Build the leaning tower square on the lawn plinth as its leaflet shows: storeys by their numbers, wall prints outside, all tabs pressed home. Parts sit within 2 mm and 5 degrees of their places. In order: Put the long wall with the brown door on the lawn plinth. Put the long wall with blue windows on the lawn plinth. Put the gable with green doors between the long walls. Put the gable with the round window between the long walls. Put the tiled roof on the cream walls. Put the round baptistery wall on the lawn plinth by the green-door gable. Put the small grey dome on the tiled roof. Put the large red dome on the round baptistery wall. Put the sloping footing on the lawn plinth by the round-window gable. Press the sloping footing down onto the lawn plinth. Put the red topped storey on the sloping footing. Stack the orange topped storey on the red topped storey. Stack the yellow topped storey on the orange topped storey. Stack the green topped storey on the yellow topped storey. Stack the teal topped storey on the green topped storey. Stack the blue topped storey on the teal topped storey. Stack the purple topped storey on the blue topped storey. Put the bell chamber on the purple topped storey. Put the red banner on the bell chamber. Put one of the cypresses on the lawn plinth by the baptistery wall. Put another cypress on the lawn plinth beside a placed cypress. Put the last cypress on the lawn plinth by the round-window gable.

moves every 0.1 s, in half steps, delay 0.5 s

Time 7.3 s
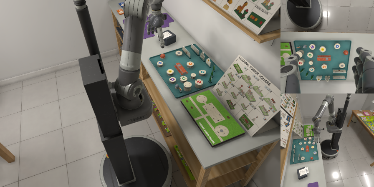C548 R513712568500600500470500595152t500408676i530590678m500590678r470590678e488613477

hold
B500500502
B499500506
B499500511
B498500517
B497500523
B497500528
B496500534
R498500501 B495500539
B495500544
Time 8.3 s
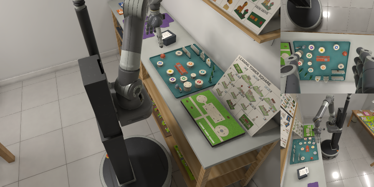C548 R509712570500600500467500595152t500408676i530590678m500590678r470590678e487613478

B495500549
B494500553
B493500557
B492500561
B492500565
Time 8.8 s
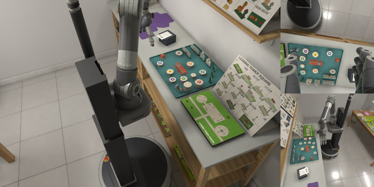C548 R491712575500600500456500590152t500408676i530590678m500590678r470590678e481613481

B492499569
B492499572
R499500498 B491499574
B491499577
B491499579
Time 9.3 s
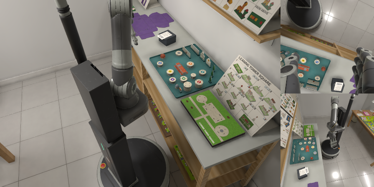C548 R459712578500600500437500578152t500408676i530590678m500590678r470590678e470613484

B491499581
R500500500 B490499582
B490499583
R499498498 B490499584
B490499584
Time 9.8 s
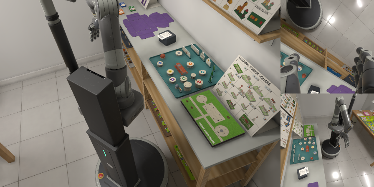C548 R412712570500600500416500554152t500408676i530590678m500590678r470590678e451613484

B490499584
B490499583
B490499583
B491499582
B491499580
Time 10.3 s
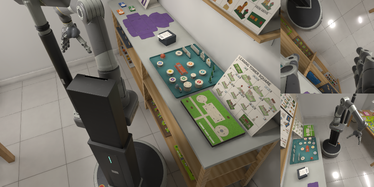C548 R373712550500600500404500528152t500408676i530590678m500590678r470590678e437613480

B491499577
B491499575
B492499573
R501500502 B492499570
B492499566
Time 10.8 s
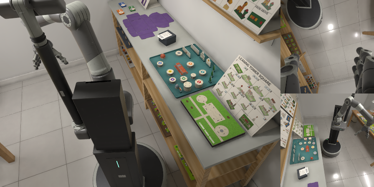C548 R339712517500600500400500496152t500408676i530590678m500590678r470590678e422613470

B493499562
B493499558
R501500502 B494499554
B494499550
B495499546
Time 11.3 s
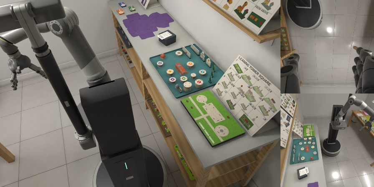C548 R318712476500600500406500466152t500408676i530590678m500590678r470590678e410613455

R501500502 B496499540
B496499535
B496499530
B497499525
B498499519
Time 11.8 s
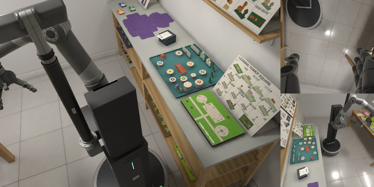C548 R312712449500600500414500449152t500408676i530590678m500590678r470590678e406613446

R499500503 B499499513
B500499508
R501500502 B500499503
R501500502 B502499496
B506499486
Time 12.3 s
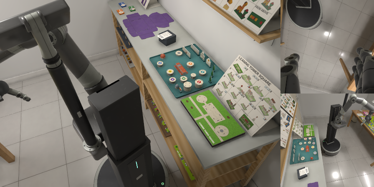C548 R311712431500600500421500439152t500408676i530590678m500590678r470590678e405613439

B511499478
R498500505 B515499471
B518499465
R501500502 B521499458
B524499451
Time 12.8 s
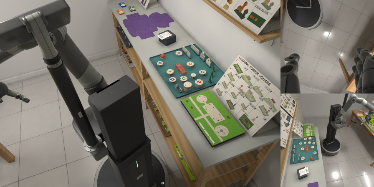C548 R310712432500600500420500440152t500408676i530590678m500590678r470590678e404613440

B528498444
B530498438
B532498435
B533498432
R503498501 B535498427
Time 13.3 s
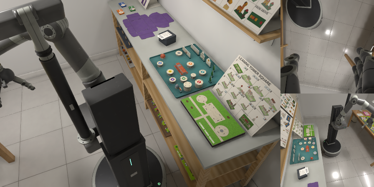C548 R309712464500600500411500453152t500408676i530590678m500590678r470590678e402613456

B536497424
B536497423
B536497423
B536497424
R500500500 B535497426
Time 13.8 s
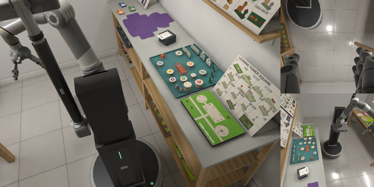C548 R315712510500600500403500476152t500408676i530590678m500590678r470590678e404613476

B533498429
B532498433
B530498436
B527498441
B525499448
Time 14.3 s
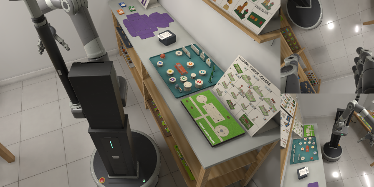C548 R340712564500600500400500507152t500408676i530590678m500590678r470590678e414613504

B522499456
B518499461
R499500498 B514499468
B511499476
B507499483
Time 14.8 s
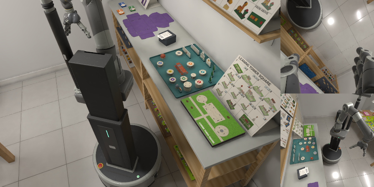C548 R372712601500600500405500533152t500408676i530590678m500590678r470590678e429613525

R496500497 B503500491
R496498497
hold
hold
R509488500500502500500t500501500i500499500m500499500r500499500 B500500500
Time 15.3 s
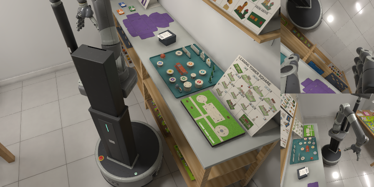C548 R391712616500600500410500544152t500408676i530590678m500590678r470590678e439613535

R521478500500506500500t500510500i500490500m500490500r500490500
R554480502500514500500t500512500i500488500m500488500r500488500
R589492504500520500500t500511499i500489499m500489499r500489499
R615508506500526500500t500508499i500490499m500490499r500490499
R625520504501532497500t500507500i500489500m500489500r500489500
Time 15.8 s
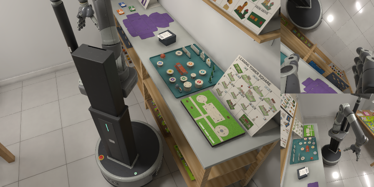C548 R391712616500600500411500545152t500408676i530590678m500590678r470590678e439613535

R628530505501538497500t500506500i500488500m500488500r500488500
R628534505501540497500t500507500i500488500m500488500r500488500
R628534505501544497500t500507499i500488500m500488500r500488500
R625534504501546497500t500508499i500488500m500488500r500488500
R625536504502548499500t500509499i500488500m500488500r500488500
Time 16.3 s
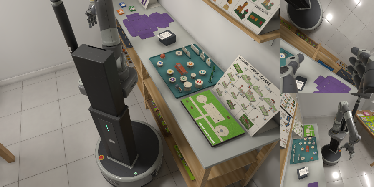C548 R413710617500600500420500560128t500422676i530573678m500573678r470573678e443611529

R625536504502550499500t500510500i500488500m500488500r500488500
R625536504503550496500t500510500i500488500m500488500r500488500
R626536506503552496500t500511500i500488500m500488500r500488500
R625536504504552498500t500511500i500488500m500488500r500488500
R625534504504552498500t500511500i500488500m500488500r500488500
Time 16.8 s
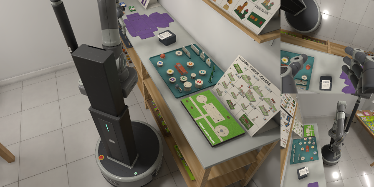C548 R451720619501600501456500590096t500433676i530553678m500553678r470553678e450611528

R626534506503554496500t500512500i500488500m500488500r500488500
R625536504504554498500t500512500i500488500m500488500r500488500
R626536506505552497500t500512500i500488500m500488500r500488500
R628536505505552497500t500512500i500495500m500494500r500494500
R624536505505550497500t500512500i500495500m500495500r500495500
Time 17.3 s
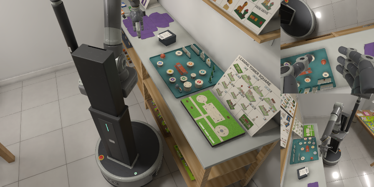C548 R487730621503600501505499600064t500448676i530536678m500536678r470536678e458614537

R624538505505548497500t500512500i500496500m500496500r500496500
R624540505505546497500t500512500
R622542506504544498500t500505500i500499500m500499500r500499500
R620548507504542498500t500503499i500497499m500497499r500497499
R616552507505538497500t500503500i500499500m500499500r500499500
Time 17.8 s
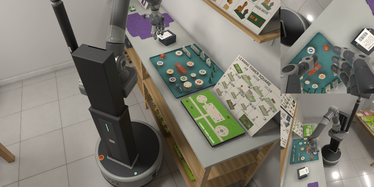C548 R518739622505600502549496587036t500463676i530522678m500522678r470522678e468621547

R603554505505532497500t500505500
R590554506505528497500i500501500m500501500r500501500
R569556506504522498500t500502500i500499500m500499500r500499500
R550556504504516498500t500502500i500501500m500501500r500501500
R531550503504512498500t500501500
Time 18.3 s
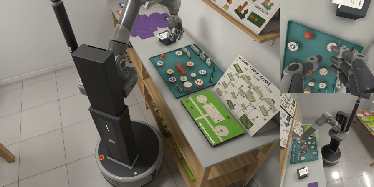C548 R552752623507600501581494558020t500474676i530518678m500518678r470518678e484635559

R516542505504508498500
R505530504
R501518502
hold
R498502501
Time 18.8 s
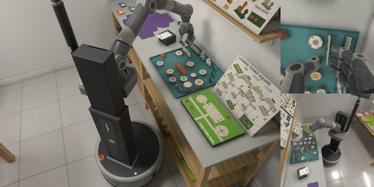C548 R573767624507600502592492538016t500479676i530518678m500518678r470518678e498653566

hold
hold
R502512499
R503526496
R503538496
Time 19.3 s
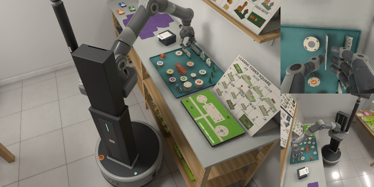C548 R574773624508600503593491536016t500479676i530519678m500519678r470519678e500657568

R502540499t500504500i500496500m500496500r500496500
R500530500500502500500i500495500m500495500r500495500
R498516501t500505500i500495500m500495500r500495500
R497508499t500504500i500495500m500495500r500495500
Rt500504500i500495500m500495500r500495500
Rt500504500i500495500m500495500r500495500
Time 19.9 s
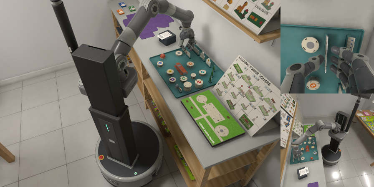C548 R574779624508600503593491536016t500479676i530519678m500519678r470519678e502661569

Rt500504500i500495500m500495500r500495500
Rt500499500i500499500m500499500r500499500
R500498500t500507497i500497498m500497498r500497498
R500492500t500515493i500493496m500493496r500493496
R500482500t500521489i500490495m500490495r500490495
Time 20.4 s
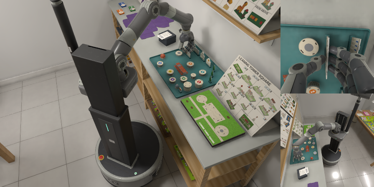C548 R574783624508600503593491535004t500485676i530512678m500512678r470512678e503663569

R500474500t500519491i500491496
R500470500i500491496m500490496r500490496
R500480500
hold
R502500499
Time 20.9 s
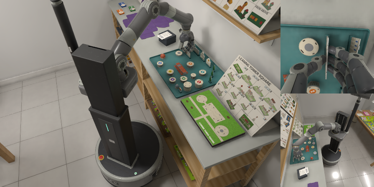C548 R574781624508600503593491535000t500488675i530509677m500509677r470509678e502661569

hold
hold
hold
R499488498
R501470493
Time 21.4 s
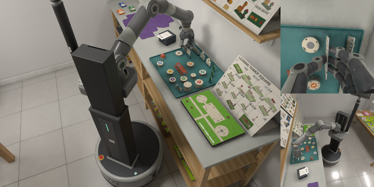C548 R574777624508600503593491535000t500488675i530509677m500509677r470509677e501659568

R502452470
R504442441
R508446411
R510458390
R511472378
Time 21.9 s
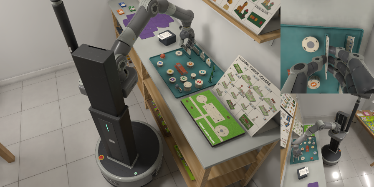C548 R575774623508600503593491535000t500488675i530509677m500509677r470509677e501657567

R510480376
R510486376
R511490375
R511494375
R511498373
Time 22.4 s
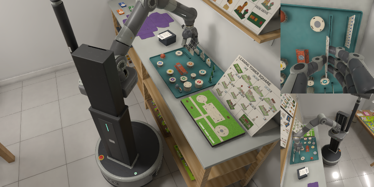C548 R577762602509600503593491535000t500488675i530509677m500509677r470509677e499643557

R511498373
R511498375500500500500
R510498376
R510498376
R511498375
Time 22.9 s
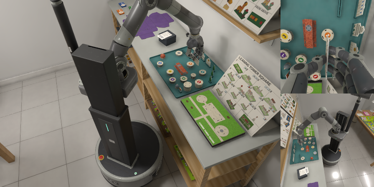C548 R580759567508600503593491535000t500488675i530509677m500509677r470509677e499632540

R511500373
R511500373497500499500
R511500375
R511504375
R511508375500500500500
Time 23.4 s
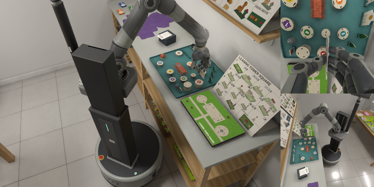C548 R583758529509600504593491535000t500488675i530509677m500509677r470509677e501626521

R511514378
R508518382
R509524395
R507532409
R505538429499500498500
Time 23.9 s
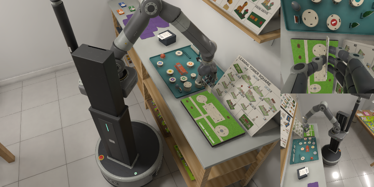C548 R586759497509600503593491536000t500488675i530509677m500509677r470509677e504627509

R503542448
R502544470
R501540486
R501528497
R500516500
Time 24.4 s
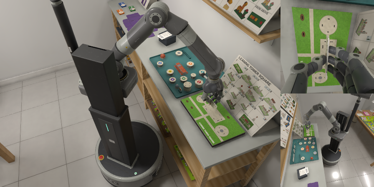C548 R588766468509600503593491536000t500488675i530509677m500509677r470509677e511633494

hold
hold
hold
hold
hold
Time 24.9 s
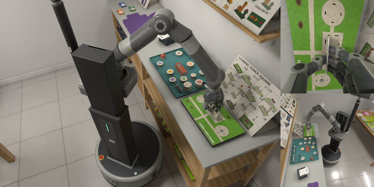C548 R589776462509600503593490536000t500488675i530509677m500509677r470509677e517639489

hold
R497504499
R496508497502500499500
R498508496
hold
R500502500
R500502500
R500504500
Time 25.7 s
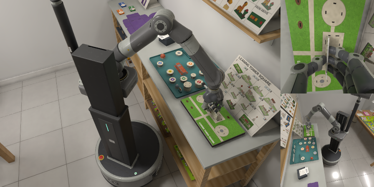C548 R589777462509600503593490536000t500488675i530509677m500509677r470509677e517639489

R502506499
R500510500
R500510500
R498512501
R498514501
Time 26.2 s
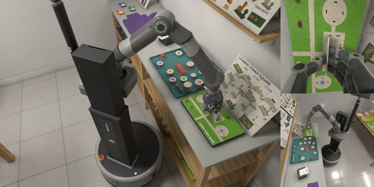C548 R588778462510599504593490536000t500488675i530509677m500509677r470509677e517640488

hold
hold
R500506500t500509496i500495498m500495498r500495498
R500500500t500500501i500499500m500499500r500499500
Rt500499500i500501500m500501500r500501500
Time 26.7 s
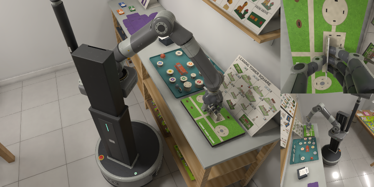C548 R588779462510599504593489536000t500488675i530509677m500509677r470509677e518641487

Rt500498500i500503500m500503500r500503500
Rt500497499i500504499m500504499r500504499
Rt500496500i500504500m500504500r500504500
Rt500496500m500503500
R498498501t500498500i500503500m500503500r500503500
R498488501t500499500i500503500m500503500r500503500
R501472502t500497501i500504501m500504501r500504501
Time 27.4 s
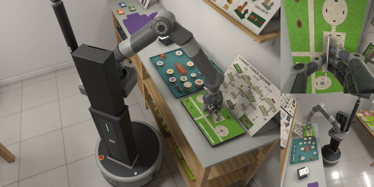C548 R588779462510599504593489536001t500486675i530511678m500510678r470510678e518641487

R502448508i500503501
R501426518
R501424552
R502436590t500499500r500501500
R503456614
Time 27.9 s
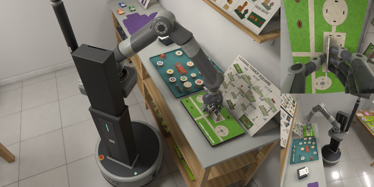C548 R588778462510599504593489536010t500482675i530516677m500516677r470516677e517639488

R505470622
R504482623
R503488626
R503492626
R505494625
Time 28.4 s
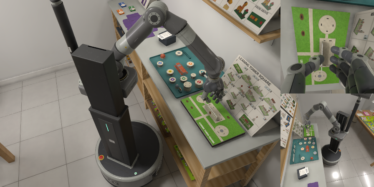C548 R589760476510599504593489535015t500480676i530518678m500518678r470518678e508629499

R504498623501500502500
R505500625
R505500625
R503498626500500500500
R503498626
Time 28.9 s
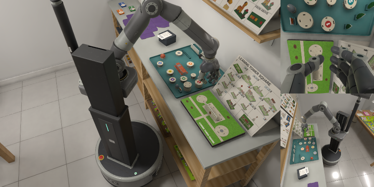C548 R590756511510599503593490536015t500479676i530518678m500518678r470518678e504627515

R503500626
R504500623
R504500623
R505500625500500500500
R505502625
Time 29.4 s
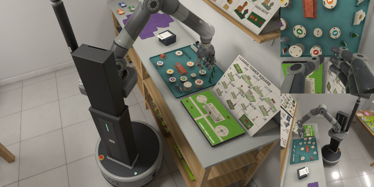C548 R591755546509600503593490535015t500479676i530518678m500518678r470518678e504632530

R505506625
R504508623
R504512623
R503518619
R502524608
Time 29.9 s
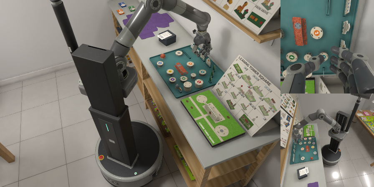C548 R592755580508600503593491535015t500479676i530518678m500518678r470518678e506641546

R502528595
R503536576502498499500
R504542557
R504542537
R502538520
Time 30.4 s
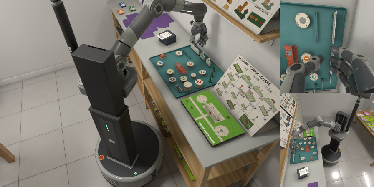C548 R592758611508600502593491535015t500479676i530518678m500518678r470518678e508656560

R500530509
R502518504
R500508500
hold
R500500500
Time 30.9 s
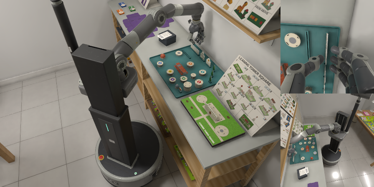C548 R593768630508600502593492536015t500479676i530518678m500518678r470518678e512677569

hold
hold
R501510497
R503524496501500502500
R503536496
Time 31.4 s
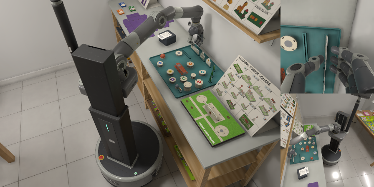C548 R593773632508600503593491536015t500479676i530518678m500518678r470518678e512680569

R501540497t500503500i500497500m500497500r500497500
R500532500500502500500t500505500i500495500m500495500r500494500
R500520500t500505500i500495500m500494500
R500510500t500505500i500495500m500494500r500494500
R500502500t500505500i500495500m500494500r500494500
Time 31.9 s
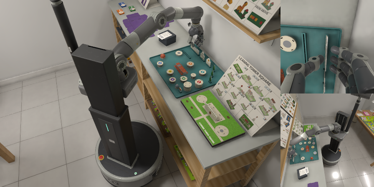C548 R593775631508600503593491536015t500479676i530518678m500518678r470518678e513682569

Rt500505500i500495500m500494500r500494500
Rt500505500i500495500
Rt500506497i500497498m500497498r500497498
Rt500514493i500494497m500493496r500493496
R500494500t500521489i500491495m500489494r500489494
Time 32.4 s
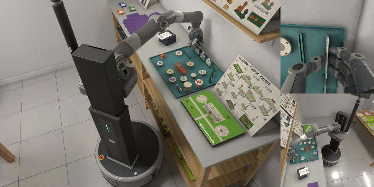C548 R593783631508600503593492535003t500485676i530512678m500511678r470512679e514686569

R500484500t500519490
R500474500t500520490i500490496m500488495r500489495
R500470500
R500478500
hold
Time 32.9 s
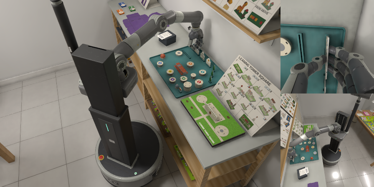C548 R593782631508600503593492535000t500488676i530509678m500509678r470509678e514686569

hold
hold
R500486496500502500500
R499472489500506500500
R493462463501516502500
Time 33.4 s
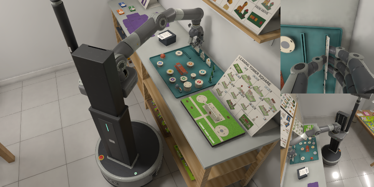C548 R593777631508600503593492535000t500488675i530509678m500509678r470508678e513683569

R491462434501526502500
R489464406502536504500
R484474388500546504500
R484482379500554504500
R483488377501560506500
R483492373499564507500
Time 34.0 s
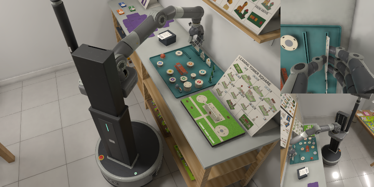C548 R593772627507600503595492529000t500488675i530509678m500509678r470508678e512676568

R485492372499568507500
R488492374498572505500
R490494373498576505500
R494494373498578505500
R497494374498578505500
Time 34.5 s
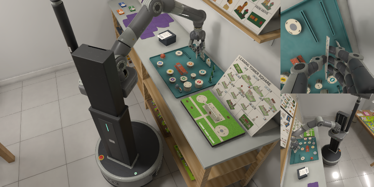C548 R589765597506600502599495484000t500488675i530509678m500509678r470508678e506651557

R500494375497578506500
R504494375496580505500
R509492374496578505500
R512492372495578503500
R517494372493578504500
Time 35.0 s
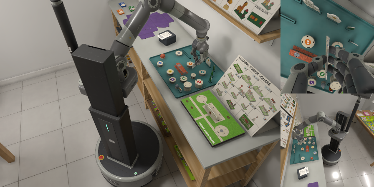C548 R586764561501600500564499423000t500488675i530509678m500509678r470508678e503641549

R520494375493574504500
R526494376494570501500
R525496375494568501500
R526502376494564501500
R528508380494558501500
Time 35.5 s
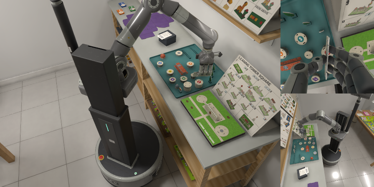C548 R588762526497600499493498400000t500488675i530509678m500509678r470508678e507641543

R524518389494550501500
R520528403494542501500
R517540427495532498500
R512548448496524497500
R506548469497518499500
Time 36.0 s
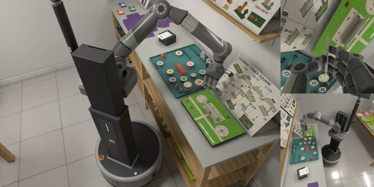C548 R595761488492600496428492431000t500488675i530509678m500509678r470508678e523653533

R502542487497512499500
R501532497499506498500
R500520500499502498500
R500508500
hold
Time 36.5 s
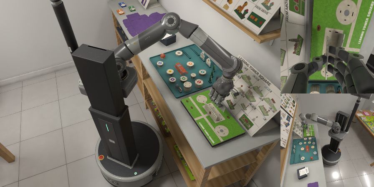C548 R599769468490599496410489458000t500488675i530509678m500509678r470508678e532664525

R498500501
hold
R500500500
hold
Rr500490496
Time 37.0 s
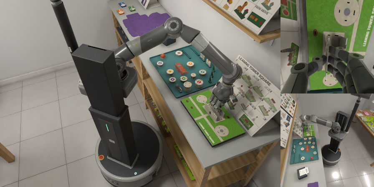C548 R600777466490599495407489464000t500488675i530509678m500509678r470508678e534669524

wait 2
R500502500
R500504500
R500504500
R500504500
R498506501
R498506501
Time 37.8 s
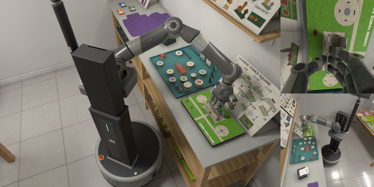C548 R600777466490599495407489464000t500488675i530509678m500509678r470508678e534670524

R500508500
R500510500
R500512500
R500514500
hold
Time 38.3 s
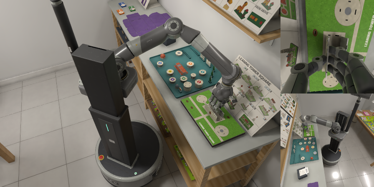C548 R600779466490599495407489464000t500488675i530509678m500509678r470508678e534670524

hold
R500506500t500510496i500494498m500494498r500495499
R500500500t500499500i500499500m500499500r500499500
R500500500t500499500i500501500m500501500r500501500
Rt500498500i500503500m500503500r500503500
R500500500t500497499i500504499m500504499r500504499
Rt500495500i500506500m500507500r500507500
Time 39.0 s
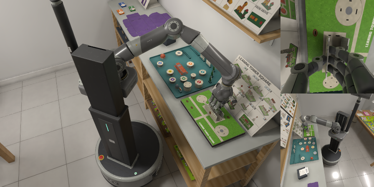C548 R600779466490599495407489464000t500488675i530509678m500509678r470508678e535671524

Rt500494500
Rt500497500
R500488500t500499500
R500476500
R498464501
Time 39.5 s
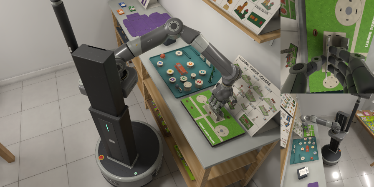C548 R600779466490599495407489464006t500484675i530513678m500513678r470513678e535671524

R498460501
R500468500
R500480500
hold
hold
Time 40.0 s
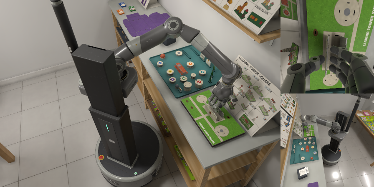C548 R600775466490599495407489464013t500481675i530517678m500517678r470517678e533668524

R500500500
hold
hold
Rt500492503i500512504m500507502r500511503
Rt500473508i500535507m500528507r500535507
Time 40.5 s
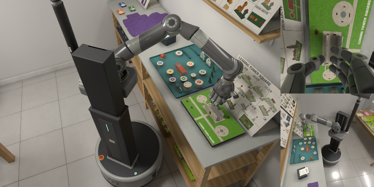C548 R600770466490599495407489464013t500481675i530517678m500517678r470517678e532665524

Rt500446506i500580495m500553504r500579496
Rt500437499i500584483m500560498r500584484
Rt500452494i500562479m500547493r500561479
Rr500529484
Rt500485494i500516489r500516489
Ri500512491r500513490
R500498500t500498498i500509493m500498499
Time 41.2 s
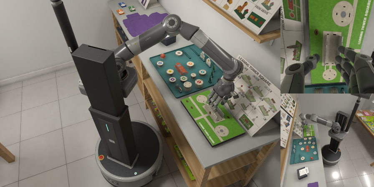C548 R600770466490599495407489464084t500448684i530571684m500554685r470571684e532665524

R499488503t500509499m500489500
R499476507t500512500m500488500
R499460528502502499500t500511500m500489500
R502448554503500501500t500509500m500489500
R503450585504500503500t500507500m500489500
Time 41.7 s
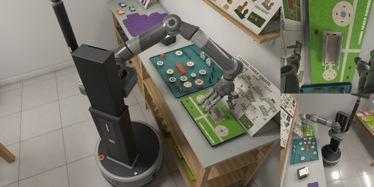C548 R600770466490599495407489464152t500408676i530622659m500590678r470622659e532665524

R503462610504500503500t500506500m500489500
R504474621504500503500t500506500m500489500
R504484623505500502500t500507500m500489500
R505490622506500503500t500508499m500489500
R505494622506500503500t500508499m500489500
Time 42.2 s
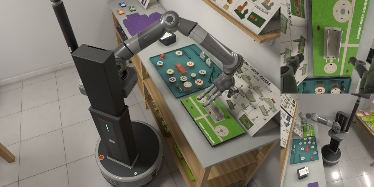C548 R600761472491599496407490464129t500422676i530625657m500574678r470625657e529660527

R504498623508500502500t500509500m500488500
R502500624508500502500t500509500m500488500
R504500623508500502500t500509500m500488500
R505502622507500501500t500509500m500488500
R505502622507500501500t500509500m500488500
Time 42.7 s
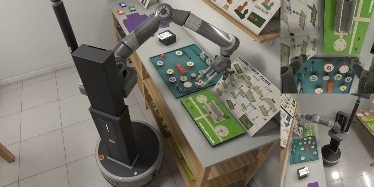C548 R601754505489599500407490464102t500432677i530625657m500557678r470625657e521657541

R504502623508500502500t500509500m500488500
R504502623508500502500t500511500m500487500
R504502623507500501500t500512500m500487500
R504504621507500501500t500512500m500494500
R503506619t500512500m500494500
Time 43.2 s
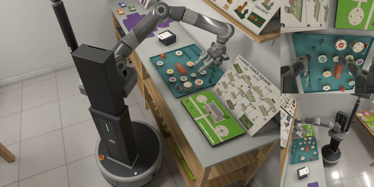C548 R602754539487599506407490464073t500444676i530625657m500540678r470625657e517660552

R505510609505500502500t500513500
R503514597t500513500
R504520578506500499500t500513500
R504524566t500502499m500496499
R504528545t500506497i500497502m500488495r500496504
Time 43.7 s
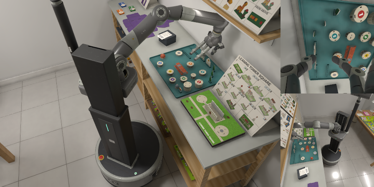C548 R603755574485598512407491463040t500458676i530625657m500522678r470625657e516668559

R503532526t500502499i500500499m500499499r500500501
R502526512t500508499i500499501m500494498r500497502
R502516504t500511497i500494505m500490496r500496504
R502508499t500513496m500484493r500492506
Rt500499502i500502498m500509503r500505496
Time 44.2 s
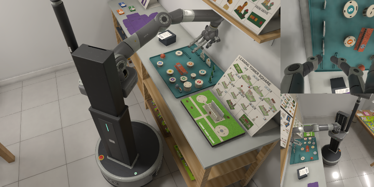C548 R604760601484598515408491463020t500474676i530625657m500517678r470625657e521683560

R500500500t500495503r500507494
hold
hold
R499510498503500501500
R499522498
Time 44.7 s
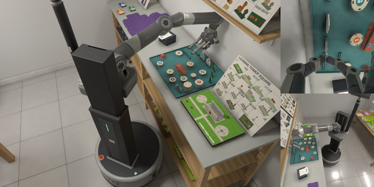C548 R604765603485598516408491463000t500485673i530618663m500504673r470617664e522686561

R499538498
R498550501
R498550501
R500540500t500502500m500498500
R501528497t500505500m500495500
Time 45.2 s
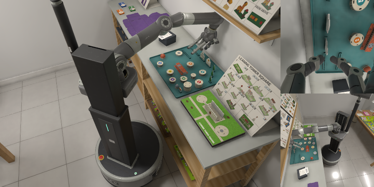C548 R604766603485597517408492463015t500480676i530624657m500518678r470624657e522686561

R499518498
R500508500t500505500m500495500
Rt500505500m500495500
Rt500505500m500495500
Rt500505500m500495500
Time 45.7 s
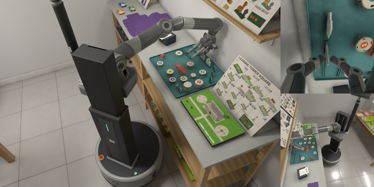C548 R604778603484597517408491463015t500480676i530624657m500518678r470625657e522692561

Rt500502499m500497498
Rt500509496i500496504m500485493r500498502
R500492500t500516492i500493506m500474486r500494505
R500484500t500519490i500493506m500470483r500490508
R500474500i500492506
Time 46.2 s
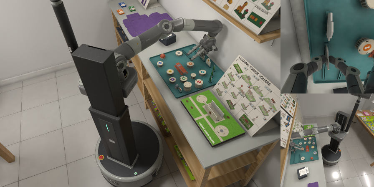C548 R604780603484597517408492463001t500487676i530624657m500511678r470625657e523693561

R500470500t500519490i500492506r500492506
R500478500i500492506m500471484r500492505
Ri500492505r500492505
Ri500492505r500492505
Ri500493504r500492505
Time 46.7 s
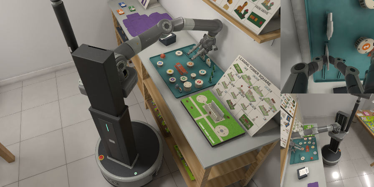C548 R604779603484597517408492463000t500489675i530619662m500509677r470619662e522692561

R500498500i500493504r500492505
R499488498500502500500
R499474494500504500500i500495502r500496502
R495456473497510499500
R491442446497518499500i500497501
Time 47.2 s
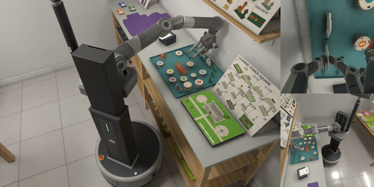C548 R604774603484597517408492463000t500489675i530607670m500509677r470607670e522690561

R488444420497524499500i500496502r500499500e464424513
R486458399496530500500
R485472385496536500500r500498500
R483478377496542500500i500499500r500497501
R482484371496546500500
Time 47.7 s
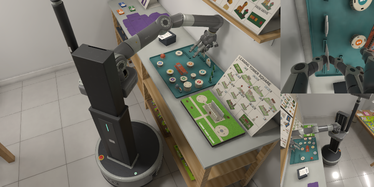C548 R603769600485597517406492467000t500489675i530598675m500509677r470598675e520684562

R482490371496548500500
R483494373496550500500
R482496371498552501500
R482498371500554500500
R482500371500552500500
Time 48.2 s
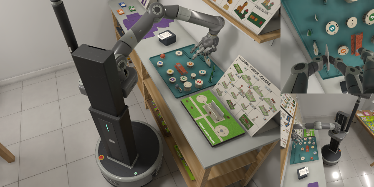C548 R599758569493598519400493502000t500489675i530594677m500509677r470595676e509661563

R481502374500550500500
R481506374503550501500
R483510373504546500500
R484516374504544500500
R485522385504538500500
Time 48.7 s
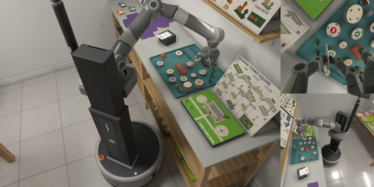C548 R595757533503598519414493550000t500489675i530594676m500509677r470594676e509655558

R486528399502532499500
R488536415502524499500
R490542435502518499500
R493544458502514499500
R496544480500510500500
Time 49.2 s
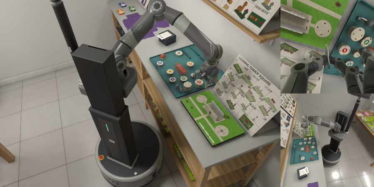C548 R590759498512597520444490582000t500489675i530594676m500509678r470594676e518656547

R499534494500506500500
R499522498
R500510500
R500504500t500518492m500470483
hold
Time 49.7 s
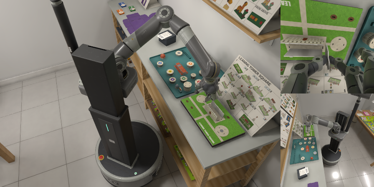C548 R588769480516597520460488591000t500489675i530594676m500509678r470594676e525662540

hold
hold
hold
hold
hold
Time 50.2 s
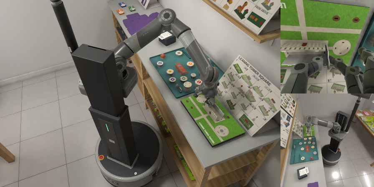C548 R588775479516597520463488592000t500490675i530594676m500509678r470594676e527665540

R501500497
R503500494501500502500
hold
R501502497
hold
R500504500
R500506500
R500506500
R500508500
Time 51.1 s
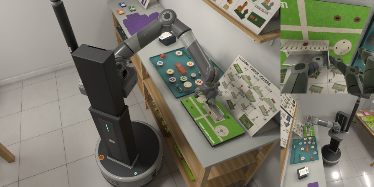C548 R588775478516597520463487592000t500490675i530594676m500509678r470594676e527666539

R500510500
R500510500
R500514500
hold
hold
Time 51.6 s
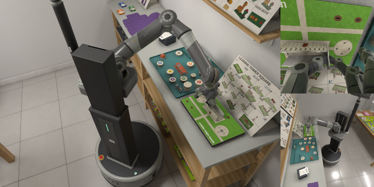C548 R588776478516597520463487592000t500490675i530594676m500509678r470594676e528666539

R499504503t500508496m500483492
R499498503t500499500m500499500
Rt500499500m500501500
R500500500t500498500m500503500
R500500500t500497500m500503500
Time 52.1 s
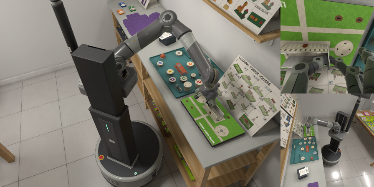C548 R588777478516597520463487592000t500490675i530594676m500510678r470594676e528667538

Rt500495500i500509496m500505500r500509496
Rt500494501i500519490r500517491
Ri500520489r500520488
R500498500i500516489r500516489
R500488500i500512491r500514490
R500474500t500497500i500509492m500502500r500510492
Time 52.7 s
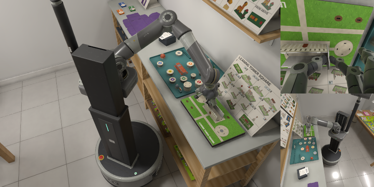C548 R588777478516597520463487592003t500487675i530594676m500513678r470594676e528667538

R500454500498498501500r500506495
R500438500498496501500t500498500i500502498r500502498
R504424520498488501500i500503497r500505496
R510416547494478501500i500503497e462460530
R519432581490468499500i500505496r500503497
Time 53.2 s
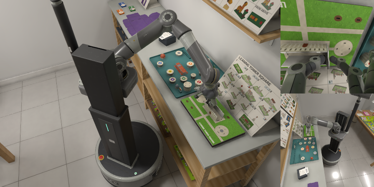C548 R588776478516597520463487592012t500482676i530618663m500517678r470618662e528666539

R525458607488460500500
R529478619488454502500i500505496
R530490621488450502500i500504496
R529498623489446501500i500502498
R529502623489444501500
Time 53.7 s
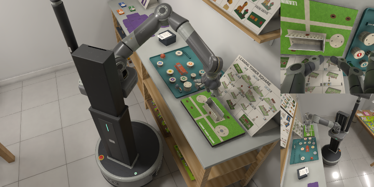C548 R589758483514597519454490588016t500479676i530619662m500518678r470624658e521656542

R529506623489442501500
R528508622490442503500
R528510622491444505500
R528512622492444507500
R527514620494448506500
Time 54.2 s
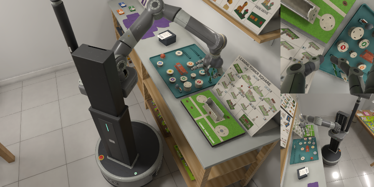C548 R597751518506599511417499556016t500479676i530624657m500518678r470625657e510656557

R527514615496452505500
R524518606497460504500
R521522593498466505500
R519526576500474504500
R516528562501480502500
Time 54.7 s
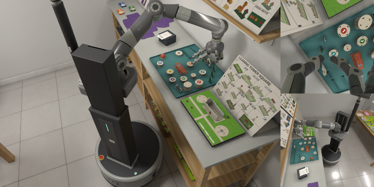C548 R604754549498600503400498509016t500479676i530624657m500518678r470625657e510662562

R511530544503486501500
R505532527503490501500
R503528510
R502518504500498500500
R501508502
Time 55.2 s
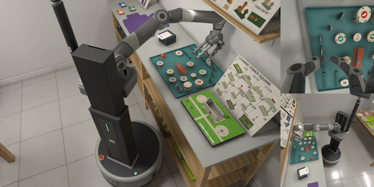C548 R610759576492600497404492472016t500479676i530624657m500518678r470625657e519678561

hold
hold
hold
R499510498
R499522498502500499500
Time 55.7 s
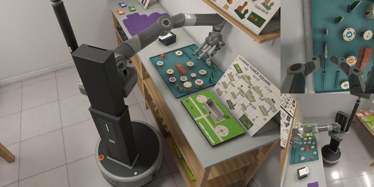C548 R612766583491600497407491464016t500479676i530624657m500518678r470625657e523686559

R498536501
R498546501
R499544498
R500534500t500504500m500495500
R500522500t500505500
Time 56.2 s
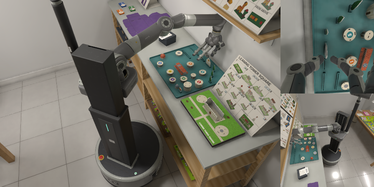C548 R612768583492600497407491464016t500479676i530624657m500518678r470625657e523687559

R500514500499502498500t500505500m500494500
Rt500505500m500494500
Rt500505500m500494500
Rt500505500m500494500
Rt500502500m500499500
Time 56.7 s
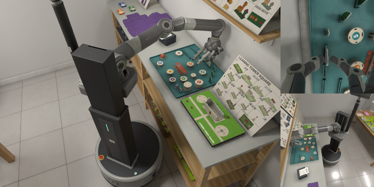C548 R611779583492600497407491464012t500481676i530624657m500516678r470625657e523692560

Rt500507497i500497502m500488494r500497502
Rt500514493i500493506m500477487r500493506
R500492500t500520489i500493506m500469481r500493506
R500482500t500519490i500492506m500470483r500492506
R500472500i500492506m500470483r500492506
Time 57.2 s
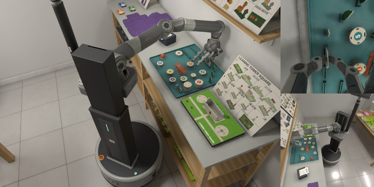C548 R611780583492600497407492465000t500486676i530624657m500510679r470625657e523692561

R500470500i500492506r500492506
R500482500i500492505r500492505
R500494500i500492505r500492505
Ri500492505r500492505
Ri500492505r500492505
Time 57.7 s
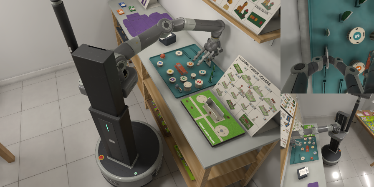C548 R611778583492600497407492465000t500489675i530617663m500508677r470617663e523691561

R499498498i500493504r500492504
R496488493500498500500
R492476486500494500500
R479468461500486500500r500497501
R466464439500480500500
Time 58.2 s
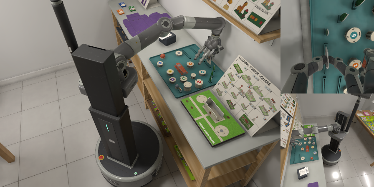C548 R611774583492600497407492465000t500489675i530605671m500508677r470605671e522689561

R455462422502472499500
R447464408500462500500
R442464397498454501500e451412495
R439462392497448499500e454410482
R440460387497444499500
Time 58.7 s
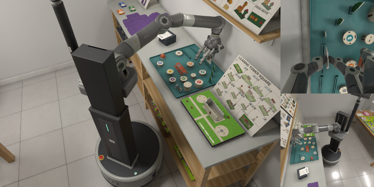C548 R608769576493600497410492458000t500489675i530598675m500508677r470596676e517677563

R444458385498442501500
R450458384496440502500
R458458382496438502500
R468458379495438503500
R479456375495440503500
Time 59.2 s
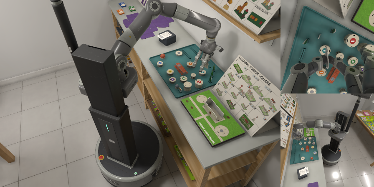C548 R594759550497600495434494425000t500489675i530598675m500508677r470595676e503650559

R493454374496444502500
R504454375496450500500
R515456378495454503500
R527456383495460503500
R536462387496472502500
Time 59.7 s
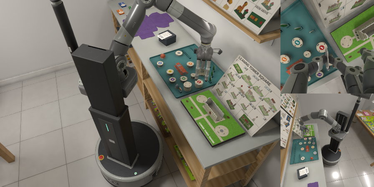C548 R582747517500600492487493401000t500489675i530598675m500508677r470595676e497631540

R539470392498484501500
R542490397
R544518394
R541552400499500498500
R534584420
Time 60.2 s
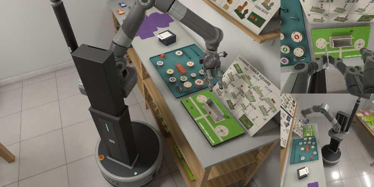C548 R586735483503599490531489405000t500489675i530598675m500508677r470595676e501627522

R522602445
R514606467
R509598484
R503586494
R501570497
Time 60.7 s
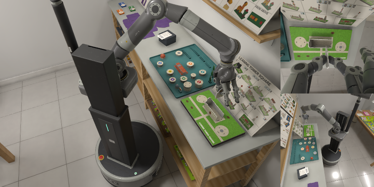C548 R597738457502599490535490407000t500489675i530598675m500508677r470595676e515636511

R500556500
R501540502
R499526503
R499512503
hold
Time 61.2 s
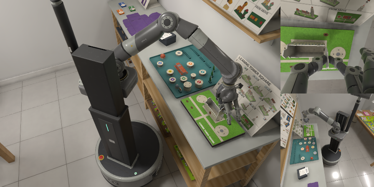C548 R601764448502599490535490407000t500489675i530598675m500508677r470595676e527650505

hold
R500500500
hold
hold
hold
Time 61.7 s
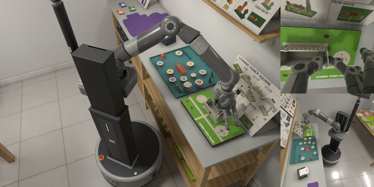C548 R601774448503599489535489407000t500489675i530598675m500508677r470595676e530655504

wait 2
R497500504
R497502506
R498504505499500498500
hold
R500502500
R500502500
R498504501
R498506501
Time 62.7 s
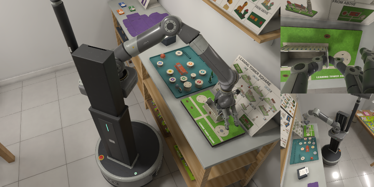C548 R600775449503599489535489407000t500489675i530598675m500508677r470595676e529654505

R500510500
R500512500
R500512500
R500514500
hold
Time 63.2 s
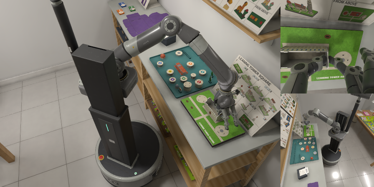C548 R600776449504599489535488407000t500489675i530598675m500508677r470595676e529654505

hold
R498506501t500509496m500484493
R497500499t500500501m500499500
R499498498t500499500m500501500
R500500500t500498500m500502500
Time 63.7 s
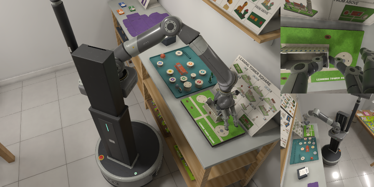C548 R601777449504599489535488407000t500489675i530598675m500508677r470595676e530655505

Rt500497499m500503499
Rt500495500i500507496m500506500r500509496
Rt500493500i500515491m500506500r500517491
Rt500496501i500516490r500516491
Rt500492503i500509494m500507502r500508495
Rt500474508i500496502m500526507r500496502
Rt500451507i500485509m500548506r500486508
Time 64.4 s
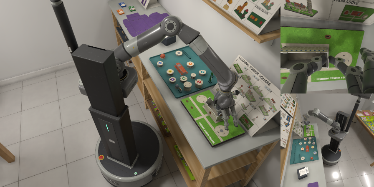C548 R600777449504599489535488407002t500486675i530598675m500511678r470595676e530655505

Rt500436499i500480511m500553501r500482510
Ri500483508m500542496r500485507
Rt500470493m500530493
Rt500484494m500518495
hold
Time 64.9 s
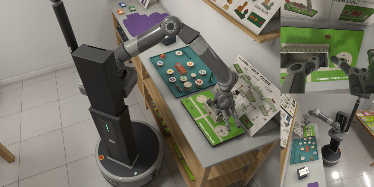C548 R600777449504599489535488407040t500468681i530610668m500532683r470608669e530655505

Rt500497498i500498500m500501499r500498500
R500490500t500509499i500490500m500490499r500490500
R500476500t500511499i500488500m500489499r500488500
R498454501500502500500t500510499i500489500m500489499r500489500
R498434501500504500500t500508499i500489500m500489500r500489500
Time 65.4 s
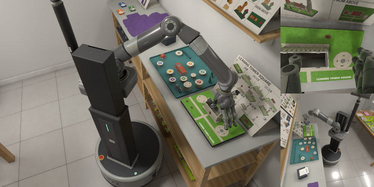C548 R600777449504599489535488407152t500412678i530590678m500587679r470590678e530655505

R489424526502510499500t500507500i500489500m500487500r500489500
R479424562504520498500t500507500i500489500m500487500r500489500
R469440594503528501500t500507500i500489500m500488500r500489500
R463464611503532501500t500508499i500488500m500487500r500488500
R462486619504534500500t500508499i500488500m500487500r500488500
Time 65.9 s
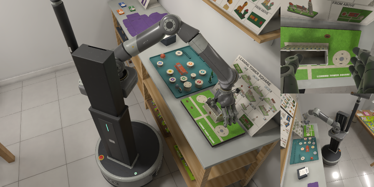C548 R600771449504599489534488407135t500419676i530578678m500578678r470578678e528652506

R461496620504538500500t500509500i500488500m500488500r500488500
R459502621504542500500t500510500i500488500m500488500r500488500
R459506621504542500500t500511500i500488500m500488500r500488500
R460510618504544500500t500511500i500488500m500488500r500488500
R460512618504546500500t500511500i500488500m500488500r500488500
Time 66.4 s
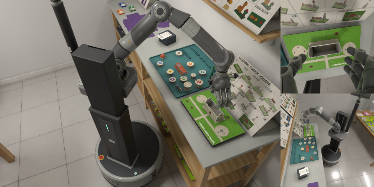C548 R594754467504599490515490402106t500429676i530561678m500559678r470561678e516639519

R461514620504546500500t500510500i500488500m500490500r500488500
R462514619504544500500t500512500i500495500m500495500r500495500
R461514617504544500500t500512500i500495500m500497500r500494500
R460514618504546500500t500512500i500497500
R460516618504544500500t500512500i500497500
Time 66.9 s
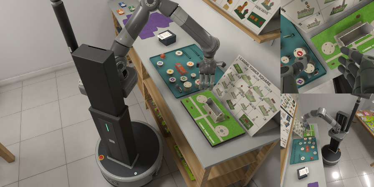C548 R582755503503600494470495405071t500444676i530541678m500539678r470541678e501635543

R460520615503542501500t500503499i500497499m500497499r500497499
R464526613503538501500t500501500i500499500m500499500r500499500
R465530610505534502500t500503499i500499500
R466534601503530501500t500510498i500496499m500497500r500496499
R470538587503526501500t500501500i500501500m500501500r500501500
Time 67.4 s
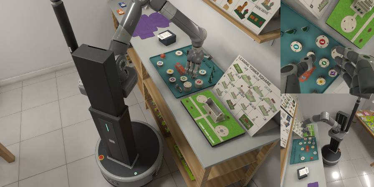C548 R571759536502600497432499426047t500460676i530531678m500531678r470531678e487638561

R476542572503520501500t500501500i500499500m500499500r500500499
R483544553503516501500t500500501i500502500m500502500r500502500
R489544534503512501500i500501500
R494540519502508499500r500501501
R497530506
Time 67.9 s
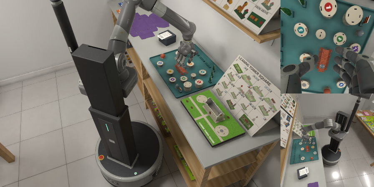C548 R561767566500600498412500453037t500468675i530528678m500529678r470528678e475648576

R498520501
R500510500
hold
R500500500
hold
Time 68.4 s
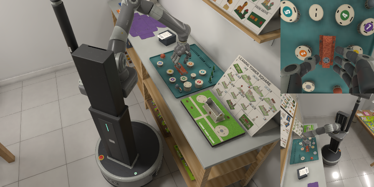C548 R557778577500600499407500464039t500468676i530530678m500530678r470529678e474656582

hold
R502506499
R501516497
R501524497
R502528499t500501500i500499500m500499500r500498500
R502524499t500505500i500496500m500496500r500495500
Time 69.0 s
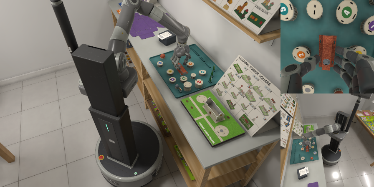C548 R557781577500600500407500464039t500468676i530530678m500530678r470530678e474657582

R500516500500502500500r500495500
R500508500t500505500i500496500m500496500r500495500
Rt500505500i500496500m500496500r500495500
Rt500505500i500496500m500496500r500495500
Rt500499500i500496500m500496500r500500499
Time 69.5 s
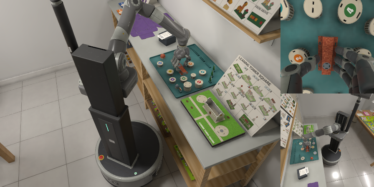C548 R557786577500600500407500464038t500469676i530529678m500530678r470529678e476660583

Rt500501499i500501500m500501500r500498499
Rt500507497i500498499m500498499r500495498
R499494498t500514495i500496498m500496498r500492498
R499486498t500517495i500492498m500493498r500491498
R500476500t500515495m500493498
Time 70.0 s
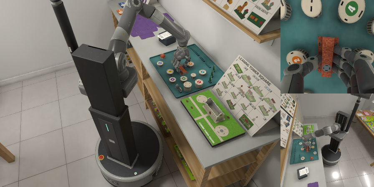C548 R557788577500600500406500465027t500474676i530524678m500524678r470524679e477662584

R500470500i500492498
R500476500r500491497
hold
hold
R500486500501496502500
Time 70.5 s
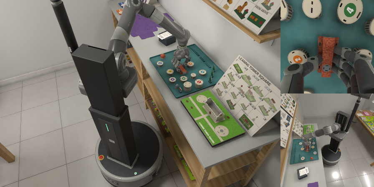C548 R557785577500600500406500465024t500476675i530524678m500524677r470523678e476660583

R502470495500490500500
R510450472500476500500
R515436448500460500500
R527432419500442500500
R533440398500428500500
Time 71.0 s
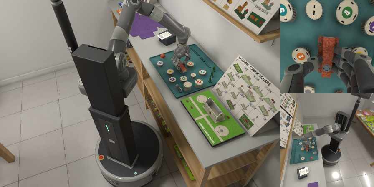C548 R557781577500600500406500465024t500476675i530524678m500524677r470523678e475658583

R535452394500420500500
R534462395500418500500
R530468401500418500500
R530472404500418500500
R531476406497418499500
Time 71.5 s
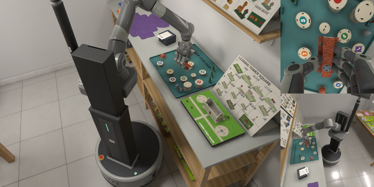C548 R562766563501600500426500433024t500476675i530524678m500524677r470523678e478645573

R530480409497418499500
R528482409500418500500
R529482407500418500500
R531482408499418498500
R530484409499418498500
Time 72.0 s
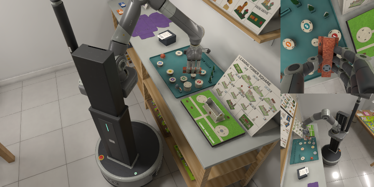C548 R572756532501600501504500400024t500476675i530524678m500524677r470523678e491630546

R530486404499418498500
R529488400499418498500
R534490395499418498500
R535496392499420498500
R534504395499428498500
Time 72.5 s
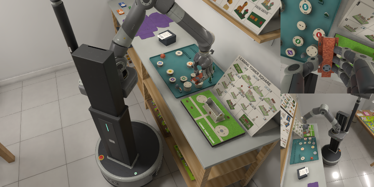C548 R579752509501600500569500427024t500476675i530524678m500524677r470523678e498627530

R531514403499438498500
R525526420499450498500t500513496i500491497
R519536439499462498500
R512540464497474499500
R505538484497484499500
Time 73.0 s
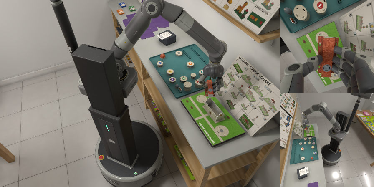C548 R589750478502600501600498503024t500476675i530524678m500524677r470523678e509630507

R501528497499492498500
R497518499
R500508500
hold
hold
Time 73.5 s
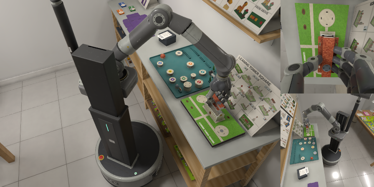C548 R594758464501600501594499535024t500476675i530524677m500523677r470523678e515636497

hold
hold
R500500500500498500500
hold
hold
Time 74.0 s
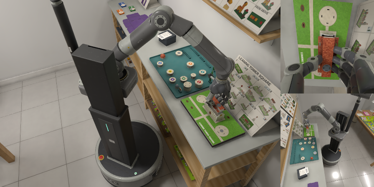C548 R594762463502600500593498537024t500476675i530524677m500523677r470523678e517638496

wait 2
R498502501499502503500
R498504501
R501506502
R500508500
R500510500
R500512500
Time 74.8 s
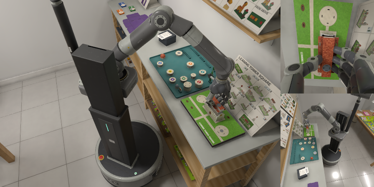C548 R594762463502600500593498537024t500476675i530524677m500523677r470523678e517638496

R500512500
R500510500
R500510500
R500510500
R498512501
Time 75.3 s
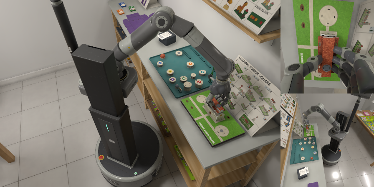C548 R594764464501600500593499537024t500476675i530524677m500523677r470523678e519640497

R498512501
R500510500
R500510500
R500508500
hold
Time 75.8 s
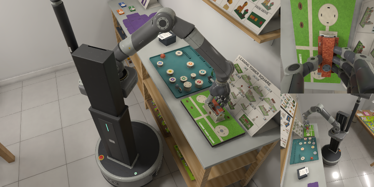C548 R594767464501600500593499537025t500476675i530524677m500523677r470523678e520641496

R500500500
hold
hold
hold
hold
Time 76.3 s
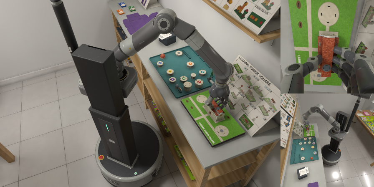C548 R594770464501600500593499537025t500475676i530524677m500523677r470523678e521642496

hold
R500502500502500499500
R500504500
R500504500
R500504500
R500504500
R500506500
R500508500
R500510500
R500512500
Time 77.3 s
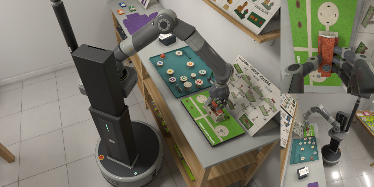C548 R594771464501600501593499537025t500475676i530524677m500523677r470523678e521643495

R500514500
hold
hold
R500506500t500507498i500496499m500497499r500496499
R500500500t500499500i500499500m500499500r500499500
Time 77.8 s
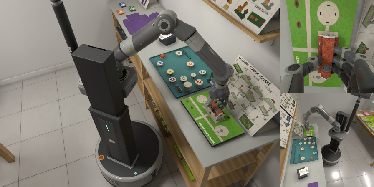C548 R594772464501600501593498537025t500475675i530524677m500523677r470523678e522643495

Rt500499500i500502500m500502500r500501500
R497500499t500498500i500503500m500503500r500503500
Rt500497500i500504500m500504500r500504500
R500500500t500495500i500505500m500505500r500506500
hold
Ri500502500
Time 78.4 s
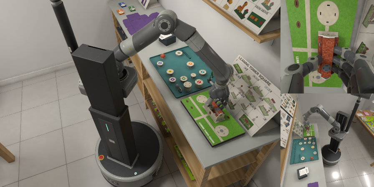C548 R594772464501600501593499537026t500474676i530524678m500524677r470523678e521643495

R500490500
R500478500t500499500
R495464507500506500500t500490500i500509501m500509501r500509500
R489454517500514500500t500486500i500513501m500513501r500513500
R476452543500530500500i500512500
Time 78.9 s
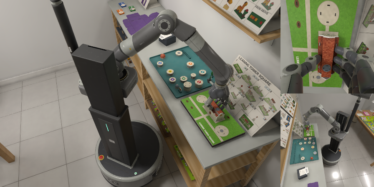C548 R594772464501600501593499537036t500469676i530530678m500529678r470529678e521643495

R461460574500548500500m500507500
R450470596501562502500
R445480603501572502500
R446488600499576503500
R446494598500578504500
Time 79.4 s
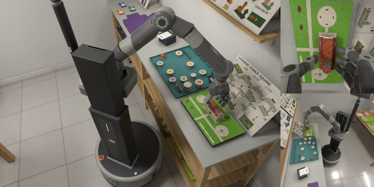C548 R593765465501600501595498532052t500462676i530537679m500537678r470537678e518639497

R446500598502578504500
R446506598501578502500
R451516593501572502500
R455526584501562502500
R464538568499548503500
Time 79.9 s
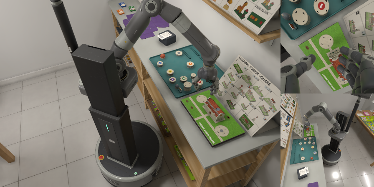C548 R580757490502600500596498472065t500455676i530543678m500544678r470543678e505628516

R474546548499536503500
R484548529500526500500
R492542514502518499500
R494532506502512499500
R499520503500504500500
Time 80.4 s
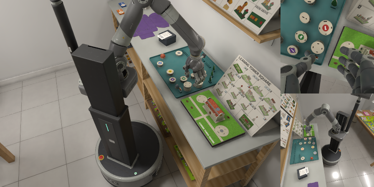C548 R565761517501600500552500414065t500455676i530543678m500544678r470543678e493626535

R500510500
hold
hold
hold
R501502502
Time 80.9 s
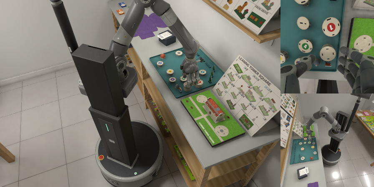C548 R561772523500600500534500406065t500455676i530543678m500544678r470543678e496630540

R502510499500502500500
R502520499
R500534500500502500500
R500542500
R500540500
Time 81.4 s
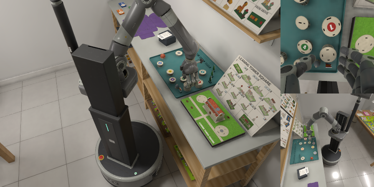C548 R561773523500600500534500406065t500455676i530543678m500544678r470543678e497631541

R500532500
R500520500
R498510501t500504500i500496500m500495500r500496500
R498504501t500512500i500488500m500488500r500488500
R499502498t500512500i500488500m500488500r500488500
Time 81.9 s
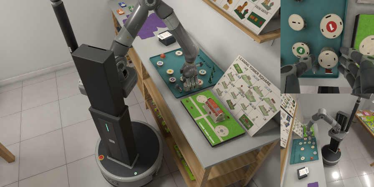C548 R562781523500600500533500405065t500455676i530543678m500544678r470543678e501635542

Rt500512500i500488500m500487500r500487500
R500502500t500505500m500497500r500494500
Rt500505498i500500499m500496498r500499499
R500500500t500510497i500499499m500492498r500499499
R500492500t500514495i500497498m500489497r500497498
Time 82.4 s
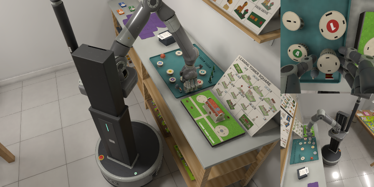C548 R562786523500600500533500406049t500462676i530535678m500535679r470534678e505638542

R500484500t500513496
R500474500t500514497i500495499m500485497r500495499
R500470500t500512498
R500480500m500483496
Rt500512497i500498500m500481496r500496499
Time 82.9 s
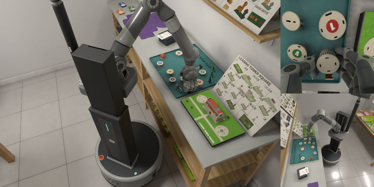C548 R562785523500600500533500406046t500466675i530529677m500535679r470528678e505638542

hold
R500500500
R500498500
R500492500500498500500
R503484494500492500500
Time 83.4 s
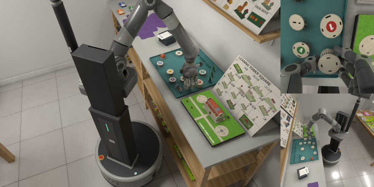C548 R562780523500600500533500405044t500469675i530524676m500537679r470524676e501635542

R512482480502476499500
R523484462502460499500
R530488451500442500500
R533492448499430498500
R531494449499424498500
R530496447499420498500i500499500m500480495
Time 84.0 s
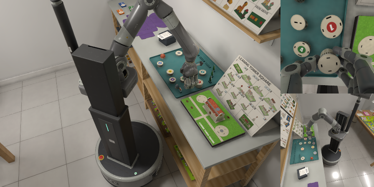C548 R562778523500600500535500406044t500469675i530523676m500537679r470523676e500634541

R533498448498420496500
R533500448500422496500
R531502449499430498500
R529506450499440498500
R520514466499458498500
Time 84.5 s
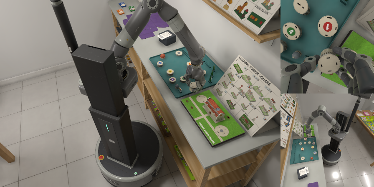C548 R570775510501600500580499440044t500469675i530523676m500537679r470523676e506632528

R512518480499476498500
R505516493499488498500
R501514497
R500508500
hold
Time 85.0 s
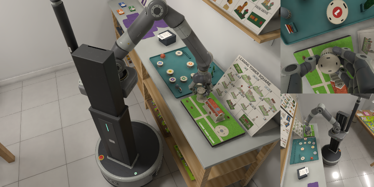C548 R579776496503600501600497506044t500469675i530522676m500537679r470523676e512634512

R498500501
hold
hold
hold
hold
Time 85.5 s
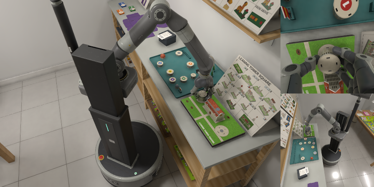C548 R580780493504600501598496518045t500469675i530522676m500537679r470523676e515636509

hold
R501502502
R504506503501500502500
hold
R500504500
R500506500
R500508500
R500508500
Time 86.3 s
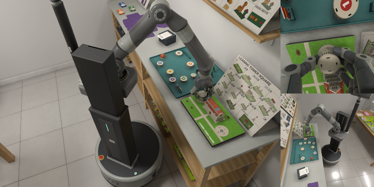C548 R581780494503600501598497518045t500469675i530522676m500537679r470523676e515637509

R500510500
R500514500
R500516500
hold
hold
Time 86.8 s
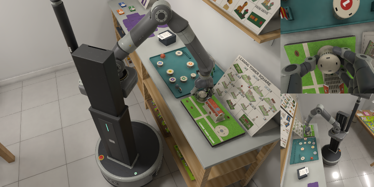C548 R581782494503600501598497518045t500468675i530522676m500537679r470523676e516637509

R500506500t500510498m500485497r500499500
R500500500t500503499m500495499
R500500500t500499500i500501500m500501500r500501500
R500500500t500498500i500502500m500502500r500502500
Rt500497500i500504500m500503500r500504500
Rt500496500i500505500m500504500r500505500
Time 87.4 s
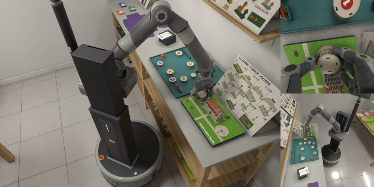C548 R581782494503600501598497518045t500468675i530522676m500537679r470523676e517638509

Rt500489500i500516501m500509499r500515501
Rt500491501i500515502m500505500r500514502
Ri500513502m500501500r500512502
Rt500497500m500497500r500506501
Rt500495501i500510502m500501501r500510501
Rt500482504i500530503m500515503r500528503
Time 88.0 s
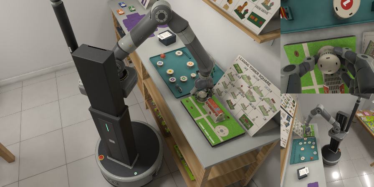C548 R581782494503600501598497518052t500465675i530525676m500540679r470526676e517638509

Rt500468504i500561493m500533503r500555496
Rt500459500i500561486m500536500r500567483
Rt500465496i500550479m500531496r500547482
Ri500525486r500530481
Ri500515489r500514489
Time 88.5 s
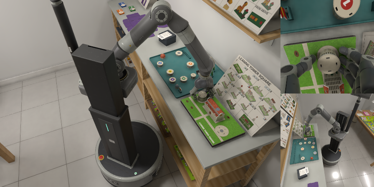C548 R581782494503600501598497518065t500456676i530543679m500544679r470543679e517638509

Ri500507494r500509493
Rt500500499m500499500
R500494500t500510500m500490500
R500486500t500511500m500488500
R500470500t500511499m500489499
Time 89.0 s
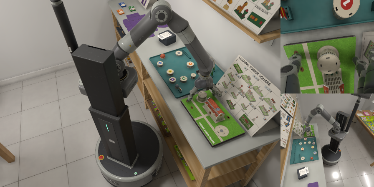C548 R581782494503600501598497518152t500409677i530619662m500589678r470618662e516638509

R498456501t500509499m500489499
R492444507497502499500t500507500m500489500
R480438518496504500500t500506500m500488500
R463448536491506500500t500506499m500487500
R445468553487508500500t500507499m500488500
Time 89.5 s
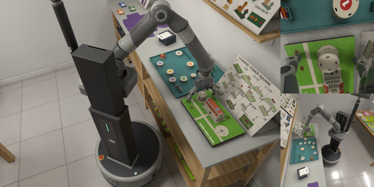C548 R581780494503600501598497518138t500417677i530624657m500579678r470625657e515636509

R434484566486510499500t500508499m500488500
R430494568483512498500t500509500m500487500
R431500565483512498500t500509500m500488500
R436506562484510500500t500510500m500488500
R442510557486510499500t500510500m500488500
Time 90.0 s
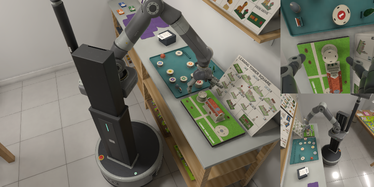C548 R576766498504600498599497515113t500427676i530624657m500563678r470625657e505628514

R446512552487508498500t500510500m500488500
R452516545490506499500t500510500m500490500
R459520538493506499500t500512500m500495500
R471524530494504501500t500512500m500497500
R478528521496502500500t500512500m500498500
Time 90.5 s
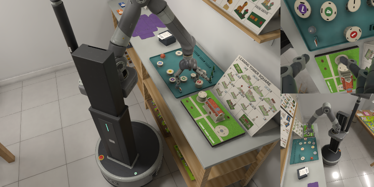C548 R558765515505598483600496505083t500438676i530624657m500545678r470625657e489622530

R485528515497502499500t500512500
R492524507t500501500m500498500
R498518501t500504499i500498501m500491498r500498501
R500512500500502500500t500505500i500500499m500500501r500500499
Rt500505500i500501499m500502500r500501499
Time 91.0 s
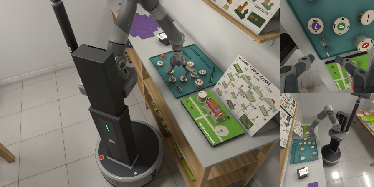C548 R546769526506596474600494499056t500453676i530624657m500532678r470625657e482624543

Rt500504500
R500500500m500502500
hold
Rt500501500
R500502500500504500500
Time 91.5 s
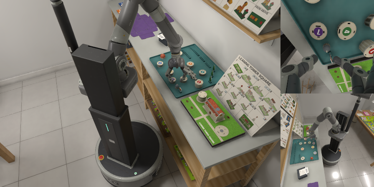C548 R544775528505596472600494498041t500462675i530623659m500526677r470623658e484627547

R502504499500512500500
R502506499500528500500
R503510501500542500500
R503512501500546500500
R503512501500542500500
R500518500500530500500
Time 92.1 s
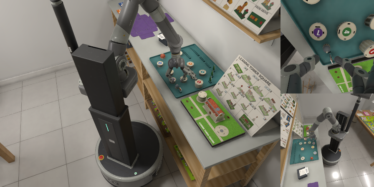C548 R544776528505596472600494495041t500466676i530625657m500531678r470625657e485628548

R499526498500514500500
R500532500500504500500
R500536500
R500530500
R500518500t500501500m500499500
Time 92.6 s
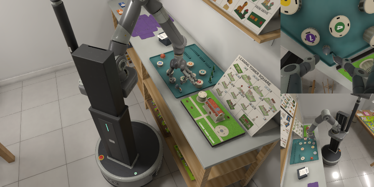C548 R544779528495596472591493459041t500467676i530625657m500531678r470625657e490634552

R500508500t500509500m500490500
R500504500t500511500m500488500
Rt500511500m500488500
Rt500511500m500495500
Rt500503499i500499501m500494498r500499501
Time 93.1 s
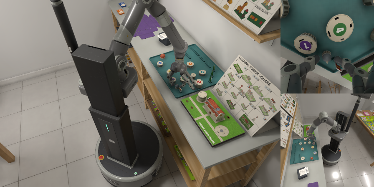C548 R544787528493596472589494456041t500467676i530625657m500531678r470625657e494638555

Rt500507496i500494505m500484493r500493506
R500496500t500512494i500493506m500475489
R500486500i500493506r500493506
R500476500t500515495i500492506m500477491r500492506
R499470498i500492506r500492506
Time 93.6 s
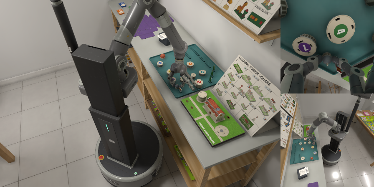C548 R544788528493596472589493456023t500475676i530625657m500522679r470625657e495639555

R500476500i500492506r500492506
R500490500i500492505r500492505
Ri500492505r500492505
hold
Ri500494503r500494503
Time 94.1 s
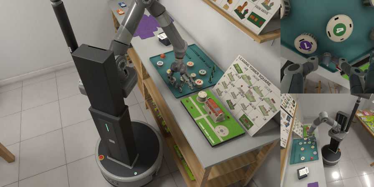C548 R544785528493596472589493456021t500476675i530617664m500520678r470617664e493637554

R500492500500502500500
R502480499500504500500
R509458488502512499500i500496502r500496502
R520440471503522496500
R538436445504536495500i500496502r500496502
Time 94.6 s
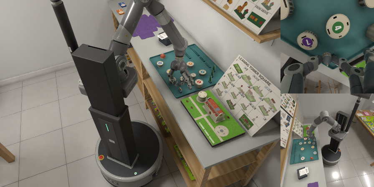C548 R544782528493596472589493456021t500476675i530604672m500520678r470604672e491635553

R556442424506548494500
R569454410507558496500
R573464403507566496500
R573474401505570497500
R572478399504572498500
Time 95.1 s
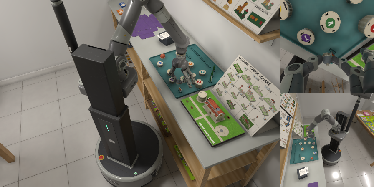C548 R546773525492596474585493447021t500476675i530598675m500520678r470598675e489631549

R572484399503572501500
R573486401502570504500
R573490401500566504500
R570492403500562504500
R563498411500554504500
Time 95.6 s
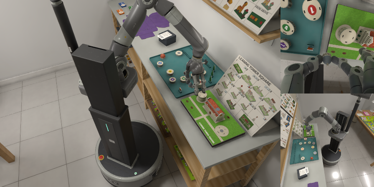C548 R566760499484598488536494407021t500476675i530596676m500520678r470596676e506635535

R557504421500544504500
R549512435499534503500
R541518446499524503500
R525526463498516501500
R515532481498510501500
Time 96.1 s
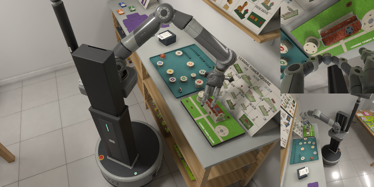C548 R586757472476597502473495404021t500476675i530596676m500520678r470596676e528654518

R506526494500506500500
R502518499
R500510500499500498500
hold
hold
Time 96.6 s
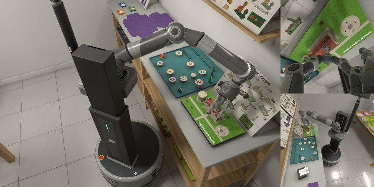C548 R597761457473596508449493414021t500476675i530596676m500521678r470596676e536668505

hold
hold
hold
hold
R498502501
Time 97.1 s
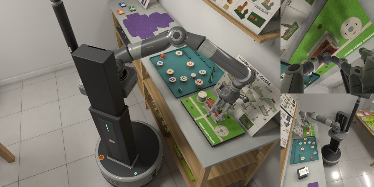C548 R598766457473596508447492416021t500476675i530596676m500521678r470596676e537671504

R497506504497500499500
R499506503
R499504503
R497504499
R497506499
R498508501
R500510500
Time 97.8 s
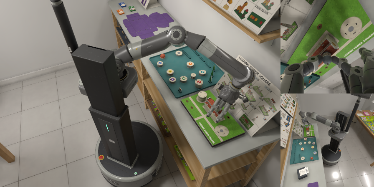C548 R597766457474596507447492415021t500476675i530596676m500521678r470596676e537671505

R500512500
R500514500
hold
hold
R498516501
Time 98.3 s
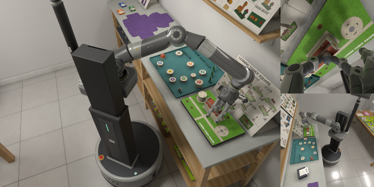C548 R597768457474596507447492416021t500476675i530596676m500521678r470596676e537671505

R498520501
R500522500
R499524498
hold
hold
R497512499t500507498i500499500m500487496r500499500
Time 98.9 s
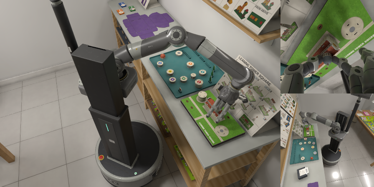C548 R597768457474596507447492416021t500477675i530596676m500522678r470596676e538672505

R497502499t500500499i500501500m500499500r500501500
R498500501t500499500i500501500m500502500r500501500
R498500501t500498500m500503500
Rt500497500i500499500m500504500r500499500
Rt500495500i500507496m500506500r500507496
Rt500493501i500515491m500504500r500515491
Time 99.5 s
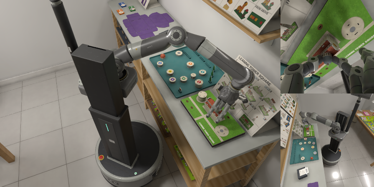C548 R597768457474596508447493416022t500477675i530596676m500522678r470596676e538672504

R500496500t500496501i500520487r500520487
R500486500i500516489r500516489
R500470500t500497500i500513490m500504500r500513490
R499446503502498499500t500490500i500509493m500510500r500509493
R496426509502494499500i500506495r500506495
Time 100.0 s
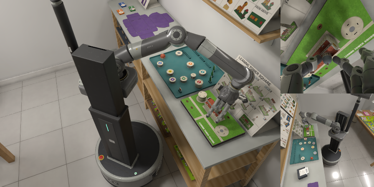C548 R597768457474596507447492416031t500472675i530597675m500527678r470597675e537671505

R482422542503484496500t500493500r500504497
R465430581506474494500
R452450608508468493500i500501499
R446472618508462493500
R445490621509458495500
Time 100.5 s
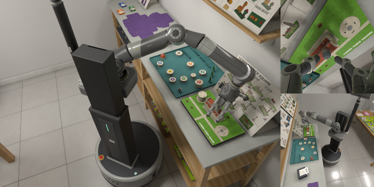C548 R597759457474596507448492415047t500464676i530622659m500535678r470622659e535665506

R445498624508456493500
R445502624508454493500
R445504621508452493500
R445508621507450492500
R445510621507448492500
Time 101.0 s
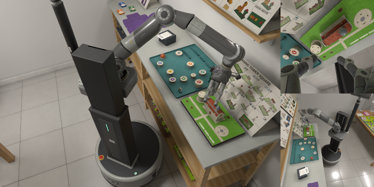C548 R586745482479598506474501403056t500459676i530624657m500539678r470625657e517642524

R445510621507446492500
R446510618506446490500
R446510618506446490500
R445510621505444493500
R445510621502444492500
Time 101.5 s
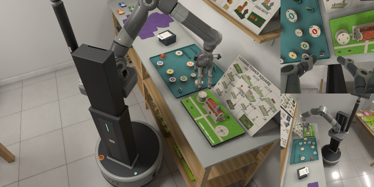C548 R572746512484599505515507401056t500459676i530624657m500539678r470625657e500630534

R447512620502446492500
R444512619502448492500
R444512619502450492500
R447514620502450492500
R447518620501452493500
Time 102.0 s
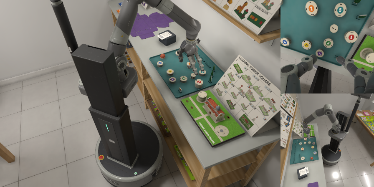C548 R557749546491600503564508424056t500459676i530624657m500539678r470625657e484622538

R448522617499456494500
R449526615499460494500
R452532604500464496500
R457538592501470497500
R466544576503478496500
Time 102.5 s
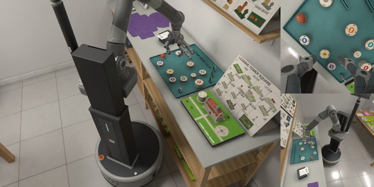C548 R542753579498600502594502465056t500459676i530624657m500539678r470625657e474621545

R476546556503482496500
R482546535501486497500
R493542517501492497500
R497532506502496499500
R500518500
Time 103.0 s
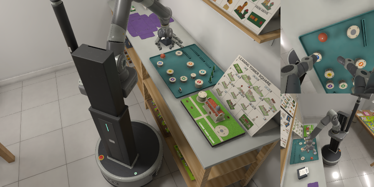C548 R528761609503600500600497502056t500459676i530624657m500539678r470625657e470629558

R502508499
R500502500500500500500
hold
hold
R503510496
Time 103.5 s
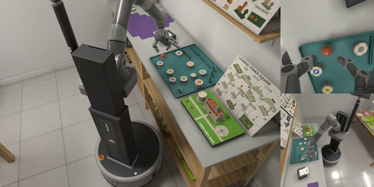C548 R524773618505600500599495513056t500459676i530624657m500539678r470625657e471636567

R504524495
R504542498500498500500
R501550502
R498546501
R500536500
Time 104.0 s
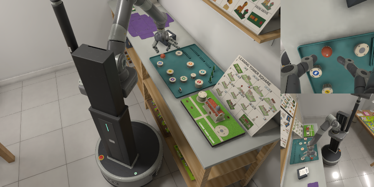C548 R524774618505600501599495514056t500459676i530624657m500539678r470625657e471637567

R502524499
R500514500t500504500m500495500
Rt500512500m500488500
R499502498m500488500
Rt500512500m500488500
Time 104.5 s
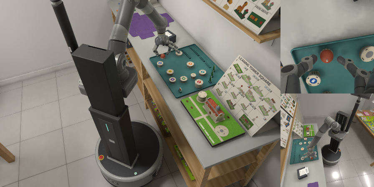C548 R525784618505600500599495515056t500459676i530624657m500539678r470625657e474642571

Rt500501499i500500501m500496498r500499501
Rt500506497i500496504m500486495r500495504
Rt500512495i500493506m500478491r500493506
R500492500t500515495i500493506m500478492r500493506
R500482500t500516496i500492506m500478493r500492506
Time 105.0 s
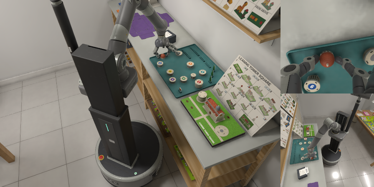C548 R525788618505600500599495514041t500467676i530624657m500531679r470625657e476644573

R500474500i500492506m500478493r500492506
R500470500i500492506r500492506
R500480500i500492505r500492505
R500494500i500492505r500492505
Ri500492505
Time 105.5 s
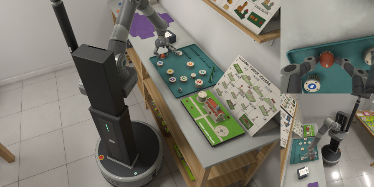C548 R525788618505600501599495514037t500467675i530619662m500528677r470619662e475644572

Ri500492505r500494503
R502496499
R502484499r500495502
R503470494500502500500i500499500r500495502
R511452471r500495502
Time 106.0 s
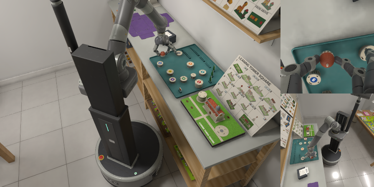C548 R525782618505600501599495514037t500468675i530607670m500528677r470606671e474641570

R523440446
R537440418500502500500i500497501
R546450400
R550462391499504503500
R550470388i500498501
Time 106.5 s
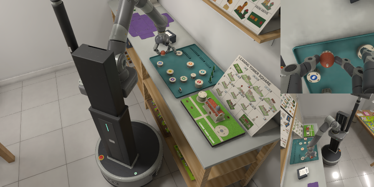C548 R525779617505600501599495514037t500468675i530599675m500528677r470598675e473639569

R553476384498504501500
R553480384
R553484384498504501500
R551486385498504501500
R551488385498504501500
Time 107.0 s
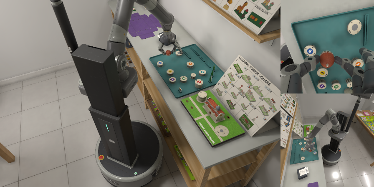C548 R537764591505600501599495511037t500468675i530596676m500528677r470595676e476625549

R552488383498504501500
R553488384498504501500
R553490384
R551494385499504498500
R553496384499504498500
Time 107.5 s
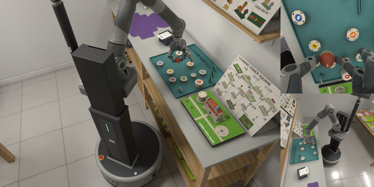C548 R551759560504600501600496508037t500468675i530595676m500528677r470595676e482620535

R551502385498504501500
R550508388498504501500
R547514399
R540522410499502498500
R531532428
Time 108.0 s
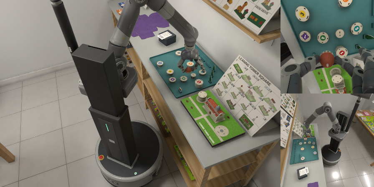C548 R566756527504600500600496505037t500468675i530595676m500528677r470595676e491621524

R524540448499502498500
R513542470
R504540486
R501528497
R500516500
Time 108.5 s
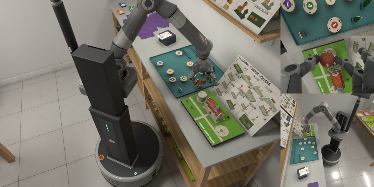C548 R578760501503600500600497503037t500468675i530595676m500528677r470595676e502626517

R500508500
hold
hold
hold
hold
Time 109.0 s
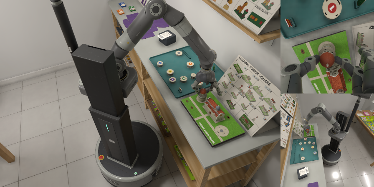C548 R582770493504600499600496502037t500468675i530595676m500529678r470595676e511633514

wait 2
R501502502501500502500
R501504502503502501500
R500506500
R500504500
R498504501
R500506500
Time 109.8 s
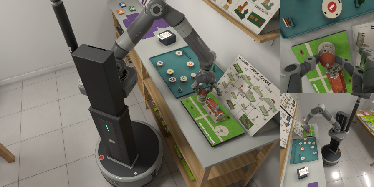C548 R582771493504600499600496502038t500468676i530595676m500529678r470595676e511633514

R500508500
R500510500
R500512500
R500514500
R498514501
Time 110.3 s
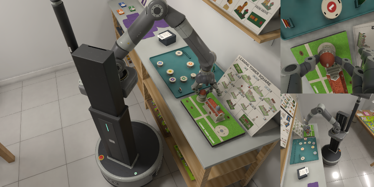C548 R582772494504600500600496501038t500468676i530595676m500529678r470595676e512634514

R498514501
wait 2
R498518501
R498520501
R498522501
R498526501
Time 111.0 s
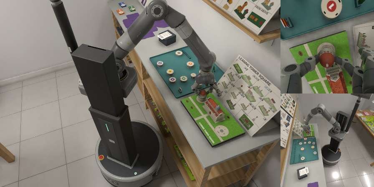C548 R582773493505600500600495501037t500468676i530595676m500528677r470595676e512634514

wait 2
R498512501t500508498m500488497
R498502501t500499500m500499500
R500500500t500498500m500501500
Rt500497500m500502500
Rt500496500m500503500
Rt500495500i500508496m500505500r500508496
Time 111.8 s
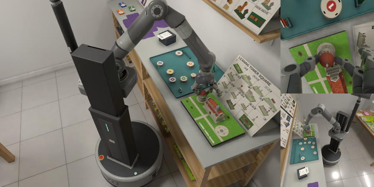C548 R582773494505600500600495501038t500467676i530595676m500529677r470595676e512634513

Ri500517491m500505500r500516491
Ri500519489r500517490
R498490501i500516489m500502501r500516490
R498476501t500498501i500512491m500503501r500512491
R500452500500498500500t500491501i500510492m500510501r500510492
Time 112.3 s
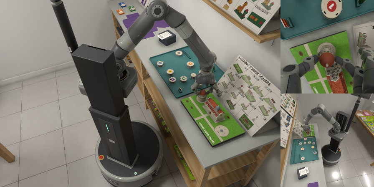C548 R582773494504600500600496501047t500463676i530596676m500533677r470597675e512634514

R501430502t500491500i500507494m500509500r500507494
R497420527500492500500r500505496
R489422563501486502500
R484444595499482503500
R480470614499478503500
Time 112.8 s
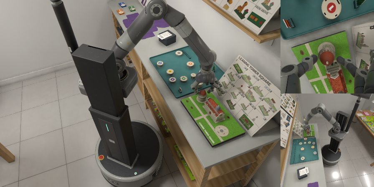C548 R581769494504600500600496501055t500460676i530619662m500538678r470618662e511633514

R479490623499476503500
R479500623500474500500
R479506623500472500500
R480510622500472500500
R480514622501470502500
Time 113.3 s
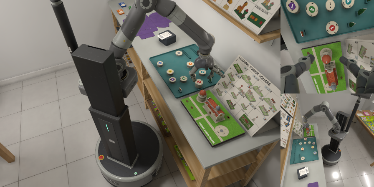C548 R578751513504600501599496516071t500452676i530624657m500546678r470624657e497623519

R480516622501468502500
R480516622502468499500
R479518621502468499500
R479518621502470499500
R479520621500470500500
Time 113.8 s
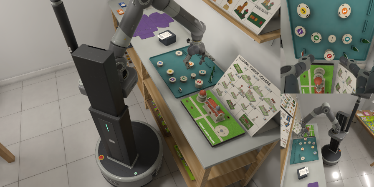C548 R573752543503600501592497538071t500451676i530624657m500546678r470624657e493623527

R479522621500470500500
R481526620502472499500
R480530618502474499500
R480534614502474499500
R483538603502478499500
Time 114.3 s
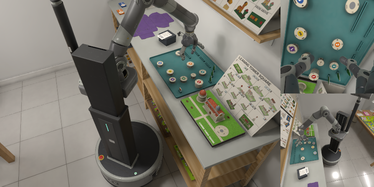C548 R567757580502600502575497567071t500451676i530624657m500546678r470624657e495630542

R486542587504484498500
R488544570504486498500
R492546552502490499500
R494544535502492499500
R498540517502494499500
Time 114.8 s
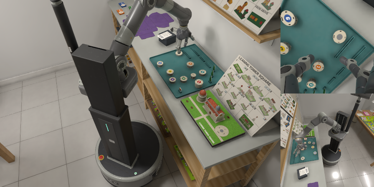C548 R561766612501600502556498583071t500451676i530624657m500546678r470624657e497643557

R498530505
R501520502
R503510501
R502502499
hold
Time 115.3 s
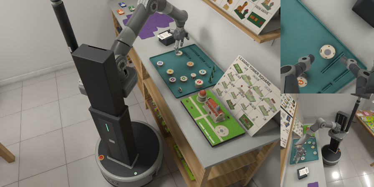C548 R559778625501600503547497588071t500451676i530624657m500546678r470624657e500654565

hold
R500510500
R500520500
R500528500
R500528500501498497500
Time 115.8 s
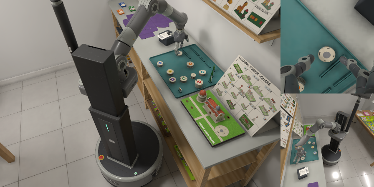C548 R559781625502600503547496588071t500451676i530624657m500546678r470624657e501655566

R500520500
R500510500t500504500m500496500
Rt500512500m500488500
R500502500t500512500m500488500
R500502500t500512500m500488500
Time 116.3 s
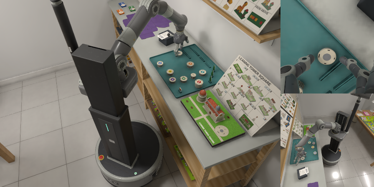C548 R559787625502600503547496588071t500451676i530624657m500546678r470624657e502658567

Rt500501500m500498500
Rt500505498i500496503m500489497r500496504
R500500500t500511497i500493506m500480494r500493506
R500492500t500515496i500492506m500476493r500493506
R500482500i500492506m500478494r500492506
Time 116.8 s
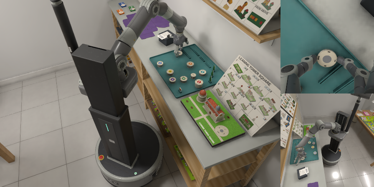C548 R559788626503600504547496588054t500460676i530624657m500537678r470624657e502659567

R500472500t500517497i500492506m500477494r500492506
R500470500i500492505r500492506
R500480500i500492505r500492505
Ri500492505r500492505
Rt500515496i500492505m500476493r500492505
Ri500492505r500492505
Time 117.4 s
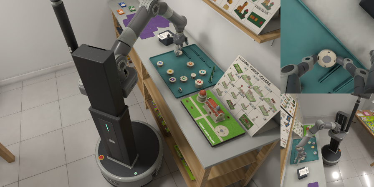C548 R559786626503600504547495588050t500461675i530615664m500534677r470616664e501657567

R499498498i500491504
R500486496
R500470488500502500500
R502458458
R503452426500504500500
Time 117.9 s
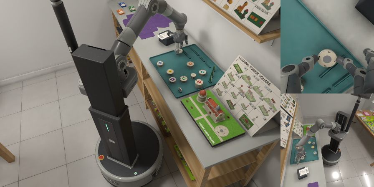C548 R559782626503600504547495588050t500462676i530603672m500535678r470604672e501655566

R505456397499506503500
R505464381499506503500e488438440
R506474374498508501500
R505478372498508501500
R505480372498508501500
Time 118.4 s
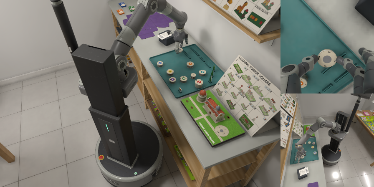C548 R559777621503600504547495588050t500462676i530595676m500535678r470599675e499650563

R507480371498510501500
R507480371498510501500
R510482372499510503500
R512482372499510503500
R515482373498510501500
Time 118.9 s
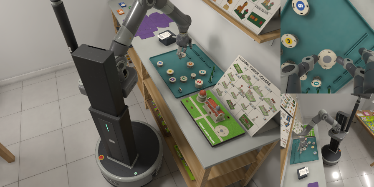C548 R561767589503600504553495585049t500462676i530595676m500535678r470599675e496633546

R517482372498510501500
R519482373498512501500
R524480373498512501500
R525482375500512500500
R528482375500512500500
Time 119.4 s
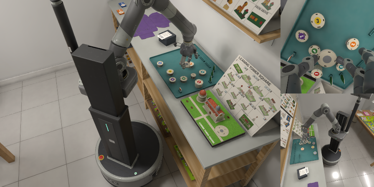C548 R564762553503600504561495579049t500462676i530595676m500535678r470599675e494624528

R529480375498510501500
R535480376498510501500
R536482378498512501500
R538484377500512500500
R540484378500510500500
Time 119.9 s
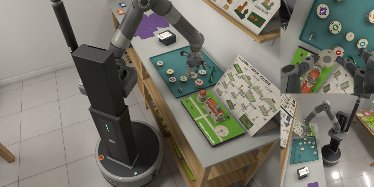C548 R569757518503600504569495573049t500462676i530595676m500535678r470599675e495621514

R542486377499510498500
R545490378499510498500
R543502378500510500500
R542516381498508501500
R541536387497508499500
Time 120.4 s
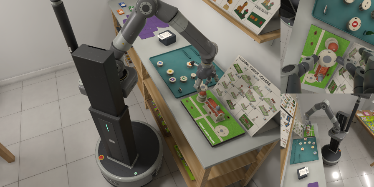C548 R579751484503600503576496565049t500462676i530595676m500535678r470599675e500624502

R537554397499508498500
R528572418499506498500
R520582441499506498500
R512580468
R507572485498502496500
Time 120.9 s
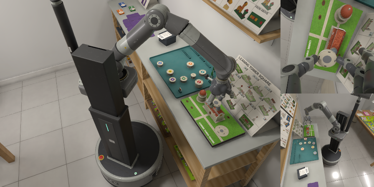C548 R591751450502600503581497558049t500462676i530595676m500535678r470599675e513635488

R503560494498502496500
R502546499
R499530503499502498500
R499518503
hold
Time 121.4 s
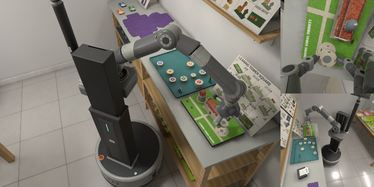C548 R598770430501600503585497553049t500462676i530595676m500535678r470599675e524653475

hold
R500500500
hold
hold
hold
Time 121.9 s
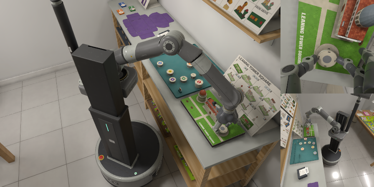C548 R598781429503600502586496552050t500462676i530595676m500535678r470599675e527659474

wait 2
R501502502
R501506502
R501506502
R500504500
R500504500
R502504499t500512498i500500501m500482496
Rt500504499i500500501m500494499
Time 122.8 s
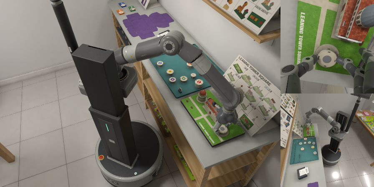C548 R598782429503600502586496552050t500461676i530595676m500535678r470599675e527659474

R500500500t500499500i500499500m500501500
Rt500498500i500499500m500502500
Rt500497500i500500499m500503500
Rt500496500m500504500
Rt500493500i500514493m500507500r500512492
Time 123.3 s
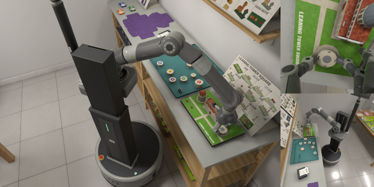C548 R599784429503600502586496552051t500461676i530595676m500535678r470599675e528661473

Rt500492500i500521489r500519488
Rt500493500i500518490r500519487
Rt500495500i500516489r500513490
Ri500511491
Ri500508493r500505496
Rr500503497
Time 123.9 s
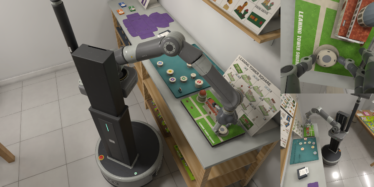C548 R599784429503600502586496552064t500455676i530602673m500542678r470605672e528661473

Ri500503497r500505496
R500498500502498499500t500501500i500503497r500505496
R498484496509498500500i500503497r500505496
R499470494514500501500t500503500i500505495m500496500r500504496
R499474494t500512500m500488500
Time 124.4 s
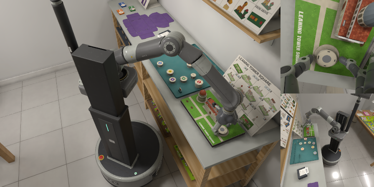C548 R599784429503600502586496552071t500450676i530621661m500544678r470618663e528661473

R501488497t500512500m500488500
R500496500501500502500t500512500m500488500
Rt500512500m500488500
R500502500t500512500m500488500
Rt500512500m500495500
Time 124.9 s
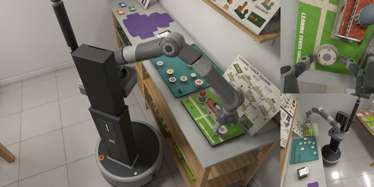C548 R599780428503600508585494552070t500450676i530618663m500544678r470623659e527660470

R498504501t500507500m500495500
R498506501t500503499i500505495m500493498r500504497
R500508500t500503500i500506495m500497500r500505496
R500508500t500504499m500495498r500503497
R500512500t500508498i500502498m500492497r500498502
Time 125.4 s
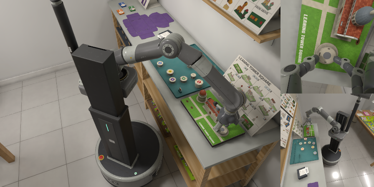C548 R599779428502600509585494552031t500469676i530619662m500524678r470620661e527661470

R499516503t500506498i500497502m500493497r500496504
R502516504t500507498i500495504m500494498r500496503
R503520505i500492506m500496499r500495504
Rt500506499i500492506m500496499r500495504
R506520506t500506499i500492506r500496503
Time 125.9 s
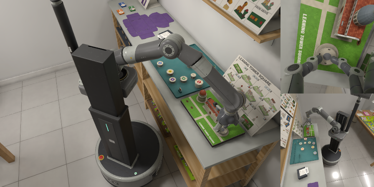C548 R599780428502600509585494552021t500475676i530622660m500519677r470623658e527661469

Rt500505499i500492505m500500501r500496503
Rt500499502i500512490m500512504r500510492
R506516506t500499503i500514489
R506502506m500514505
R505488504i500506495m500511504r500505495
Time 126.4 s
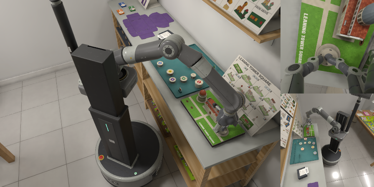C548 R598782428501600508585495552009t500478674i530614665m500510674r470613666e527662469

R504480503i500502498m500505502r500504497
R502472499t500498500m500504499r500503497
R501472497t500489499m500510499
R500476496t500480499m500518499
R499484498t500478499m500520500
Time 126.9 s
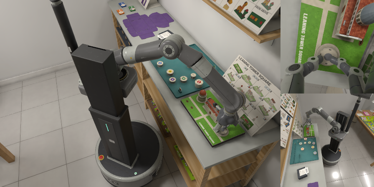C548 R598781428501600508585495552019t500476676i530623659m500519677r470621660e527662470

R500488500
hold
hold
hold
hold
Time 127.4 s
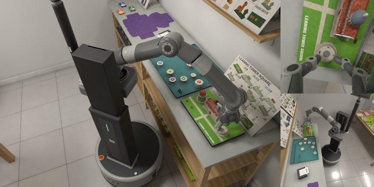C548 R599775428502600509585494552041t500467677i530624657m500532678r470624657e526659470

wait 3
R498508501t500508500m500492500
R498514501t500512500m500488500
R498518501t500512500m500488500
R501516502t500512500m500488500
R499512503t500512500m500488500
R500510500t500512500m500488500
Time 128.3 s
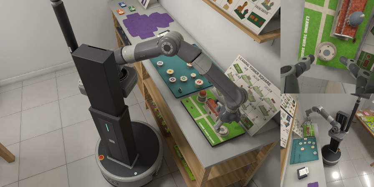C548 R599773428502600509585494552071t500452676i530624657m500546678r470625657e525658470

R500508500t500502499m500497499
R500508500t500507498i500497503m500490497r500496503
R498512501t500502500i500501500m500499500r500500501
R498514501t500507499i500498502m500491498r500498502
R498516501t500510497i500493506m500486495r500495504
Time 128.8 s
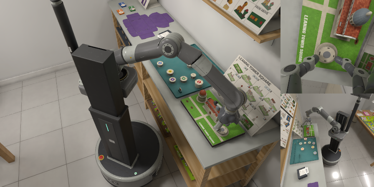C548 R599778428502600509585494552039t500467676i530624657m500529678r470625657e526660470

R499518503t500500501i500500499m500501500r500501499
R502522504t500504499i500499501m500496499r500499501
R503526505502500499500t500508498i500494504m500492497r500494505
R503530505t500510498m500486495r500492506
R504532507i500492506m500490496r500492506
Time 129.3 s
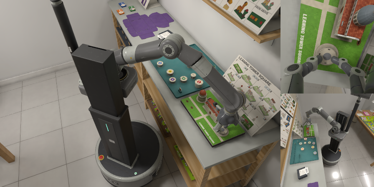C548 R599781428502600509585494552022t500475675i530624657m500520677r470623658e527661469

Rt500496504i500508494m500514506r500508493
Rt500493505i500509493
Rt500492505i500509493
Rt500492505
R502530508t500492505m500505501
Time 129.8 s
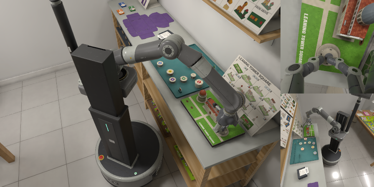C548 R597781427501600508586495551002t500481672i530616663m500506672r470616664e527662469

R502518508t500491505m500505501
R502502508t500486505m500508501
R499480510504508500500t500477503m500513500
R495454512503520501500t500467501m500519500
R495422528500536500500t500478499m500517500
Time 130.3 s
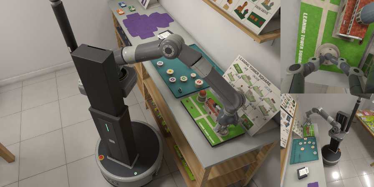C548 R598781428501600508586495551014t500480674i530625657m500518677r470624657e527662470

R492408557500550504500t500492498
R489416584498564508500t500502498
R485436602498574508500
R484454609498576508500t500503499
R483466607498578508500
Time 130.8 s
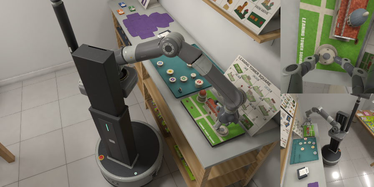C548 R598776429501600509589495545049t500460678i530625657m500532678r470624657e526658472

R484478604498578508500e482476596
R484484604497578506500
R484490604497578506500
R485492602497578506500
R486496599497578504500
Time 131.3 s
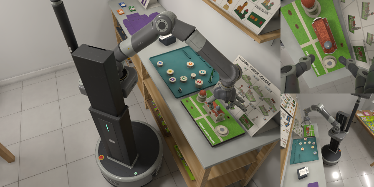C548 R595756452502600506599499485066t500453676i530625657m500543678r470624657e519641493

R485500602497578504500
R484504604496576505500
R483510607495576503500
R484520609496576500500
R483532607496574502500
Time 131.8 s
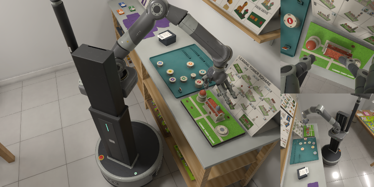C548 R590751483500600502554502416066t500454676i530625657m500543678r470624657e512636523

R487544596496566502500
R489554579496554500500
R491558555497542499500
R493560533497532499500
R497552515499522498500
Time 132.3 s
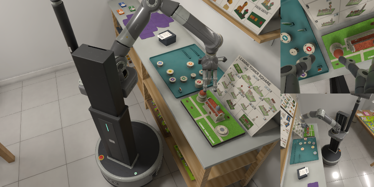C548 R586754509499600499490499401066t500454676i530625657m500543678r470624657e505639543

R499542507500514500500
R499528503500508500500
R500518500
hold
hold
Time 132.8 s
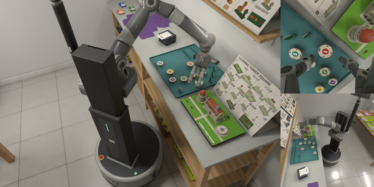C548 R583770529497600496442495418066t500454676i530625657m500543678r470624657e504653561

hold
R500516500
R500532500502498499500
R502542499
R502540499
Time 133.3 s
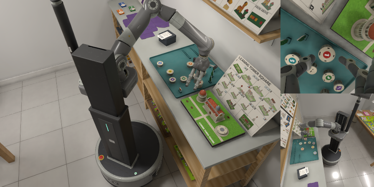C548 R583775529497600496438495422066t500454676i530625657m500543678r470624657e505656562

R499532498
R500518500t500504500m500495500
R500508500t500512500m500488500
Rt500512500m500488500
Rt500512500m500487500
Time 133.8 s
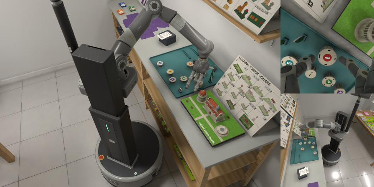C548 R583782529497600497439496421066t500454676i530625657m500543678r470624657e508660563

Rt500503500m500498499
Rt500504499i500498501m500490497r500498502
Rt500510497i500495505m500481494r500495504
R500494500t500515495i500493506m500474491r500493506
R500484500i500492506m500476492r500492506
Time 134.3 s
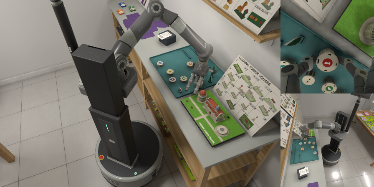C548 R583786529498600497439496421048t500463676i530625657m500534679r470624657e509662563

R498472501t500516495i500492506m500475492r500492506
R500468500t500516496i500492506r500492506
R500480500i500492505r500492505
Ri500492505r500492505
R499500498i500492505r500492505
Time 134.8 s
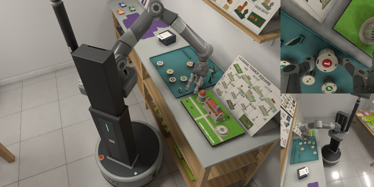C548 R583785529498600497439496421044t500464676i530619662m500532678r470619661e509661563

Ri500492505r500492505
Ri500492504r500492504
Rr500492504
R500494500500498500500
R500480500500496500500i500496502r500496502
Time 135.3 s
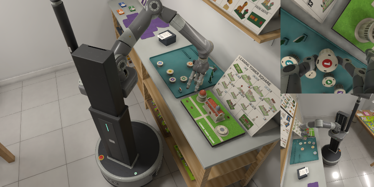C548 R583780529498600497439496421044t500464675i530608670m500531678r470608669e507658562

R493456499500488500500
R480428497501476502500
R454422486503462501500
R418436474503450501500
R417452448503440501500
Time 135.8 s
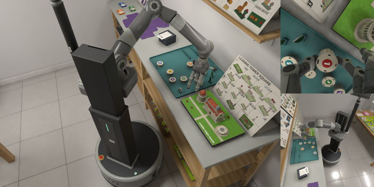C548 R583779529498600497440496420044t500464675i530598675m500531678r470596675e506657562

R451462411503434501500
R490470382504428503500
R518472374504424503500
R531472378503422501500
R538472381502420499500
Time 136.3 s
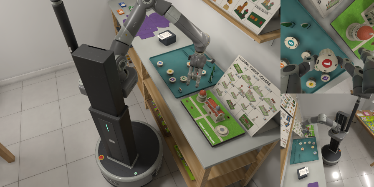C548 R572763526499600498464498407044t500464675i530594677m500531678r470595676e496640556

R544474385504420498500
R547474385504420498500
R547476385503420496500
R547480385503420496500
R549488385502420495500
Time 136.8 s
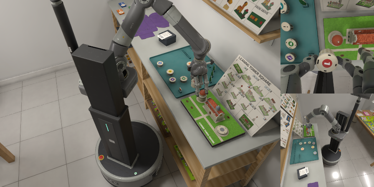C548 R570754496499600501533501406044t500464675i530594677m500531678r470595676e498627531

R552498383502422495500
R550514384503426494500
R547536390503430494500
R539556405501438493500
R530574434499450494500
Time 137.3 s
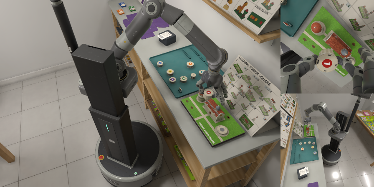C548 R583748465500600503590502456044t500464675i530594677m500531678r470595676e509630507

R519580460500460496500
R510578481500468496500
R503566494500478496500
R501552502500486496500
R499538503498490496500
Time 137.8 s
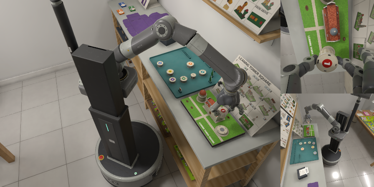C548 R596754434500600507597498524044t500464675i530594677m500531678r470595676e521646481

R499524503499496498500
R499512503
hold
hold
hold
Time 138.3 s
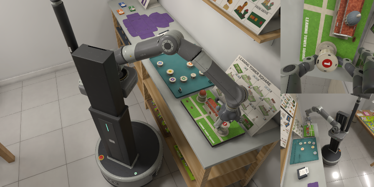C548 R599773428501600508587495549044t500464675i530594677m500532678r470595676e526658472

hold
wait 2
R501504502500498500500
R501508502
R500508500
R500504500
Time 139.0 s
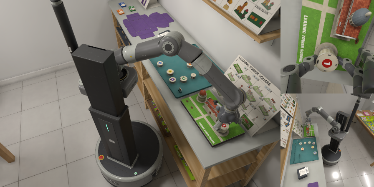C548 R599777428502600507586495551045t500464676i530594677m500532678r470595676e527659472

R500504500e504504507
R500506500
R501508502
R498510501
R499514503
R499516503
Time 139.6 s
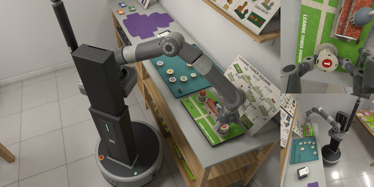C548 R599779429502600507585495552045t500464676i530594677m500532678r470595676e527660472

hold
hold
R499508503t500508498m500487497
R500500500t500499500m500499500
R500500500t500498500m500501500
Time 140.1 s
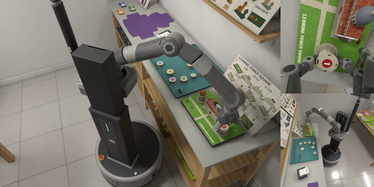C548 R599780429502600507585495552044t500464676i530594677m500532678r470595676e528661473

Rt500498500m500502500
Rt500497500m500503500
Rt500493500i500509496m500508500r500509496
Rt500493500i500517491r500517491
Rt500496500i500517490r500517490
R500496500i500514490r500516489
R500484500i500512491r500514489
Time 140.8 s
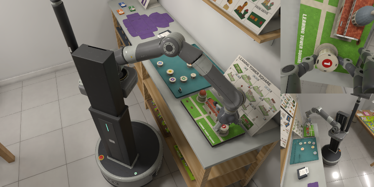C548 R599780429502600507585495552049t500462676i530594677m500534678r470595676e528661473

R500468500t500499500i500512491m500501500r500511491
R499438507i500509493
R497418520r500504497
R492420557
R488436595500502500500
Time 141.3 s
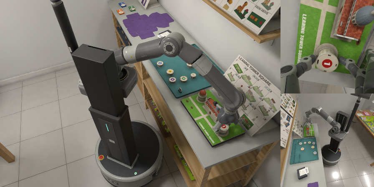C548 R599779429502600507585495552062t500456676i530614666m500542678r470615665e527660473

R486454620498502501500
R482468626
R481480627499502503500
R481488629
R482492630500502500500
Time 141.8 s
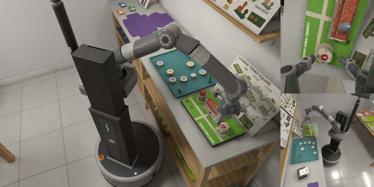C548 R598763434502600507585494552064t500455675i530625657m500542678r470625657e523650478

R481494629500502500500
R481496627498502501500
R483498628498502501500
R481498629500502500500
R481498629500502500500
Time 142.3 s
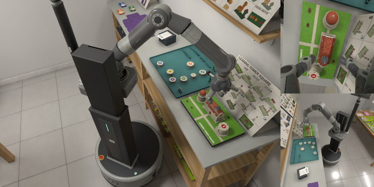C548 R593755472503600506587495550064t500455675i530625657m500542678r470625657e512633501

R481500627500502500500
R481502629500502500500
R481504629500502500500
R481508629498502501500
R483514628
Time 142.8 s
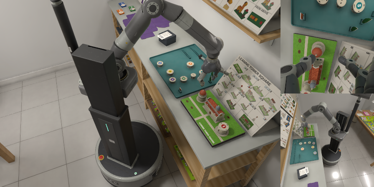C548 R588754504503600504588495548064t500455675i530625657m500542678r470625657e506628514

R482518626499500498500
R480524622499502498500
R481530620
R485540606
R488548591
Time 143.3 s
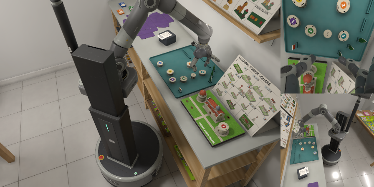C548 R582755543503600503589496546064t500455675i530625657m500542678r470625657e500629532

R491554567502502499500
R492556548
R496550525
R500542512
R499530503
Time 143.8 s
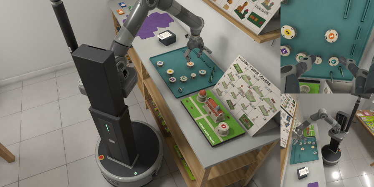C548 R578764575503600502589496545064t500455675i530625657m500542678r470625657e500638548

R498518501
R500508500
hold
hold
hold
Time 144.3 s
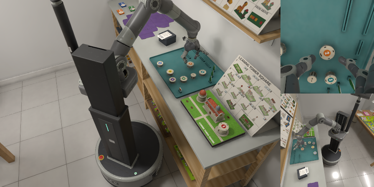C548 R576776585504600502590496544064t500455675i530625657m500542678r470625657e503645553

R500512500
R500526500
R502536499497500499500
R502534499
R500526500
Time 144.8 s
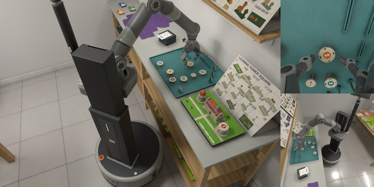C548 R576779585504600502590496544064t500455675i530625657m500542678r470625657e504646554

R500514500t500504500m500496500
R500506500t500512500m500488500
R500504500
Rt500512500m500488500
Rt500501500m500497499
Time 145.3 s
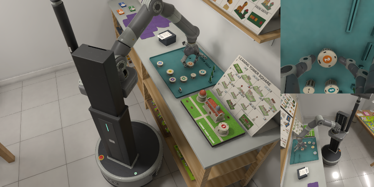C548 R576787585504600501590496544064t500455675i530625657m500542678r470625657e506650556

Rt500506498i500497502m500488496r500495504
R500498500t500512496i500493506m500479493r500493506
R500492500t500515496i500493506m500477493r500493506
R500482500t500516496i500492506m500477493r500492506
R500474500i500492506m500477493r500492506
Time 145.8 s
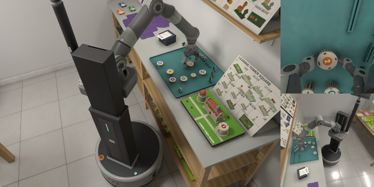C548 R577788585504600501590496544046t500464676i530625657m500534679r470625657e507651556

R500470500i500492506r500492506
R497480499i500492505r500492505
R497494499i500492505r500492505
Rr500492505
Ri500494504r500492505
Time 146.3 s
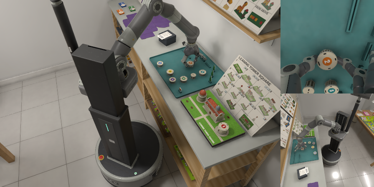C548 R577785585504600501590496544043t500465675i530614666m500532677r470614665e506649555

R500496500
R502486499
R501472493500502500500i500500499r500499500e488484495
R503450471e485468481
R507436446501504502500i500501499r500499500e485456465
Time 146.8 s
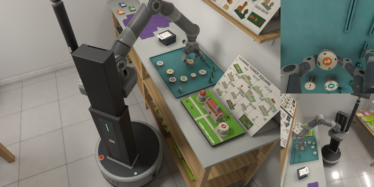C548 R576782585504600501590496544043t500465675i530605672m500532677r470604672e505648555

R515436414503506501500i500496502r500497501
R515446394503506501500
R518456383501508502500
R518464379499508503500
R517470377501508502500i500498501r500498501
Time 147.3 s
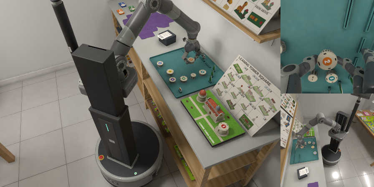C548 R577774581504600501590495543043t500465675i530601673m500532677r470599675e503644553

R518474379501510502500
R517478377501510502500
R517480377501510502500
R519480376501510502500
R519482376501510502500
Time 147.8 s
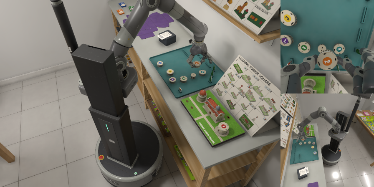C548 R582760547504600503593495536043t500465675i530597676m500532677r470596676e502631534

R517484377501510502500
R517484377501510502500
R518484374501512502500
R518486374500512500500
R518490374500510500500
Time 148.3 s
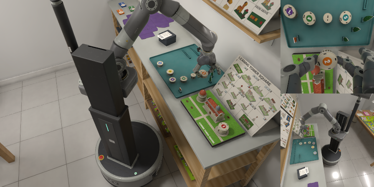C548 R587755516503600504596496527043t500465675i530596676m500532677r470594677e504628522

R517492377501510502500
R519496376501510502500
R518502374500508500500
R517510377500508500500
R515516382500508500500
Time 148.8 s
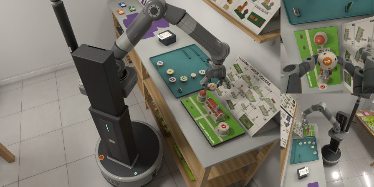C548 R591751481502600505598497517043t500465675i530596676m500532677r470594677e509630508

R513528395500506500500
R511538412500504500500
R508548436499504498500
R506554460499504498500
R501552481
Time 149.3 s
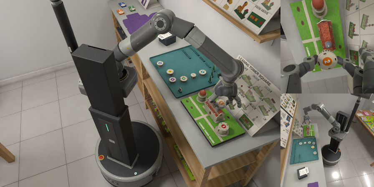C548 R597752444501600506600498508043t500465675i530596676m500532677r470594677e520643488

R502542495
R500528500
R498518501
R498508501
hold
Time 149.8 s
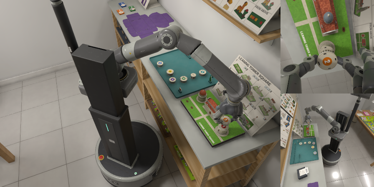C548 R599764428501600507600499505043t500465675i530596676m500532677r470594677e525654478

hold
hold
hold
hold
hold
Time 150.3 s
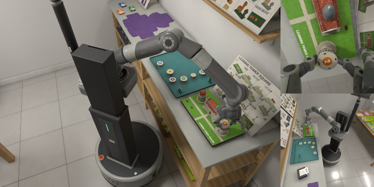C548 R599770428501600506600498505044t500465675i530596676m500532677r470594677e527657476

R500500500502500499500
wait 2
R498502501500502500500
R498504501
R500506500
hold
R500504500
R500506500
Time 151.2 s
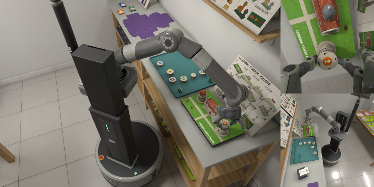C548 R599770428502600507600498505044t500465675i530596676m500532677r470594677e527657476

R498510501
R498510501
R498512501
R498514501
R499514503500500500500
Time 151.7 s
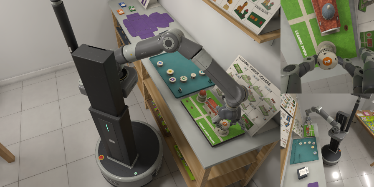C548 R599771428502600507600498504044t500465675i530596676m500532677r470594677e527657476

hold
hold
R498506501t500511497m500482496
R500498500t500504499m500494499
R500498500t500499500m500501500
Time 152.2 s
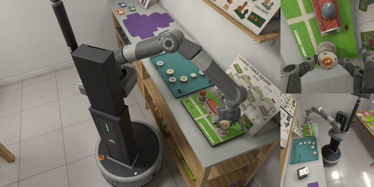C548 R599772428502600507600497504044t500465675i530596676m500532677r470594677e527658476

Rt500498500m500502500
Rt500497500m500503500
Rt500496500m500503500
Rt500493500i500514492m500506500r500515492
Rt500495500i500520488r500517491
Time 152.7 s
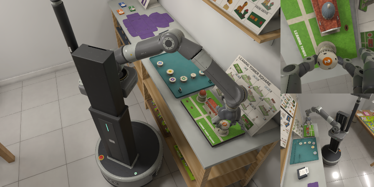C548 R599772428502600507600497504046t500464675i530596676m500534678r470594677e527658476

Ri500522486r500517490
R500498500i500515489r500516489
R499486498i500509492r500513490
R500468500t500498500i500505496m500501500r500510492
R494442510
R486422528m500501500r500504496
R471428564i500505496r500502498
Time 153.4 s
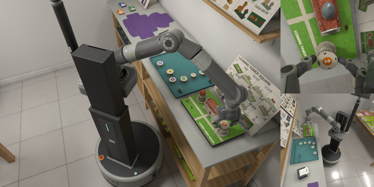C548 R599772428502600507600497504060t500457675i530617664m500541678r470612667e527658476

R455450597e457422571
R447472616498498501500i500502498r500503497e452426579
R444486622
R444496622
R445502621498500501500
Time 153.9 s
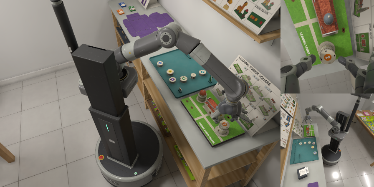C548 R598760430503600507600497504062t500456675i530622660m500542678r470623658e523650479

R445506621
R444508622
R444510622499498503500
R445510621498498501500
R447510620
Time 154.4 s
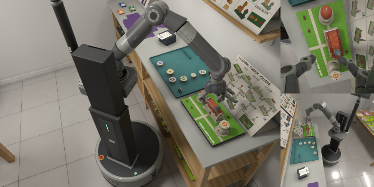C548 R584752460504600506600496505063t500456675i530624657m500542678r470622659e509630498

R444510619498500501500
R444512619
R445512621498498501500
R446514618
R445518617
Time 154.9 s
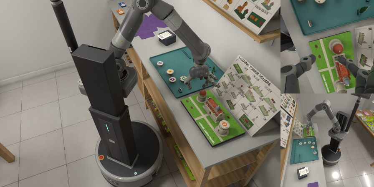C548 R568755494504600504600496505063t500456675i530625657m500542678r470622659e494620512

R445522617500500500500
R447526616497498499500
R451532607
R458538594
R467542573
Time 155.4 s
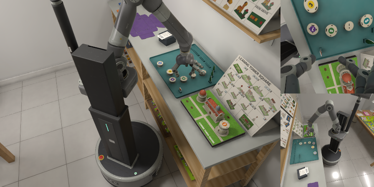C548 R551759530504600502600496506063t500456675i530625657m500542678r470622659e481617526

R473546556
R483546536
R493542520
R498530508
R499518503
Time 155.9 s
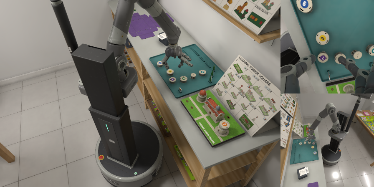C548 R539766557504600500600496507063t500455675i530625657m500542678r470622659e478619537

R500508500
R499502498
hold
hold
R503512501
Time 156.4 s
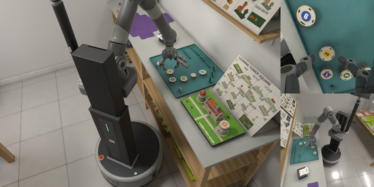C548 R535778566504600500600496507063t500455675i530625657m500542678r470622659e482625546

R504526500
R503536501
R500536500499500498500
R499526498
R500516500t500504500m500496500r500503497
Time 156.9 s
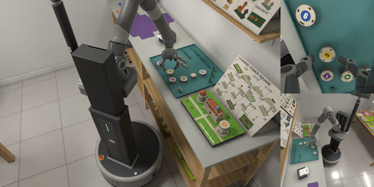C548 R535779566504600501600496507063t500455675i530625657m500542678r470622659e484626547

Rt500512500m500488500
R500502500
Rt500511500m500488500r500503497
Rt500499500m500499500
Rt500504499i500497503m500490497r500501499
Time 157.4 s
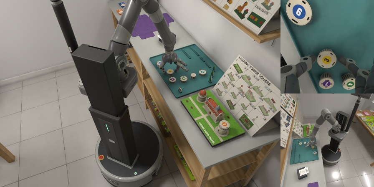C548 R535787566505600500600495507063t500456675i530625657m500542678r470622659e489631550

Rt500510497i500493506m500481494r500498502
R500492500t500515496i500493506m500477492r500494505
R500484500i500492506m500479493r500492506
R500474500t500516496i500492506m500478493r500492506
R500470500i500492506r500494504
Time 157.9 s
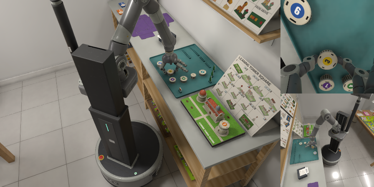C548 R535788566505600500600495507046t500464676i530625657m500533679r470621660e489631550

R500480500i500492505r500494504
Ri500492505r500495503
R500500500i500493504r500495503
Ri500492504r500495503
R500496500
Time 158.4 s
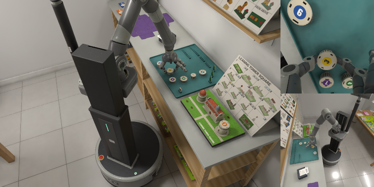C548 R535785566505600500600495507042t500465675i530615665m500530677r470613667e487629549

R502486499500502500500i500494503r500496502
R503472494501506502500i500494503
R512450473501514502500
R525436445500522500500r500497501
R537438418501532502500
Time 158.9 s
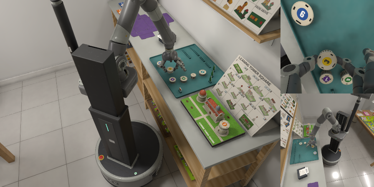C548 R535782566505600500600495507042t500465675i530603672m500530677r470605672e485628548

R545448398502540504500r500497501
R551458390502546504500r500496501
R552464387501552502500
R551472385499556503500
R552476383499558503500
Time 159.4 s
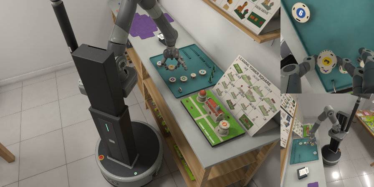C548 R538772560505600500600495497042t500465675i530595676m500530677r470600674e480622542

R555480383501558502500
R555482383501560502500
R554484382499562503500
R554484382499564503500
R554484382499564503500
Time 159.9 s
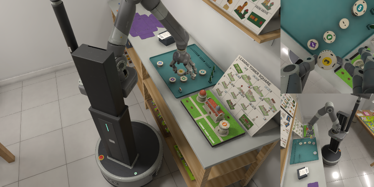C548 R552760530503600501588498452042t500465675i530595676m500530677r470595676e483619530

R552484383499562503500
R553484384499562503500
R555486383498560501500
R554488382498558501500
R552490383498556501500
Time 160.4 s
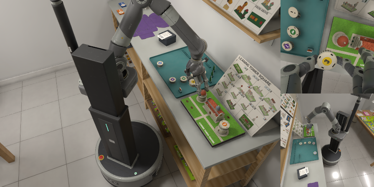C548 R568755494500600501540501408042t500465675i530595676m500530677r470595676e499626525

R552496383498552501500
R551502385498548501500
R547510394498540501500
R542518406497532499500
R533528427497526499500
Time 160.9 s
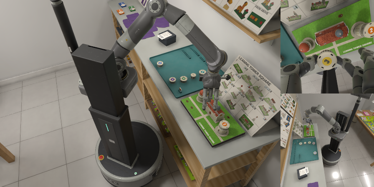C548 R582751465497600501488501401042t500465675i530595676m500530677r470595676e514637518

R525538445499520498500
R515542469499514498500
R507540487499508498500
R502530499496504497500
R499518503
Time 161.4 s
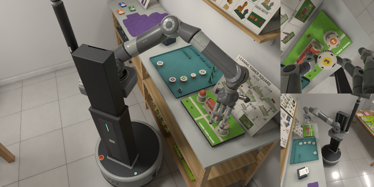C548 R595752435495600502447499415042t500465675i530595676m500530677r470595676e530656500

R499508503
hold
hold
hold
hold
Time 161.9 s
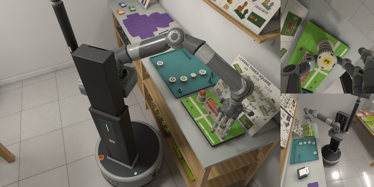C548 R599763427495600501437498423042t500465675i530595676m500531677r470595676e535667494

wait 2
R499502503502498499500
R499506503502496499500
R499506503
R499504503
R499504503
R498506501
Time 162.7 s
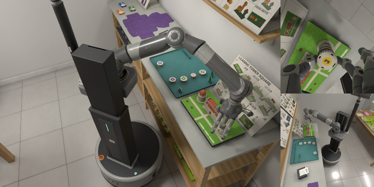C548 R599764427496600501437498422042t500465675i530595676m500531677r470595676e535666494

R500510500
R500510500
R500512500
R499516503
hold
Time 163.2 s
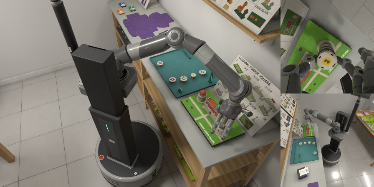C548 R599766428496600501438499421042t500465675i530595676m500531677r470595676e535667494

hold
hold
R500506500t500508498m500488497
R500498500t500499500m500499500
Rt500498500m500501500
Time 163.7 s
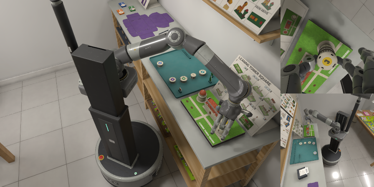C548 R599767428497600501438499421042t500465675i530595676m500531677r470595676e536667494

Rt500497500m500502500
Rt500497500m500503500
Rt500494500i500508496m500507500r500509496
Ri500517491r500516492
Ri500520488r500521488
R499496498i500519487r500519488
R499482498i500513490m500501501r500514490
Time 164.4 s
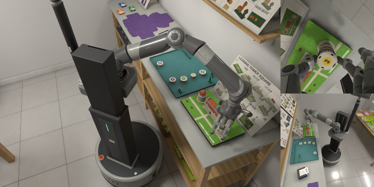C548 R599766428496600501438499421048t500463675i530595676m500534677r470595676e535667494

R500466500500498500500t500499501i500509492m500502501r500508493
R496442514500496500500r500504496
R489424534500492500500i500503497r500503497
R476434572500488500500
R462458605498484501500
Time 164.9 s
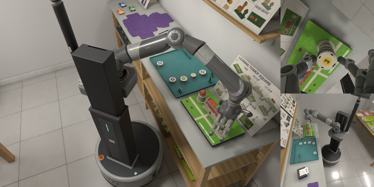C548 R599765427496600501438499421059t500457675i530619662m500540678r470620661e535666494

R458482623498480501500
R456496629500476500500r500505496
R454506628500474500500
R454512628498474501500r500502498e444460581
R455514627498474501500
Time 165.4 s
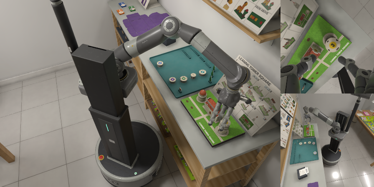C548 R595750438497600501444499417062t500457676i530624657m500542678r470621660e530655501

R457516626498474501500
R456518624498472501500
R455522625501472502500
R456524624501474502500
R458526623498474501500
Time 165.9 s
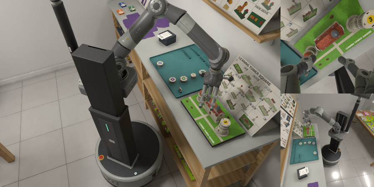C548 R583751473499600498465498406062t500457676i530624657m500542678r470625657e514639525

R457530622498474501500
R457534617500478500500
R463540607500480500500
R469544592500484500500
R474548573500488500500
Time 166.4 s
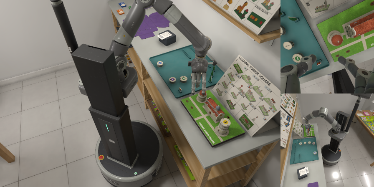C548 R571756508499600497491497400062t500457676i530624657m500542678r470625657e498631541

R481550556500490500500
R486548537500492500500
R493542520
R497530506502498499500
R500518500
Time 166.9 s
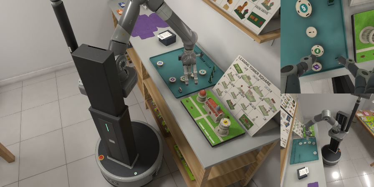C548 R560769539500600495511495401062t500457676i530624657m500542678r470625657e487633555

R501508497
R500502500500500500500
hold
hold
R501512502
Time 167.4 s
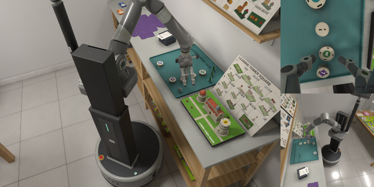C548 R558779544500600495515495401062t500457676i530624657m500542678r470625657e490638559

R502526504
R501534502
R500536500
R500526500
R500516500t500505500m500495500
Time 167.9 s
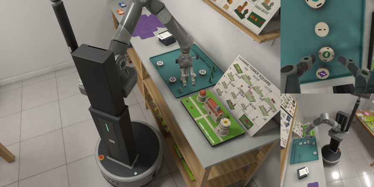C548 R558780544501600495515495401062t500457676i530624657m500542678r470625657e491639559

Rt500512500m500488500
R500502500t500513500m500487500
Rt500513500m500487500
Rt500503499i500500501m500494498r500499501
Rt500508497i500496503m500485495r500494505
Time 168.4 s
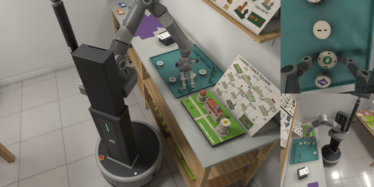C548 R558787544500600495515495401062t500457676i530624657m500542678r470625657e494643561

Rt500513495i500493506m500476491r500493506
R500492500t500515495i500493506r500492506
R500482500t500517495i500492506m500476492r500492506
R500474500i500492506r500492506
R499470498i500492506r500492505
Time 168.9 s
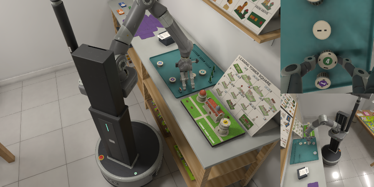C548 R558788544501600495515495401043t500466677i530625657m500533679r470624657e495644561

R499480498i500492505r500492505
Ri500492505r500492505
Ri500492505r500492505
Ri500492505r500492505
R500500500i500493504r500494503
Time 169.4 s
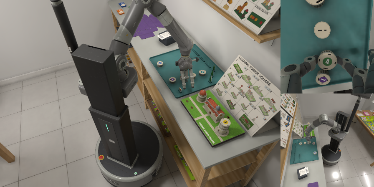C548 R558784544501600495515495401040t500467676i530613666m500531678r470612667e493642560

R500498500
R500486500
R500470496r500497501
R502446478500498500500
R506426456502494499500
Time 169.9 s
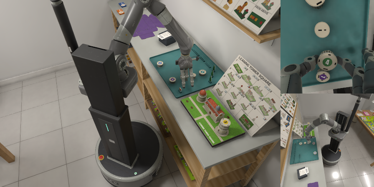C548 R558782544500600495515495401040t500467676i530601674m500531678r470600674e492640559

R508426423503492501500
R509440395501492502500
R514456380501490502500
R516470375501488502500
R519478371501488502500
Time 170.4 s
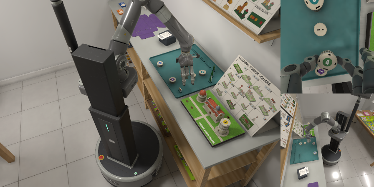C548 R558773541501600496516495401040t500467676i530598675m500531678r470595676e489636557

R524480373503488501500
R531480374503488501500
R537482375501488502500
R543482378501488502500
R548482380502488499500
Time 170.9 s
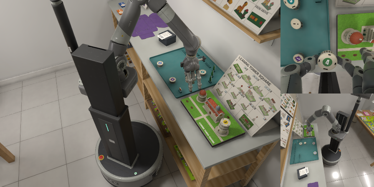C548 R562760511501600498526498404040t500467676i530598675m500531678r470595676e490626539

R554482382502486499500
R559484383502486499500
R564486388502488499500
R563488390502490499500
R558492398502492499500
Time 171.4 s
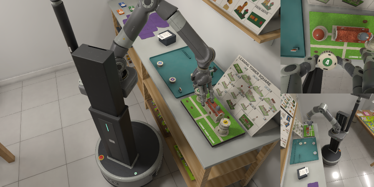C548 R572754476500600500538501407040t500467676i530598675m500531678r470595676e503628522

R552498408501494497500
R546508422501494497500
R538516436
R525526459499498498500
R515532481499498498500
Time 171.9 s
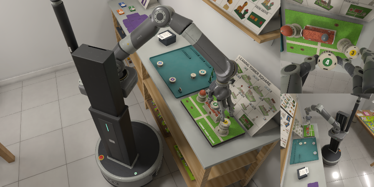C548 R590750442499600503549503413040t500467676i530598675m500531678r470595676e521643498

R506528494
R502520499
R498510501499500498500
hold
R501498502
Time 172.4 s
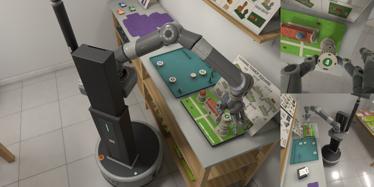C548 R599756427498600504552504415040t500467676i530598675m500531678r470595676e529656486

hold
hold
hold
hold
hold
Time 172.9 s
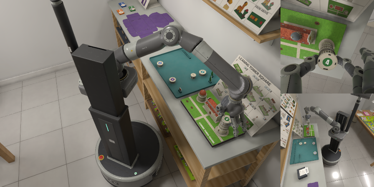C548 R599759427499600503552503415041t500467676i530598675m500531678r470595676e529656485

hold
R498504501
R498508501
R501508502502498499500
R501504502
R497504499500500500500
R497506499
R498508501
R501510502
R499512503
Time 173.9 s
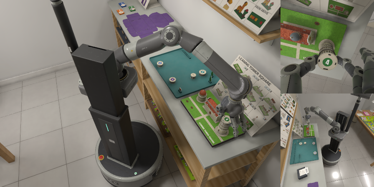C548 R599760427500600504553504415041t500467676i530598675m500531678r470595676e529657485

R498516501
hold
hold
hold
R500506500t500508498m500487497
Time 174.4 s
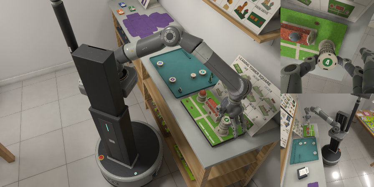C548 R599761427500600504553503415041t500467676i530598675m500531678r470595676e529657485

R500500500t500499500m500499500
R500498500t500498500m500501500
Rt500498500m500502500
Rt500497500m500503500
Rt500493500i500508496m500507500r500508496
Rt500493500i500516491r500519490
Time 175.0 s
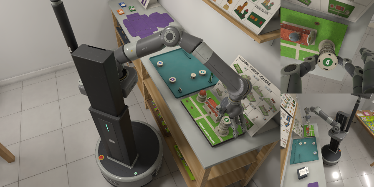C548 R599761427500600504553504415043t500466676i530598675m500532678r470595676e529657485

Rt500495500i500516490m500504500r500520488
R500498500i500511492r500516489
R499486498i500505496r500510491
R499466498t500498500i500506495m500501500r500512490
R500434500i500513489
R499410510
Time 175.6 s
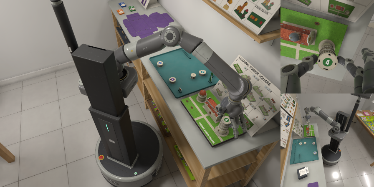C548 R599761427500600504553503415055t500460676i530606672m500539678r470603672e529657485

R493402541498502501500i500509492r500503497
R483412573498502501500
R475442605498502501500i500505496
R468474620r500503497
R467500627498502501500
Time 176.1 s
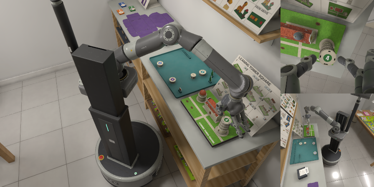C548 R599753427500600504553503415060t500457676i530615665m500540678r470622660e528654486

R471514630
R474520631498502501500
R477522629
R481522629498502501500
R489522629e475496566
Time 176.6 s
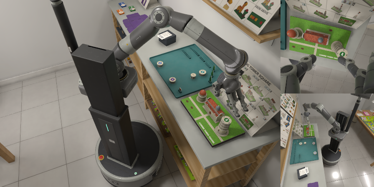C548 R594734448501600502552501414061t500457676i530622660m500541678r470622660e516637502

R496522630498502501500e481504565
R502522629498502501500
R508522628
R514524629500502500500
R518526629497502499500
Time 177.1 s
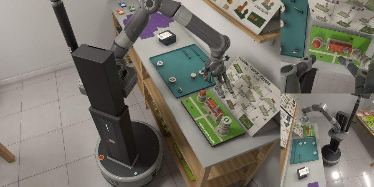C548 R587739484502600500550499413061t500457676i530624658m500541678r470622659e504628520

R522530624
R524542619499502498500
R522554611
R517566593
R513574570
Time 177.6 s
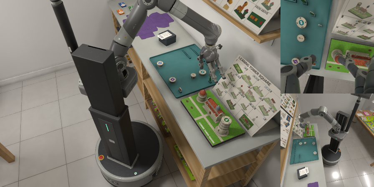C548 R588746520501600498548498412061t500457676i530624658m500541678r470622659e501632537

R509576545499502498500
R504572525
R502558512
R503544501
R502532499
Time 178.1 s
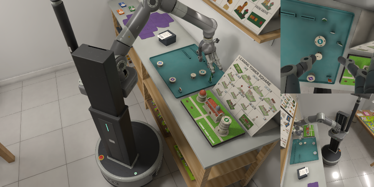C548 R594759551501600496546496412061t500457676i530624658m500541678r470622659e505645553

R500520500
hold
hold
R500500500
hold
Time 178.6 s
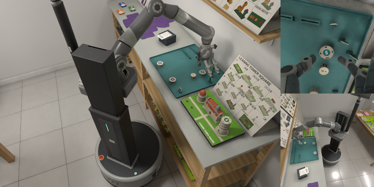C548 R595776558501600495546495411061t500457676i530624658m500541678r470622659e509656558

R500502500
R500512500
R501526502
R501536502
R500536500
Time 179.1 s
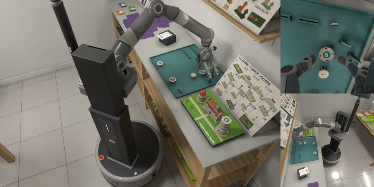C548 R595779559502600496546495411061t500457676i530624658m500541678r470622659e510657559

R500526500
R500514500t500504500i500501499m500496500r500503497
R500506500t500512500m500488500
R499504498
Rt500512500m500488500r500503497
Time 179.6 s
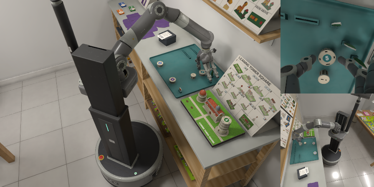C548 R595785559502600495546495411061t500457676i530624658m500541678r470622659e512661559

Rt500501500m500497499
Rt500506498i500499501m500488496r500500499
R500500500t500511496i500495504m500480493r500497503
R500492500t500514496i500492507m500477493r500494505
R500482500t500516496i500491507m500477493r500493505
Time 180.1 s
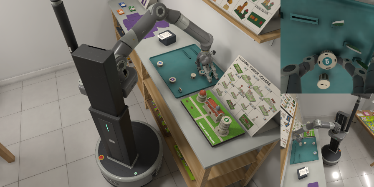C548 R595788559502600496546495411044t500465676i530623659m500532678r470621660e513663559

R500474500i500492506r500493505
R500470500i500492505r500494504
R500480500i500494504r500494504
Ri500494504r500494504
R501500502i500493504r500494503
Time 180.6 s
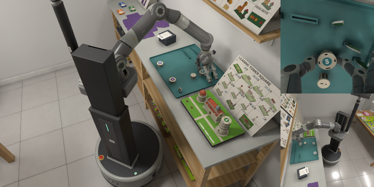C548 R595786559502600496546495411040t500466675i530615665m500529677r470615665e512662559

Ri500496502
R500496500i500498501r500497501
R499484498i500497501r500495502
R498468496i500496502r500494503
R498438488502502499500r500494503
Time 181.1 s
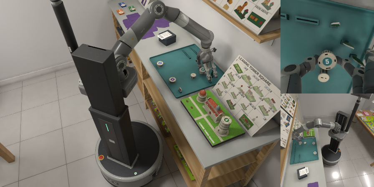C548 R595782559502600496546495411039t500467675i530606671m500530677r470606671e511659559

R495414473i500496502r500495502
R488406445501504502500
R482414417501506502500
R481432394501508502500
R477452383502508504500
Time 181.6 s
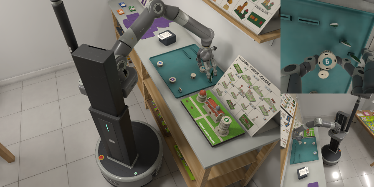C548 R595777558502600496546495411039t500467675i530600674m500530677r470598675e510657558

R477470374502508504500
R477480371499508503500
R482482371499508503500
R487484372501508502500
R495486370501508502500
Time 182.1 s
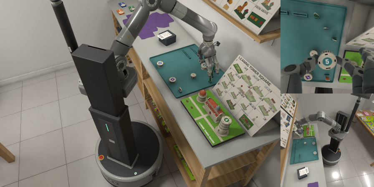C548 R591755537502600497541497409039t500467675i530597676m500530677r470594676e503640548

R500484370501510502500
R506484369501510502500
R511484371501508502500
R519486371501508502500
R524486373500508500500
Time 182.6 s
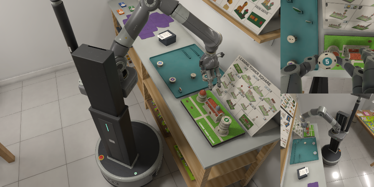C548 R586750502501600499534499406039t500467675i530596676m500530677r470594676e504632533

R527488374500508500500
R529490377500506500500
R529496386500506500500
R527502399500506500500
R522510415
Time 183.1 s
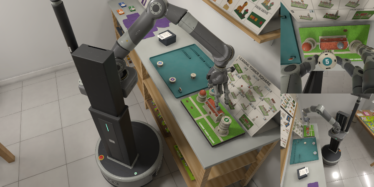C548 R590745466499600500526501403039t500467675i530596676m500530677r470594676e513635516

R517518431499502498500
R510528456499502498500
R504534477
R501526493
R500516500
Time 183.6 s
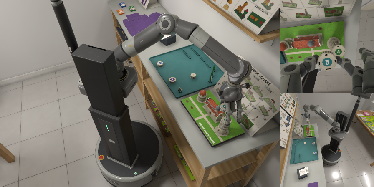C548 R597744435498600501520502402039t500467675i530596676m500530677r470594676e525647497

R501508502
hold
hold
hold
hold
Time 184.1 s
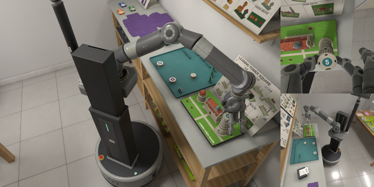C548 R599752426498600501519502402040t500467675i530596676m500530678r470594676e529656488

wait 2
R498506501504502498500
R499510503505504497500
R498508501504504498500
R498506501
R498506501
R498506501
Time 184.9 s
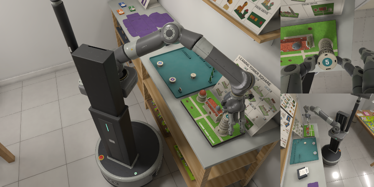C548 R600752427498600501519502402040t500467676i530596676m500530678r470594676e529656488

R500508500
R500510500
R500512500
R499514503
R499514503
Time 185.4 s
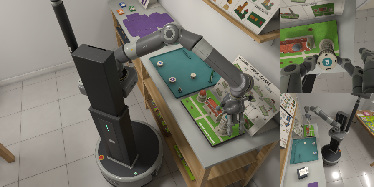C548 R599754427500600504517504401040t500467676i530596676m500530678r470594676e529656487

hold
hold
R500506500t500508498m500488497
R500498500t500500501m500499500
R500498500t500498500m500501500
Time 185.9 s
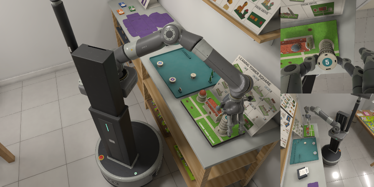C548 R599756427500600503517503401040t500467675i530596676m500530678r470594676e529656487

Rt500497500m500502500
Rt500497500m500503500
Rt500493500i500508496m500507500r500509496
Rt500494500i500517490r500519490
Rt500496500i500521487r500520489
R500496500i500518487r500517488
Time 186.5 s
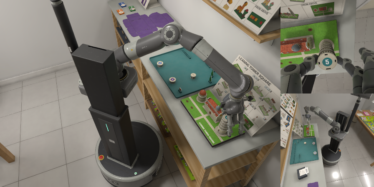C548 R599755427500600504517504401044t500465676i530596676m500532678r470594676e529656487

R500484500i500512491r500513490
R500466500t500498500m500501500
R497438506r500506495
R489416517500498500500i500505496m500501500
R472418554500496500500
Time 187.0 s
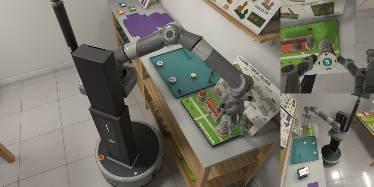C548 R599755427500600504517504401057t500459676i530615665m500539678r470613667e529656487

R456436590498494501500
R447460611498494501500e441426587
R443478618498494501500
R442492619499494503500
R440498619499492503500
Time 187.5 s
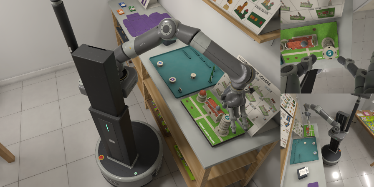C548 R598740430500600503518503402059t500458676i530623659m500540678r470624658e526650489

R440506619499492503500
R442510619499492503500
R442514619499492503500
R442516619498492501500
R442516619498492501500
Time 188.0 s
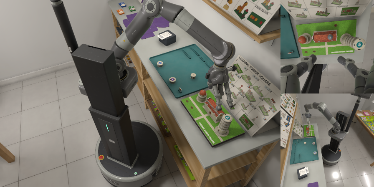C548 R581732464501600501524501403059t500457676i530625657m500540678r470624657e504627514

R443518618500492500500
R443520618501492502500
R443520616499490503500
R443520616498490501500
R443522618500492500500
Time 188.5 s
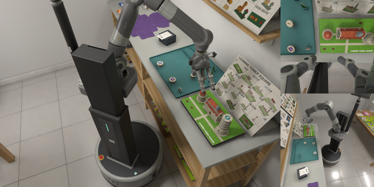C548 R567735493501600500530499405059t500457676i530625657m500540678r470624657e487618522

R443524616500492500500
R444524615498492501500
R444526615498492501500
R444532615500492500500
R443536613500492500500
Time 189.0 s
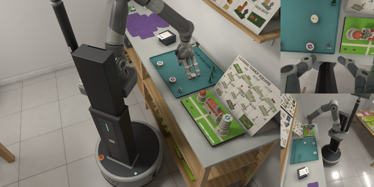C548 R551741525502600499538498408059t500457676i530625657m500540678r470624657e471613526

R444540610500492500500
R448546608500494500500
R451550602500494500500
R457556592502494499500
R463560577503496501500
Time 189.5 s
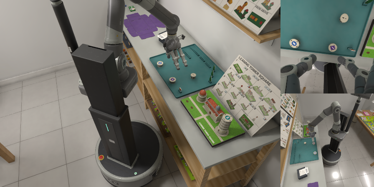C548 R535749557502600497545496411059t500457676i530625657m500540678r470624657e464614534

R472560557503496501500
R483558539
R490552524502498499500
R497544511
R499530503
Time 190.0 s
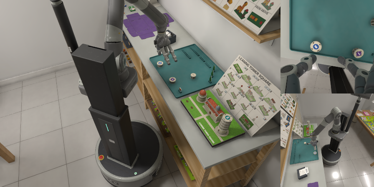C548 R521763585502600495550495414059t500457676i530625657m500540678r470624657e460622552

R502518499
R502508499
R500502500
hold
hold
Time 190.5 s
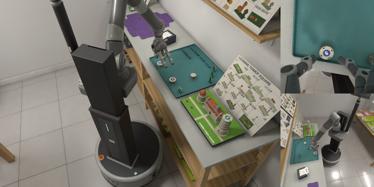C548 R517777593502600495552495415059t500457676i530625657m500540678r470624657e462631564

R501514502
R501528502
R503536501
R502534499
R499526498
R500516500t500504500m500496500
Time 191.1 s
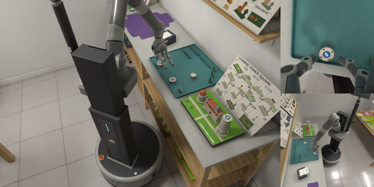C548 R517779593502600496552495415059t500457676i530625657m500540678r470624657e463632565

R500508500t500512500m500488500
Rt500512500
R500500500t500512500m500488500
R500500500t500502499m500497499
Rt500506498i500496504m500487496r500495504
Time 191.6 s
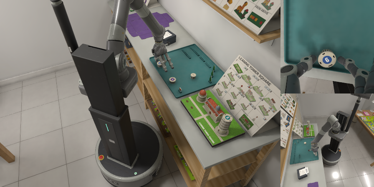C548 R517787593502600496552495415059t500457676i530625657m500540678r470624657e466637569

R500500500t500512496i500493506m500479493r500493506
R500492500t500515495i500493506m500477492r500492506
R500482500t500516495i500492506m500476492r500492506
R500474500i500492506r500492506
R500470500i500492506r500492505
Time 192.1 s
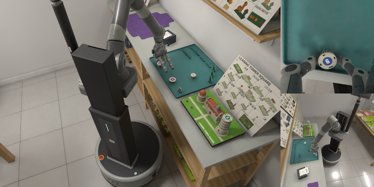C548 R517788593502600496552495415042t500466676i530625657m500531678r470624657e467637570

R500480500t500515496i500492505r500492505
Ri500492505r500492505
Ri500493504r500492505
Ri500493504r500492505
R500496500i500494503r500493504
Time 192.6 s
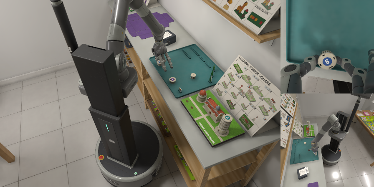C548 R517784593503600496552495415038t500468675i530613666m500529677r470612667e465635568

R501484497
R504470491i500496502
R514448472500504500500
R526434447500506500500i500496501r500499500
R540434419500508500500
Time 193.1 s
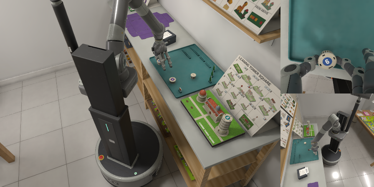C548 R517782593502600496552495415038t500468675i530601674m500529677r470599675e464634567

R549444398501510502500
R554456391501512502500i500499500r500498500
R557462387498512501500
R556468385498514501500
R556472385501514502500
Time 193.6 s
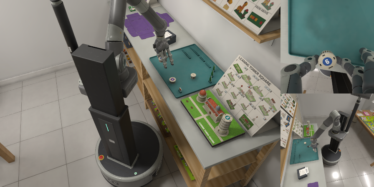C548 R522770585503600497549496413038t500468675i530596676m500529677r470596676e463627559

R557476384501516502500
R557478382498516501500
R557480384498516501500
R557480384500516500500
R557480384500516500500
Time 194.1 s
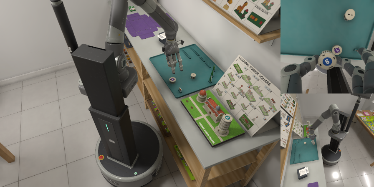C548 R537758554501600498538497408038t500468675i530594676m500529677r470594676e468618542

R557480382498518501500
R557480384498518501500
R557480384500516500500
R557478382500516500500
R557478382501516502500
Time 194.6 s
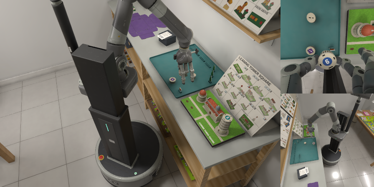C548 R553752522500600499524499403038t500468675i530594676m500529677r470594676e478618533

R557480384501516502500
R557482382500516500500
R557480382499514498500
R556480385500514500500
R556482385500514500500
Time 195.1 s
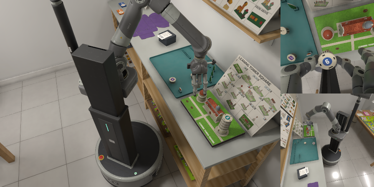C548 R570746486498600499507500400038t500468675i530594676m500529677r470594676e497624524

R557484387499512498500
R552488394499510498500
R546494404500508500500
R538506420499506498500
R532516434499506498500
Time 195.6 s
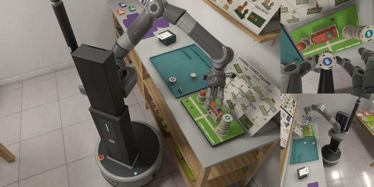C548 R584741457496600500493500400038t500468675i530594676m500529677r470594676e512633513

R521524459
R513532477499502498500
R505528493
R500518500
hold
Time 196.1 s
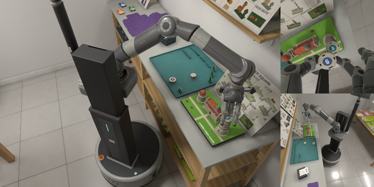C548 R598740429495600501485500401038t500468675i530594676m500529677r470594676e527652491

R499502503
hold
hold
hold
hold
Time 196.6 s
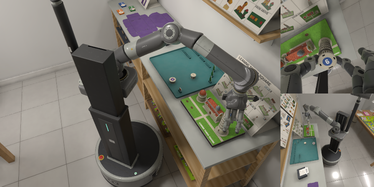C548 R600746426496600501484500401039t500467675i530594676m500529677r470594676e529656489

hold
R500502500501502497500
R501504502
R499504503
R498504501
R498504501
R498506501
R500510500
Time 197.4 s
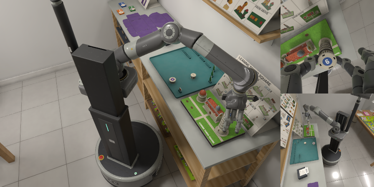C548 R600747426497600501483500401039t500467675i530594676m500530678r470594676e529656489

R500512500
R500510500
R498514501
hold
hold
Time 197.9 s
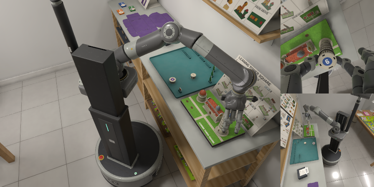C548 R600748427497600501483500401039t500467675i530594676m500530678r470594676e529656489

hold
R501504502t500508498m500488497
R500498500t500499500m500499500
R500498500t500498500m500501500
R500498500t500497500m500502500
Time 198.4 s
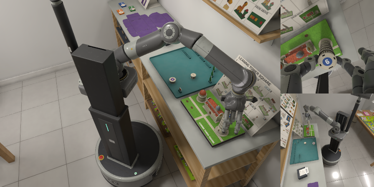C548 R600749426498600501483500401039t500467675i530594676m500530677r470594676e529656489

Rt500497500m500503500
Rt500494500i500509496m500507500r500509496
Ri500519490r500519490
Ri500518490r500518490
R500496500i500516490r500516489
R499484498i500513491r500513491
R498468501t500498500i500510492m500501500r500510493
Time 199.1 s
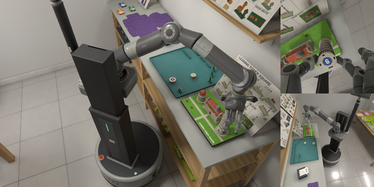C548 R600749426497600501483500401046t500464675i530594676m500533678r470594676e529656489

R492444514i500506495r500506495
R483428532i500502498r500502498
R464442568i500505496r500502498
R447472600498500501500
R439498618i500502498
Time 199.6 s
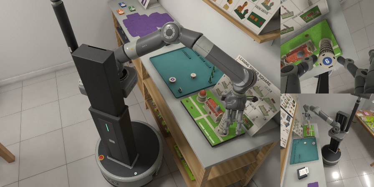C548 R600747426497600501483500401056t500460675i530618663m500539678r470618662e529656489

R437512619
R438522616499502503500
R440528615
R440530615498500501500
R440532615498500501500
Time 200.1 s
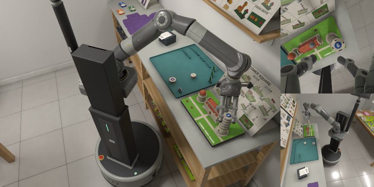C548 R592734440498600500483500401058t500458675i530624658m500539678r470624657e520641501

R439534613498500501500
R441534612498500501500
R441534612
R441534612498500501500
R442538611
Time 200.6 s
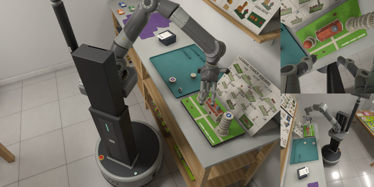C548 R575740472499600499482499402058t500458675i530624657m500539678r470624657e502627521

R442542611
R442546607498502501500
R445548603
R451552593
R457554580
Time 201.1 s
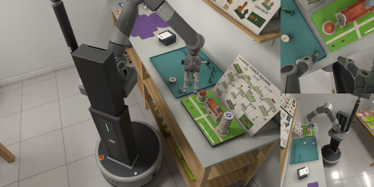C548 R559749503499600497482497402058t500458675i530624657m500539678r470624657e485621533

R468554563
R475554546
R483548527
R492540514
R497530506
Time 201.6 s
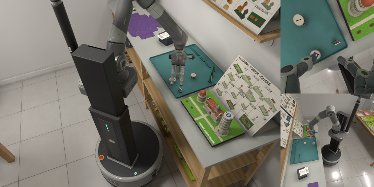C548 R543762532499600495481495402058t500458675i530624657m500539678r470624657e476623546

R499518503
R502508499499500498500
hold
hold
R501512502
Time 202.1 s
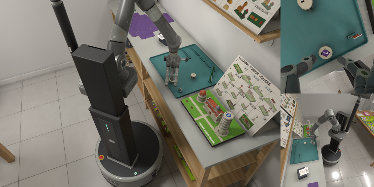C548 R537777543498600495481495402058t500458675i530624657m500539678r470624657e479630555

R502526504
R502534504
R500536500502500499500
R499526498
R500514500t500504500m500496500
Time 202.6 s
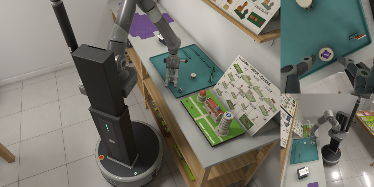C548 R537779543499600495481495402058t500458675i530624657m500539678r470624657e480630556

R500506500t500511500m500488500
R500504500t500511500
Rt500511500m500488500
Rt500503500m500499500
Rt500504499i500498502m500491497r500498502
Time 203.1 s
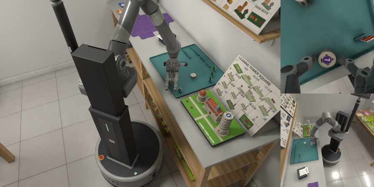C548 R537787544499600495481495402058t500458675i530624657m500539678r470624657e486635558

R499498498t500509497i500493506m500482494r500493506
R500492500t500514495m500475491
R500484500i500492506m500477492r500492506
R498474501t500515496i500492506m500476492r500492506
R498470501i500492506r500492506
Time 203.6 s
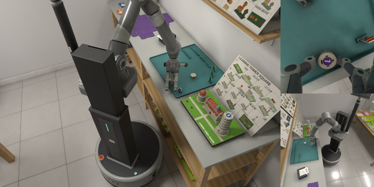C548 R537788544499600496481496402040t500467676i530624658m500531678r470624657e486636558

R500480500i500492505r500492505
Ri500492505r500492505
Ri500493504r500492505
Ri500492504r500492505
R500496500
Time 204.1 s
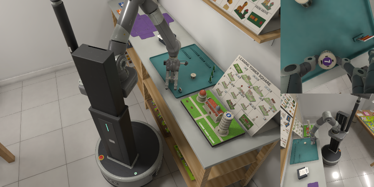C548 R537783544499600496481496402037t500468675i530612667m500528677r470613667e482632557

R501486497501498502500i500494503r500496502
R503472494501494502500i500494503
R513450477500488500500
R522432456500480500500r500498501
R535430431503468501500
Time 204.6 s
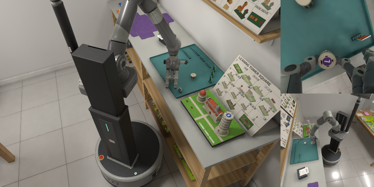C548 R537782544499600496481495402037t500468675i530602673m500528677r470602673e482632557

R547434411504462503500
R554442398503456501500
R554450395503452501500
R554456395503448501500
R558460393502446499500
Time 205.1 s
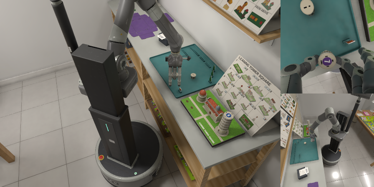C548 R541769537500600496493496400037t500468675i530595676m500528677r470598675e478626550

R557462391502444499500
R556464390502442499500
R556468390504440498500
R557468391504440498500
R557468391503442496500
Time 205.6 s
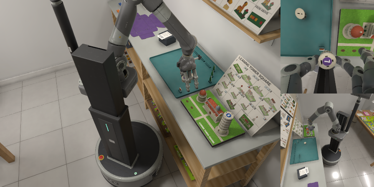C548 R556755509500600500538500408037t500468675i530595676m500528677r470597676e484619529

R556468390503442496500
R558468389503444496500
R559468390503448496500
R555470392502452495500
R553472393502454495500
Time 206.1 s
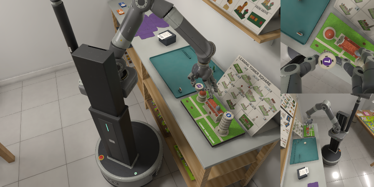C548 R573744475501600504585501447037t500468675i530595676m500528677r470597676e498622510

R549480402502462495500
R546488413502470495500
R539498426501476497500
R532508437501482497500
R522522461500486496500
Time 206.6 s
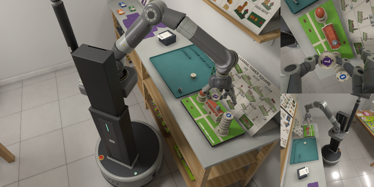C548 R589736445501600507600499495037t500468675i530595676m500528677r470597676e511632491

R510530481498492496500
R503524496499496498500
R500516500
R500508500
hold
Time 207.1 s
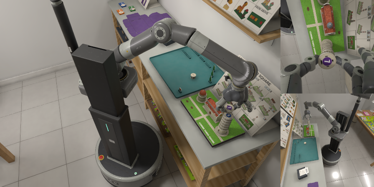C548 R599737426502600509599497517037t500468675i530595676m500528677r470597676e519646476

hold
hold
hold
hold
hold
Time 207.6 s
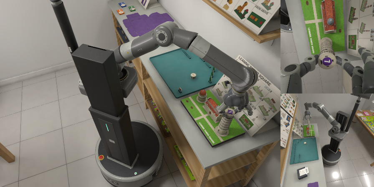C548 R599741426502600508598496519037t500468675i530595676m500528678r470597676e520647475

R500504500
R503506501500502500500
R503506501
R500504500
R498506501
R500506500
R500508500
R498510501
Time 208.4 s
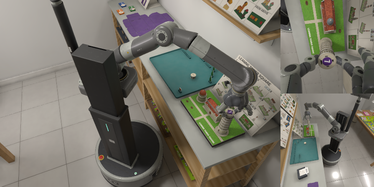C548 R600741426502600508598496518038t500468675i530595676m500529678r470597676e520648476

R498512501
R499514503
R499514503
hold
hold
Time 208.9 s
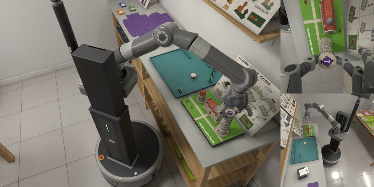C548 R600743426502600508598496518038t500468675i530595676m500529678r470597676e521648475

R500504500t500512497m500482495r500499500
R500498500t500504499m500494499
Rt500499500m500501500r500501500
Rt500498500m500502500r500501500
Rt500497500m500502500
R500500500t500496500m500503500
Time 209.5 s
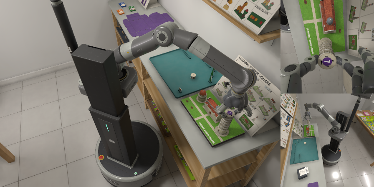C548 R600744426503600508598496518038t500468675i530595676m500529677r470597676e521648476

Rt500492500i500515492m500507500r500513492
Rt500494500i500519489r500520487
Rt500497500i500519489r500520487
R500498500i500516489r500515489
R499488498i500511491r500509493
R499472498t500502501i500508493m500497500r500505495
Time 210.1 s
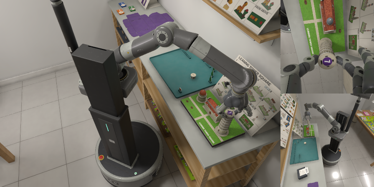C548 R600743426502600508598496518046t500464675i530595676m500533678r470598676e521648476

R499448510t500502500i500504496m500495499r500503497
R497428527t500501500i500505496m500498500
R490442565t500504499i500503497m500494499
R481472604499502498500t500501500m500500501r500504496
R477500624497504499500t500501500i500502498m500501500r500503497
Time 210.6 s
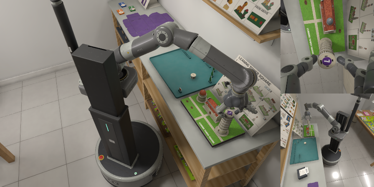C548 R600741426502600508598496518055t500460675i530620661m500538678r470622660e520647476

R476514627
R477524624498502501500m500501500r500503497
R479530623498504501500r500503497
R476532623
R478534622498502501500r500503497
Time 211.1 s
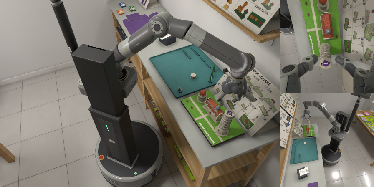C548 R597729443504600508598495517048t500462675i530624658m500534678r470621661e511633489

R477536620497504499500r500503497
R478538622r500503497
R478540622498502501500r500504497
R478540619498504501500
R478542619499504498500
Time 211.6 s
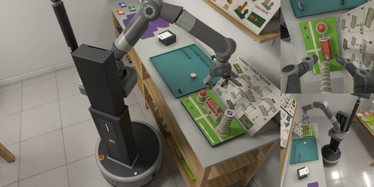C548 R590737477504600505599495514050t500462675i530625657m500535678r470618663e503625505

R476544618499502498500r500505496
R477550615497502499500r500505496
R479554612r500504496
R482556601499502498500
R483556585r500503497
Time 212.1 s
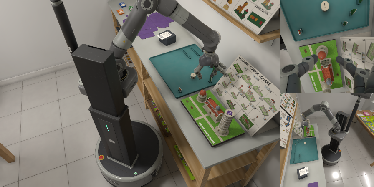C548 R585747507504600503599496510050t500462675i530625657m500535678r470618663e500624516

R486556567r500503497
R491554550500500500500
R495548532
R497542520
R499532507r500503497
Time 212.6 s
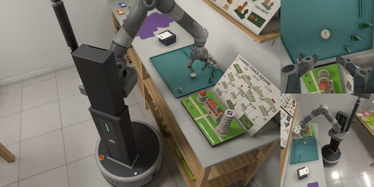C548 R579761538505600501600495508050t500462675i530625657m500535678r470622660e500629531

R498520501
R499508498
R500502500r500503497
R500500500
R500500500500502500500r500503497
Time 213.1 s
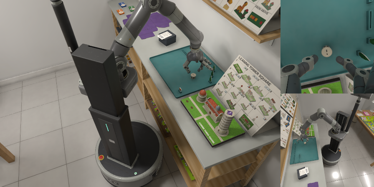C548 R577775551505600500600495508050t500462675i530625657m500535678r470621661e504636540

Rr500506495
hold
Rr500505496
R501510502499498498500r500503497
R503524501
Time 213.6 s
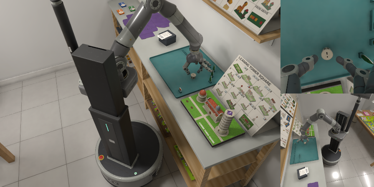C548 R576778551505600500600495507050t500462675i530625657m500535678r470618663e505637540

R501534502
R501538502
R500530500
R500518500t500502500m500497500
R500508500t500510500m500489500
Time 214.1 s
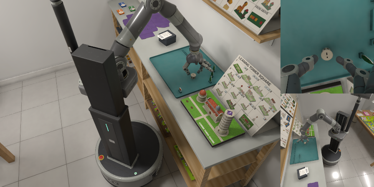C548 R577780551506600500600494508050t500462675i530625657m500535678r470623658e506638541

R500504500t500511500m500488500
Rt500511500m500488500
Rt500511500m500494500
Rt500501500m500497499
Rt500505497i500495504m500487495r500495504
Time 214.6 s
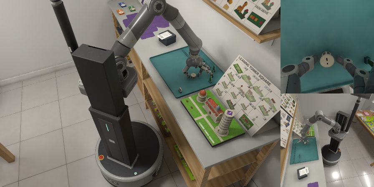C548 R577787551506600500600494508047t500463675i530625657m500534678r470625657e510643542

R500494500t500510495i500493506m500478491r500493506
R500484500t500514495i500493506m500476491r500493506
R500474500t500515495i500492506r500492506
R500470500i500492506r500492506
R500478500i500492506r500492506
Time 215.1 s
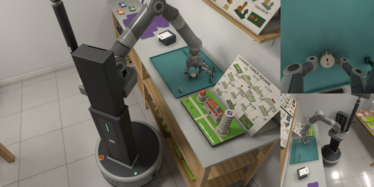C548 R577788551506600500600494508029t500472676i530624657m500524678r470624658e510643542

Ri500492505r500492505
Ri500492505r500492505
Ri500492505r500492505
Ri500492505r500492505
R499488498
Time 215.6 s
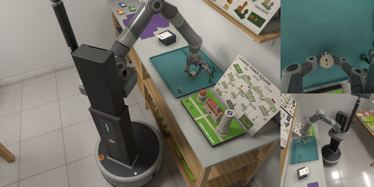C548 R577782551506600500600494508027t500472675i530612667m500522677r470612667e507639541

R500474496
R503450480
R508430457502498499500
R513422429503498501500
R516424409501498502500
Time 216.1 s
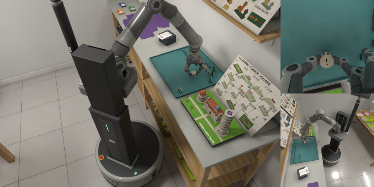C548 R577781551506600500600494508027t500472675i530601674m500522677r470601674e507639541

R520432398501498502500
R520438391501496502500
R520442386
R522446386502498504500
R522450386502498504500
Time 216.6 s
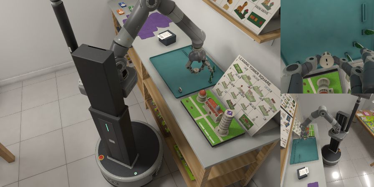C548 R579765539507600501599493509027t500472675i530599675m500522677r470599675e502631533

R523454383501496502500
R523454383501496502500
R521454384501498502500
R521458384501498502500
R522458381501496502500
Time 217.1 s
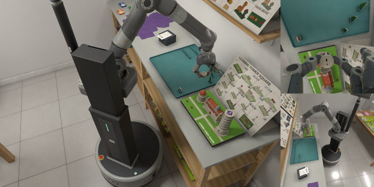C548 R585748509505600503599495512027t500472675i530599675m500522677r470599675e499624518

R522458381501496502500
R522460381
R522466381501498502500
R521470384503496501500
R519480389
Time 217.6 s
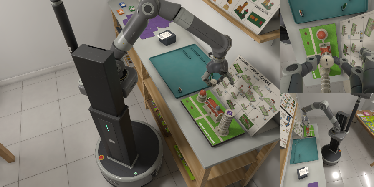C548 R591734473503600505599496515027t500472675i530599675m500522677r470599675e504626501

R518490399
R516506416500500500500
R512524434500498500500
R507534459
R503538485
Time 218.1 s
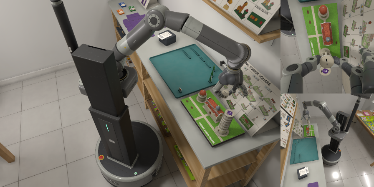C548 R597726444502600507598497518027t500472675i530599675m500522677r470599675e511633489

R499530498
R498520501
R500508500
hold
hold
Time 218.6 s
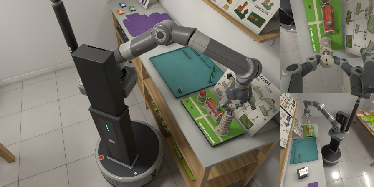C548 R600732425501600508598497519027t500472675i530599675m500522677r470599675e519646475

R500500500
hold
hold
hold
hold
R499504503
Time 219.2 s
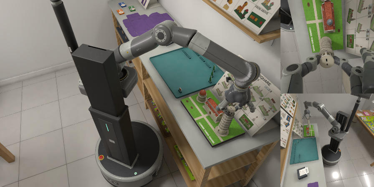C548 R600734425502600507598497519027t500472675i530599675m500523678r470599675e519646476

R499506503
R499506503
R500504500
R500504500502502499500
R500506500
R498508501500500500500
R498510501
R498512501
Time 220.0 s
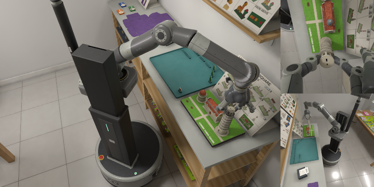C548 R600736426502600507598497519027t500472675i530599675m500523678r470599675e519646476

R498514501
R501514502
hold
hold
hold
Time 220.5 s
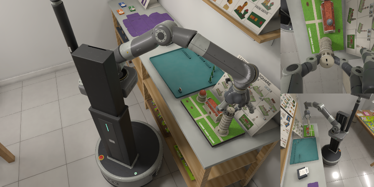C548 R600737426502600507598496518027t500472675i530599675m500523678r470599675e519646476

R498504501t500507498m500489497
R498498501t500501500m500499500
R500498500t500498500m500501500
Rt500497500m500502500
Rt500496500m500503500
Rt500493500i500507496m500509500r500507496
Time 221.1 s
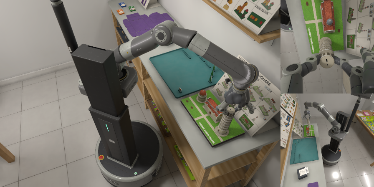C548 R600737426502600507598496518027t500472675i530599675m500523678r470599675e519646476

Ri500514491m500508500r500514491
Rt500497500i500515490r500515491
R500498500i500515490r500514490
R500486500i500513490r500513490
R500470500t500503500i500510492m500496500r500510491
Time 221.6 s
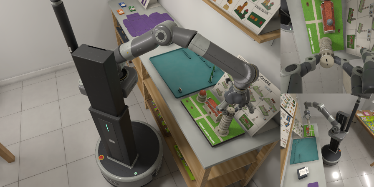C548 R600737426502600508598497518035t500469675i530599675m500527678r470599675e519646476

R495444507t500511500m500488500r500507494
R486430521500498500500m500488500
R466450555502496499500t500511500m500489500
R450484587t500504500m500495500
R443510604503496501500t500504500m500496500
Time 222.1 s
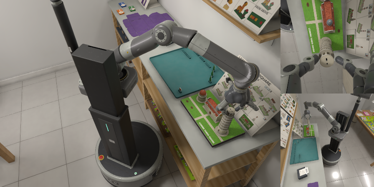C548 R600735426502600508598497518046t500464675i530620661m500534678r470620661e519646476

R440526608503494501500t500501500m500497499
R440536603503494501500t500506498i500498502m500490496r500496504
R442538602503494501500t500500501i500500499m500498499r500499500
R444542601503494501500t500504499i500499501m500493498r500497502
R443546600504494500500t500500501i500501499m500505502r500502498
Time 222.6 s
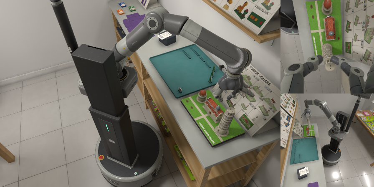C548 R592724440503600508598495520021t500476675i530624657m500520678r470625657e510634484

R443548600504494500500i500504496
R445550599503494501500i500503497
R446554598503494501500i500503497
R445556596504494500500i500504496
R446558593504494500500i500504496
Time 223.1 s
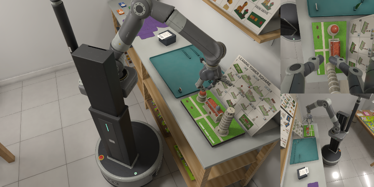C548 R574736472503599511596494526010t500480675i530622660m500513676r470622659e493619498

R450560587502496499500
R455562577502496499500
R463562566
R472558549502498499500
R479554537502498499500
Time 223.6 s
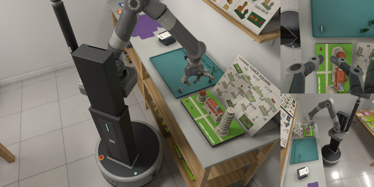C548 R559752498503599514595493531016t500479676i530622659m500518678r470625657e486616504

R485548522
R492542511502498499500
R497530504
R499518503
R500506500
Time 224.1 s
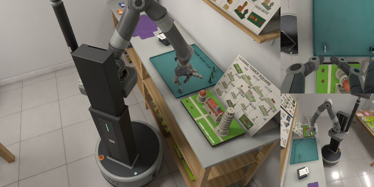C548 R550767514503599515594492534016t500479676i530622659m500518678r470625657e490618508

hold
R500500500
hold
R500502500
R500512500
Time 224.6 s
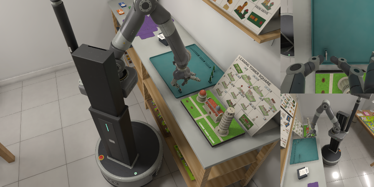C548 R548776517503599516593492535016t500479676i530622659m500518678r470625657e497622509

R501524502
R502532504
R501536502t500503500i500503497m500498500
R500528500t500505500m500496500
R499516498
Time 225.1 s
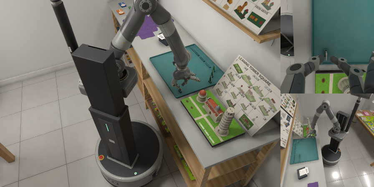C548 R548776517503599516593491535016t500479676i530622659m500518678r470625657e497622508

R500506500t500505500m500496500
Rt500505500m500496500
Rt500505500m500496500
Rt500505500m500496500
Rt500502500m500496500
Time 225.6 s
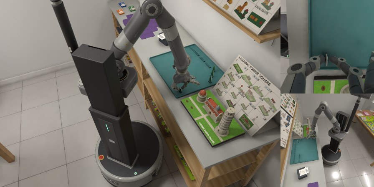C548 R549784517503599516593492535011t500482676i530621660m500516678r470625657e504626508

Rt500502499m500497499
R500494500t500510495i500501499m500485493r500495504
R500484500t500517491i500497502m500475486r500493506
R500474500t500520490i500493505m500471484r500492506
R500470500i500493505r500492506
R500480500i500496503r500492506
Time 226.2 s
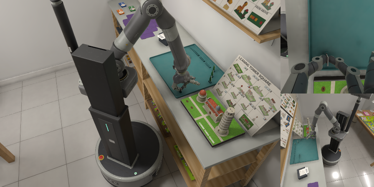C548 R548785517503599516593491535000t500488676i530621660m500511678r470625657e505627507

R500492500i500499501r500492505
Rr500492505
Ri500501499r500492505
Rr500492505
R501486497r500492505
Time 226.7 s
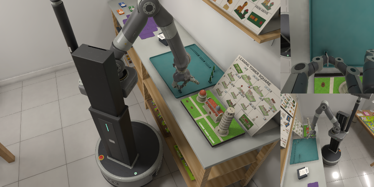C548 R548780517503599516593491535000t500490675i530610669m500509677r470616664e500624508

R503470494i500497502r500491504
R511444478503502501500i500495503r500493503
R523424458
R539416433
R548418417503500501500
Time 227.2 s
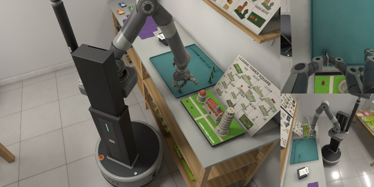C548 R548778517503599516593492535000t500490675i530608670m500509677r470603672e499623508

R553424405i500498501
R555430397503500501500
R557434396504500500500
R559440395
R560444392503500501500i500498501
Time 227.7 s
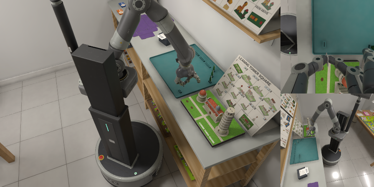C548 R553763508503598517594491534000t500490675i530603673m500509677r470595676e490617505

R559444390504500500500
R559446390
R559446390502500499500
R560448392504500498500
R560450392504502500500
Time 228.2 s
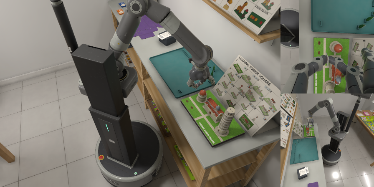C548 R568743481503598520594490533000t500490675i530602674m500509677r470595676e491618497

R555458397
R551466406502500499500
R544478419
R537490430
R528510451
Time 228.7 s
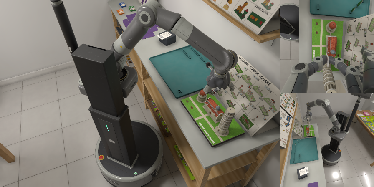C548 R586726448503597524594488533000t500490675i530600674m500509677r470595676e506631481

R517528473
R508528489501500497500
R501518497
R498510501
hold
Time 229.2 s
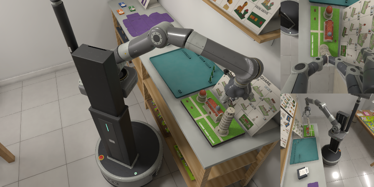C548 R598719427503597525594488533000t500490675i530600674m500509677r470595676e516646468

hold
hold
hold
hold
hold
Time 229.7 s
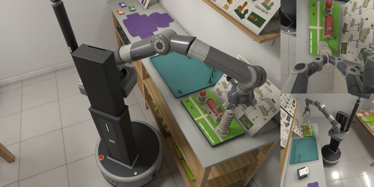C548 R600725424504596526594487533000t500490675i530600674m500509677r470595676e518651464

R501502502
R501506502501502502500
hold
R500504500
R500504500
R500506500
R500510500
R498510501
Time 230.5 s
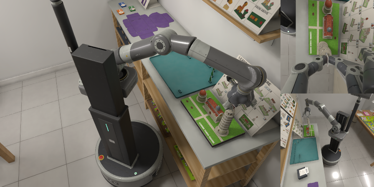C548 R600726424504596526594488532000t500490675i530600674m500509677r470595676e518651464

R498510501
R499512503
hold
hold
R500510500
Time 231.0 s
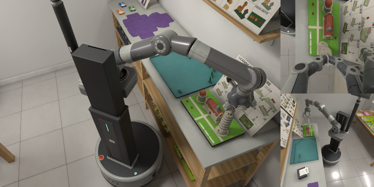C548 R600727424504596526594488532000t500490675i530600674m500509677r470595676e518651464

hold
R500508500t500513494i500499500m500478489
R500502500t500505498m500492497
R500498500t500499500i500501500m500501500
R500498500t500498500i500501500m500502500
Rt500497500m500502500
Rt500496500m500503500
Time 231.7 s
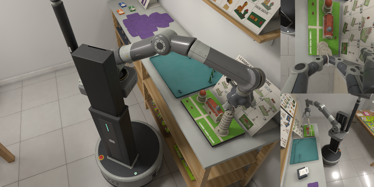C548 R600728424504596526594487532000t500490675i530600674m500510677r470595676e518651464

Rt500496500m500503500
Rt500496500i500506497r500507497
R500498500t500497500i500513492m500502500r500516492
R500488500t500497500i500512492r500517491
R500476500t500497501i500515488m500503501r500516489
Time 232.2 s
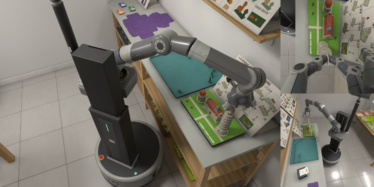C548 R600727424504596526594488532002t500487675i530600675m500513677r470595676e518651464

R498460505498504501500t500497501i500514489r500513490
R494450515499510503500r500511491
R487464543499520507500i500508493m500501500r500508494
R478490572499530510500t500499500i500504496
R471508593497538511500t500501500m500499500
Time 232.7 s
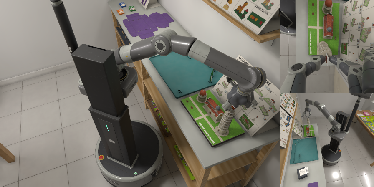C548 R600726424504596526594488532010t500482675i530610669m500516678r470611668e518651464

R466518605496548514500t500501500i500502498
R463528611495556516500t500499500m500501500
R464536613494564519500t500499500m500501500
R467540614494568519500r500500499
R471540614493572517500
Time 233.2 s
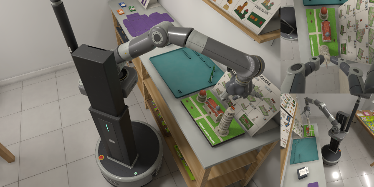C548 R597718433503597525598492517015t500480676i530623659m500518678r470624657e515642472

R478538610493572517500r500501499
R489538609493572515500r500503497
R497538607493574515500r500503497
R503538606493574513500r500505496
R511538603492574511500r500503497
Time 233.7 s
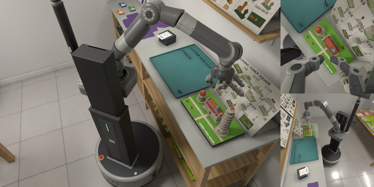C548 R588727463501598519592506462015t500480676i530624657m500518678r470624658e505628496

R518538604491574512500e516534587
R526540606490576510500r500504496e519546592
R536540608489576508500r500503497e522558590
R544538606490578508500
R552540604489576506500
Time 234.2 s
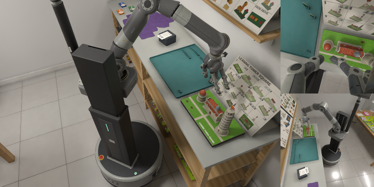C548 R585739496498599512537512408015t500480676i530624657m500518678r470621660e503628521

R558542605489574504500r500503497
R559540604490570503500
R559538600492564502500r500503497
R556536590491554500500r500506494
R551532581493544499500
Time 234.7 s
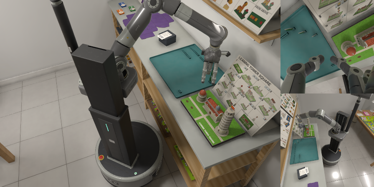C548 R594749525494600505464502407015t500480676i530624657m500518678r470619662e510646546

R543530570496536497500
R535528556499528498500
R527526540499520498500
R520526528499514498500
R512520514499508498500
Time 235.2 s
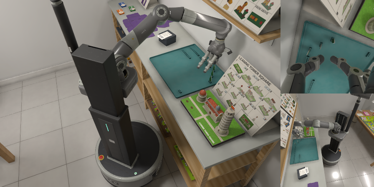C548 R610760552492600498417492444015t500479676i530624657m500518678r470618663e520672557

R506514503
R502508499
R501502497502500499500
hold
hold
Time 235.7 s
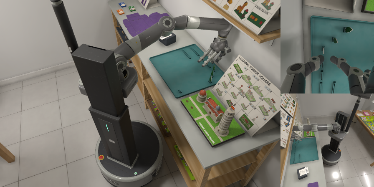C548 R617768565491600496407490464015t500479676i530624657m500518678r470619662e526687554

R501518502
R502534504502500499500
R501546502
R500546500t500505500m500495500
R500538500
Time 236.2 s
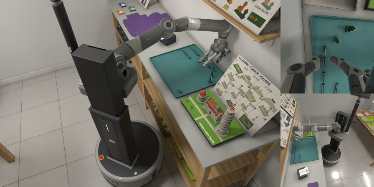C548 R618769565492600497407491464015t500479676i530624657m500518678r470619662e527687554

R500522500t500505500m500494500
R500508500t500505500m500494500
Rt500505500m500494500
Rt500505500m500494500
Rt500501499m500498499
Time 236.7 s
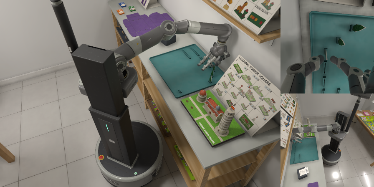C548 R618779566492600497407491464012t500481676i530624657m500516678r470619662e528693554

Rt500507496i500497503m500487493r500504496
Rt500515493i500493506m500476487r500501500
R500492500t500520490i500493506m500470483r500497503
R500482500i500492506r500494505
R500472500i500492506r500492506
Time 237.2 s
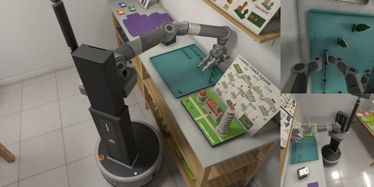C548 R618781566492600497407492464000t500487676i530624657m500510679r470619662e528693554

R500470500i500492506r500493505
R500480500i500492505m500470483
Ri500492505r500499501
R500500500i500492505
Ri500492505
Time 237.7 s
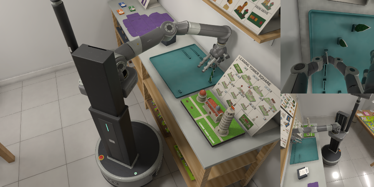C548 R618780566492600497407492464000t500489675i530617663m500508677r470616664e527692554

R499496498
R499486498
R495468496
R477446483
R459432467498500501500
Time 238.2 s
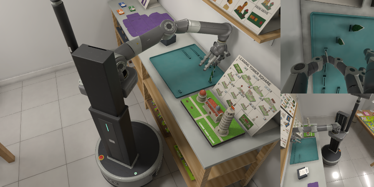C548 R618775566492600497407492464000t500489675i530605671m500508677r470607671e527690554

R442444452
R431466440e445426532
R420482430497500504500
R409492422
R405500413496500505500
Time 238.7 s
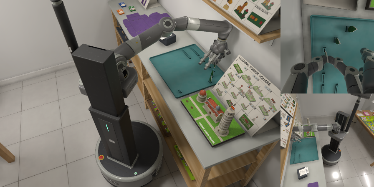C548 R616769564492600498407492464000t500489675i530599675m500508677r470608670e524683556

R402504408
R407506405496502505500
R412508402
R418508397496500505500
R425508393
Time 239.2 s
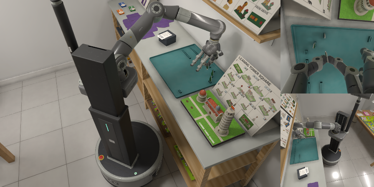C548 R594760544492600497407491464000t500489675i530599675m500508677r470608670e506659564

R435512394
R447514399497500504500
R457520409
R468530429
R477538449
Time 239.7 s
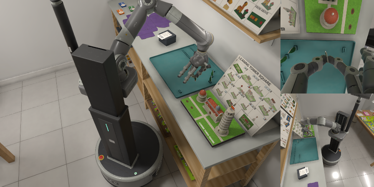C548 R572761520490599495407489465000t500489675i530599675m500508677r470608670e499648561

R486542471496502502500
R494536489
R499524498
R497514499
hold
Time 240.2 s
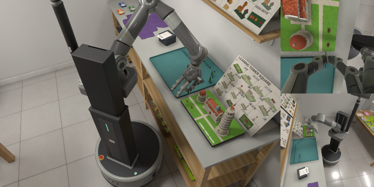C548 R558767495488599495407487465000t500489675i530599675m500508677r470608670e504644553

hold
hold
R500500500
hold
hold
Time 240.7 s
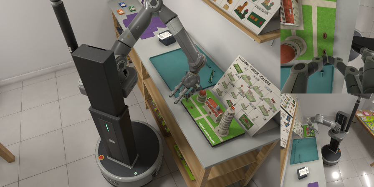C548 R556775490487599493407485466000t500489675i530599675m500508677r470608670e508649552

R503502501501498497500
R504504503
R503504501
R503504501
hold
R498504501
R498506501
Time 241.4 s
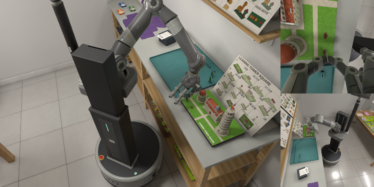C548 R556776491488599493407487465000t500489675i530599675m500508677r470608670e508649552

R499508503
R498512501
R498516501
R498518501
R498520501
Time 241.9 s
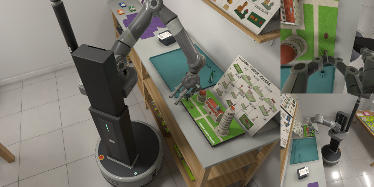C548 R557776491488599493407487465000t500489675i530599675m500508677r470608670e509649552

hold
hold
R498512501t500513494m500476488
R498506501t500504498m500491497
R498506501t500499500m500501500
Rt500498500m500502500
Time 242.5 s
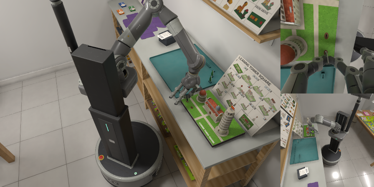C548 R557777491489599493407487465000t500490674i530599675m500509677r470608670e509650552

Rt500497500m500503500
Rt500496500m500503500
hold
hold
Ri500509494m500502500r500506496
R500494500t500498501i500515491m500502500r500509494
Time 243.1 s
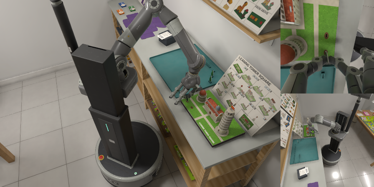C548 R557778491489599493407487465001t500488674i530599675m500512678r470608670e509650552

R500480500t500497501i500520487m500502500r500512491
R504460503t500496501i500514490m500503500r500510491
R510436510t500496501i500507494r500508493
R525426529i500505496r500505496
R556442561i500505496r500503497
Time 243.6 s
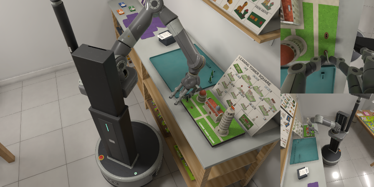C548 R557778491488599493407487465007t500484674i530601674m500514678r470609670e509650552

R580466584500500500500r500505496
R589484595502498499500i500504496
R589492595r500503497
R589496595504500498500i500502498
R590500597
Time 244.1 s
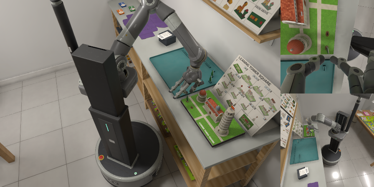C548 R561763496489599493407487465014t500480675i530619662m500518678r470621661e502644554

R589504595504500498500
R584506591504500495500
R576510581
R567516573
R557522562
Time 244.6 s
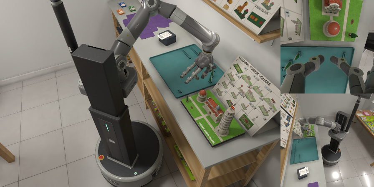C548 R582759519489599494407488465015t500480676i530624658m500518678r470624657e506653559

R545528548
R531532531
R518532515504500498500
R507526508
R501514502
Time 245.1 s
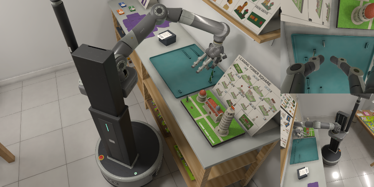C548 R606761545490599495407489465015t500480676i530625657m500518678r470624657e518671559

R500506500
hold
hold
hold
R501516502501498497500
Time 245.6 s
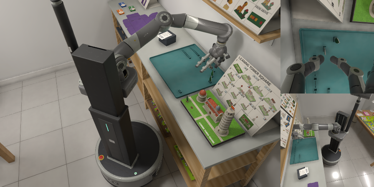C548 R611769551491600497407490465015t500480676i530625657m500518678r470624657e522678557

R499534503
R499546503
R501546502t500504500m500497500
R500536500m500496500
R500522500t500504500
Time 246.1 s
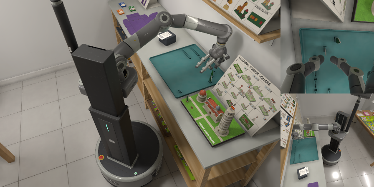C548 R612769551492600497407491465015t500480676i530625657m500518678r470625657e521678557

R500510500t500504500m500496500
Rt500504500m500496500
Rt500504500m500496500
Rt500504500m500496500
Rt500504500m500496500
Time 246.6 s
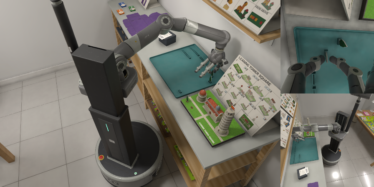C548 R611781551492600497407491464009t500482676i530625657m500515678r470625657e522683558

R500498500t500503499m500495498r500499501
R500490500t500510495i500494505m500483492r500495504
R500482500t500517491i500493506m500473485r500493506
R500474500t500519490i500493506m500471483r500492506
R500470500i500492506m500471484r500492506
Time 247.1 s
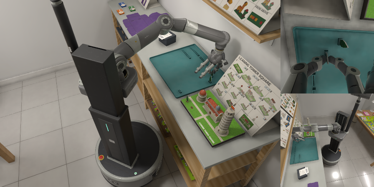C548 R612781551492600497407492464000t500487676i530625657m500511678r470625657e523683558

R500480500i500492506r500492506
Ri500492506r500492505
Ri500492505r500492505
Ri500492505r500492505
R498496501i500492505r500492505
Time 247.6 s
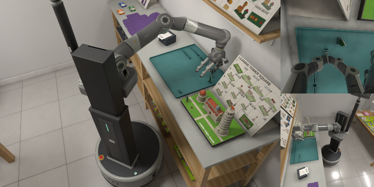C548 R612777551492600497407492464000t500489675i530618663m500509677r470617663e522681558

R498486501i500492504r500492504
R496470497m500471484r500492504
R484448484r500493503
R467434465i500496502
R442440443
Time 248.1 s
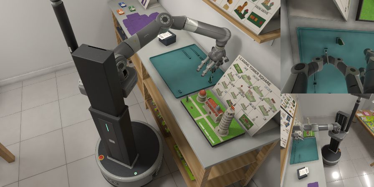C548 R612775551492600497407492464000t500489675i530605671m500509677r470605671e522680558

R421460422499500503500
R412482414
R412498409
R413506408498502505500
R415506403
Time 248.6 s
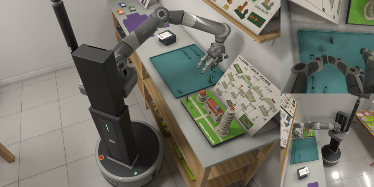C548 R606763546493600497407493464000t500489675i530597675m500509677r470595676e518671559

R423508396
R431508394499500503500
R444508389
R454510386497502504500
R463516395
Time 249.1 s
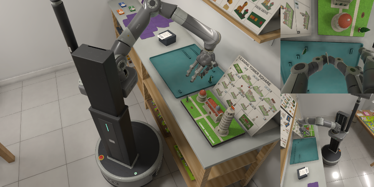C548 R583760522491600498407491464000t500489675i530595676m500509677r470595676e506653559

R472520408499500503500
R480528426
R485536444
R491540466
R496536484
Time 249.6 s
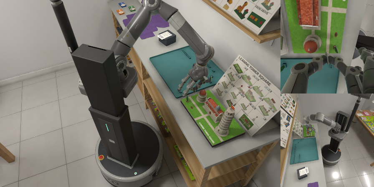C548 R567763492490599497407490465000t500489675i530595676m500509677r470595676e507645549

R498528496
R500518500
hold
hold
hold
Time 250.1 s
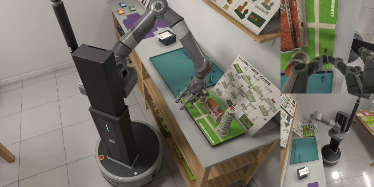C548 R562773476489599498407488465000t500489675i530595676m500509677r470595676e517649539

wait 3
R501504502
R502508504498502501500
hold
R501504502
R498504501
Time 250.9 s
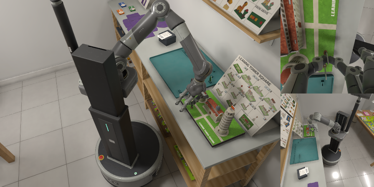C548 R562775476489599497407489465000t500489675i530595676m500509677r470595676e518650539

R498506501
R499510503
R500510500
R500512500
R500514500
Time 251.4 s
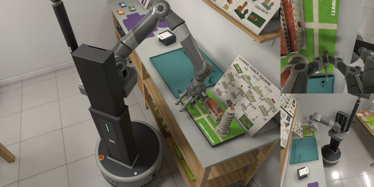C548 R562777476488599497407488466000t500489675i530595676m500509677r470595676e518651540

R498512501
R498512501
hold
hold
R498504501t500509496m500484493
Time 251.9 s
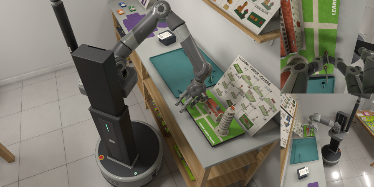C548 R563778476489599496407488466000t500490674i530595676m500509677r470595676e519652540

R498500501t500499500m500499500
R498500501t500499500m500501500
Rt500498500m500502500
R500500500t500497500m500503500
Rt500497500i500502499m500504500r500502499
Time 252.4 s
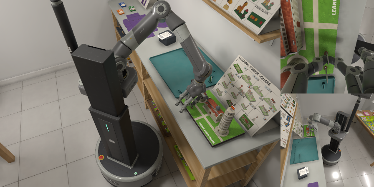C548 R562778476489599497407488466000t500489674i530595676m500509677r470595676e519652540

Rt500497500
Rt500497500i500511494r500511495
R500490500t500497500i500517490m500502500r500515492
R500476500t500497501i500521486m500502501r500520488
R501448502t500496501i500516489m500503501r500518488
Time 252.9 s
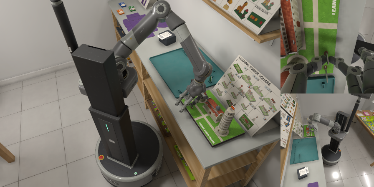C548 R562778476488599497407488466003t500486675i530595676m500513677r470595676e519652540

R504422507i500512491r500512491
R522416531i500507494m500502500r500507494
R545426562502498499500r500504496
R563450586i500502498
R570474599
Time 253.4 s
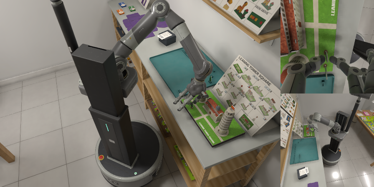C548 R562774476489599497407488466011t500482675i530614665m500516678r470613666e518651540

R575494603503500501500i500501499
R575506605
R574512601504498498500
R572516602504498498500
R565518594
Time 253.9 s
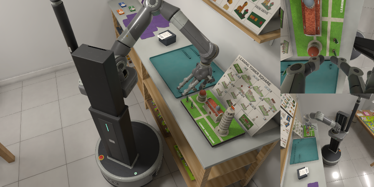C548 R573755491490599497407489465015t500480676i530624657m500518678r470624657e509644545

R559522584504500498500
R550526571
R541530558
R531534540
R518536524
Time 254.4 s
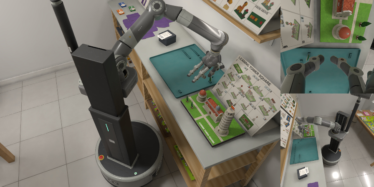C548 R595758521489599498407489464016t500480676i530624657m500519678r470624657e514658554

R508530511
R502520504
R500510500
hold
hold
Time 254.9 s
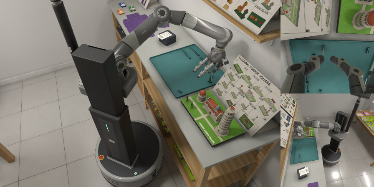C548 R605766535489599499407490464016t500480676i530624657m500519678r470624657e519669555

R499512503502498499500
R499524507
R498534505501500497500
R499536503t500504500m500496500
R498530501t500505500m500495500
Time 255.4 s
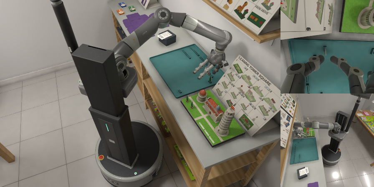C548 R605769536490600500407491464016t500480676i530624657m500519678r470624657e520670556

R502518499t500505500m500495500
Rt500505500m500495500
R500500500t500505500m500495500
Rt500505500m500495500
Rt500505500m500495500
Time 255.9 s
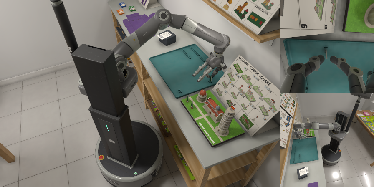C548 R605778537491600500407492464011t500482676i530624657m500516678r470624657e521674557

Rt500503498i500499501m500493497r500499501
Rt500510495i500497503m500482491r500496504
R500492500t500517490i500494505m500471483r500493506
R500484500t500519490i500492506m500470483r500492506
R500474500t500519490i500492506m500470483r500492506
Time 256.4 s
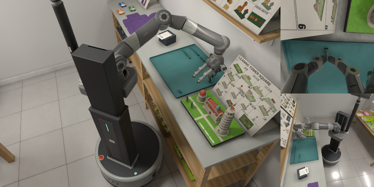C548 R605778537491600500407492464000t500488676i530624657m500511679r470624657e521674557

R498470501t500519491i500492506r500492506
R498480501i500492505r500492505
Ri500492505r500492505
Ri500492505r500492505
Ri500493504r500492505
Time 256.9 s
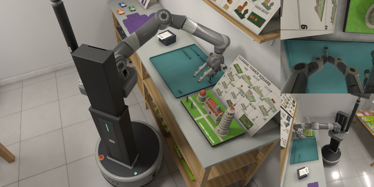C548 R605776537492600500407492464000t500489675i530618662m500509678r470617663e520673557

R500496500i500493504r500492505
R501484497i500493504r500492504
R502468492
R503446469501500502500i500494503r500496502
R507434437
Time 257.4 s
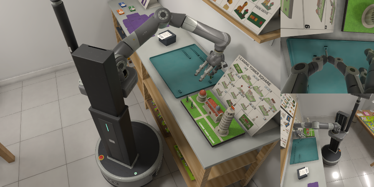C548 R605773537492600500407492464000t500489675i530605671m500509678r470604672e520671556

R511440403
R513458381499500503500
R514474371
R515486369
R514494367498502501500
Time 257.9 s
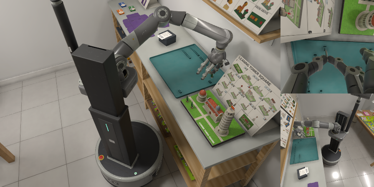C548 R606764532491600501407492463000t500489675i530597675m500509678r470596676e519667554

R514500367
R515506369
R514512371501500502500
R512522384
R511532398
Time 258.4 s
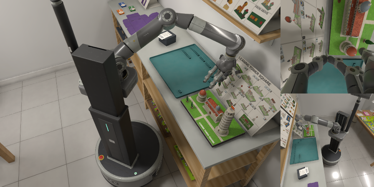C548 R609755499490599500407491464000t500489675i530595676m500509678r470595676e527663537

R510542422497500499500
R507550442
R503552469
R501544486
R501530497
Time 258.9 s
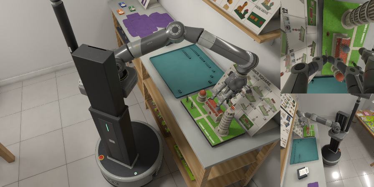C548 R613758464488599501407489464000t500489675i530595676m500509678r470595676e536670514

R500518500
R500510500
hold
hold
hold
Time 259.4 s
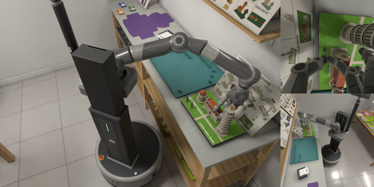C548 R614771453488599500407488464000t500489675i530595676m500509678r470595676e540680503

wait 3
R501502502
R502504504500502500500
R501504502
R498504501
R498504501
R499506503
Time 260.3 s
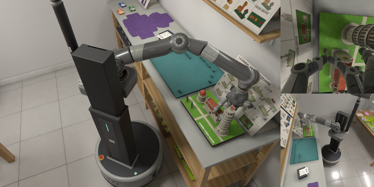C548 R615773453488599499407489464000t500489675i530595676m500509678r470595676e541682503

R501508502
R500510500
R498512501
R498514501
R500514500
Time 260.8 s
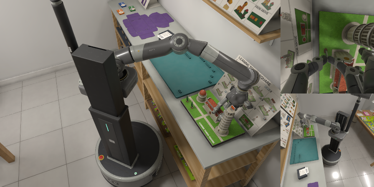C548 R615774453488599499407489465000t500489675i530595676m500509678r470595676e541682503

hold
hold
R498506501t500514494m500477488
R498500501t500505498m500492497
R498500501t500499500m500501500
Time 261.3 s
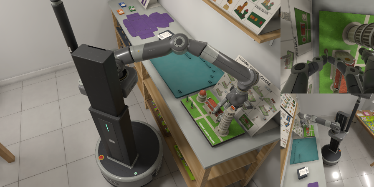C548 R615775453489599499407489465000t500490675i530595676m500509677r470595676e541683503

R498500501t500498500m500502500
Rt500497500m500502500
Rt500496500m500503500
R500500500t500494500i500514493m500505500r500514492
Rt500494500i500517491r500520488
Rt500497500i500520488r500520487
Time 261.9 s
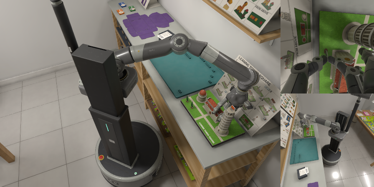C548 R615775453488599499407489465000t500489675i530595676m500510678r470595676e541683503

R500492500i500516489r500515489
R500478500i500512491r500511492
R494452501t500491501i500507494m500509500r500507494
R484424504t500483501i500504496m500517500r500504497
R475408509t500482500m500517500r500501499
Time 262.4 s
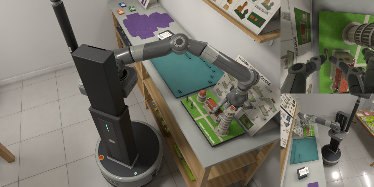C548 R615775453488599500407489465010t500482675i530606671m500516678r470606671e541683503

R463406511r500504496
R457414512r500502498
R460426510m500502500r500502498
R466440509t500499500r500503497
R474452507
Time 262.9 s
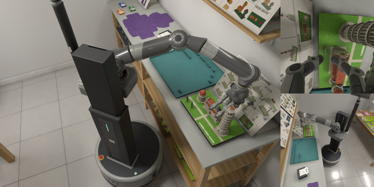C548 R613765454488599499407489465026t500475676i530623658m500524678r470622659e539676505

R482464505
R489478504e496494509
R494490501
R498496501
hold
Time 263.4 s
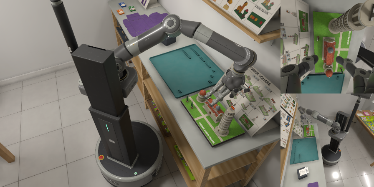C548 R603742457489599500407490465049t500462676i530624657m500535678r470622659e530656513

hold
hold
hold
hold
hold
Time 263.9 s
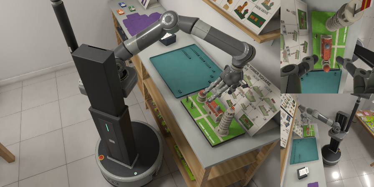C548 R600737457488599499407489465049t500462676i530624657m500535678r470622659e529655515

hold
hold
hold
hold
hold
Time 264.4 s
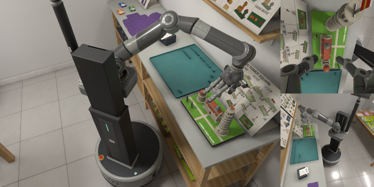C548 R600737457488599500407489465049t500462676i530624657m500535678r470622659e529655515

hold
hold
hold
hold
hold
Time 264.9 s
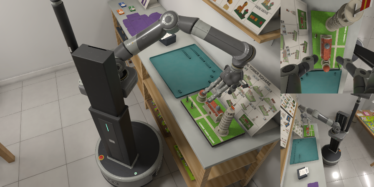C548 R600737457488599500407489465049t500462676i530624657m500535678r470622659e529655515

done
